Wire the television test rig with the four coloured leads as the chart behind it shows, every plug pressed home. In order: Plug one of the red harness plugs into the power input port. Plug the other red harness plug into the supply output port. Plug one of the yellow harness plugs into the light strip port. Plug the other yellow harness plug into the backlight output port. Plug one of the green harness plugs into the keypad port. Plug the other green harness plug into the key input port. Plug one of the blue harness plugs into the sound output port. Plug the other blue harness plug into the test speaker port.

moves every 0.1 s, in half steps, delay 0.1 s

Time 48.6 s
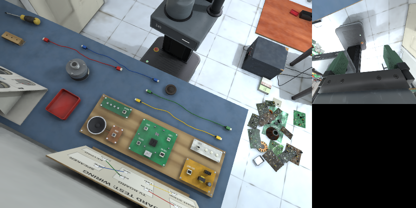C569 R453639437499600500415499552094e531559453

hold
B501500502
B503500508
B506500516
B509500525
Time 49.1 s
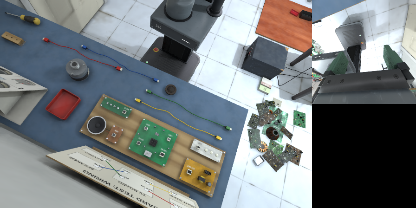C569 R453639435499600500414499551094e531559452

B511500532
R501500497 B514501539
B516501546
B519501552
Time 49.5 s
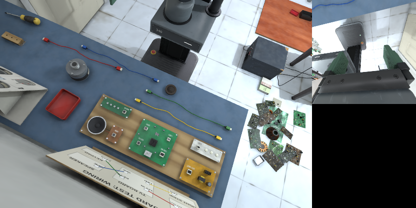C569 R454639419499600500409499541094e530559446

B521501558
B523501563
B525502567
B527502573
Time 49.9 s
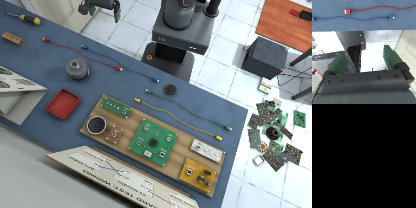C569 R462639390499600500402499521094e530559430

B527502574
B528502577
B529502579
R502500499 B530502581
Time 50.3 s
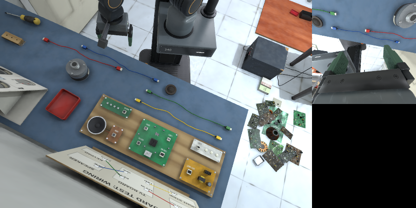C569 R476639363499600500400499500094e533559419

B530502582
B530503581
B529502579
B529502577
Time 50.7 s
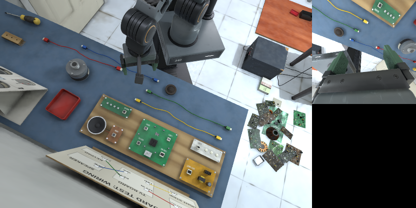C569 R499639335500600500403499475094e541559404

B527502574
B526502571
B525502567
B523502562
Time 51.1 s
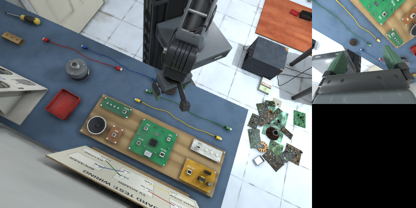C569 R526639315500600499411499454094e551559392

B521502557
B518502550
R498500501 B517501544
B514501537
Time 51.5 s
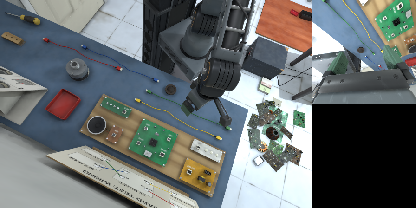C569 R549639305500600499421499439094e561559384

B511501532
B509501525
B506501517
R499500498 B503501508
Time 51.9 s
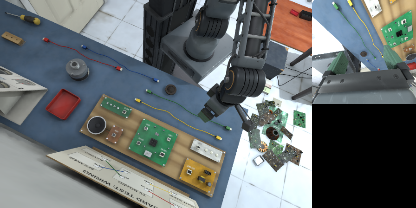C569 R561639301500600499426499432094e567559381

hold
hold
hold
R494472501503508498460 B500500500
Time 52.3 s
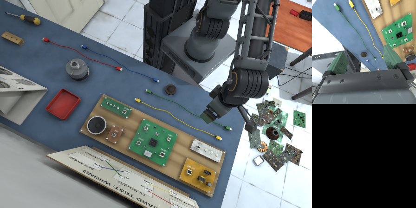C569 R562639301500600499427499432094e568559380

R489444505508516497460
R481440507512522497460
R475452509516528495500
R468468513517532494460
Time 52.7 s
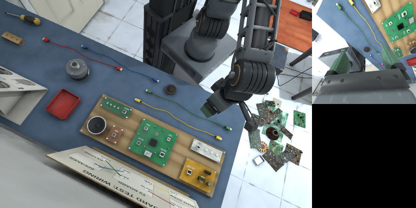C569 R558627302503600508417507445077e567559380

R464482518518532496460
R459494521518530496466
R454504521517530497500
R452512525517532497500
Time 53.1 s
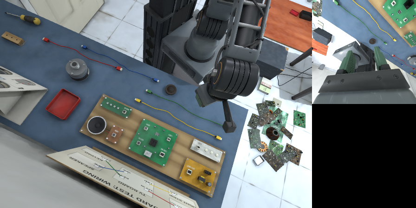C569 R549625307510598519406516469041e564560378

R451516528517532497500
R449522527517532497500
R449528527517532497500
R451530531518530496500
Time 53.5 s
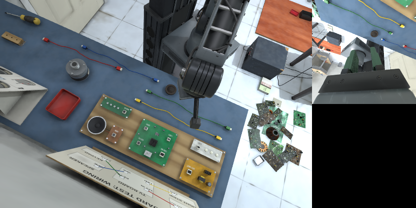C569 R537630313520594528402522495034e560561374

R450532534518530496500
R452532533517532497500
R454534531516532495500
R455534533516530495500
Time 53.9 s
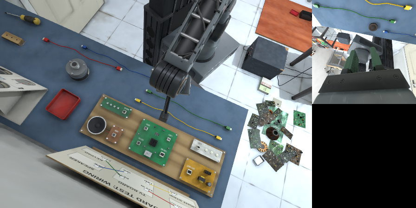C569 R528637319529590533405524519034e555563371

R456534535516532495500
R459534535515532493500
R460534534515532493500
R464534532515532493500
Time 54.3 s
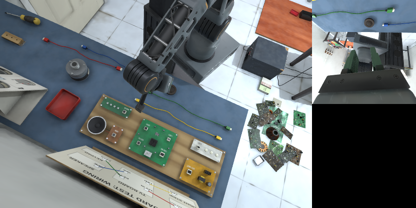C569 R518644327543584534414525545034e547565368

R465534534515532493500
R466532536514530491500
R467530535514532491500
R467530535514532491500
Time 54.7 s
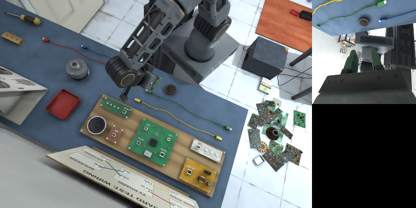C569 R509653336558576530432524570034e536570367

R469530534514532491500
R471528532512532490500
R472526534512532490500
R469526534511530491500
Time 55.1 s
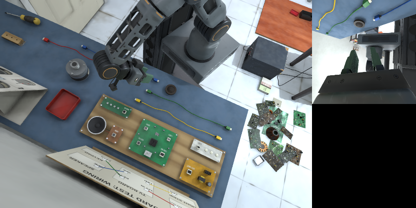C569 R503658342569569522451521585034e528574368

R469528534511532491500
R469528534512532490500
R468528532511532491500
R465530531510532489500
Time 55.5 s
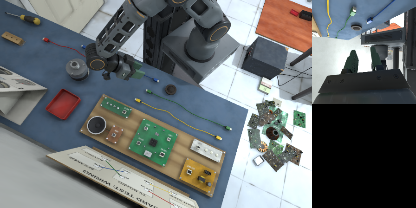C569 R495665351579561508479515596034e517582373

R462530533510532489500
R457532534510534489500
R456536535509534492500
R452540537509534492500
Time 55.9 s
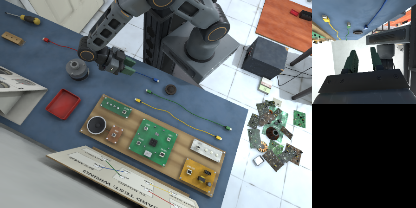C569 R486673358583555491505509599034e507591379

R450540536508532490500
R446546538507532493500
R446550538507532496500
R456546532504526495500
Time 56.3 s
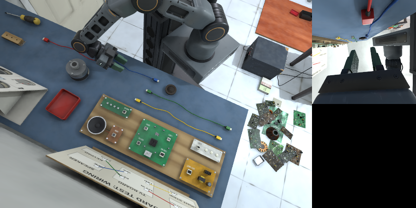C569 R475681366582551475528502596034e500600385

R469540522503518498500
R483526511
hold
hold
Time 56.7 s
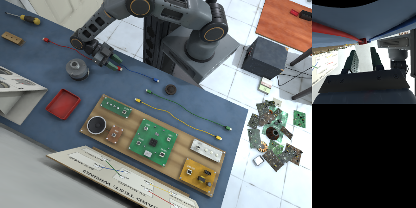C569 R469688370580550467538500592034e495610391

R500500500500500500500
R500500500
R500500500500500500494
R501504502
R501508502500498500500
R501510502
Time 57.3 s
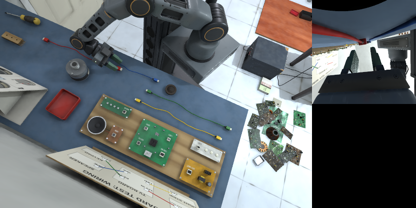C569 R469689370580550467538500592034e495610391

R499510503500498500500
R499510503500498500500
R500512500500498500500
R500512500
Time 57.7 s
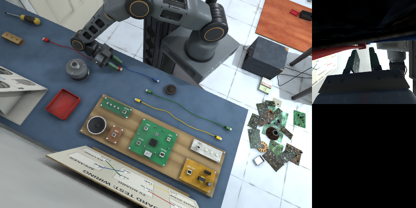C569 R469691371581550468537500593028e494613390

R500512500
R500510500
R500510500
R500500500
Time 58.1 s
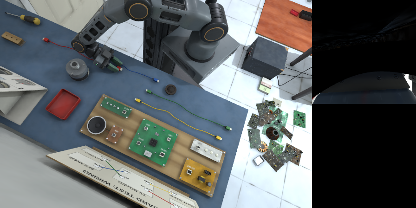C569 R469694371581550469536500593028e493614390

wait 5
R500500500500500500472
hold
hold
hold
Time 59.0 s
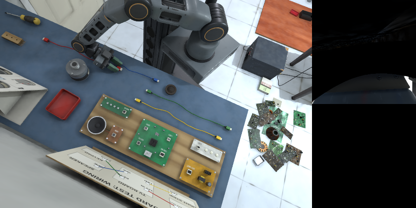C569 R469694371581550469536500593028e493614390

hold
hold
hold
hold
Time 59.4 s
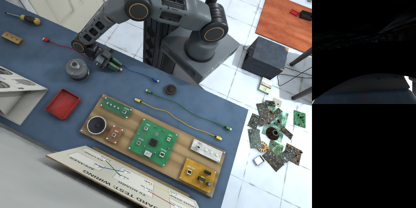C569 R469694371581550469536500593016e493614390

R510472496499498503500
R519444493499496506500
R536438487500490512500
R552450481501484516500
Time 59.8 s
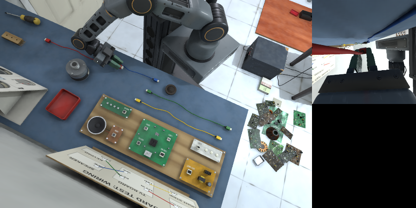C569 R474684369579554471533502594016e498602389

R563460477501480521500
R567470472500478523500
R566480470500476523500
R564488470500476526500
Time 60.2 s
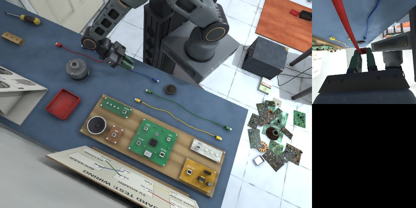C569 R486678364574565483518506598016e508588385

R562494471500474526500
R561496469500474526500
R560498467500476526500
R561498466500474526500
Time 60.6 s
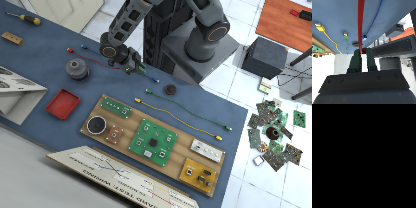C569 R500677357561579496497507600016e521576379

R561498466498476527500
R563498465496478528500
R565494464494480528500
R565490461492480529500
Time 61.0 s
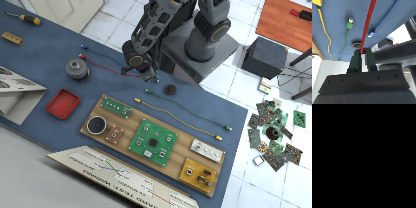C569 R516676348540592504476506597016e541565376

R563490458488482529500
R559490456486482527500
R552488451485480526500
R544488446484480524500
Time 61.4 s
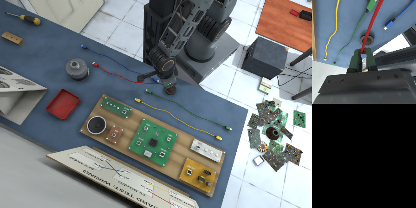C569 R528674340521598501462508592016e553561379

R538490441482478523500
R531494436482476521500
R521498428484476520500
R512500422482476521500
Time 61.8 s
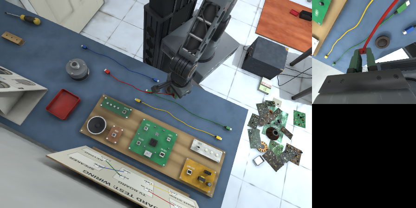C569 R536672326504599490444511582016e561559381

R501504415482474521500
R492508408484474520500
R482512400484474520500
R473514397485474521500
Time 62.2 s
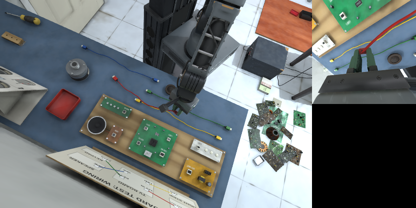C569 R537674307492597477428510568016e560561373

R467516395485476521500
R463518396484476520500
R460520398484476520500
R461520404486478518500
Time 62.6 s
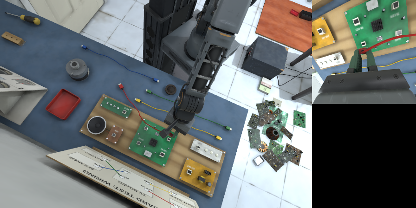C569 R530677284483592464415505552016e557568358

R467520421490484514500
R473518442492488510500
R483510468494494506500
hold
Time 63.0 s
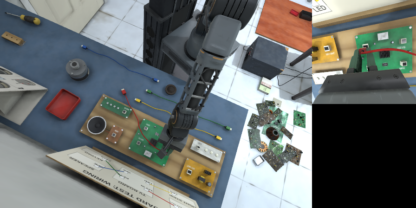C569 R524681269480587455409500541016e553576347

R496502500
hold
hold
hold
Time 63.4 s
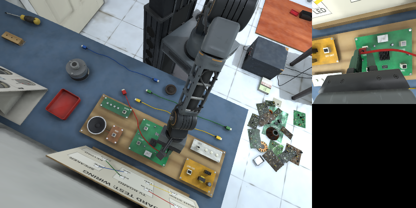C569 R524681268479587454409500541016e552576346

hold
hold
hold
hold
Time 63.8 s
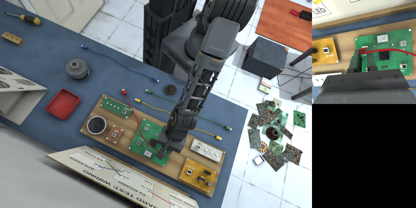C569 R524681268479587454409500541016e552576346

hold
hold
hold
hold
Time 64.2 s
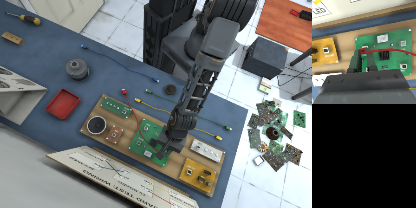C569 R524681268479587454409500541016e552576346

hold
hold
hold
R500504500
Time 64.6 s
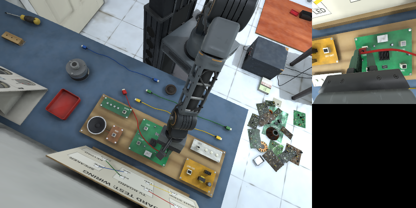C569 R524681268479587454409500541016e552576346

R500510500
R498512501
R499510503
R501510502
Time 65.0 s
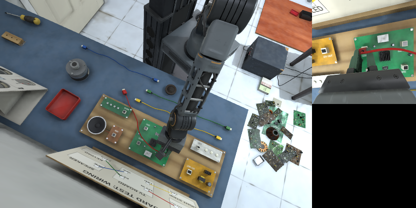C569 R524683268479587454409500541016e552577345

R500512500
R500512500
R500510500
R500510500
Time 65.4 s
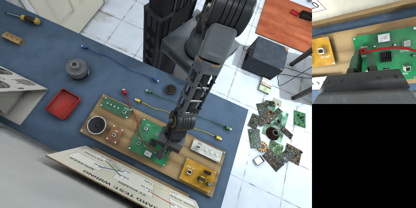C569 R524686269479587455409500541016e551578344

R500512500
R500514500
R500520500
R499524498
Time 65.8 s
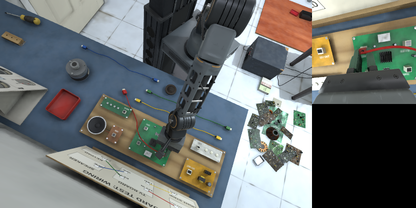C569 R524687269479586453409500541016e551579343

R499528498
R501496497500500500500
hold
hold
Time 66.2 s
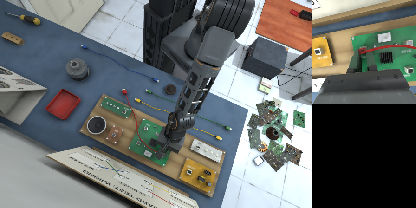C569 R523688269479586454409500542016e551580343

hold
hold
hold
R502492499500498500500
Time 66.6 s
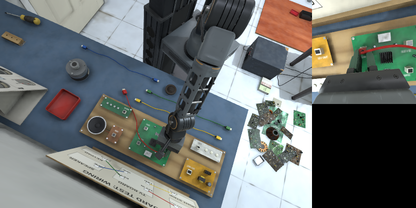C569 R523688269479586454409500542016e551579343

R502490499
hold
hold
hold
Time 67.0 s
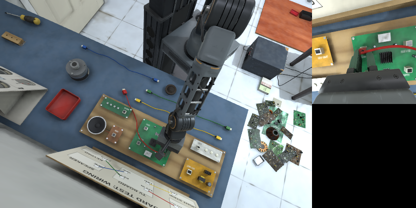C569 R523688269479587455409500541016e551579343

R502494499
R502500499
R502504499
R502510499
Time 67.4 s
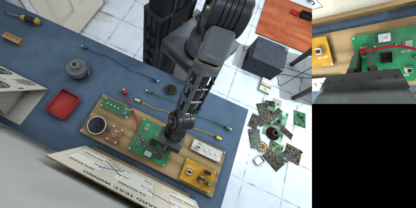C569 R523688269479587455409500541016e551579343

R502514499
R499500498
R502500499
hold
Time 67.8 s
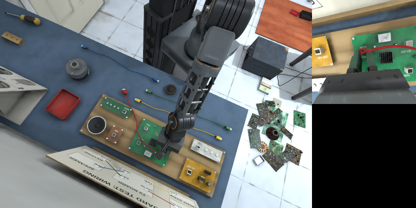C569 R523688269479587454409500541016e551580343

hold
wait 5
R502498499500500500511
hold
hold
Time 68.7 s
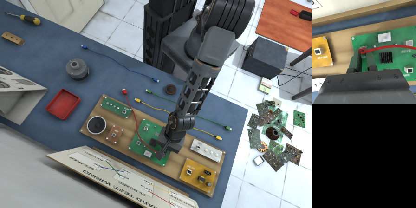C569 R523688269479587455409500541016e551580343

hold
hold
hold
R504488514
R514466534
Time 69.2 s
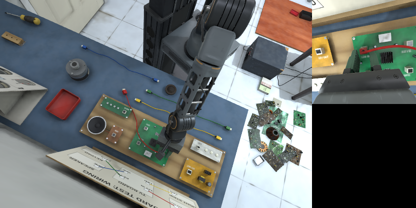C569 R524688268479587454409500541027e551579343

R522454557508496502500
R527460577522492501500
R522474583529490501500
R511484581534486502500
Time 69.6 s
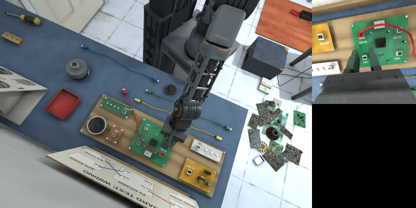C569 R528679280480590460408496538027e555571353

R495490574536484501507
R480494567535484499500
R468494562535486499500
R461492558535486499500
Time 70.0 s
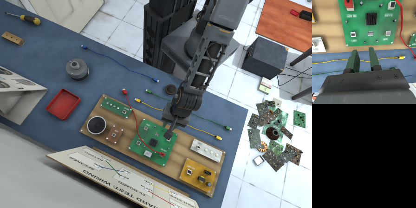C569 R526676299482597485404486524027e555566361

R453492553537484498500
R449492551537484498500
R446492550537486498500
R441490549534486498500
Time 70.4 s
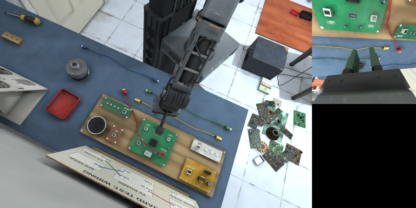C569 R517675309483598506402483510034e552567361

R440488547534486498500
R440488547536486497500
R439490545536486497500
R441492544536486497500
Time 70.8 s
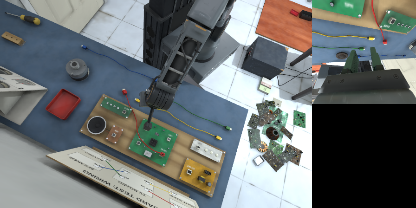C569 R504672320484594530401485495034e546570359

R442496543537484498500
R444502542535484499500
R446512541535484499500
R450522541533484500500
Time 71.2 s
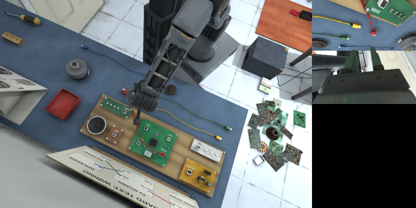C569 R491671330481584552403490480034e539575355

R454538536533484500500
R457554529533486500500
R466562521529490501500
R480560513519492500500
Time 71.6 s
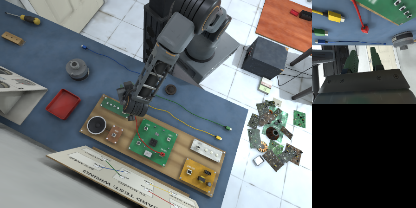C569 R481679337474568568405497468034e531585349

R492544505
R497520502503498501500
hold
hold
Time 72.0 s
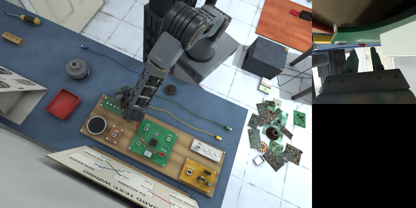C569 R478689339472562574407500464034e526593344

R502502499
R500506500500498500500
R498510501500494500500
R498510501500494500500
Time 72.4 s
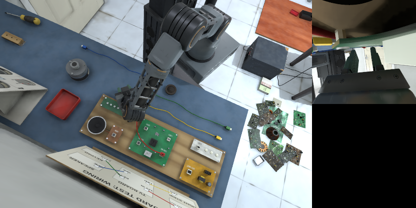C569 R478690339471562573407500463034e526593344

R500510500500494500500
R500510500500494500500
R500510500
R500512500
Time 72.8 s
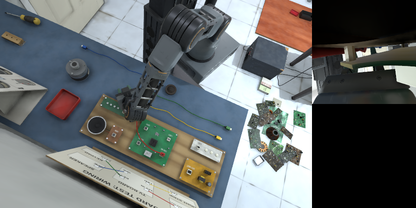C569 R477692339468562572409500459034e526594343

R500512500
R498510501
R500500500
hold
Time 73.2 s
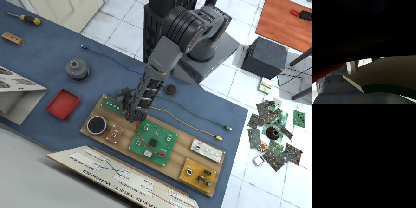C569 R477694339467562571409500459034e526595343

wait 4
R500500500500500500466
hold
hold
hold
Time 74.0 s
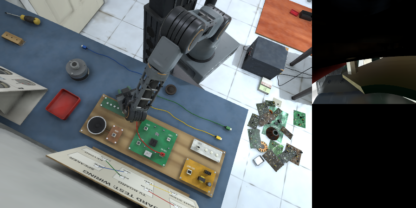C569 R477693339468562572409500459034e526595343

hold
hold
hold
hold
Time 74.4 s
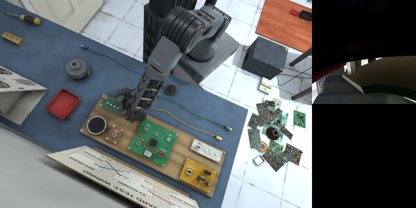C569 R477693339468562572409500459020e526595343

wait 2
R502470499497500499500
R508440495493500497500
R522430482484502493500
R535434466475504490500
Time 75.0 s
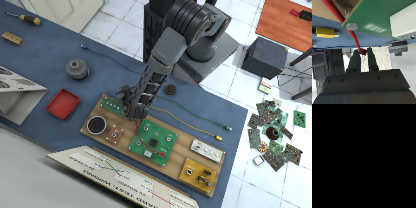C569 R479685338469565569409500459020e528589346

R542448455469504489500
R548464449466504488500
R553480445467504485500
R552490444467504485500
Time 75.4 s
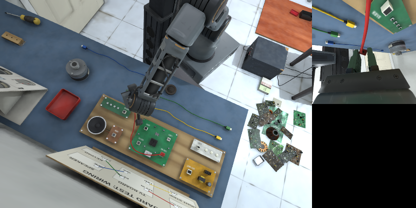C569 R489675328477582552408498461020e537578352

R552498444467504485500
R557502443467504485500
R557504443468504487500
R557504443466504488500
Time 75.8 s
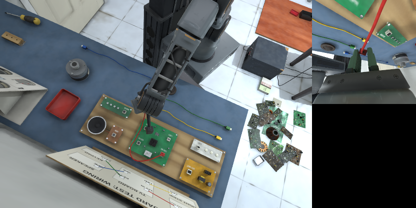C569 R501674316487594531407499464020e542574355

R557506443465504486500
R557504441465504486500
R558504438466506488500
R558502438466506488500
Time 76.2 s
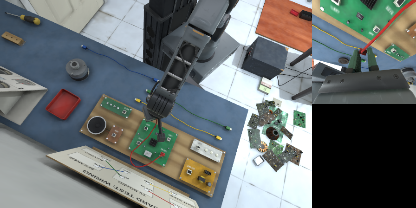C569 R514675303497600506406499467020e547571356

R557500436465506489500
R558500435465506489500
R561500431466506488500
R559502428466506488500
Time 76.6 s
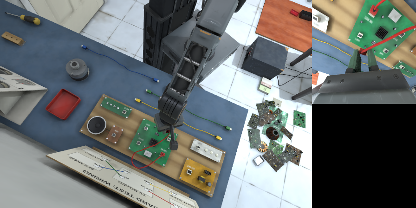C569 R529675286506597477404499472020e551570356

R558504423466508488500
R559504421466508488500
R557508417469508491500
R549512417471508495500
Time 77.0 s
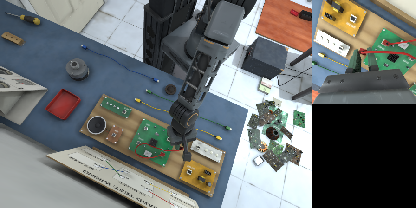C569 R541676269511588454402501478020e554573350

R543518419473510495500
R535522428479510497500
R525526442486508500500
R514526458491504501500
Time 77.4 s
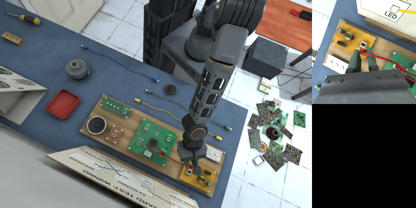C569 R549679255510580441401500484020e556578343

R508516479496502500500
R503504493
hold
hold
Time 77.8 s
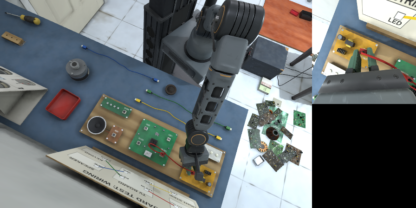C569 R550682251509579439401500485020e557582339

hold
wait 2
R500500500500504500500
R498500501500508500500
R499500503500510500500
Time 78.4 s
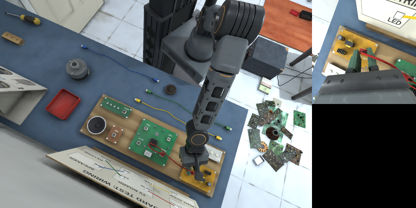C569 R550682251507579439401500488020e558581339

R501500502500510500500
R500500500500510500500
R500500500500508500500
R500500500500506500500
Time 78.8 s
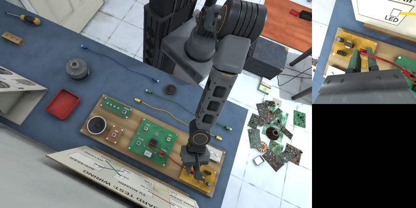C569 R550682251503579438400500495020e559581339

hold
R500500500500502500500
hold
hold
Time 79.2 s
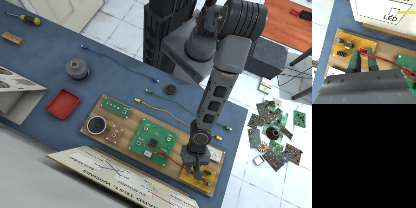C569 R550682251502579438400500497020e559581339

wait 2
R500504500
R500508500
R500510500
R500510500
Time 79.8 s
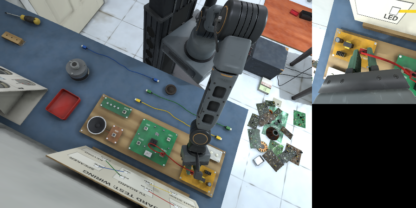C569 R550683251502579438400500497020e559582339

R500510500
R500510500
R500510500
R500512500
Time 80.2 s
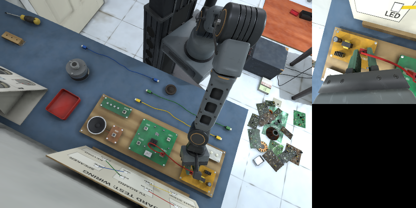C569 R550685251502579438400500497020e559583338

R500512500
R500514500
R500520500
R501524502
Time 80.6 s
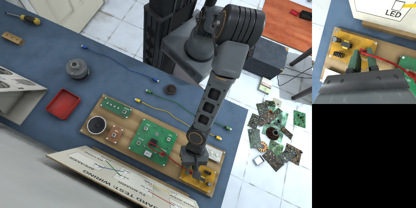C569 R550686251502578437400500497020e559584337

R501528502
R501532502
R499500498500500500500
R501500502503500501500
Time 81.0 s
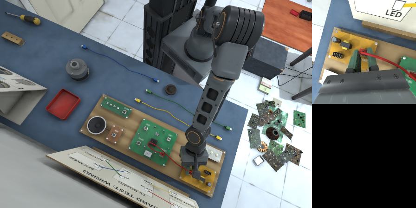C569 R550687251502577436400500497020e558584336

R501500502
hold
hold
hold
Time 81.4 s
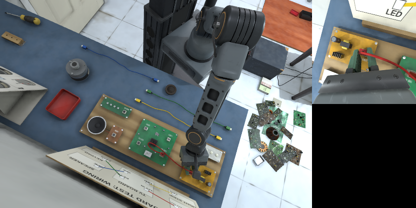C569 R550687251502578437400500497019e559584337

R501498502503500501500
hold
hold
hold
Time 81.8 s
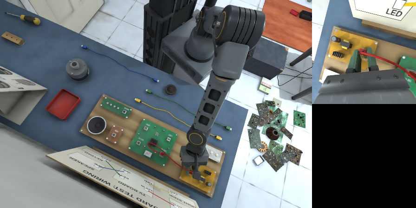C569 R550687251501579438400500497019e559584337

R500498500
R500494500
R500494500
R501496502
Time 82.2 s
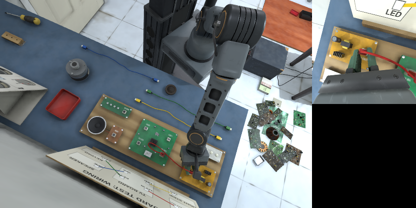C569 R550686251501578438400500497019e559583337

R501502502
R501508502
R500512500
R498512501
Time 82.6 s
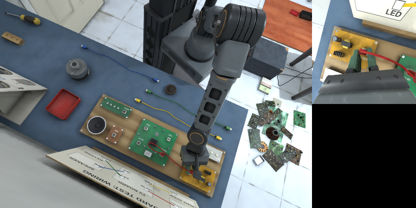C569 R551686251501579438400500497019e559583337

R498512501
R500516500
R500520500
R500526500
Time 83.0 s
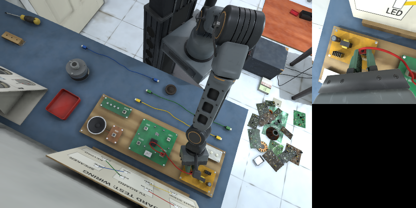C569 R551687251502578437400500497016e559584336

R501530502
R500502500503500501500
hold
hold
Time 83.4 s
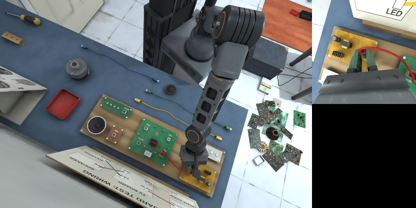C569 R550687251502577437400500497016e559584337

hold
hold
hold
R501502502502502499500
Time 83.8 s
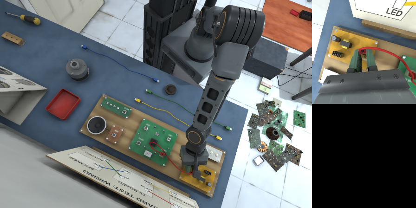C569 R550687251501578437400499497016e559584337

R501500502
R501500502503500501500
hold
hold
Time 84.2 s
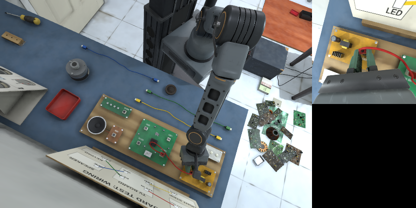C569 R550687251501578438400499498016e559584337

hold
R501494502
R501490502
R500492500500504500500
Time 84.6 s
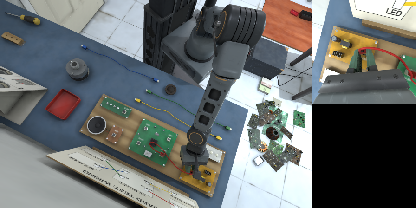C569 R551686251501579438400499498016e559583337

R499496498500510500500
R501496497500514500500
R500496500500516500500
R500498500500514500500
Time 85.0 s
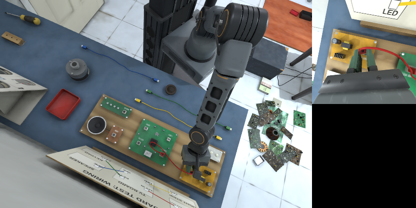C569 R551685251497579439400500506016e560583338

hold
hold
hold
hold
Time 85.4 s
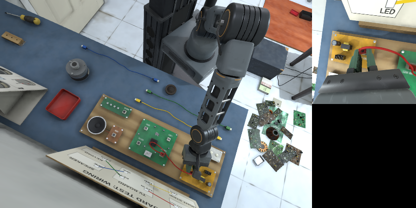C569 R551685251494579439400500510016e561582338

hold
R500500500498502501500
R500498500500504500500
R500498500500504500500
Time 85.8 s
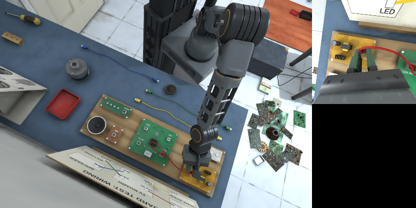C569 R551685251494579439401501511016e561582338

hold
hold
R500500500500502500500
hold
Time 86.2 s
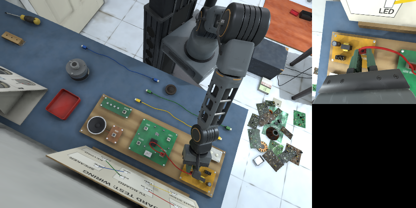C569 R551685251493579439401501512016e561582338

hold
hold
hold
R498498501500502500500
hold
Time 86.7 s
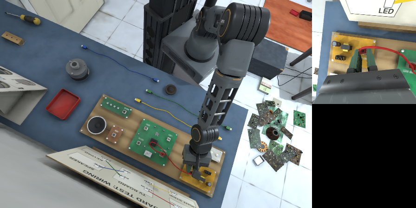C569 R551685251493579440401501513016e561582338

hold
hold
R500500500499502498500
R500498500
R497498499500504500500
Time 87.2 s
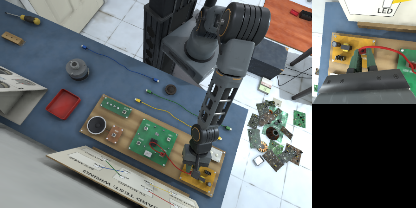C569 R550684251493579439401502514016e561582338

hold
R500500500
R501500502500500500500
hold
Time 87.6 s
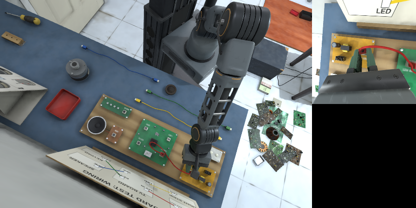C569 R550684251493579440401502515016e561582338

hold
hold
R499498498500502500500
R497498499501504497500
R498498501
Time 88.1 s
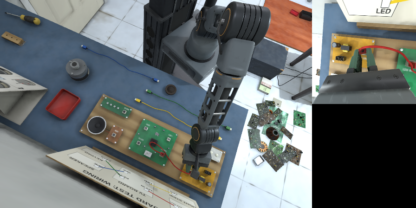C569 R550684251492580440401503517016e561582338

R500498500500500500500
R500500500
hold
hold
hold
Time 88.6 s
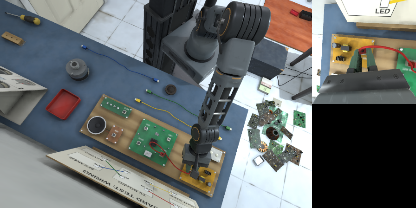C569 R550684251492580440401503517016e561582338

R500500500500502500500
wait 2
R500500500500500500500
R500498500
R502498499500498500500
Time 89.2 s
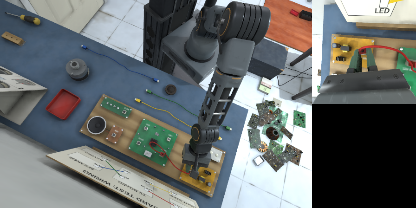C569 R550684251492580440402504517016e561582338

hold
R500500500
hold
hold
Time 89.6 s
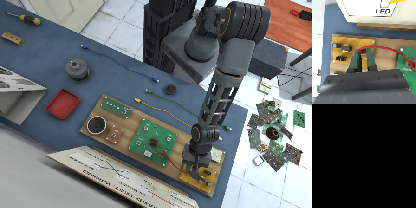C569 R550684251492580440401503517016e561582338

R501498502504506500500
R504496502508512497500
R506496501506514499500
R503498501504512502500
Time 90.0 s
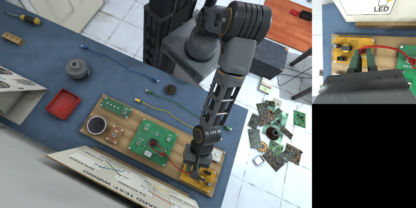C569 R551683252490582444403504524016e562581338

R501500502500510504500
R501500502498512504500
R504500502496514505500
R504502502496516505500
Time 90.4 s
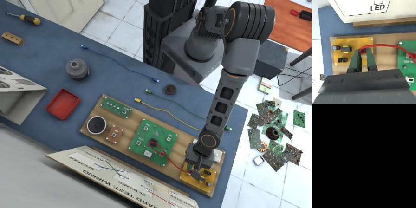C569 R551683252483582445405501531016e563581338

R504502502495516503500
R504502502495514503500
R503500501497508502500
hold
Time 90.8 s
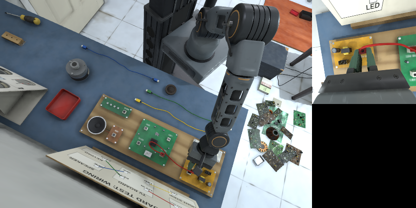C569 R552684252475579444409500541016e566582338

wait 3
R499502498
R499508498
R498510497
R501510497
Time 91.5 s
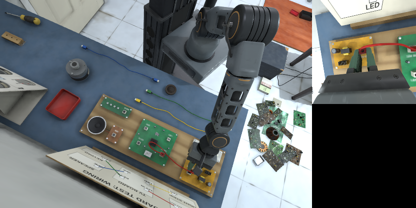C569 R552684252475579444409500541016e566582337

R500510500
R500512500
R500512500
R500510500
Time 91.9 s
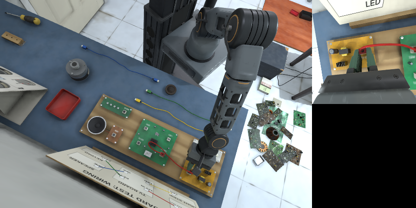C569 R551687252475579444409500541016e566584335

R500514500
R500518500
R500524500
R500528500
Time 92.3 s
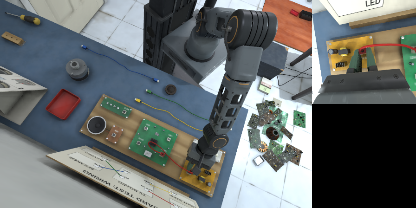C569 R551687252474578443409500541016e566584335

R499502498502500499500
R500502500
R500502500502500499500
hold
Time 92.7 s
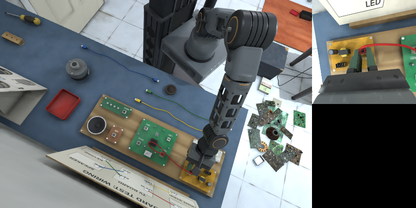C569 R551687251474578443409500541016e566584335

hold
hold
R501500502502500499500
hold
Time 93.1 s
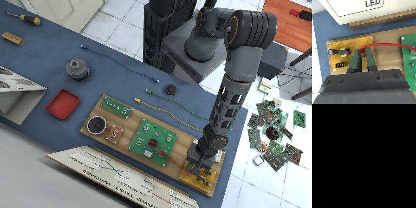C569 R551687251474578443409500541016e566584335

hold
hold
R500498500
R500494500
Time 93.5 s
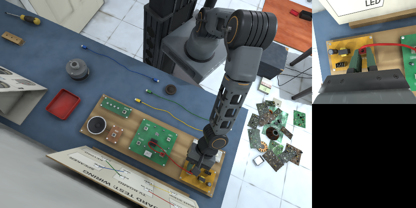C569 R551687252475579444409500541016e566584335

R500492500
R501496497
R501502497
R499506498
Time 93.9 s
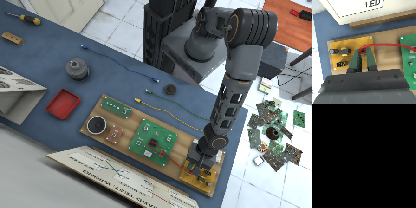C569 R551686252475579444409500541016e566584336

R500508500
R500512500
R501514502
R503518501
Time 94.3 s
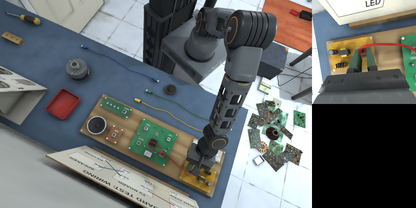C569 R551687251474578443409500541016e566584335

R503522501
R503528501
R501502497500500500500
R502502499503500498500
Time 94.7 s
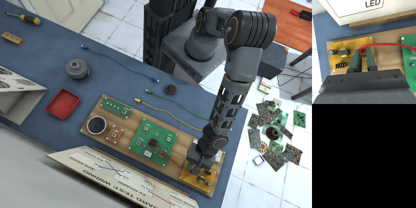C569 R551687251473577442409500542016e566585335

hold
hold
hold
hold
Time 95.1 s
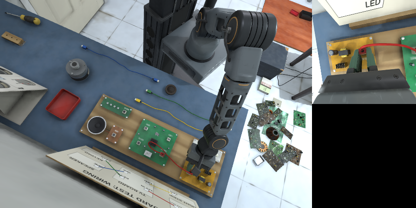C569 R551687251474578443409500542016e566585335

R503502501502498499500
hold
hold
R501496502
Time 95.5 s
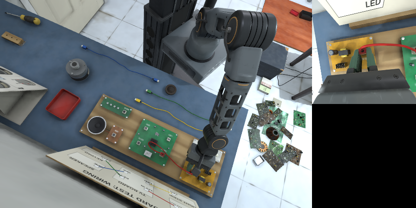C569 R551687251474578443409500541016e566584335

R503490501
R501484502
R502484503
R502488503
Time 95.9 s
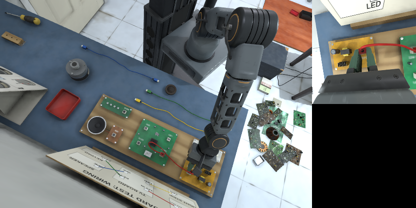C569 R552685252475579444409500541016e566583336

R501492502
hold
hold
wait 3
R500502500
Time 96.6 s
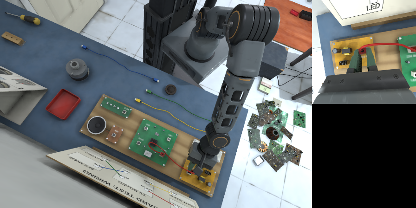C569 R552684252475579444409500541016e566582337

R500506500502500499500
R499510503
R499512503
R500512500
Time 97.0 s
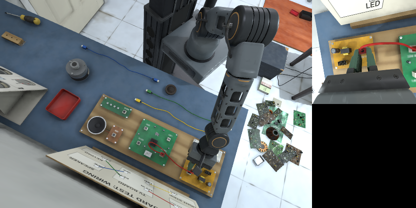C569 R552685252475579444409500541016e566583337

R500512500
R500510500
R500510500
R500512500
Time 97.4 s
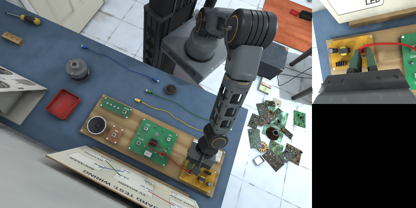C569 R552687252475579444409500541016e566584336

R500518500
R500522500
R500528500
R501502497502500499500
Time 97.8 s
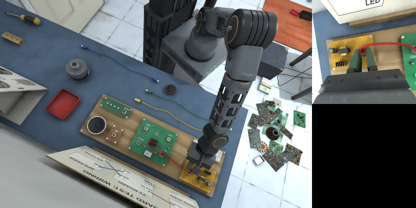C569 R552687252474578443409500541016e566584335

R499502498
hold
hold
R500502500
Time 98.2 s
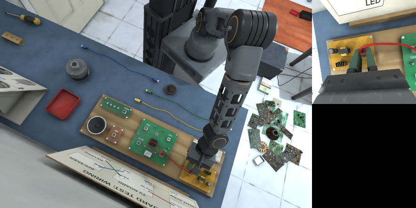C569 R552687252475578443409500541016e566584336

hold
R501502502502500499500
hold
R501500502
hold
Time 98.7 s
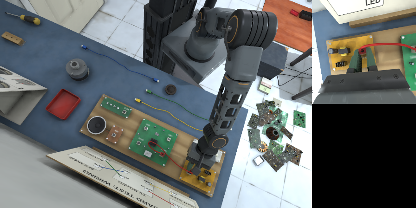C569 R552687252475579444409500541016e566584336

hold
hold
R500498500
R500494500
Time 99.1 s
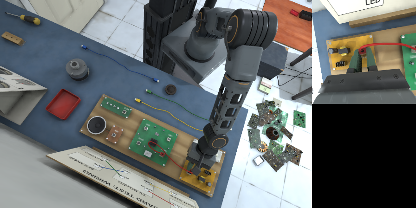C569 R552687252475579444409500541016e566584336

hold
R497496499
R497500499
R497506499
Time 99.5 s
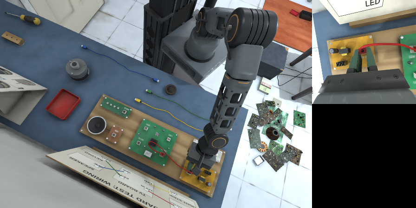C569 R551686252475579444409500541016e566583336

R500512500
R500512500
R500514500
R500518500
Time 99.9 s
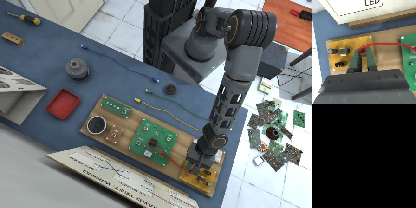C569 R551687252475578443409500541016e566584335

R500524500
R500528500
R499502498502500499500
hold
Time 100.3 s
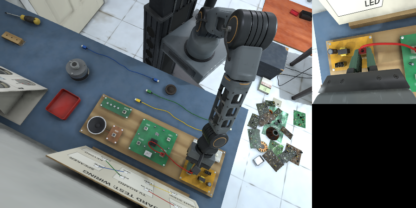C569 R551687252474578442409500541016e566584335

R500502500502500499500
hold
hold
hold
R501500502502498499500
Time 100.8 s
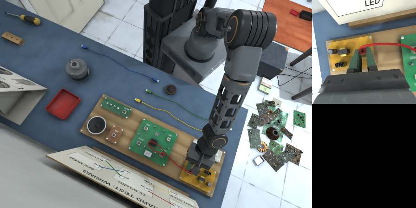C569 R551687252475578443409500541016e566584335

hold
R500500500503500501500
R500500500
hold
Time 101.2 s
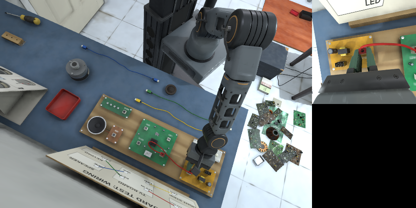C569 R551687252475579444409500541016e566584336

hold
R500494500
R500488500
R502486499
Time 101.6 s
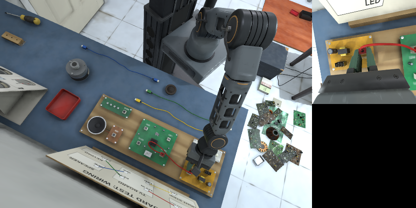C569 R551687252475579444409500541016e566584336

R501486497
R501488497
R500492500
R500496500
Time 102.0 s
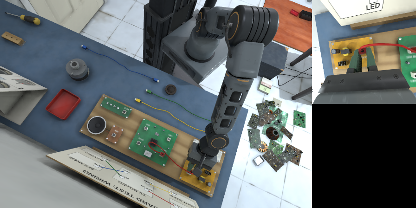C569 R551684252475579444409500541016e566582337

hold
hold
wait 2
R502502499
R502506499
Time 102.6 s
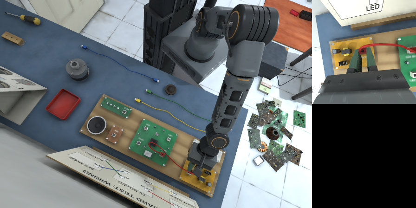C569 R551684252475579444409500541016e566582337

R502510499
R503512501
R503512501
R500512500
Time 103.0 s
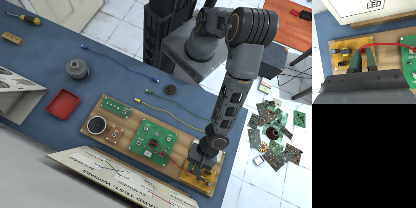C569 R552686252475579444409500541016e566583336

R500510500
R500510500
R500512500
R500516500
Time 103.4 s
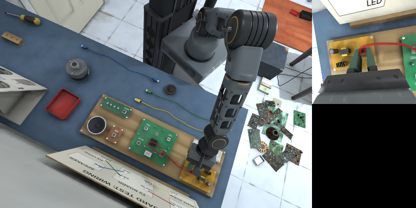C569 R552687251475579444409500541016e566584335

R500522500
R500526500
R501502497500500500500
R500502500503500498500
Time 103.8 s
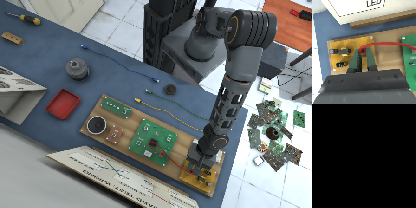C569 R552687251474578443409500541016e566585335

hold
hold
hold
hold
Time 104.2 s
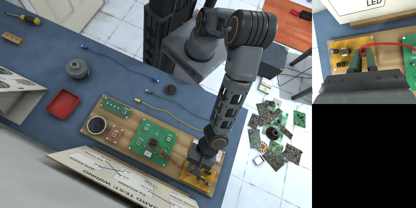C569 R552687251475579444409500541016e566584335

hold
hold
R500500500
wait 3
R500496500
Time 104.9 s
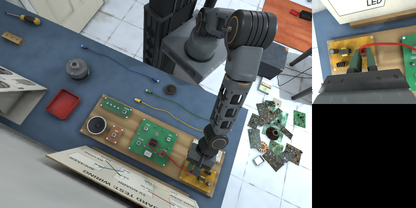C569 R552687251475579444409500541016e566584335

R498494501
R497494502
R493498504
R495504503
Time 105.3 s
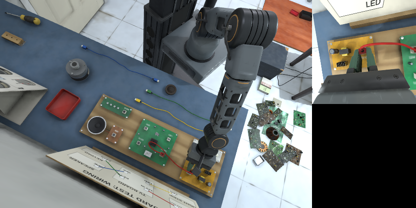C569 R551686252475579444409500541016e566583336

R498510501
R500512500
R500512500
R500518500
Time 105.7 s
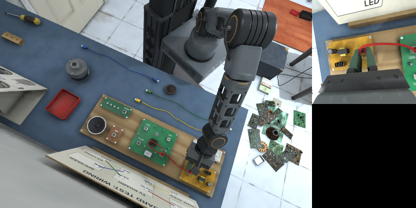C569 R551687252475578443409500541016e566584336

R500522500
R500528500
R501502497500500500500
R499502498503500498500
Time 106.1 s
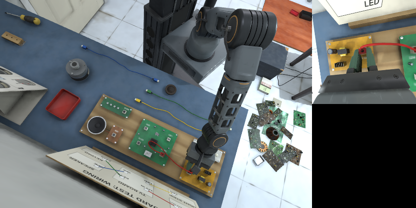C569 R551687252474577442409500541016e566584336

hold
hold
hold
hold
R498500501503500501500
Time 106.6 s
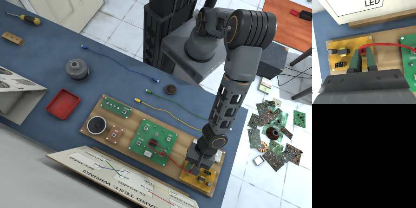C569 R551687252475578443409500541016e566584336

hold
R499500503502500499500
hold
R498500501
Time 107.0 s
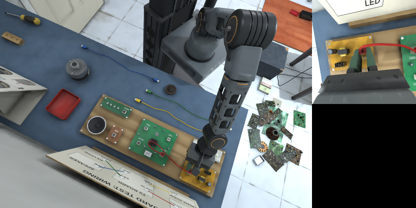C569 R551687252475579444409500541016e566584336

hold
hold
R498474508499500498500
R499448522498498497500
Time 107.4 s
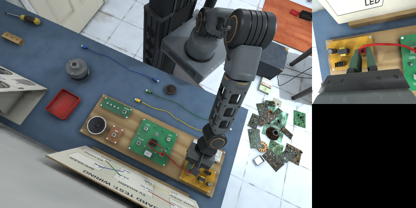C569 R551687252476579444409500541016e566584336

R504444545495494489500
R507456560496492482500
R505476549501494483500
R505494530503496489500
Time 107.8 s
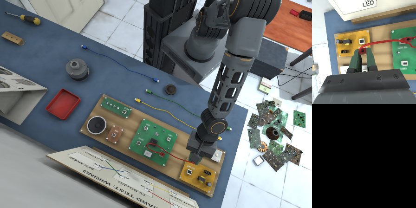C569 R551675263487580441408511536016e564572349

R506502517502498492500
R503500517502498492500
R503500519504498491500
R502502522506498491500
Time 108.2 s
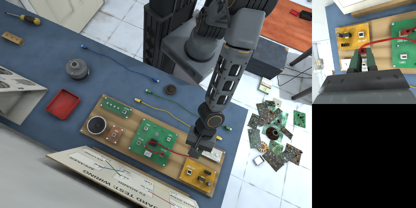C569 R552675267493582443408517535016e563571351

R504500521506498491500
R506498525510498489500
R509498537517496485500
R512500549523496481500
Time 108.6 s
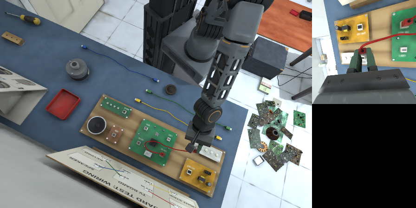C569 R554675272500585447409522534016e562569353

R516508556528498480500
R517514558532500483500
R519520557533500484500
R522524557533500484500
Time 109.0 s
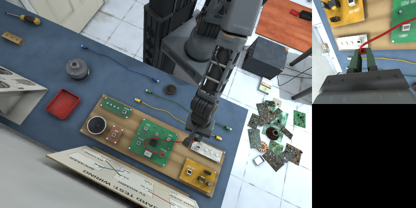C569 R557677285514593467412526538016e561568357

R522526557534500486500
R522526557535502488500
R521524556535502488500
R520522558535502488500
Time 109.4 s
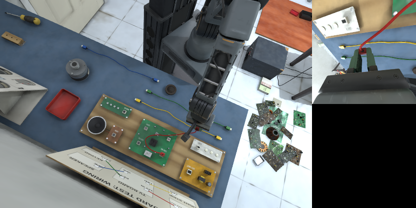C569 R562683299524597495415524547016e560569354

R519518557536502489500
R519516557536502489500
R516514556536502489500
R516512556534502490500
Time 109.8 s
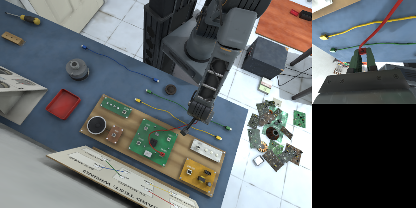C569 R566687310531593517417518553016e560571351

R515510554535502492500
R515506554535502492500
R512504549535500492500
R512504545533500493500
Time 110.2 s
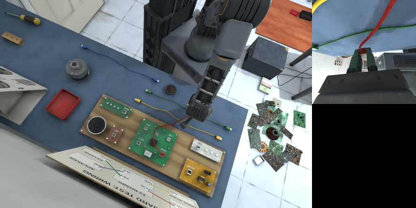C569 R569689324538582543419507558016e559576345

R511508536527502495500
R507508526519502497500
R503504512511500498500
hold
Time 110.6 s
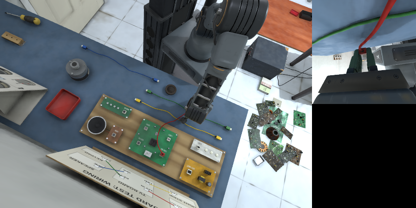C569 R571690330540573555420500559016e558579341

hold
R500502500
R500506500
R500510500
R500510500
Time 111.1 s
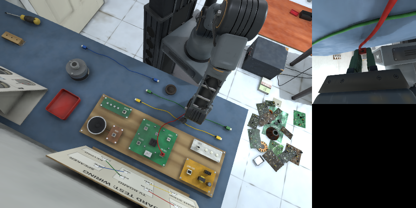C569 R571691330540573555420500559016e558579341

R500510500
R500510500
R500512500
R500512500
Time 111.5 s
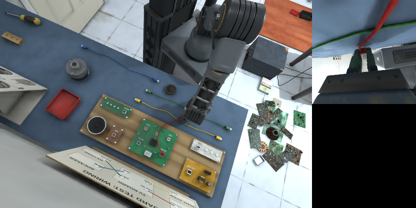C569 R571693330540573555420500559016e558581339

R500512500
R500510500
R500500500500500500516
hold
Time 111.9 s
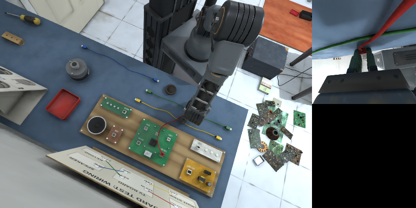C569 R571695330541573555420500559016e557582338

hold
hold
hold
hold
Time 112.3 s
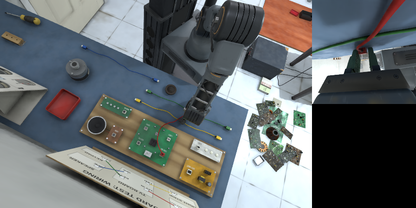C569 R571695330541573555420500559028e557582338

hold
hold
hold
hold
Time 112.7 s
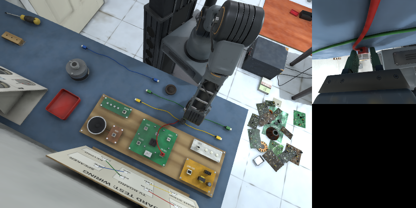C569 R571695330541573555420500559032e557582338

hold
R499496498505494497500
R495492496512490493500
R494490494515488493500
R495490496515488493500
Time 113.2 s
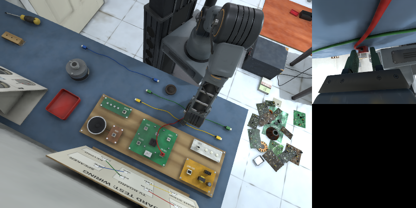C569 R570694329540569560417499556032e557584337

R497490495515488490500
R496492493515488490500
R494492494514488491500
R495490496514488491500
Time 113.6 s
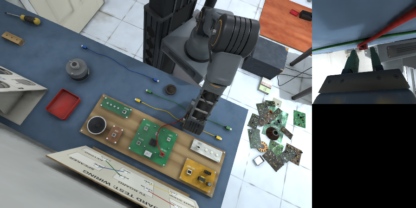C569 R569692328538559571412499548032e557588333

R495490496514488491496
R495498496508492495500
R499506498503496498500
R500510500
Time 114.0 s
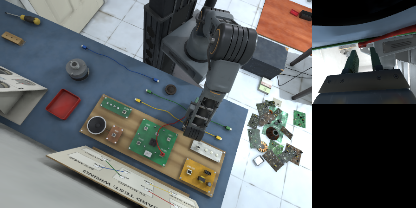C569 R568690327535551579409500541032e558592330

R501512502
R500512500
R500512500
R500510500
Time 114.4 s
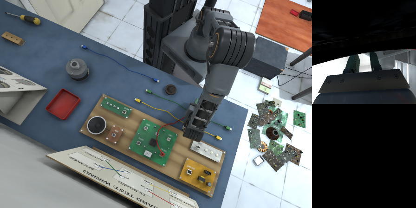C569 R568692327535550579408500540028e557594329

R500510500
R500512500
R500500500
hold
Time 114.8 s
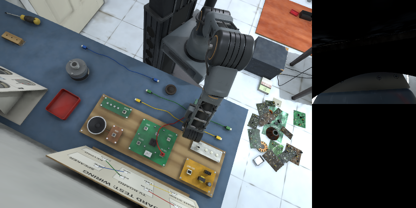C569 R568694327535550579408500540028e557595328

hold
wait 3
R500500500500500500472
hold
hold
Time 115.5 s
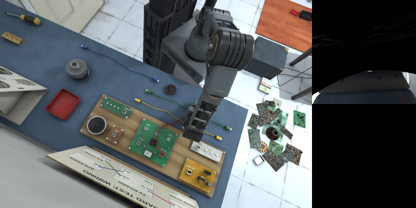C569 R568694327534550579408500540026e557595328

hold
hold
hold
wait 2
R501470497498500501500
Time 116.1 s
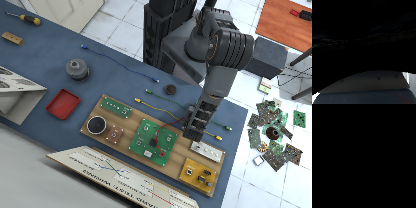C569 R568694327534550579408500540016e557595328

R499440491493500504500
R494430480484500508500
R493432467474500511500
R492444458469500515500
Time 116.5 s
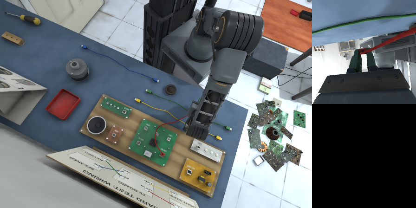C569 R567681323532559574408500540016e559586335

R490460454469500515500
R490470447468500513500
R488478444466500514500
R488484444467500516500
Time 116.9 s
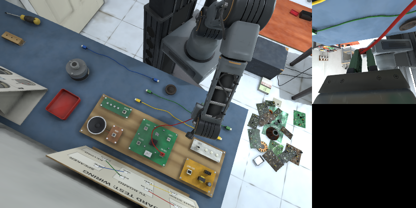C569 R565672311523581554408500540016e562575346

R489490441467500516500
R488494439467500516500
R488496439467500516500
R489498441469500515500
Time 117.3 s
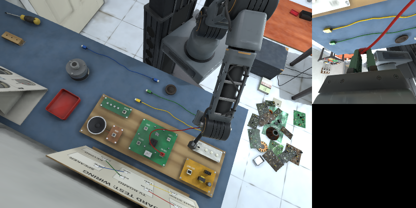C569 R562670297513594532409499541016e563573349

R489500441467500516500
R489502441466500514500
R487504442466500514500
R487504442466500514500
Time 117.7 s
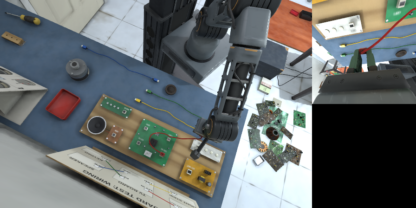C569 R560671286504599511409499541016e564572349

R487504442466500514500
R487506442467502516500
R487508442467500516500
R487510442466500514500
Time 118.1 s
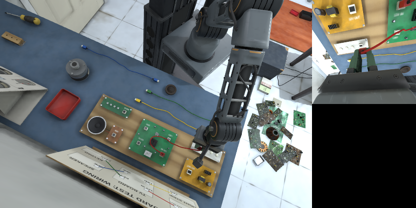C569 R557672272492599486409499542016e565573348

R484516441466500514500
R481526436469500515500
R481536436471500514500
R484542449478500509500
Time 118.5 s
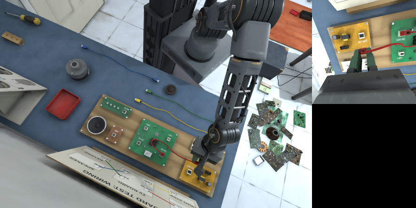C569 R554676259482591463409499542016e566576344

R487538464486500504500
R491522482
R497510495498500501500
hold
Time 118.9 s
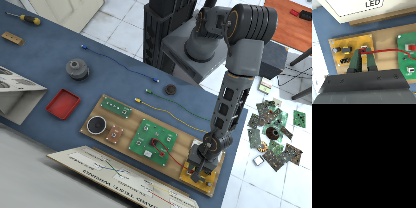C569 R552682252480587454409501542016e565582337

hold
hold
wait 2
R500502500
R498506501
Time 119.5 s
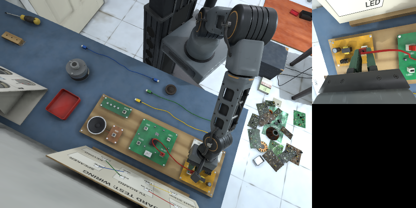C569 R552683252480587454409500542016e565582337

R498510501
R500512500
R500512500
R500510500
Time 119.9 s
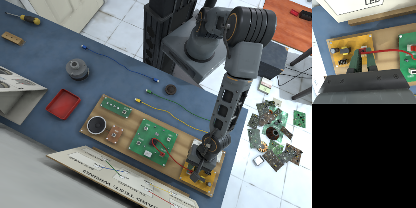C569 R552685252480587454409500541016e565583336

R500510500
R500510500
R500512500
R500514500
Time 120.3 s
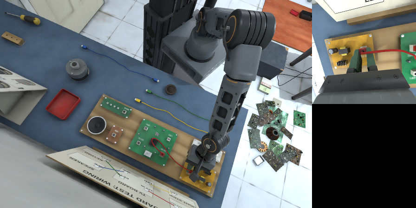C569 R552686252480586454409501542016e565584335

R500518500
R500522500
R500526500
R500526500
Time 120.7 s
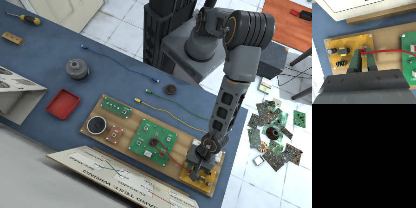C569 R552688252479586454409501542016e565585335

R500500500500500500500
R500500500502500499500
hold
hold
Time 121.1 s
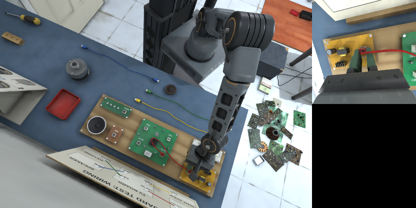C569 R552688252480586454409501542016e565585335

hold
hold
R500500500502500499500
hold
hold
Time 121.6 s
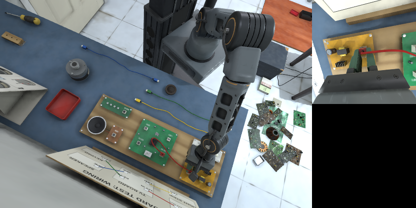C569 R552688252480587454409501542016e565585335

hold
R500500500500500500511
hold
hold
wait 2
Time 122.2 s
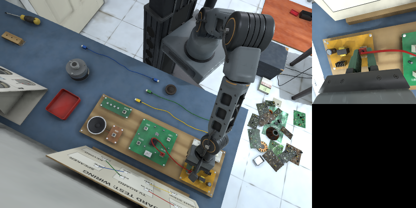C569 R552688252480587454409501542023e565585335

hold
R505486511
R514464529502500499500
R524448546504506495500
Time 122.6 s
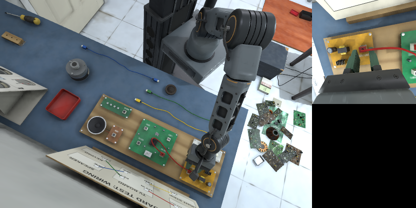C569 R552686254480587455409501542027e565584336

R531442556508514486500
R533450557511518479500
R533464548513520475500
R531478537513522475507
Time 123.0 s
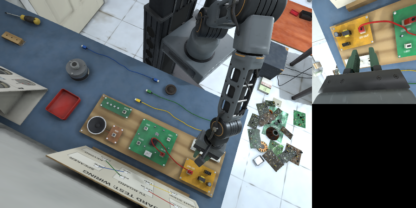C569 R559674265486591461415508551027e567573347

R529486531512522474500
R526490526514522473500
R524494523515522474500
R524496520515522474500
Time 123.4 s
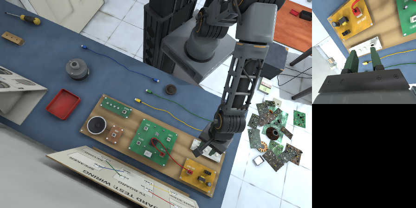C569 R566671273501596473429519568034e567570352

R523496518513520475500
R521496518512522474500
R520498516512522474500
R521498515512522474500
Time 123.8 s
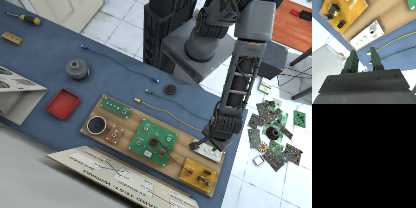C569 R570670276514597480444524579034e566570353

R520496513512522474500
R520496513510522475500
R519496512510522475500
R518496510509522473500
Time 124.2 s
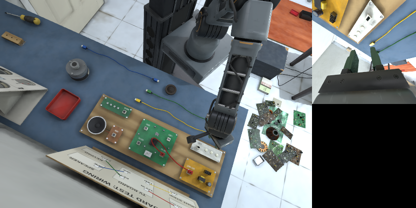C569 R574670279530594485464526589034e565570353

R518496510509522473500
R517496508507522474500
R516496507507522474500
R516496507506522472500
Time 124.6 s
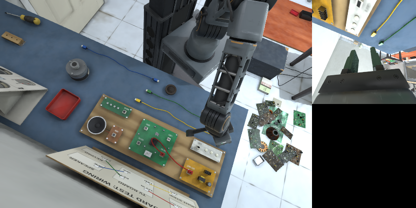C569 R578669281546587484485525596034e563570353

R516498507506522472500
R516502507506520472500
R515506505506520472500
R515510505506522472500
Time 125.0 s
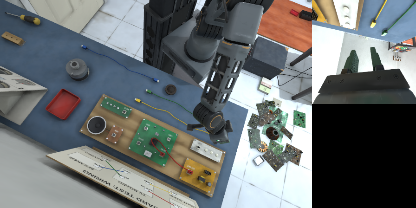C569 R582669283561577479506521598034e562570352

R517514508508522471500
R517520508508520471500
R519530507506520472500
R519540507506520472500
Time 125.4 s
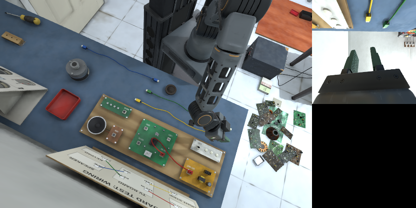C569 R586674285573562472528510595034e559574347

R516552507507520474500
R513558506505518478500
R508556505503512486500
R504542502500506493500
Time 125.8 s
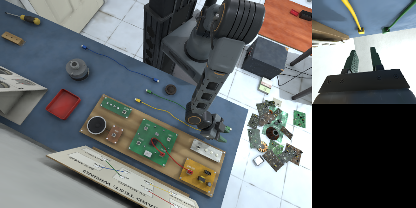C569 R589685286578551465540501591034e557581340

hold
R500504500500502500500
hold
hold
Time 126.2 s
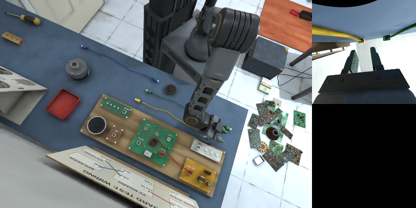C569 R589688286578550463543500590034e556585336

R500502500500498500490
R498506501
R498510501
R500510500
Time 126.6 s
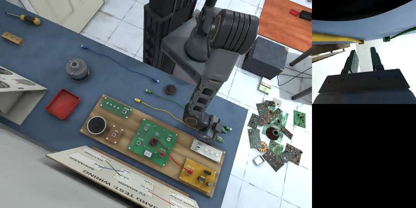C569 R589689286579550464542500591031e556586335

R500512500
R498512501
R498510501
R500510500
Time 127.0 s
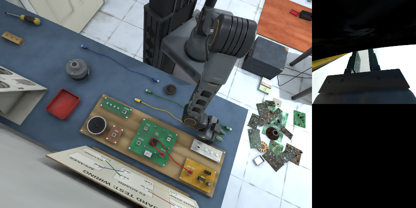C569 R589692286579550464542500591024e556588334

R500512500
R500512500
R500510500
R500500500
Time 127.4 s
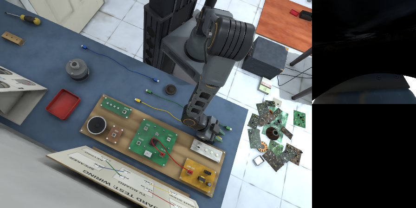C569 R589694286579549463542500591024e555589333

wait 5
R500500500500500500476
hold
hold
hold
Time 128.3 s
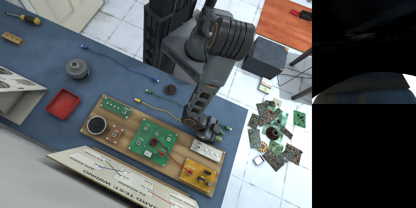C569 R589694286579550464542500591024e555589333

hold
hold
hold
hold
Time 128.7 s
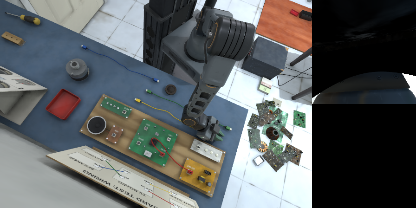C569 R589694286579550464542500591012e555589333

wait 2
R497468499500498504500
R492438503499496510500
R484440505498492520500
R481458503498488530500
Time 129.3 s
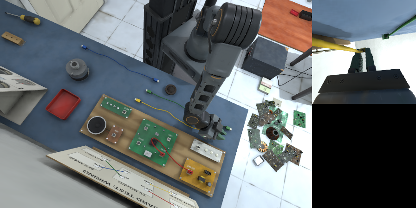C569 R588685287577554465540503592012e556583338

R479476501498486534500
R483488499498484534500
R487496499498484534500
R490502499497484533500
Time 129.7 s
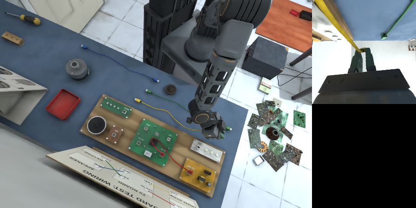C569 R583680286564572472527514595012e559575346

R493504500497484533500
R494504501498484534500
R494502501496484535500
R493502500495484534500
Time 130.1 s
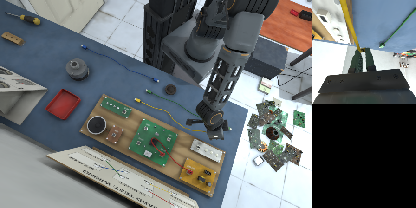C569 R582681287546585476510521597012e563572350

R493504500494482532500
R490504499494482532500
R486502500494480532500
R485500498493478530500
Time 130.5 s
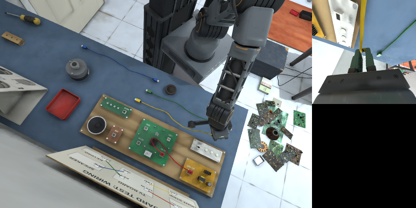C569 R580682286527594477491526596012e567570352

R482502497495478529500
R480502498495476529500
R479500497494476528500
R479500497494476528500
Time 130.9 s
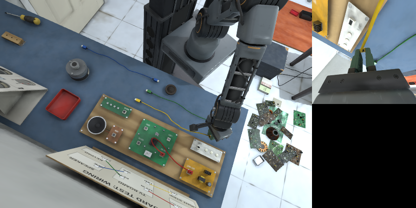C569 R575682286508597475465526590012e569569353

R478500495494474528500
R477500493494474525500
R479498492494474525500
R479498489494472525500
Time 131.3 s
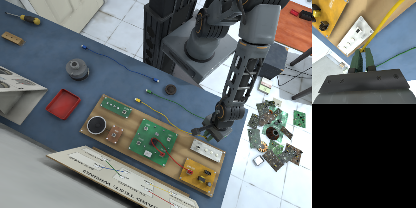C569 R571682284496596472446522581012e570569353

R481498488494472525500
R481498488493472523500
R483496487493470523500
R484496486493470523500
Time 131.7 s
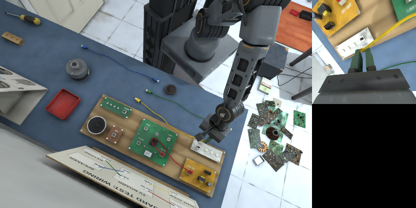C569 R566681282485592465426513566012e571569353

R488498484495470522500
R492500484496472519500
R493504485495476515500
R494508487496482512500
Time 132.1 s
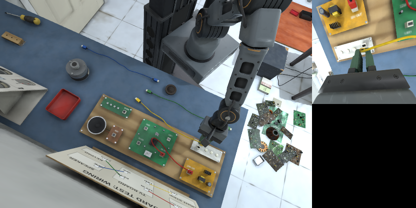C569 R564681278480588457412503547012e571570352

R495506492499490506500
hold
hold
hold
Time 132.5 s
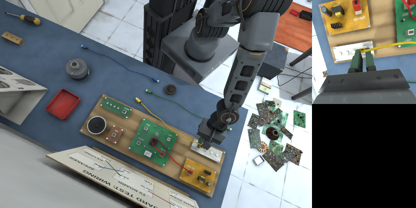C569 R563682277480587455409500542012e571571350

hold
hold
hold
hold
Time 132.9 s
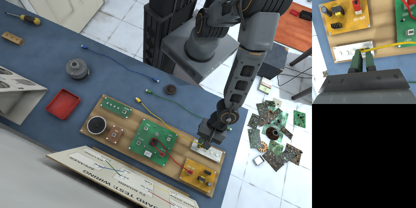C569 R563682277480587455409500542012e571571350

hold
hold
hold
hold
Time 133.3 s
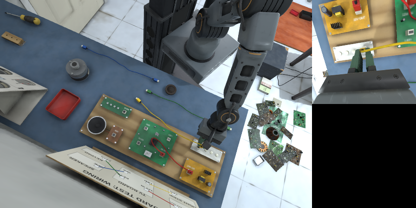C569 R563682277480587455409500542012e571571350

hold
hold
hold
hold
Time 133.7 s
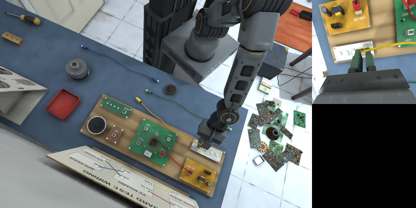C569 R563682277480587455409500542012e571571350

R500502500
R501506502
R503510501
R502512499
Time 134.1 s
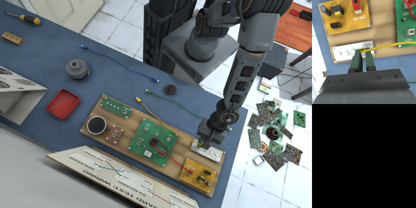C569 R563683277480587455409500542012e571572350

R500512500
R500510500
R500510500
R500510500
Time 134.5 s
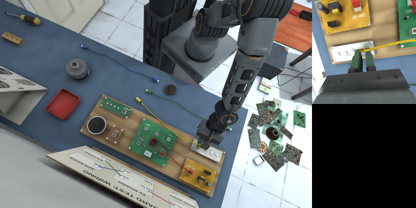C569 R563686277480587455409500542012e571573348

R500512500
R500514500
R500518500
R500522500
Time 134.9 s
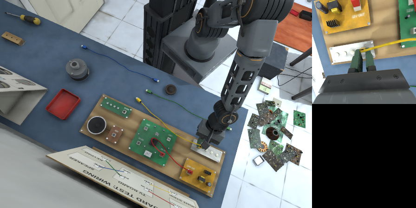C569 R563686277479586454409500542012e571573347

R500526500
R502498499502500499500
hold
hold
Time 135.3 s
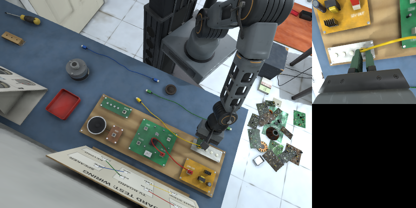C569 R563688277479587455409500542012e571574347

hold
hold
hold
R502492499500500500500
hold
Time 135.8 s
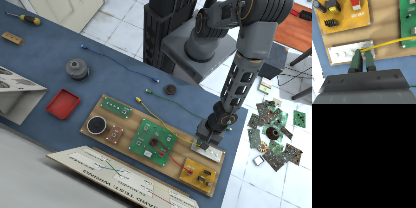C569 R563687277479587455409500542012e571574347

hold
hold
R500494500
R500500500
R502504499
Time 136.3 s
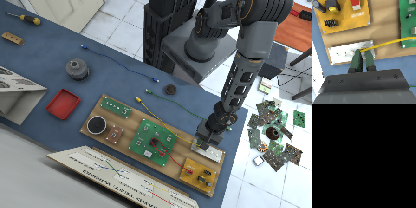C569 R563687277479587455409500542012e571574347

R502510499
R502514499
R502518499
R499500498500500500500
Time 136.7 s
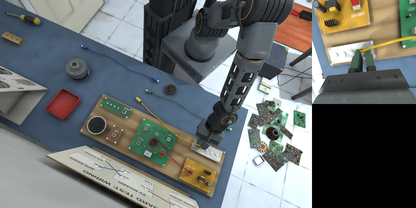C569 R563688277479586454409500542012e571574346

R500498500
hold
hold
hold
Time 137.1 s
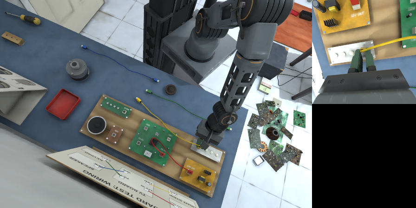C569 R563688277479586454409500542012e571574346

hold
R502498499502498499500
hold
hold
hold
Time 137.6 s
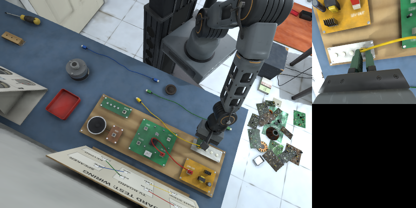C569 R563688277479587455409500542012e571574346

R500498500500500500511
hold
hold
hold
hold
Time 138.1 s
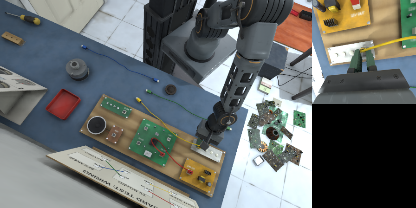C569 R563688277479587455409500542019e571574346

hold
R505488511
R512466530501498502500
R512454549508496505500
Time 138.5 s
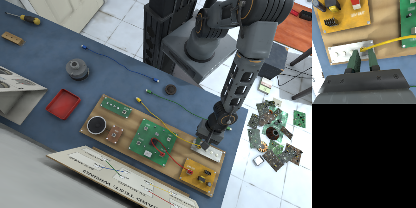C569 R564686279479587455409500542023e571571351

R504462559515492509500
R492476559524486511500
R484488557530484510500
R475494554532482510511
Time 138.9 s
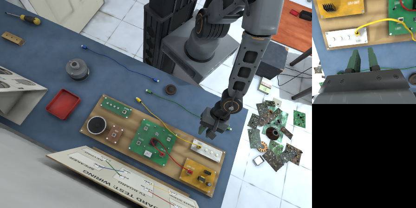C569 R564678290477590463407490535023e572566359

R467498549532482510500
R459498544531482509500
R454496540533482508500
R451494538533484508500
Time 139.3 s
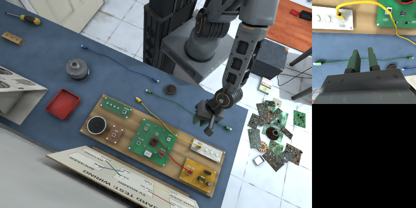C569 R557677301474595481404477518023e569564363

R449494535533484508500
R446494534534484505500
R443492533534484505500
R445490532534482505500
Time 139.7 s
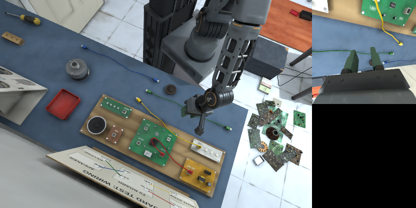C569 R544676310470595504405470496034e565564363

R444490531533482503500
R441490530533482503500
R440488528533482503500
R440488526534482505500
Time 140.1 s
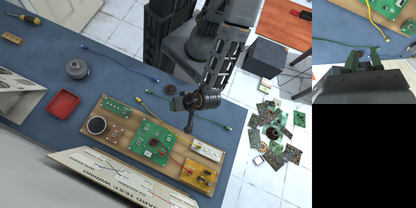C569 R533674316466592521407471478034e562565361

R440488526534482505500
R439490524534484505500
R439494524532484506500
R441498523532482506500
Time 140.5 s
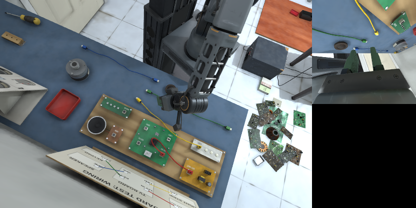C569 R519671322460583539412477459034e557568357

R443504522533482508500
R446514520533484508500
R449524516535484507500
R453536515532484506500
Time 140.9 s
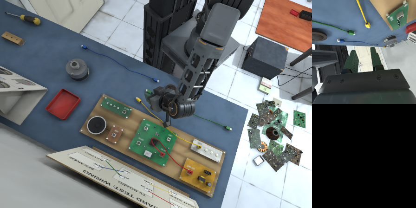C569 R507672327451569553419486443034e551573351

R455552512532484506500
R463560509527486505500
R476558503517490504500
R488544500508494502500
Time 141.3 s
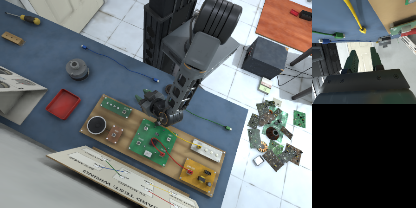C569 R497683329442554562426498432034e544584340

R497520499
hold
R500500500
hold
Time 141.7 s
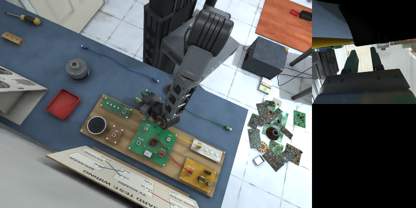C569 R495688330440551562428500431034e542589337

R500502500501498502493
R498506501
R498510501500498500500
R498512504499496498500
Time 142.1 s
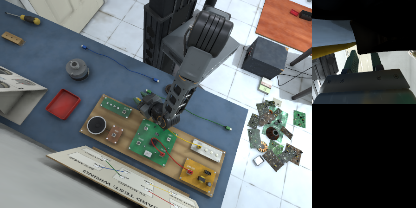C569 R495689330439550562429500430029e542590336

R499512503
R499510503500498500500
R500510500
R500510500
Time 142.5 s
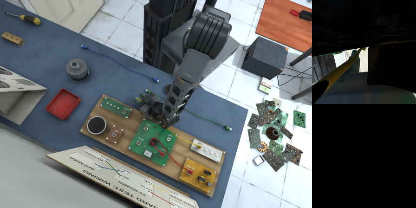C569 R495692330438551560430500428027e541592335

R499512498
R500512500
R501510502
R500500500
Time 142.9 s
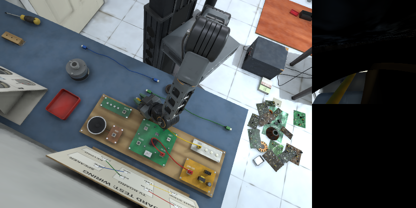C569 R495694330438550560430499428027e541593335

hold
hold
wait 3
R501500502500500500473
hold
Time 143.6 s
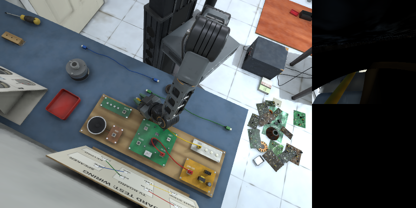C569 R495694330438551560430500428027e541593335

hold
hold
hold
hold
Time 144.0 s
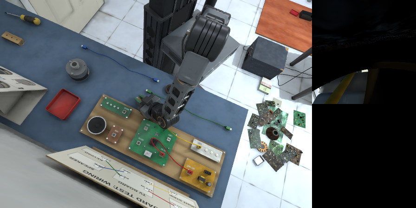C569 R495694330438551560430500428014e541593335

hold
hold
R500470500499500498500
R503440498495500496500
R510430494484504489500
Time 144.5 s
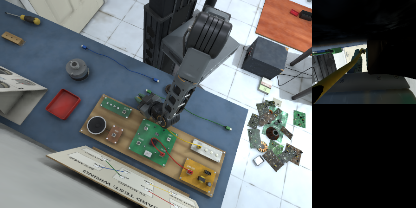C569 R495689330439552560430500428014e542591336

R515438490476506484500
R518456487472508482500
R518474484469508481500
R517488482471508480500
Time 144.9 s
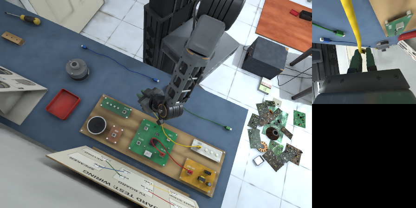C569 R498677328448569551427495432014e546577348

R517496485471508480500
R515500483469508481500
R516502480469508484500
R518504479469510484500
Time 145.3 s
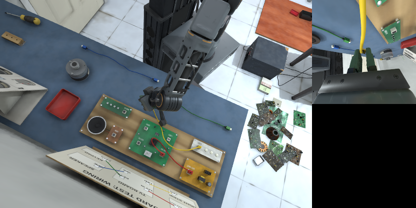C569 R503677323463587533421490439014e548570357

R520504476469510481500
R522504472469508481500
R524504471471508483500
R528504469469508481500
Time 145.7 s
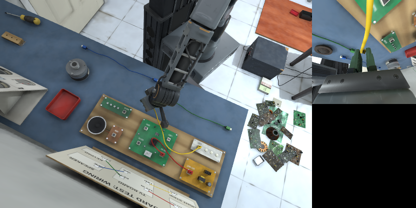C569 R507678317478597514416488447014e549568361

R531504466471508480500
R533504463471510480500
R536504459471510480500
R537502458471510480500
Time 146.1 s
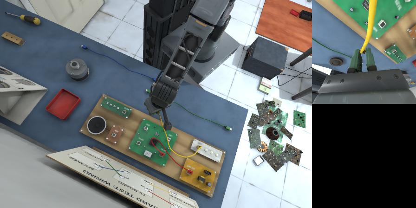C569 R514678310491599495411490455014e549567362

R538502455471512480500
R537502451471514480500
R536502449472514482500
R536502449472514485500
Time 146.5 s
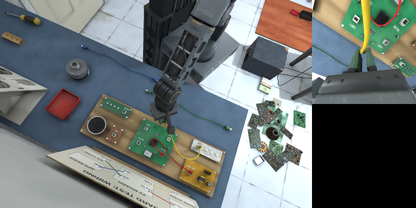C569 R522679300503597474406494466014e549567362

R532504449473516486500
R525508454475518487500
R520510457479518489500
R514514465487516494500
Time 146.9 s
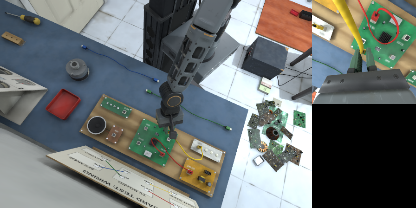C569 R529680288507588454402498481014e549570358

R508514476492510495500
R506510487496504498500
hold
hold
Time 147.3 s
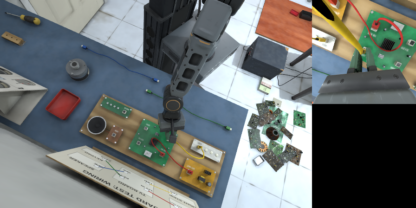C569 R530682285507587450401499486014e549571355

hold
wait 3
R500500500500506500500
R500500500500510500500
R498500501500512500500
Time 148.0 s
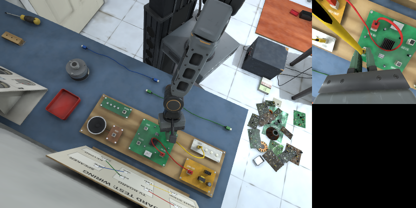C569 R530682285505587450401499489014e549571355

R498500501500512500500
R500500500500510500500
R502498499500508500500
R500498500498508501500
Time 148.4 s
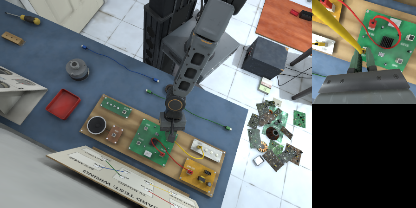C569 R529682285501587450400500497014e550571355

hold
R500500500500502500500
hold
hold
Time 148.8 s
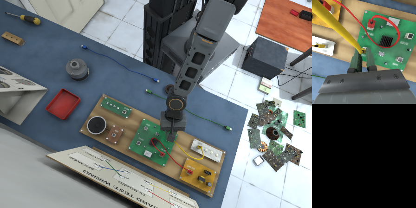C569 R529682285499586450400499500014e551571355

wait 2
R500504500
R500508500
R500510500
R501510502
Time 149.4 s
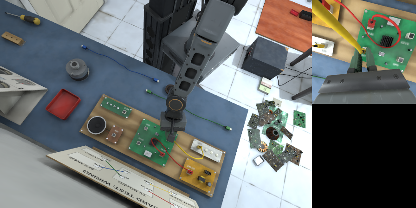C569 R529683285499586450400499500014e550571355

R501510502501500502500
R500512500
R499512498
R500510500
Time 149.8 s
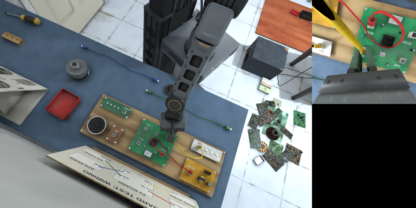C569 R530686285499587450400499500014e549572353

R500510500
R499514498500500500500
R500520500
R500522500
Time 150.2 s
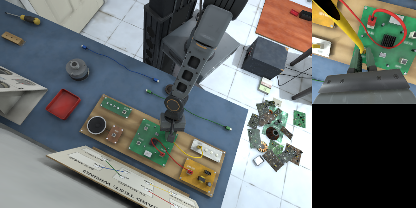C569 R530687285499586449400499500014e549573352

R501522502
R501526502
R501528502
R499500498500500500500
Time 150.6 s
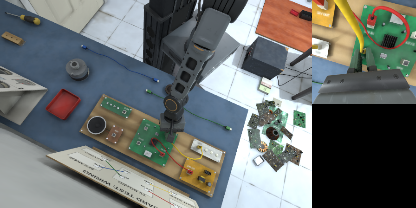C569 R529689285499586448400499500014e549574351

R500500500503500501500
hold
hold
hold
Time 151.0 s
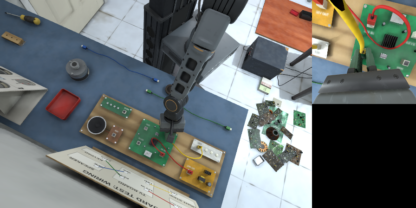C569 R529689285499586449400498500014e549574351

hold
R500500500502500499500
R501498502
hold
hold
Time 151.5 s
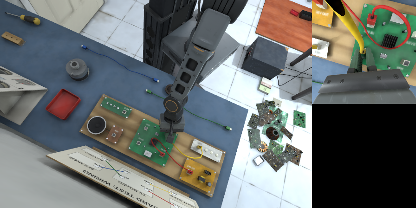C569 R529689285499586449400499501014e549574351

R501498502500498500511
hold
hold
hold
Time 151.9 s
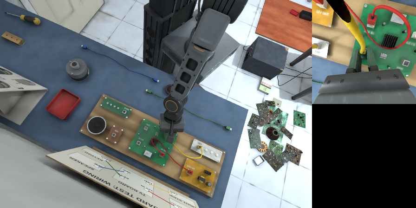C569 R530689285499586449400499500023e549574351

hold
hold
R500488512
R500466531
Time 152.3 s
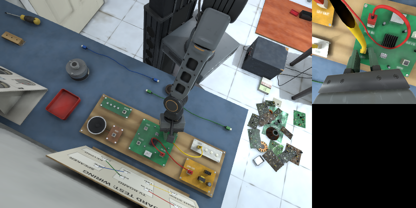C569 R530688285499586449400499500025e549574351

R501454547504494502500
R498460553508486505500
R495474553511482507500
R494484551514478508500
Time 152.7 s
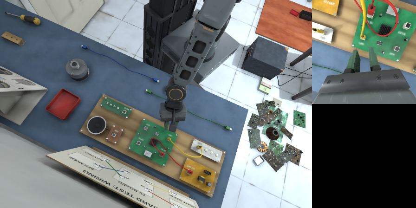C569 R529679297500589454401496491025e552566364

R492490548518476510500
R490496544521474511500
R487500543522474512500
R484502543523476514500
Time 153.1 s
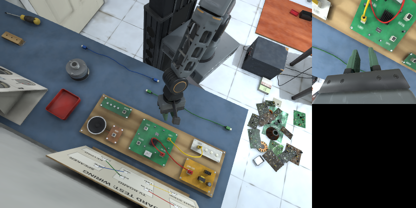C569 R527677307501594467405490471025e553564369

R485502540526478515500
R484502538527478516500
R482500535527478516500
R482500535527480516500
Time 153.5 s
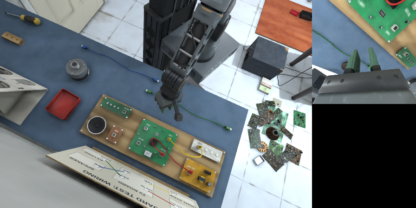C569 R523677316493599485413487453025e554563370

R482498535525480517500
R484496534524482520500
R482496532524482520500
R484494531524482520500
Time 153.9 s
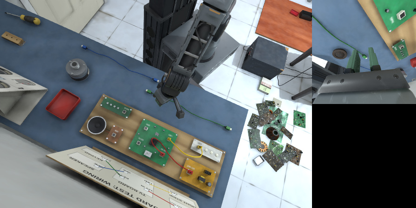C569 R520677322482598500421485440025e555563370

R483494529525482522500
R482492528525484522500
R484494527525484522500
R483494525524484523500
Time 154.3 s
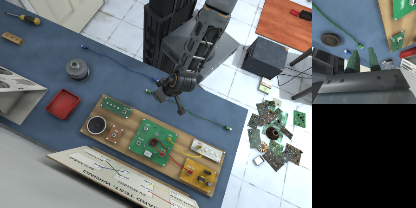C569 R516675329465593515432486428025e556563369

R482494523522484524500
R483496522522486524500
R485500521523486526500
R485504521525486525500
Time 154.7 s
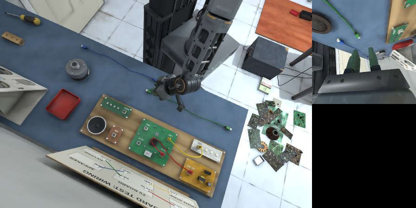C569 R512674334447581525444488418025e557564366

R485510521525486525500
R485518521523486526500
R487528520522488524500
R490538518524488523500
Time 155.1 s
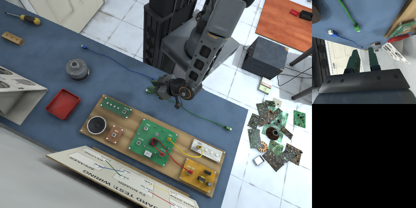C569 R509678339430564532455494411025e556568358

R492544514519488519500
R495546508512490511500
R498534504507494507500
R498516501
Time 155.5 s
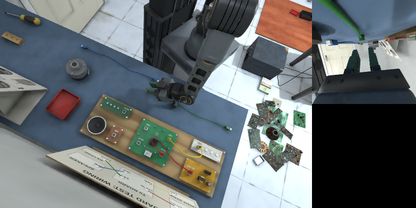C569 R507688341420550533462501407025e552580342

hold
hold
hold
R500502500
R500506500500502500500
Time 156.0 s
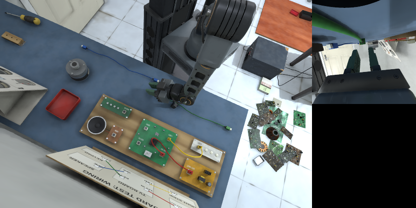C569 R507688341420550533463501407025e552581341

R498510501
R498512501500502500500
R500512500
R500510500500502500500
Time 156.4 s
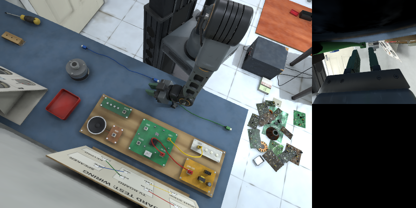C569 R507691342420550534461501408025e551582340

R500510500
R500512500
R500512500
R500510500
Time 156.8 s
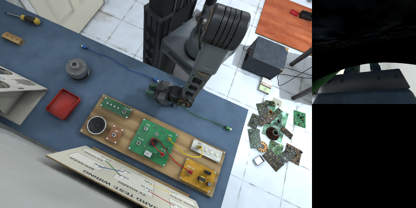C569 R507693342420549535460501408025e550585338

R500510500
R500500500
hold
hold
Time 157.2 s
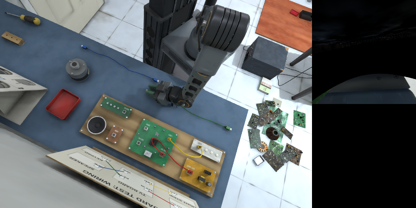C569 R507694341420549535461501408025e550585337

hold
hold
hold
R500500500500500500475
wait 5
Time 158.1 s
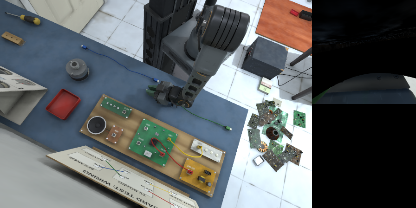C569 R507694341420549535461501408013e550585337

hold
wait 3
R500474496499498498500
R500450486499496498500
R505456464500492500500
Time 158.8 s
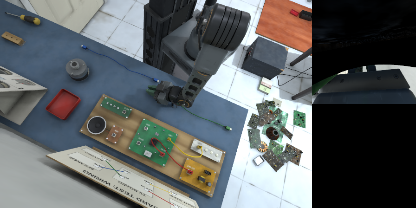C569 R507692341420550534461501408012e551583339

R511480441500490500500
R509508447500492500500
R507528470499496503500
R503524486
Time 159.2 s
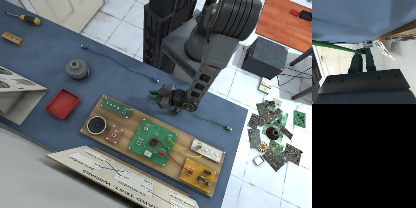C569 R508687331419550529467501406012e555580341

hold
hold
hold
hold
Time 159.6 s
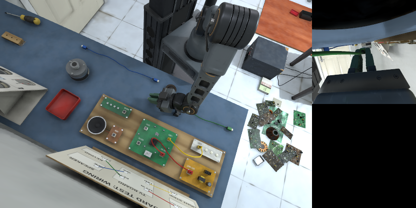C569 R509690330418549528467500405012e555583338

hold
R500502500
R500506500
R500508500
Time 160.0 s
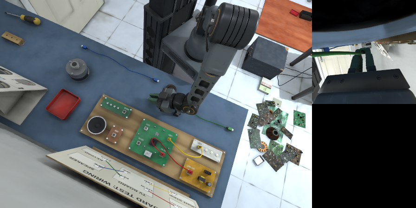C569 R509690330418549528467500405012e555584337

R500510500
R500512500
R500512500
R500510500
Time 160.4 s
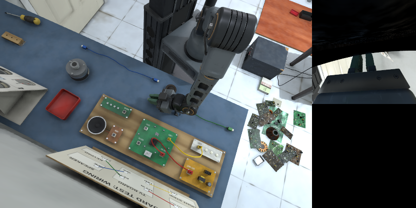C569 R509693330418549528467500406012e554586336

R499510498
R499512498
R500500500
hold
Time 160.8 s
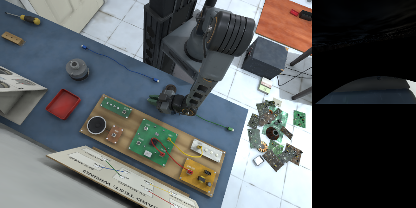C569 R509694329418549528467500406012e554587335

hold
hold
hold
hold
R500500500500500500520
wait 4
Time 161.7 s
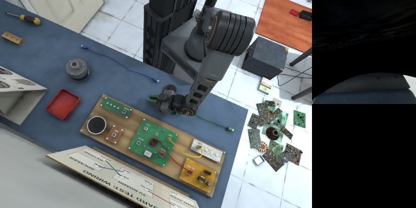C569 R509694329418549528467500405012e554587335

hold
hold
hold
R500480500497498499500
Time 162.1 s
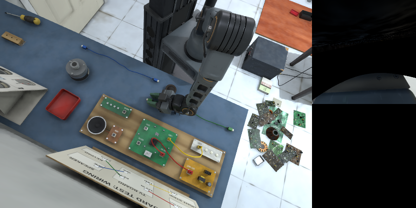C569 R509694329418549528467500405032e554587335

R500462500497496499500
R499462503498496497500
R499474503501500494503
R500496500502502499500
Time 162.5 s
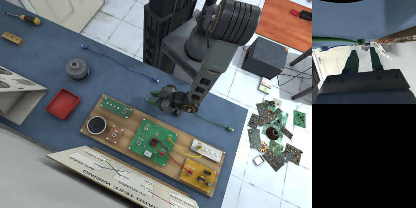C569 R509687330418551526470499405032e555580341

R502516496502504503500
hold
R500504500501500502503
R499500503500500500500
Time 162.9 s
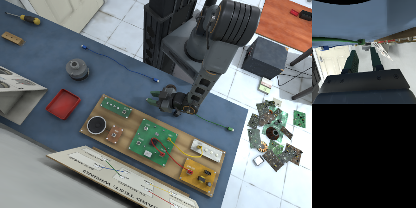C569 R509688329418550528468500405035e555582339

R500502500
hold
hold
hold
R500500500500494500500
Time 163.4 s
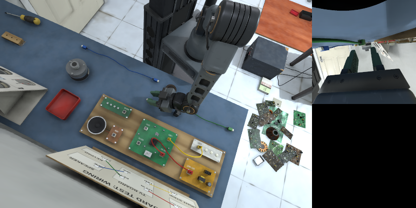C569 R509689329418550528468500405035e555582339

R498504501500484500500
R496506500500476500500
R494504501500474500500
R497506502500480500489
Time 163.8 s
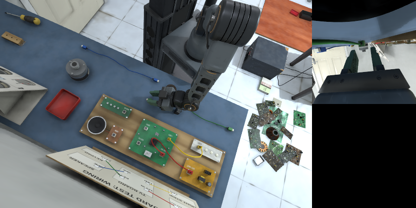C569 R508690330415550517480500402035e555582339

R498508501
R500510500500498500500
R500512500
R500512500
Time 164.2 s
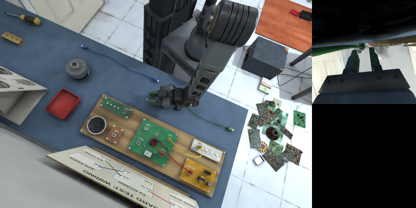C569 R508691330414550512487500401024e554583339

R500510500
R500510500
R500512500
R500512500
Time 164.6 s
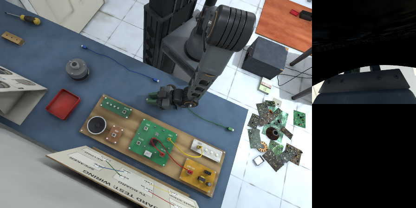C569 R508694330414550511487500401024e553585337

R500500500
hold
hold
hold
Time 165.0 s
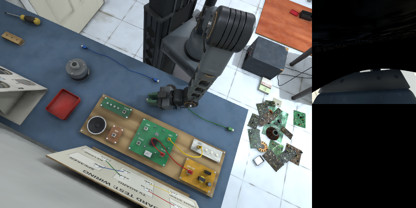C569 R508694330414550511487500401024e553585337

hold
hold
R500500500500500500476
hold
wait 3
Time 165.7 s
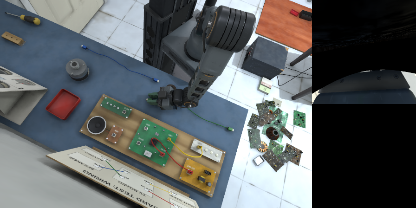C569 R508694330414550511487500401018e553585337

hold
hold
hold
R497472502500502496500
R493446504501502490500
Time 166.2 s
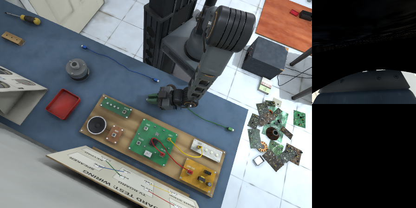C569 R508693330414551512487500401012e553585337

R484436512502506480500
R475442516502512473500
R471454518500514469500
R471468518500514467500
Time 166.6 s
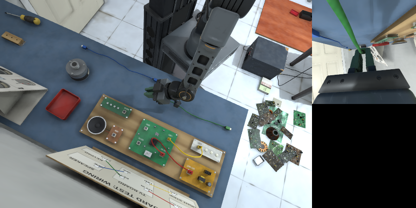C569 R503679333427566518480504402012e553569357

R472480520499514465500
R471488521498514466500
R472492520496512467500
R472494515496512467500
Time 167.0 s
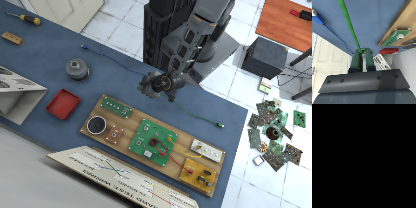C569 R496676338449583523471509405012e550565367

R469494510493512467500
R467492507490510466500
R462488503489508467500
R461488498487508468500
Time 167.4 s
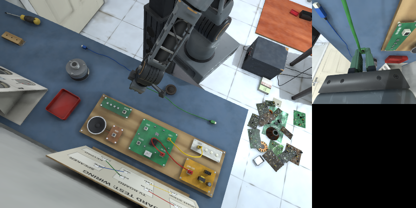C569 R489674339471593521467511406012e545565370

R467492492486506466500
R473496486484506467500
R482504478484506467500
R486510471486506466500
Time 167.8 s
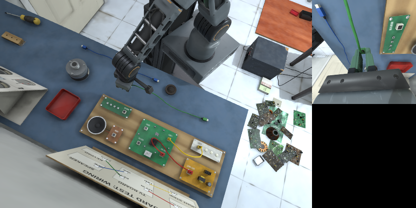C569 R482673336500600510464509407012e535570370

R488514465485506469500
R490516461483508468500
R491518456483508468500
R490518450481506470500
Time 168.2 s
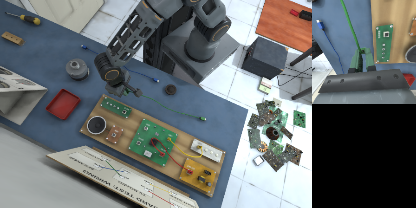C569 R480676329522598499461507408012e527575367

R489518445480504472500
R489518445480504475500
R492520453482504478500
R497520464486504485500
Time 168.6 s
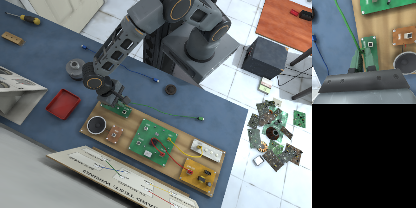C569 R477680316543589483459502409012e515589362

R500512481491502494500
R500504493
hold
hold
hold
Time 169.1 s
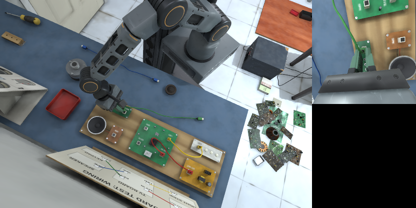C569 R477682313545587479459500409012e514591361

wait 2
R500502500
R499508503
R499510503
R498510501
R498510501
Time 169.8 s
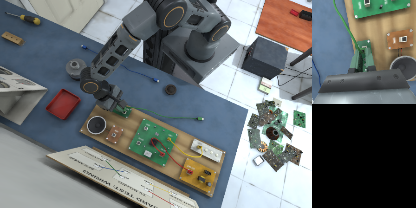C569 R477684314545587479459500409012e513592361

R498512501
R500512500
R500510500
R500510500
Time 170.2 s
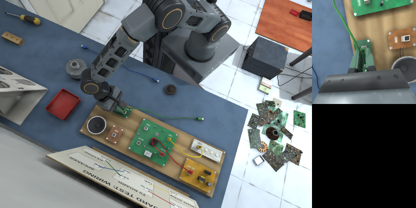C569 R477686314545587479459500409012e513593360

R500514500
R500518500
R500524500
R499502498501500502500
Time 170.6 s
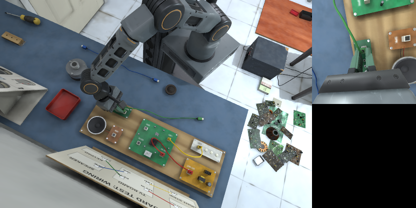C569 R477686314546586478459499409012e512594360

hold
R502502499
hold
hold
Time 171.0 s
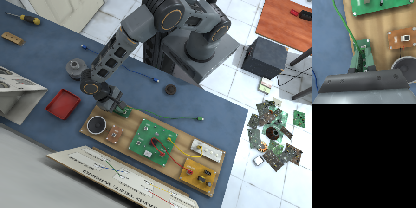C569 R477686314545586479459499409012e512593360

hold
R503500501
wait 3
R500496500
R500494500
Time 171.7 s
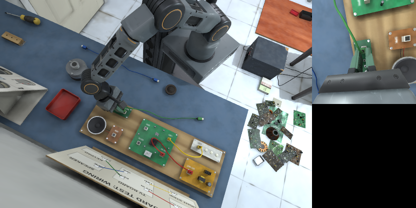C569 R477686314545587479459499409012e513593360

R500494500
R502496499
R503502498
R502508499
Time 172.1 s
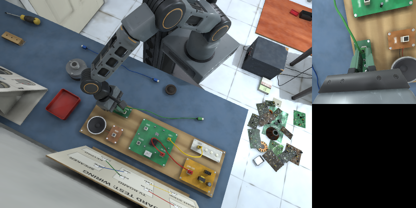C569 R477685314545587479459499409012e513593360

R501510502
R501510502
R501514502
R501516502
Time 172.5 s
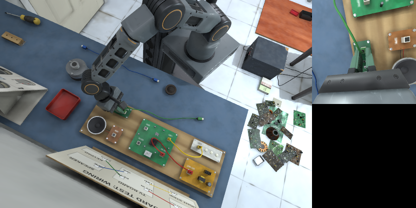C569 R477687313546586478459499409012e513593360

R501520502
R501522502
R501522502
R501524502
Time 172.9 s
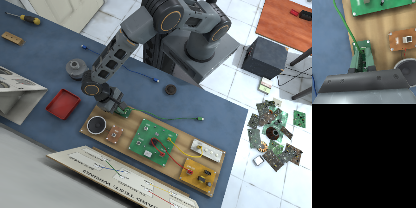C569 R477688313546586478459499409012e512594360

R499500498500500500500
R500500500501500502500
R500502500502500503500
hold
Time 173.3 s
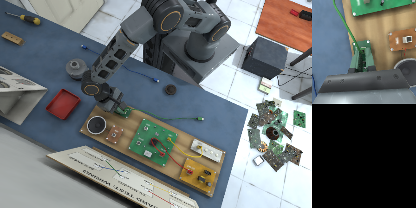C569 R477688313546586478458499409012e512594360

hold
hold
R501500502501500502500
hold
hold
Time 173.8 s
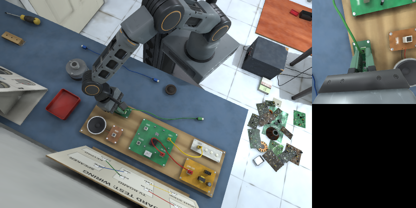C569 R477688313545587478458499409012e512594360

R499500503502500499511
hold
hold
hold
hold
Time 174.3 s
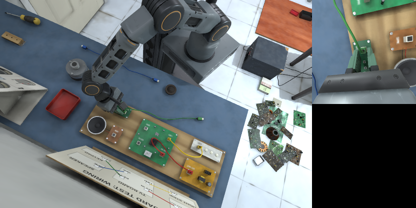C569 R477688314546586479458500409023e512594360

hold
R492486505
R472460513
R463438521506508501500
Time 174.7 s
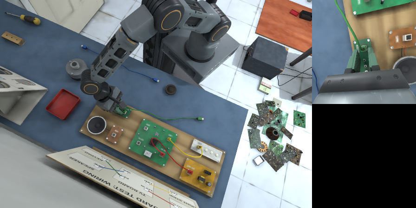C569 R476686315546586479458500409023e512594360

R469428526513518501500
R480430524517526501500
R494442520519530500500
R507458515519530500511
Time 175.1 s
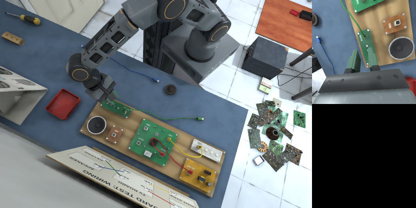C569 R470670320541589481445508417023e514588365

R515470512522530501500
R520478509523530500500
R524484508524528497500
R527490509524526497500
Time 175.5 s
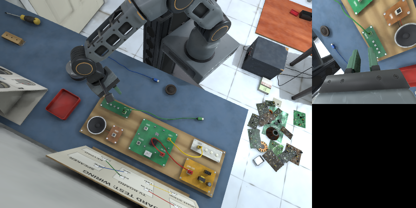C569 R473664322538592486427520435027e520581367

R528494511525526498500
R530496510527526497500
R530498510527526497500
R530498507526526500500
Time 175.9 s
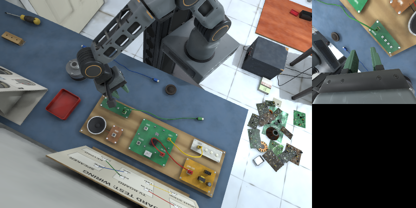C569 R480663325537593497416532457034e524578367

R533500508526526500500
R536502505525526498500
R540504503524528497500
R542504502522528498500
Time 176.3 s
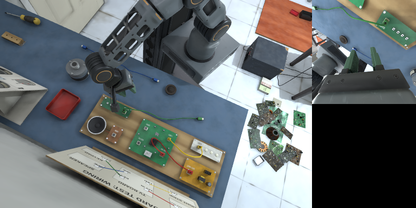C569 R487663326538592507410539482034e528576366

R545506500522528498500
R548508498521530496500
R553510495520532494500
R555510494519530493500
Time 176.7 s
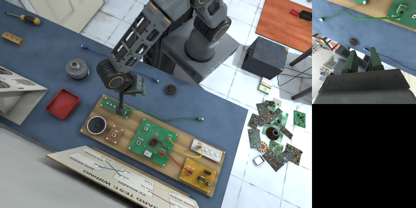C569 R499665326544589513410542514034e532574364

R558512492519530493500
R560514491518532491500
R562514490517532489500
R564514488517530489500
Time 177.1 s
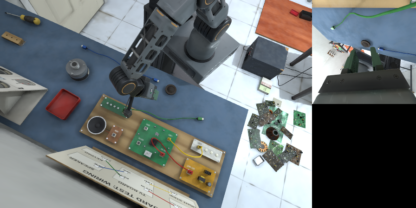C569 R511668324551585514418543538034e534573363

R565516487517530489500
R563514487516530488500
R563514487518528487500
R563514487518528487500
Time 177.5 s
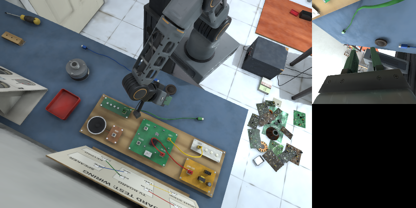C569 R525671321561578512434543561034e536573361

R561514485518530487500
R560514486519530486500
R559514484519528486500
R558516483519528486500
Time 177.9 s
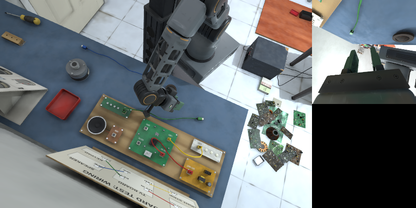C569 R539674318571570508454538580034e538574357

R554516485520526487500
R553516486520526487500
R551518484522526486500
R551520484523526488500
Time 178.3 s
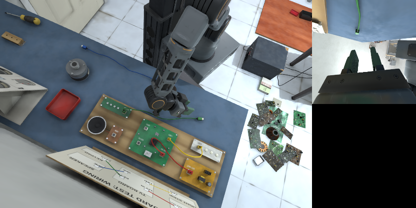C569 R552678315579561503475528593034e539577353

R550520483523526488500
R547522485523526488500
R544526484523524488500
R538528486520522490500
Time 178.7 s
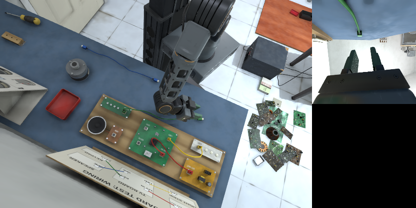C569 R564684311585552496499509600034e540582345

R530532488516518492500
R519524493511512495500
hold
R500502500
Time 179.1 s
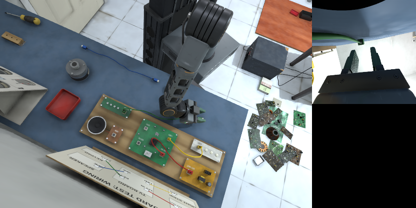C569 R569689309587550493508500600034e540586341

hold
hold
R500502500500500500490
R500506500500498500500
R502510499
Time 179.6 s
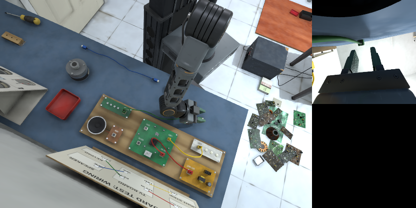C569 R569689309587550493508500600034e540586341

R502510499500498500500
R502510499
R502512499
R500512500
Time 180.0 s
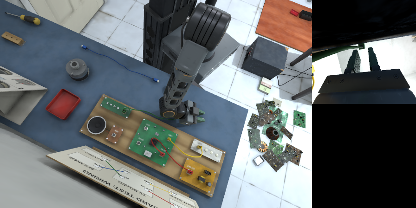C569 R569692309587550494507500600024e540588339

R500510500
R500510500
R500512500
R500512500
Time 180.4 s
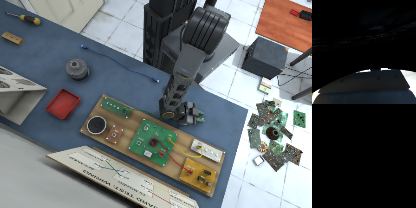C569 R569694309587550494507500600024e539590338

R500500500
hold
hold
hold
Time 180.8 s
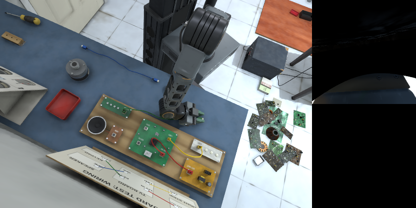C569 R569694308587549494507500600024e539590338

hold
hold
R500500500500498500476
hold
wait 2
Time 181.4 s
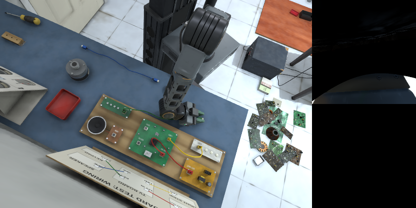C569 R569694309587549495506500600024e539590338

hold
hold
hold
hold
hold
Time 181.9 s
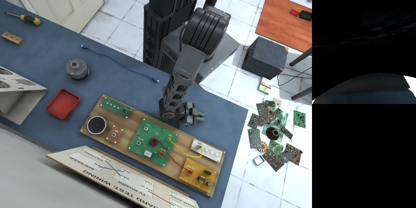C569 R569694309587550495506500600012e539590338

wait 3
R497470502498500504500
R492438503495496508500
R483428506492490514500
R471434506488484522500
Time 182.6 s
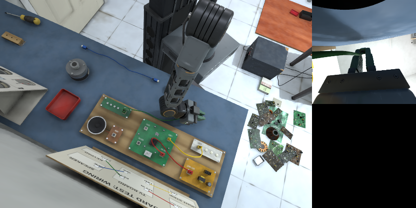C569 R568687309585552495505502600012e541584343

R461446506485482526500
R459462507485482526500
R455472504486482527500
R454480505486480527500
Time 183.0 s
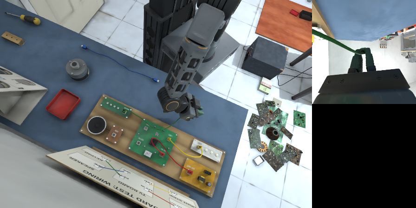C569 R559674310573568499489513598012e547571356

R450486503485480528500
R449490501484482527500
R448494500484482527500
R447496495485482528500
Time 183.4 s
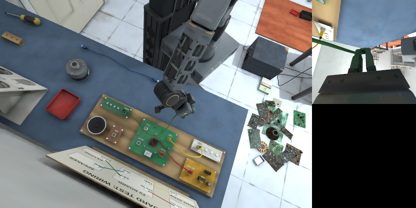C569 R549671311559581499473520594012e549568361

R446498494485482528500
R445498492484484527500
R445498487482484528500
R447500486482484528500
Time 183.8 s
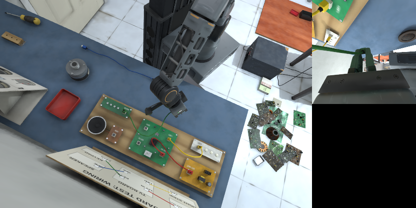C569 R537670310541591495456524587012e549567364

R445500485482484528500
R446498482484484527500
R447498479484484527500
R448498478482484528500
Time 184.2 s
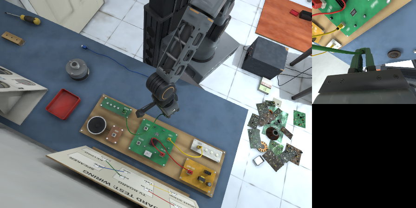C569 R525670306522597487440525577012e549566365

R450498477482482528500
R451500474484482527500
R453504470484482527500
R455506467484482527500
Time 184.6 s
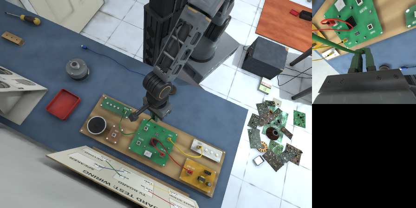C569 R513670301505597476426520564012e548566365

R459510462484482527500
R461518456484482527500
R466532450484482527500
R470542445485482526500
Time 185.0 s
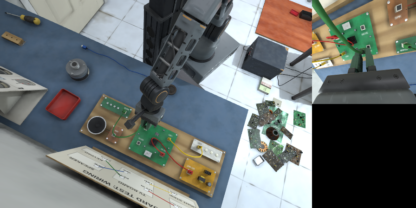C569 R504672292490593463415511551012e545569361

R476546451491488520500
R484540463494494513500
R494524480
hold
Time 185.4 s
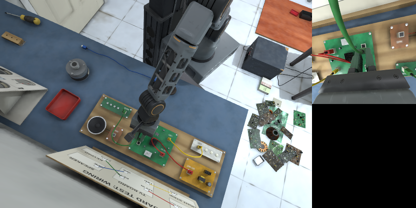C569 R498682281480587455409500542012e540577351

R500500500500500500500
hold
hold
hold
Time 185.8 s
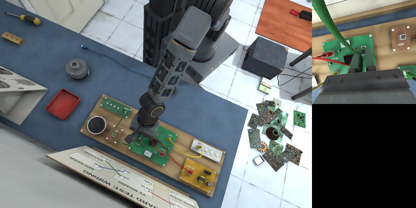C569 R498683281480587455409500542012e540577351

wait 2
R502502499
R501506497
R502510496
R501510497
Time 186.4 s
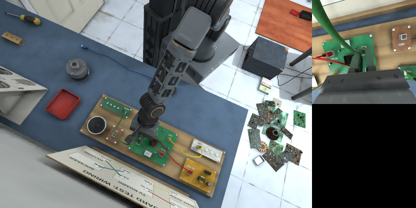C569 R498683281480587455409500542012e540577351

R502510499
R500512500
R500512500
R500510500
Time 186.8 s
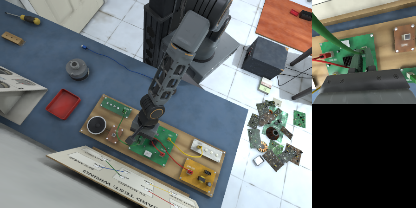C569 R498686280480587455409500542012e539579350

R502514499
R502516499
R502520499
R502522499
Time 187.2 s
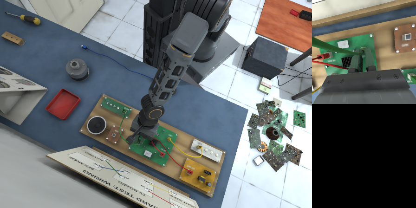C569 R498687280479586454409500542012e539580349

R502526499
R502522499
R502500499502500499500
hold
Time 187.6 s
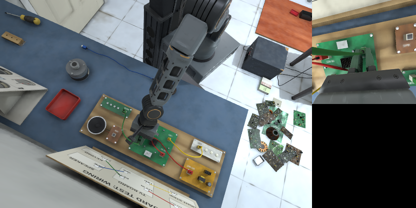C569 R498688280479586454409500542012e538580348

hold
hold
hold
hold
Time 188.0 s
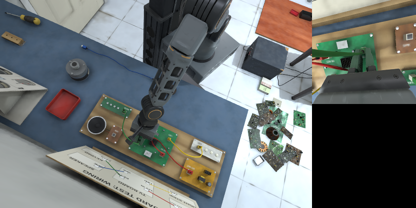C569 R498688280479586454409500542012e538580349

R502500499501498497500
hold
hold
hold
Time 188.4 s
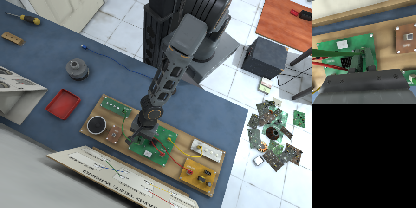C569 R498688280480587455409501542012e538580349

hold
hold
R502500499500500500511
hold
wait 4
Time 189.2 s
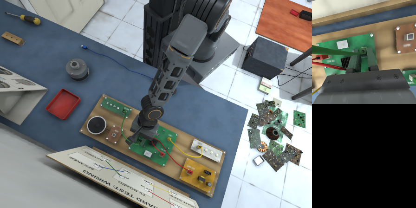C569 R498688280480587455409501542023e538580349

R502496503
R511478521
R523460540501502497500
R539464563504512488500
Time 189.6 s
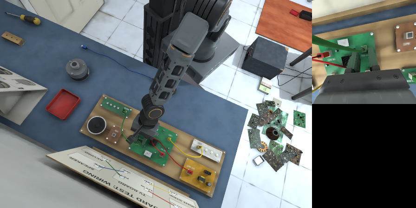C569 R499686282480587455409501542023e539578351

R550482575507520481500
R550494575507522477500
R547502572508524476511
R539506565510524475500
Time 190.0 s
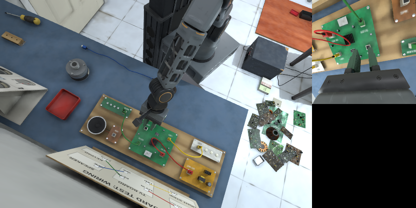C569 R509681297486590460415510553023e546569361

R529506557512524474500
R521504553511524472500
R514504548512522474500
R509502544512522474500
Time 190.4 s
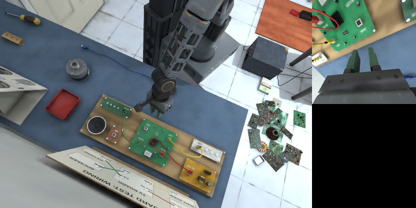C569 R516682310497595468430521568030e547566366

R506498539509520473500
R502494537509520473500
R499494536512520474500
R498492534512520474500
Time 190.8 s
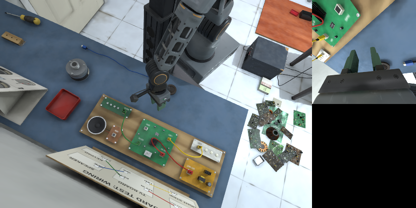C569 R517681320513596475447528580034e545566369

R498490534511520472500
R496486535511520472500
R496484535511520472500
R499484536509520473500
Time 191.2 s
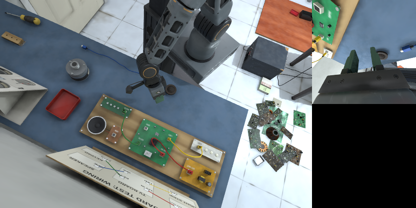C569 R516679328529593480467530589034e542566372

R501484535509520473500
R502482537509522473500
R502484537509522473500
R503486536509520473500
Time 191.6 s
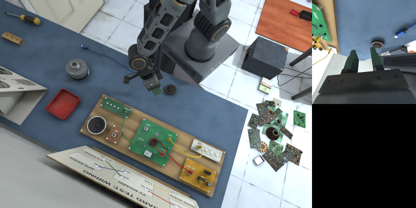C569 R516675336545587480488528595034e539566375

R505488535509520473500
R505492535506520472500
R503496536506522472500
R501502532508522471500
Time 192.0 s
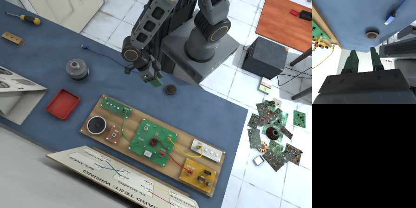C569 R517672344559577477509522597034e535567378

R502510529508520471500
R501518528508518471500
R498526527506518472500
R497540525506518472500
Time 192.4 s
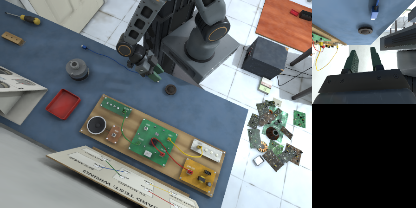C569 R518674351571564470529512595034e527572381

R495550522507518474500
R495554515504514481500
R496548509503508489500
R499530506
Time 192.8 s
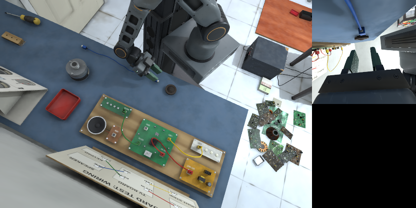C569 R517685356577551463542502591034e513582382

hold
R500500500500500500500
hold
R500500500500500500490
R500504500
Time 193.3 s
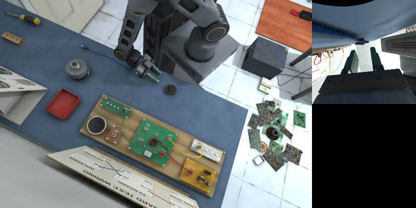C569 R516688356578550462544500590034e510586382

R498510501500498500500
R498512501
R501510502500498500500
R501510502
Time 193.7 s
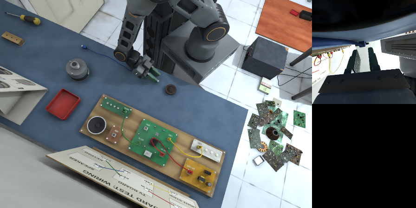C569 R516690357579550463543500590024e508588382

R500510500
R500512500
R500512500
R500510500
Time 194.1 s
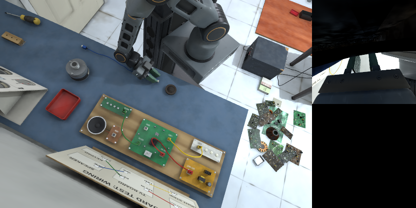C569 R516693357579550463542500591024e507589382

R500510500
R500512500
R500500500
hold
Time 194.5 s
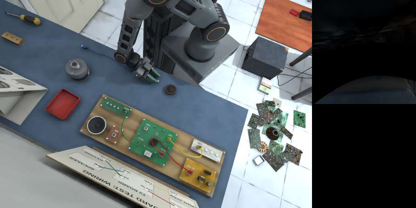C569 R516694357579549463542500591024e506590382

hold
hold
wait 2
R500500500500500500476
hold
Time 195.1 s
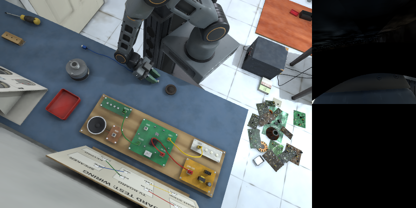C569 R516694357579550463542500591024e507590382

hold
hold
hold
hold
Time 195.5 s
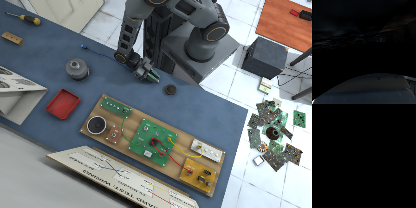C569 R516694357579550463542500591012e507590382

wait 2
R498468497500498504500
R496438493499494510500
R495436484496488519500
R491448475493484526500
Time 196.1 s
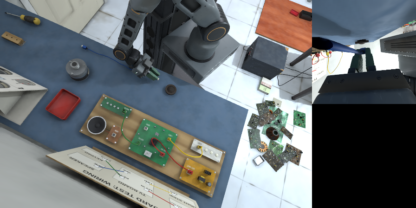C569 R516685356577554466539503592012e512584382

R490464469493482530500
R489480467491480531500
R489490467491480531500
R489494467490480530500
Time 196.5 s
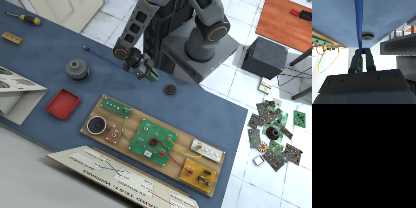C569 R513678348565571473521518596012e525573378

R489498464490480530500
R488502462490480530500
R488504462490480530500
R488504462490480530500
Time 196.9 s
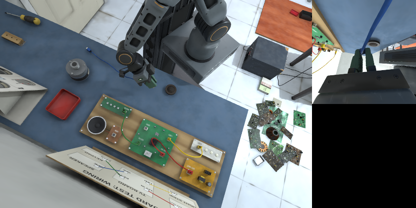C569 R510678339551583477500527596012e531570375

R487504461490480530500
R487504461490480530500
R487504464490480530500
R487504464489480531500
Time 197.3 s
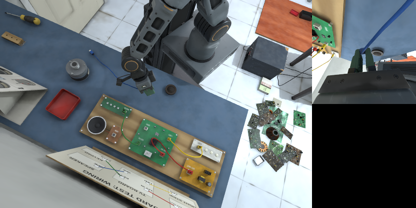C569 R507679331535591477478532592012e535569372

R488504465489482531500
R490504466490480530500
R493502467490480530500
R493502467488480529500
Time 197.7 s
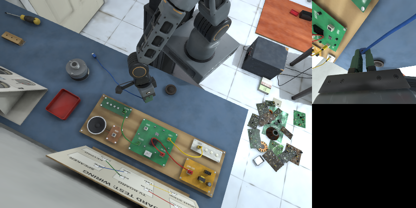C569 R505680324519595474459531586012e538568371

R495502465486478527500
R498500463486478527500
R502498461486478527500
R503498460488478526500
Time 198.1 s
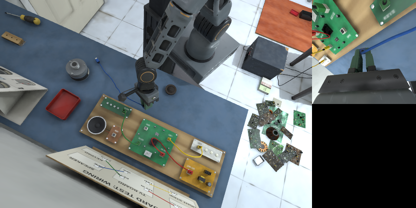C569 R505680316504594467439528574012e541567369

R502498458488476526500
R502498458488476526500
R502500458491476527500
R502500458494476528500
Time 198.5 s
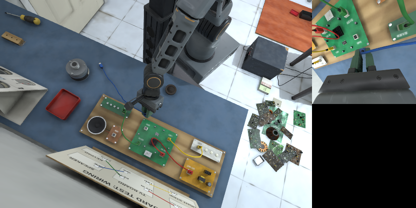C569 R505680305490590458420518557012e544568365

R502502458496476528500
R503506463500478526500
R499510472501484521500
R498512482501490513500
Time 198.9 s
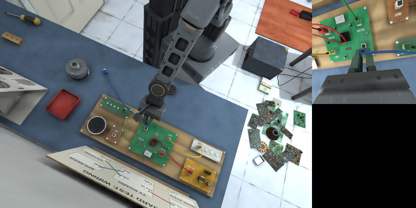C569 R506682297480587455410502544012e544570361

R499508491
hold
hold
hold
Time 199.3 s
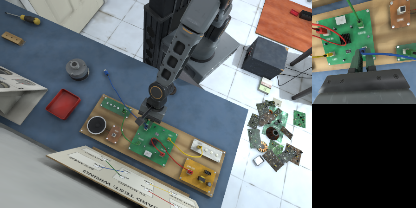C569 R506683296479587455409500542012e544570359

hold
hold
hold
hold
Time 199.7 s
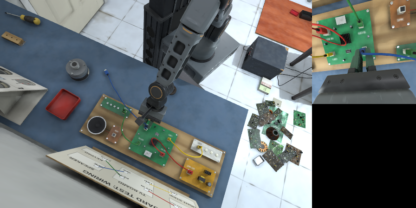C569 R506683296479587455409500542012e544570359

hold
hold
hold
hold
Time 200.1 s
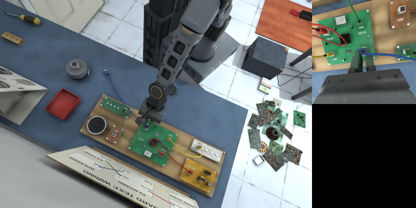C569 R506683296479587455409500542012e544570359

hold
hold
hold
hold
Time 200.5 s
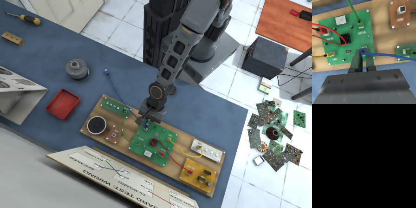C569 R506683296479587455409500542012e544570359

R500502500
R500506500
R500510500
R499510498
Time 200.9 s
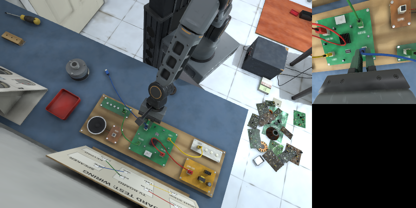C569 R506684296479587455409500542012e544571359

R499510498
R500510500
R501510502
R501512502
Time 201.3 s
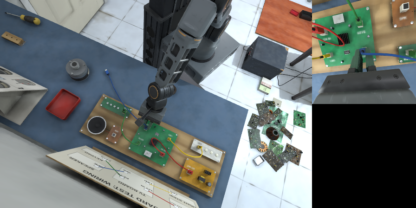C569 R505686296479587455409500542012e543572357

R500512500
R501514497
R501516497
R501520497
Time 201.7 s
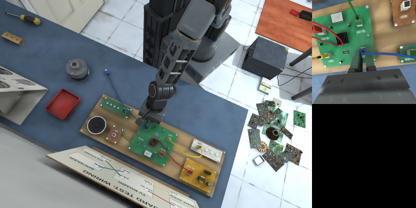C569 R505687296479586454409500542012e542573357

R501522497
R501524497
R499500498500500500500
hold
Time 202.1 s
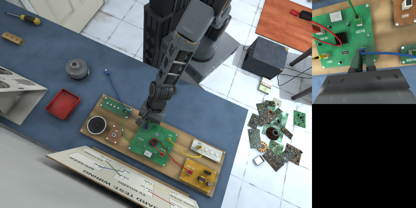C569 R505689296478586453409500542012e541574356

R499502498502500499500
hold
hold
hold
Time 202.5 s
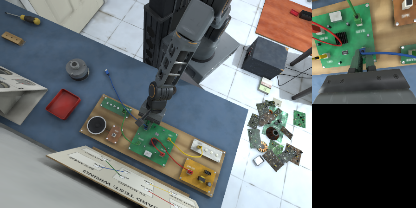C569 R505688296479586454409500542012e542573356

R501500497
hold
hold
R501500497500500500511
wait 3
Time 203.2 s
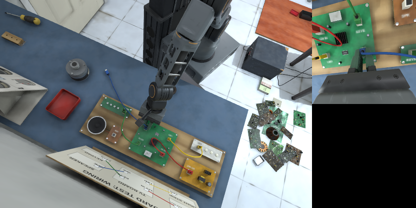C569 R505688296479587455409500542012e542573356

hold
hold
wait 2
R502496503
R508480516
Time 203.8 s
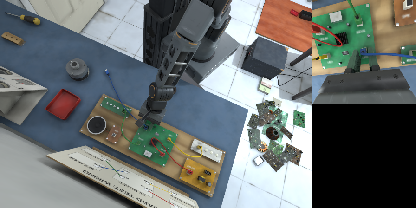C569 R506689296479586454409500542023e542573356

R513466532503498501500
R514474545506492501500
R514490553510488501500
R512502556513484499500
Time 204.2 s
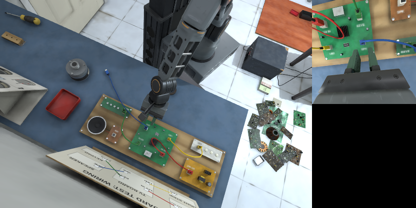C569 R508683304480588456408498538023e546568364

R508510558516482499511
R502516560518478498500
R499516559518476498500
R495514555518476498500
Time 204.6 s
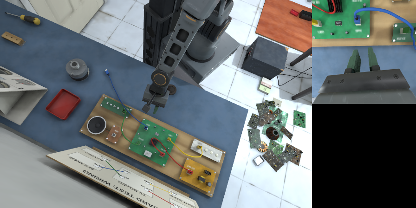C569 R509685315485592463404495526026e545566367

R489508550518474496500
R475502546521474496500
R464496548524474497500
R456490547526476500500
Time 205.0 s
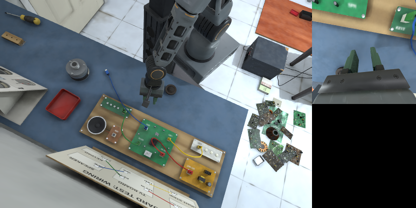C569 R505686328494597476400495503034e542566371

R450488545530478502500
R445484544534480505500
R442482543535482507500
R442480543534484509500
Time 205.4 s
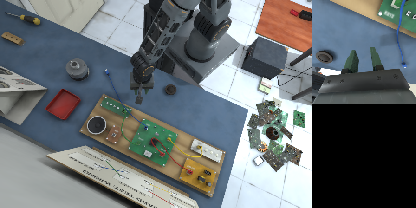C569 R496684337495600495401495488034e539567372

R444480542532484510500
R447480540534486512500
R448480537535486511500
R451480535535486511500
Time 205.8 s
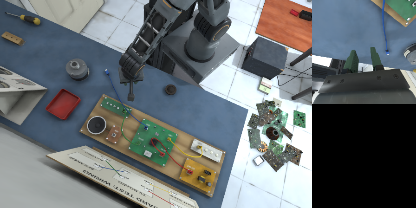C569 R483679347487597520403492475034e536569371

R453482534534486512500
R455484530535488514500
R457486529535488514500
R458490527535488511500
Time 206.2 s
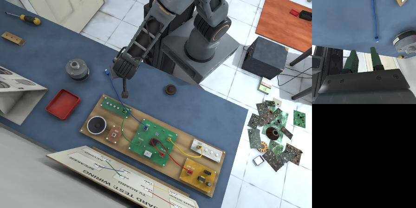C569 R471675356474586545407491463034e532572368

R459498526535488511500
R460508523535488511500
R463518521535490511500
R464536518535490511500
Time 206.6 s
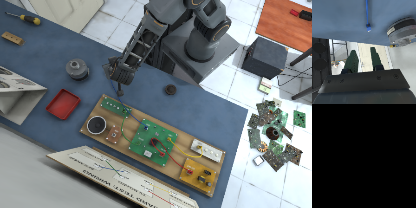C569 R462675362463569563411495454034e525579363

R465550515531490509500
R473558510525492506500
R483554503515494505500
R494532499507496503500
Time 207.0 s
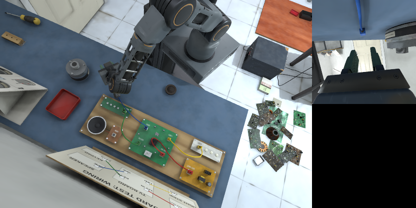C569 R455684365456553573414499449034e517589358

R500512500
hold
hold
R502502499500500500493
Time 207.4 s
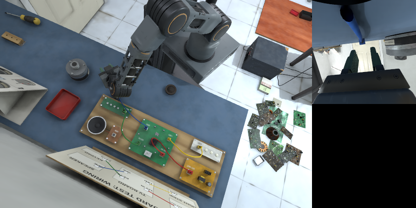C569 R455688365454550574415500447034e515593356

R500504500500502500500
R498508501500506500500
R498510501500506500500
R497510499500506500500
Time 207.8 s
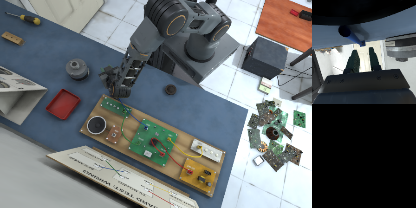C569 R454690365456550575413500450027e514595356

R498512501502506499500
R498512501
R500510500
R502510499
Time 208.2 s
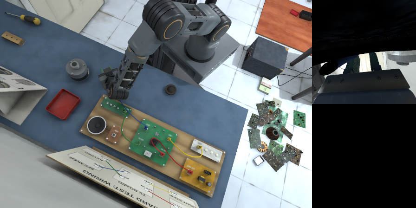C569 R454692365459549577412500452027e513597355

R500512500
R500512500
R500500500
hold
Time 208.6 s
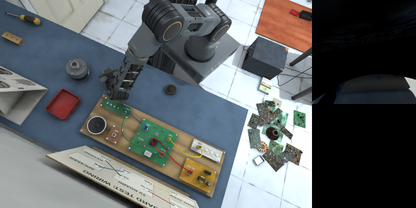C569 R454694365458549577412500452027e513598354

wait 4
R500500500500500500473
hold
hold
hold
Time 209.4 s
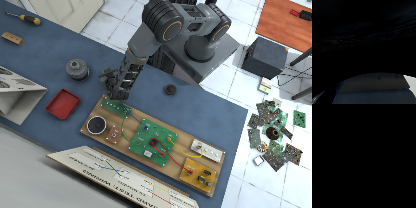C569 R454694365459549576412500452022e513598354

hold
hold
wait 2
R500468500498500497500
R501436494494500494500
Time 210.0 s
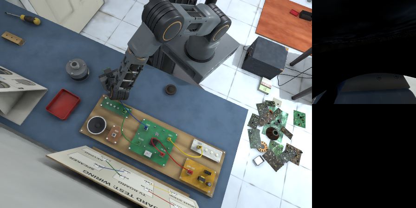C569 R454694365459549576412500452012e513598354

R502424480487498487500
R500428462482494478500
R500436451477492474500
R500446443474492474500
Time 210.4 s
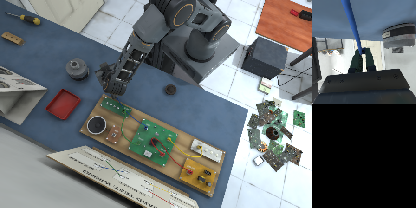C569 R454676359463563569414506449012e521584360

R498458440474490474500
R498466437475488475500
R500478436475488475500
R502486435474488474500
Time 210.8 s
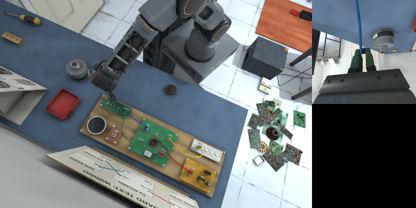C569 R454668348471579554420511442012e524580362

R506496437476490473500
R510502437476490473500
R513512438477490472500
R516518438477492472500
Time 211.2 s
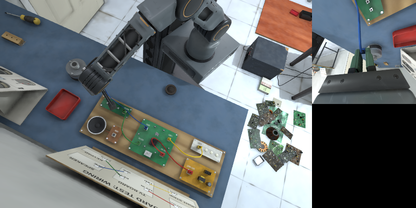C569 R456666333485592536428515432012e523582360

R518522439478492469500
R520522442478492469500
R520524442477492472500
R519524441476492473500
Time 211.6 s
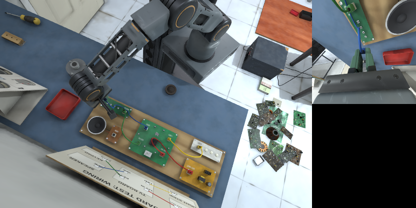C569 R460671318507598518438519424012e518590356

R520524438476490473500
R518524439474490474500
R518522439472490475500
R517520440472490475500
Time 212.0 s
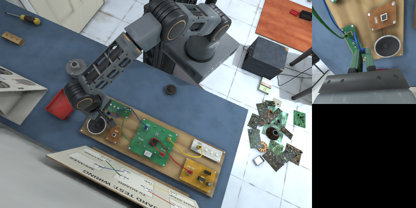C569 R464675305524597503447516417012e514597353

R515522441472490478500
R514522444474492481500
R512520452476492484500
R511520465482494490500
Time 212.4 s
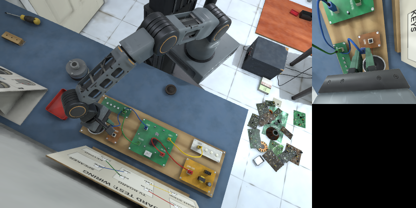C569 R467679292540590486455506411012e510609349

R505512482491498494500
R501504494
hold
hold
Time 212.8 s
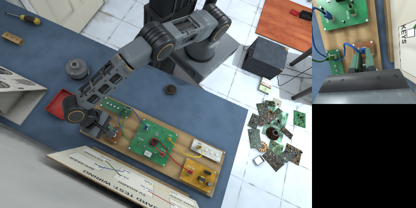C569 R469682287546587480458501409012e509614348

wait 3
R500502500
R499506503
R499510503
R499512503499500498500
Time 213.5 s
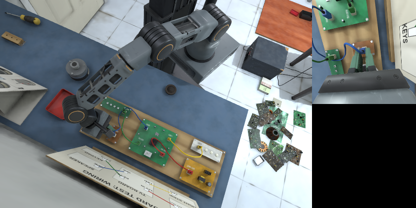C569 R468683287546587480458501409012e509614348

R500512500
R500512500
R500510500
R500510500
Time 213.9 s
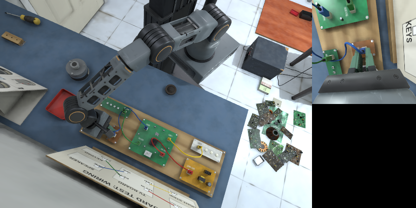C569 R468686287546586479458500409012e508616348

R501512502
R501514502
R501518502
R501522502503500501500
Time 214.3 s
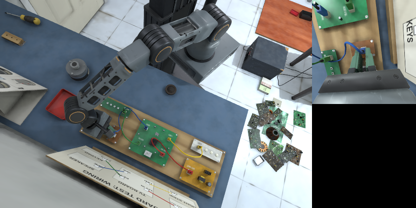C569 R468687287546586478458500409012e508617348

R501524502
R501526502
R501524502
R501530502
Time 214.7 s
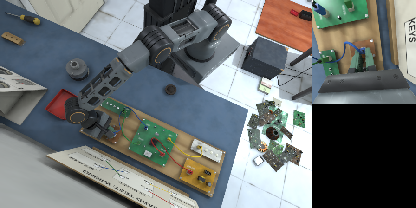C569 R468688287547586478458500409012e508618348

R500502500503500501500
hold
hold
hold
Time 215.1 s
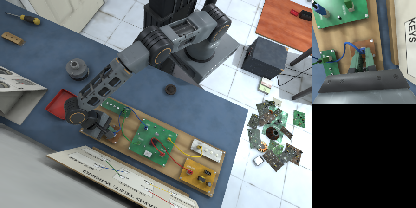C569 R468688287547586479458501409012e508618348

hold
hold
R501500502501500502500
hold
hold
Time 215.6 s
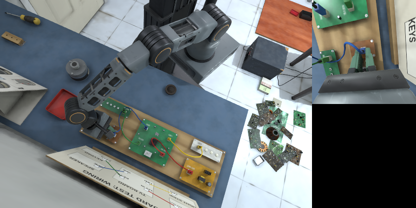C569 R468688287546586479458501409012e508618348

R501500502502500499511
hold
hold
hold
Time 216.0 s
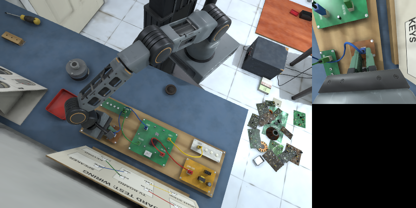C569 R468688288546586480458501409022e508618347

R497496502
R483476511
R470452519
R468432532
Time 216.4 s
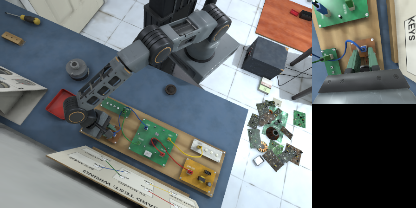C569 R467686289546586480458501409023e508618348

R474422545
R484416553
R491420553500500500527
R494434544
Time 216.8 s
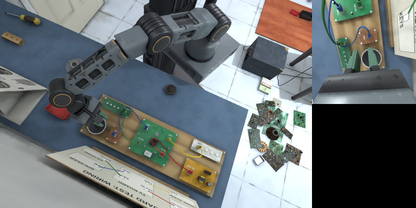C569 R461667299546586479458501409023e507605356

R495450534
R497474518
R500492507
hold
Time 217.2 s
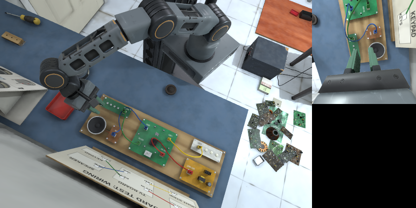C569 R460658305546586479457501409029e508601359

hold
hold
hold
hold
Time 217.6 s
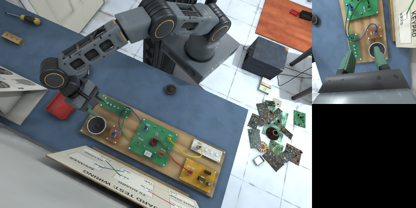C569 R460658306546586480458501409050e508601359

hold
hold
hold
hold
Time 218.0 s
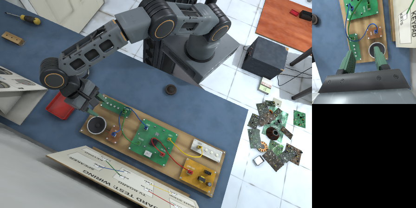C569 R460658305546586480458501409050e508601359

hold
hold
hold
hold
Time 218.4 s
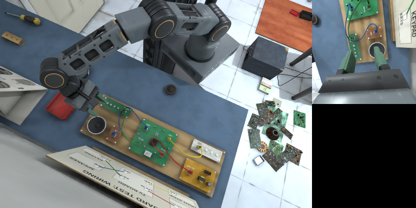C569 R460658305546586480458501409050e508601359

done
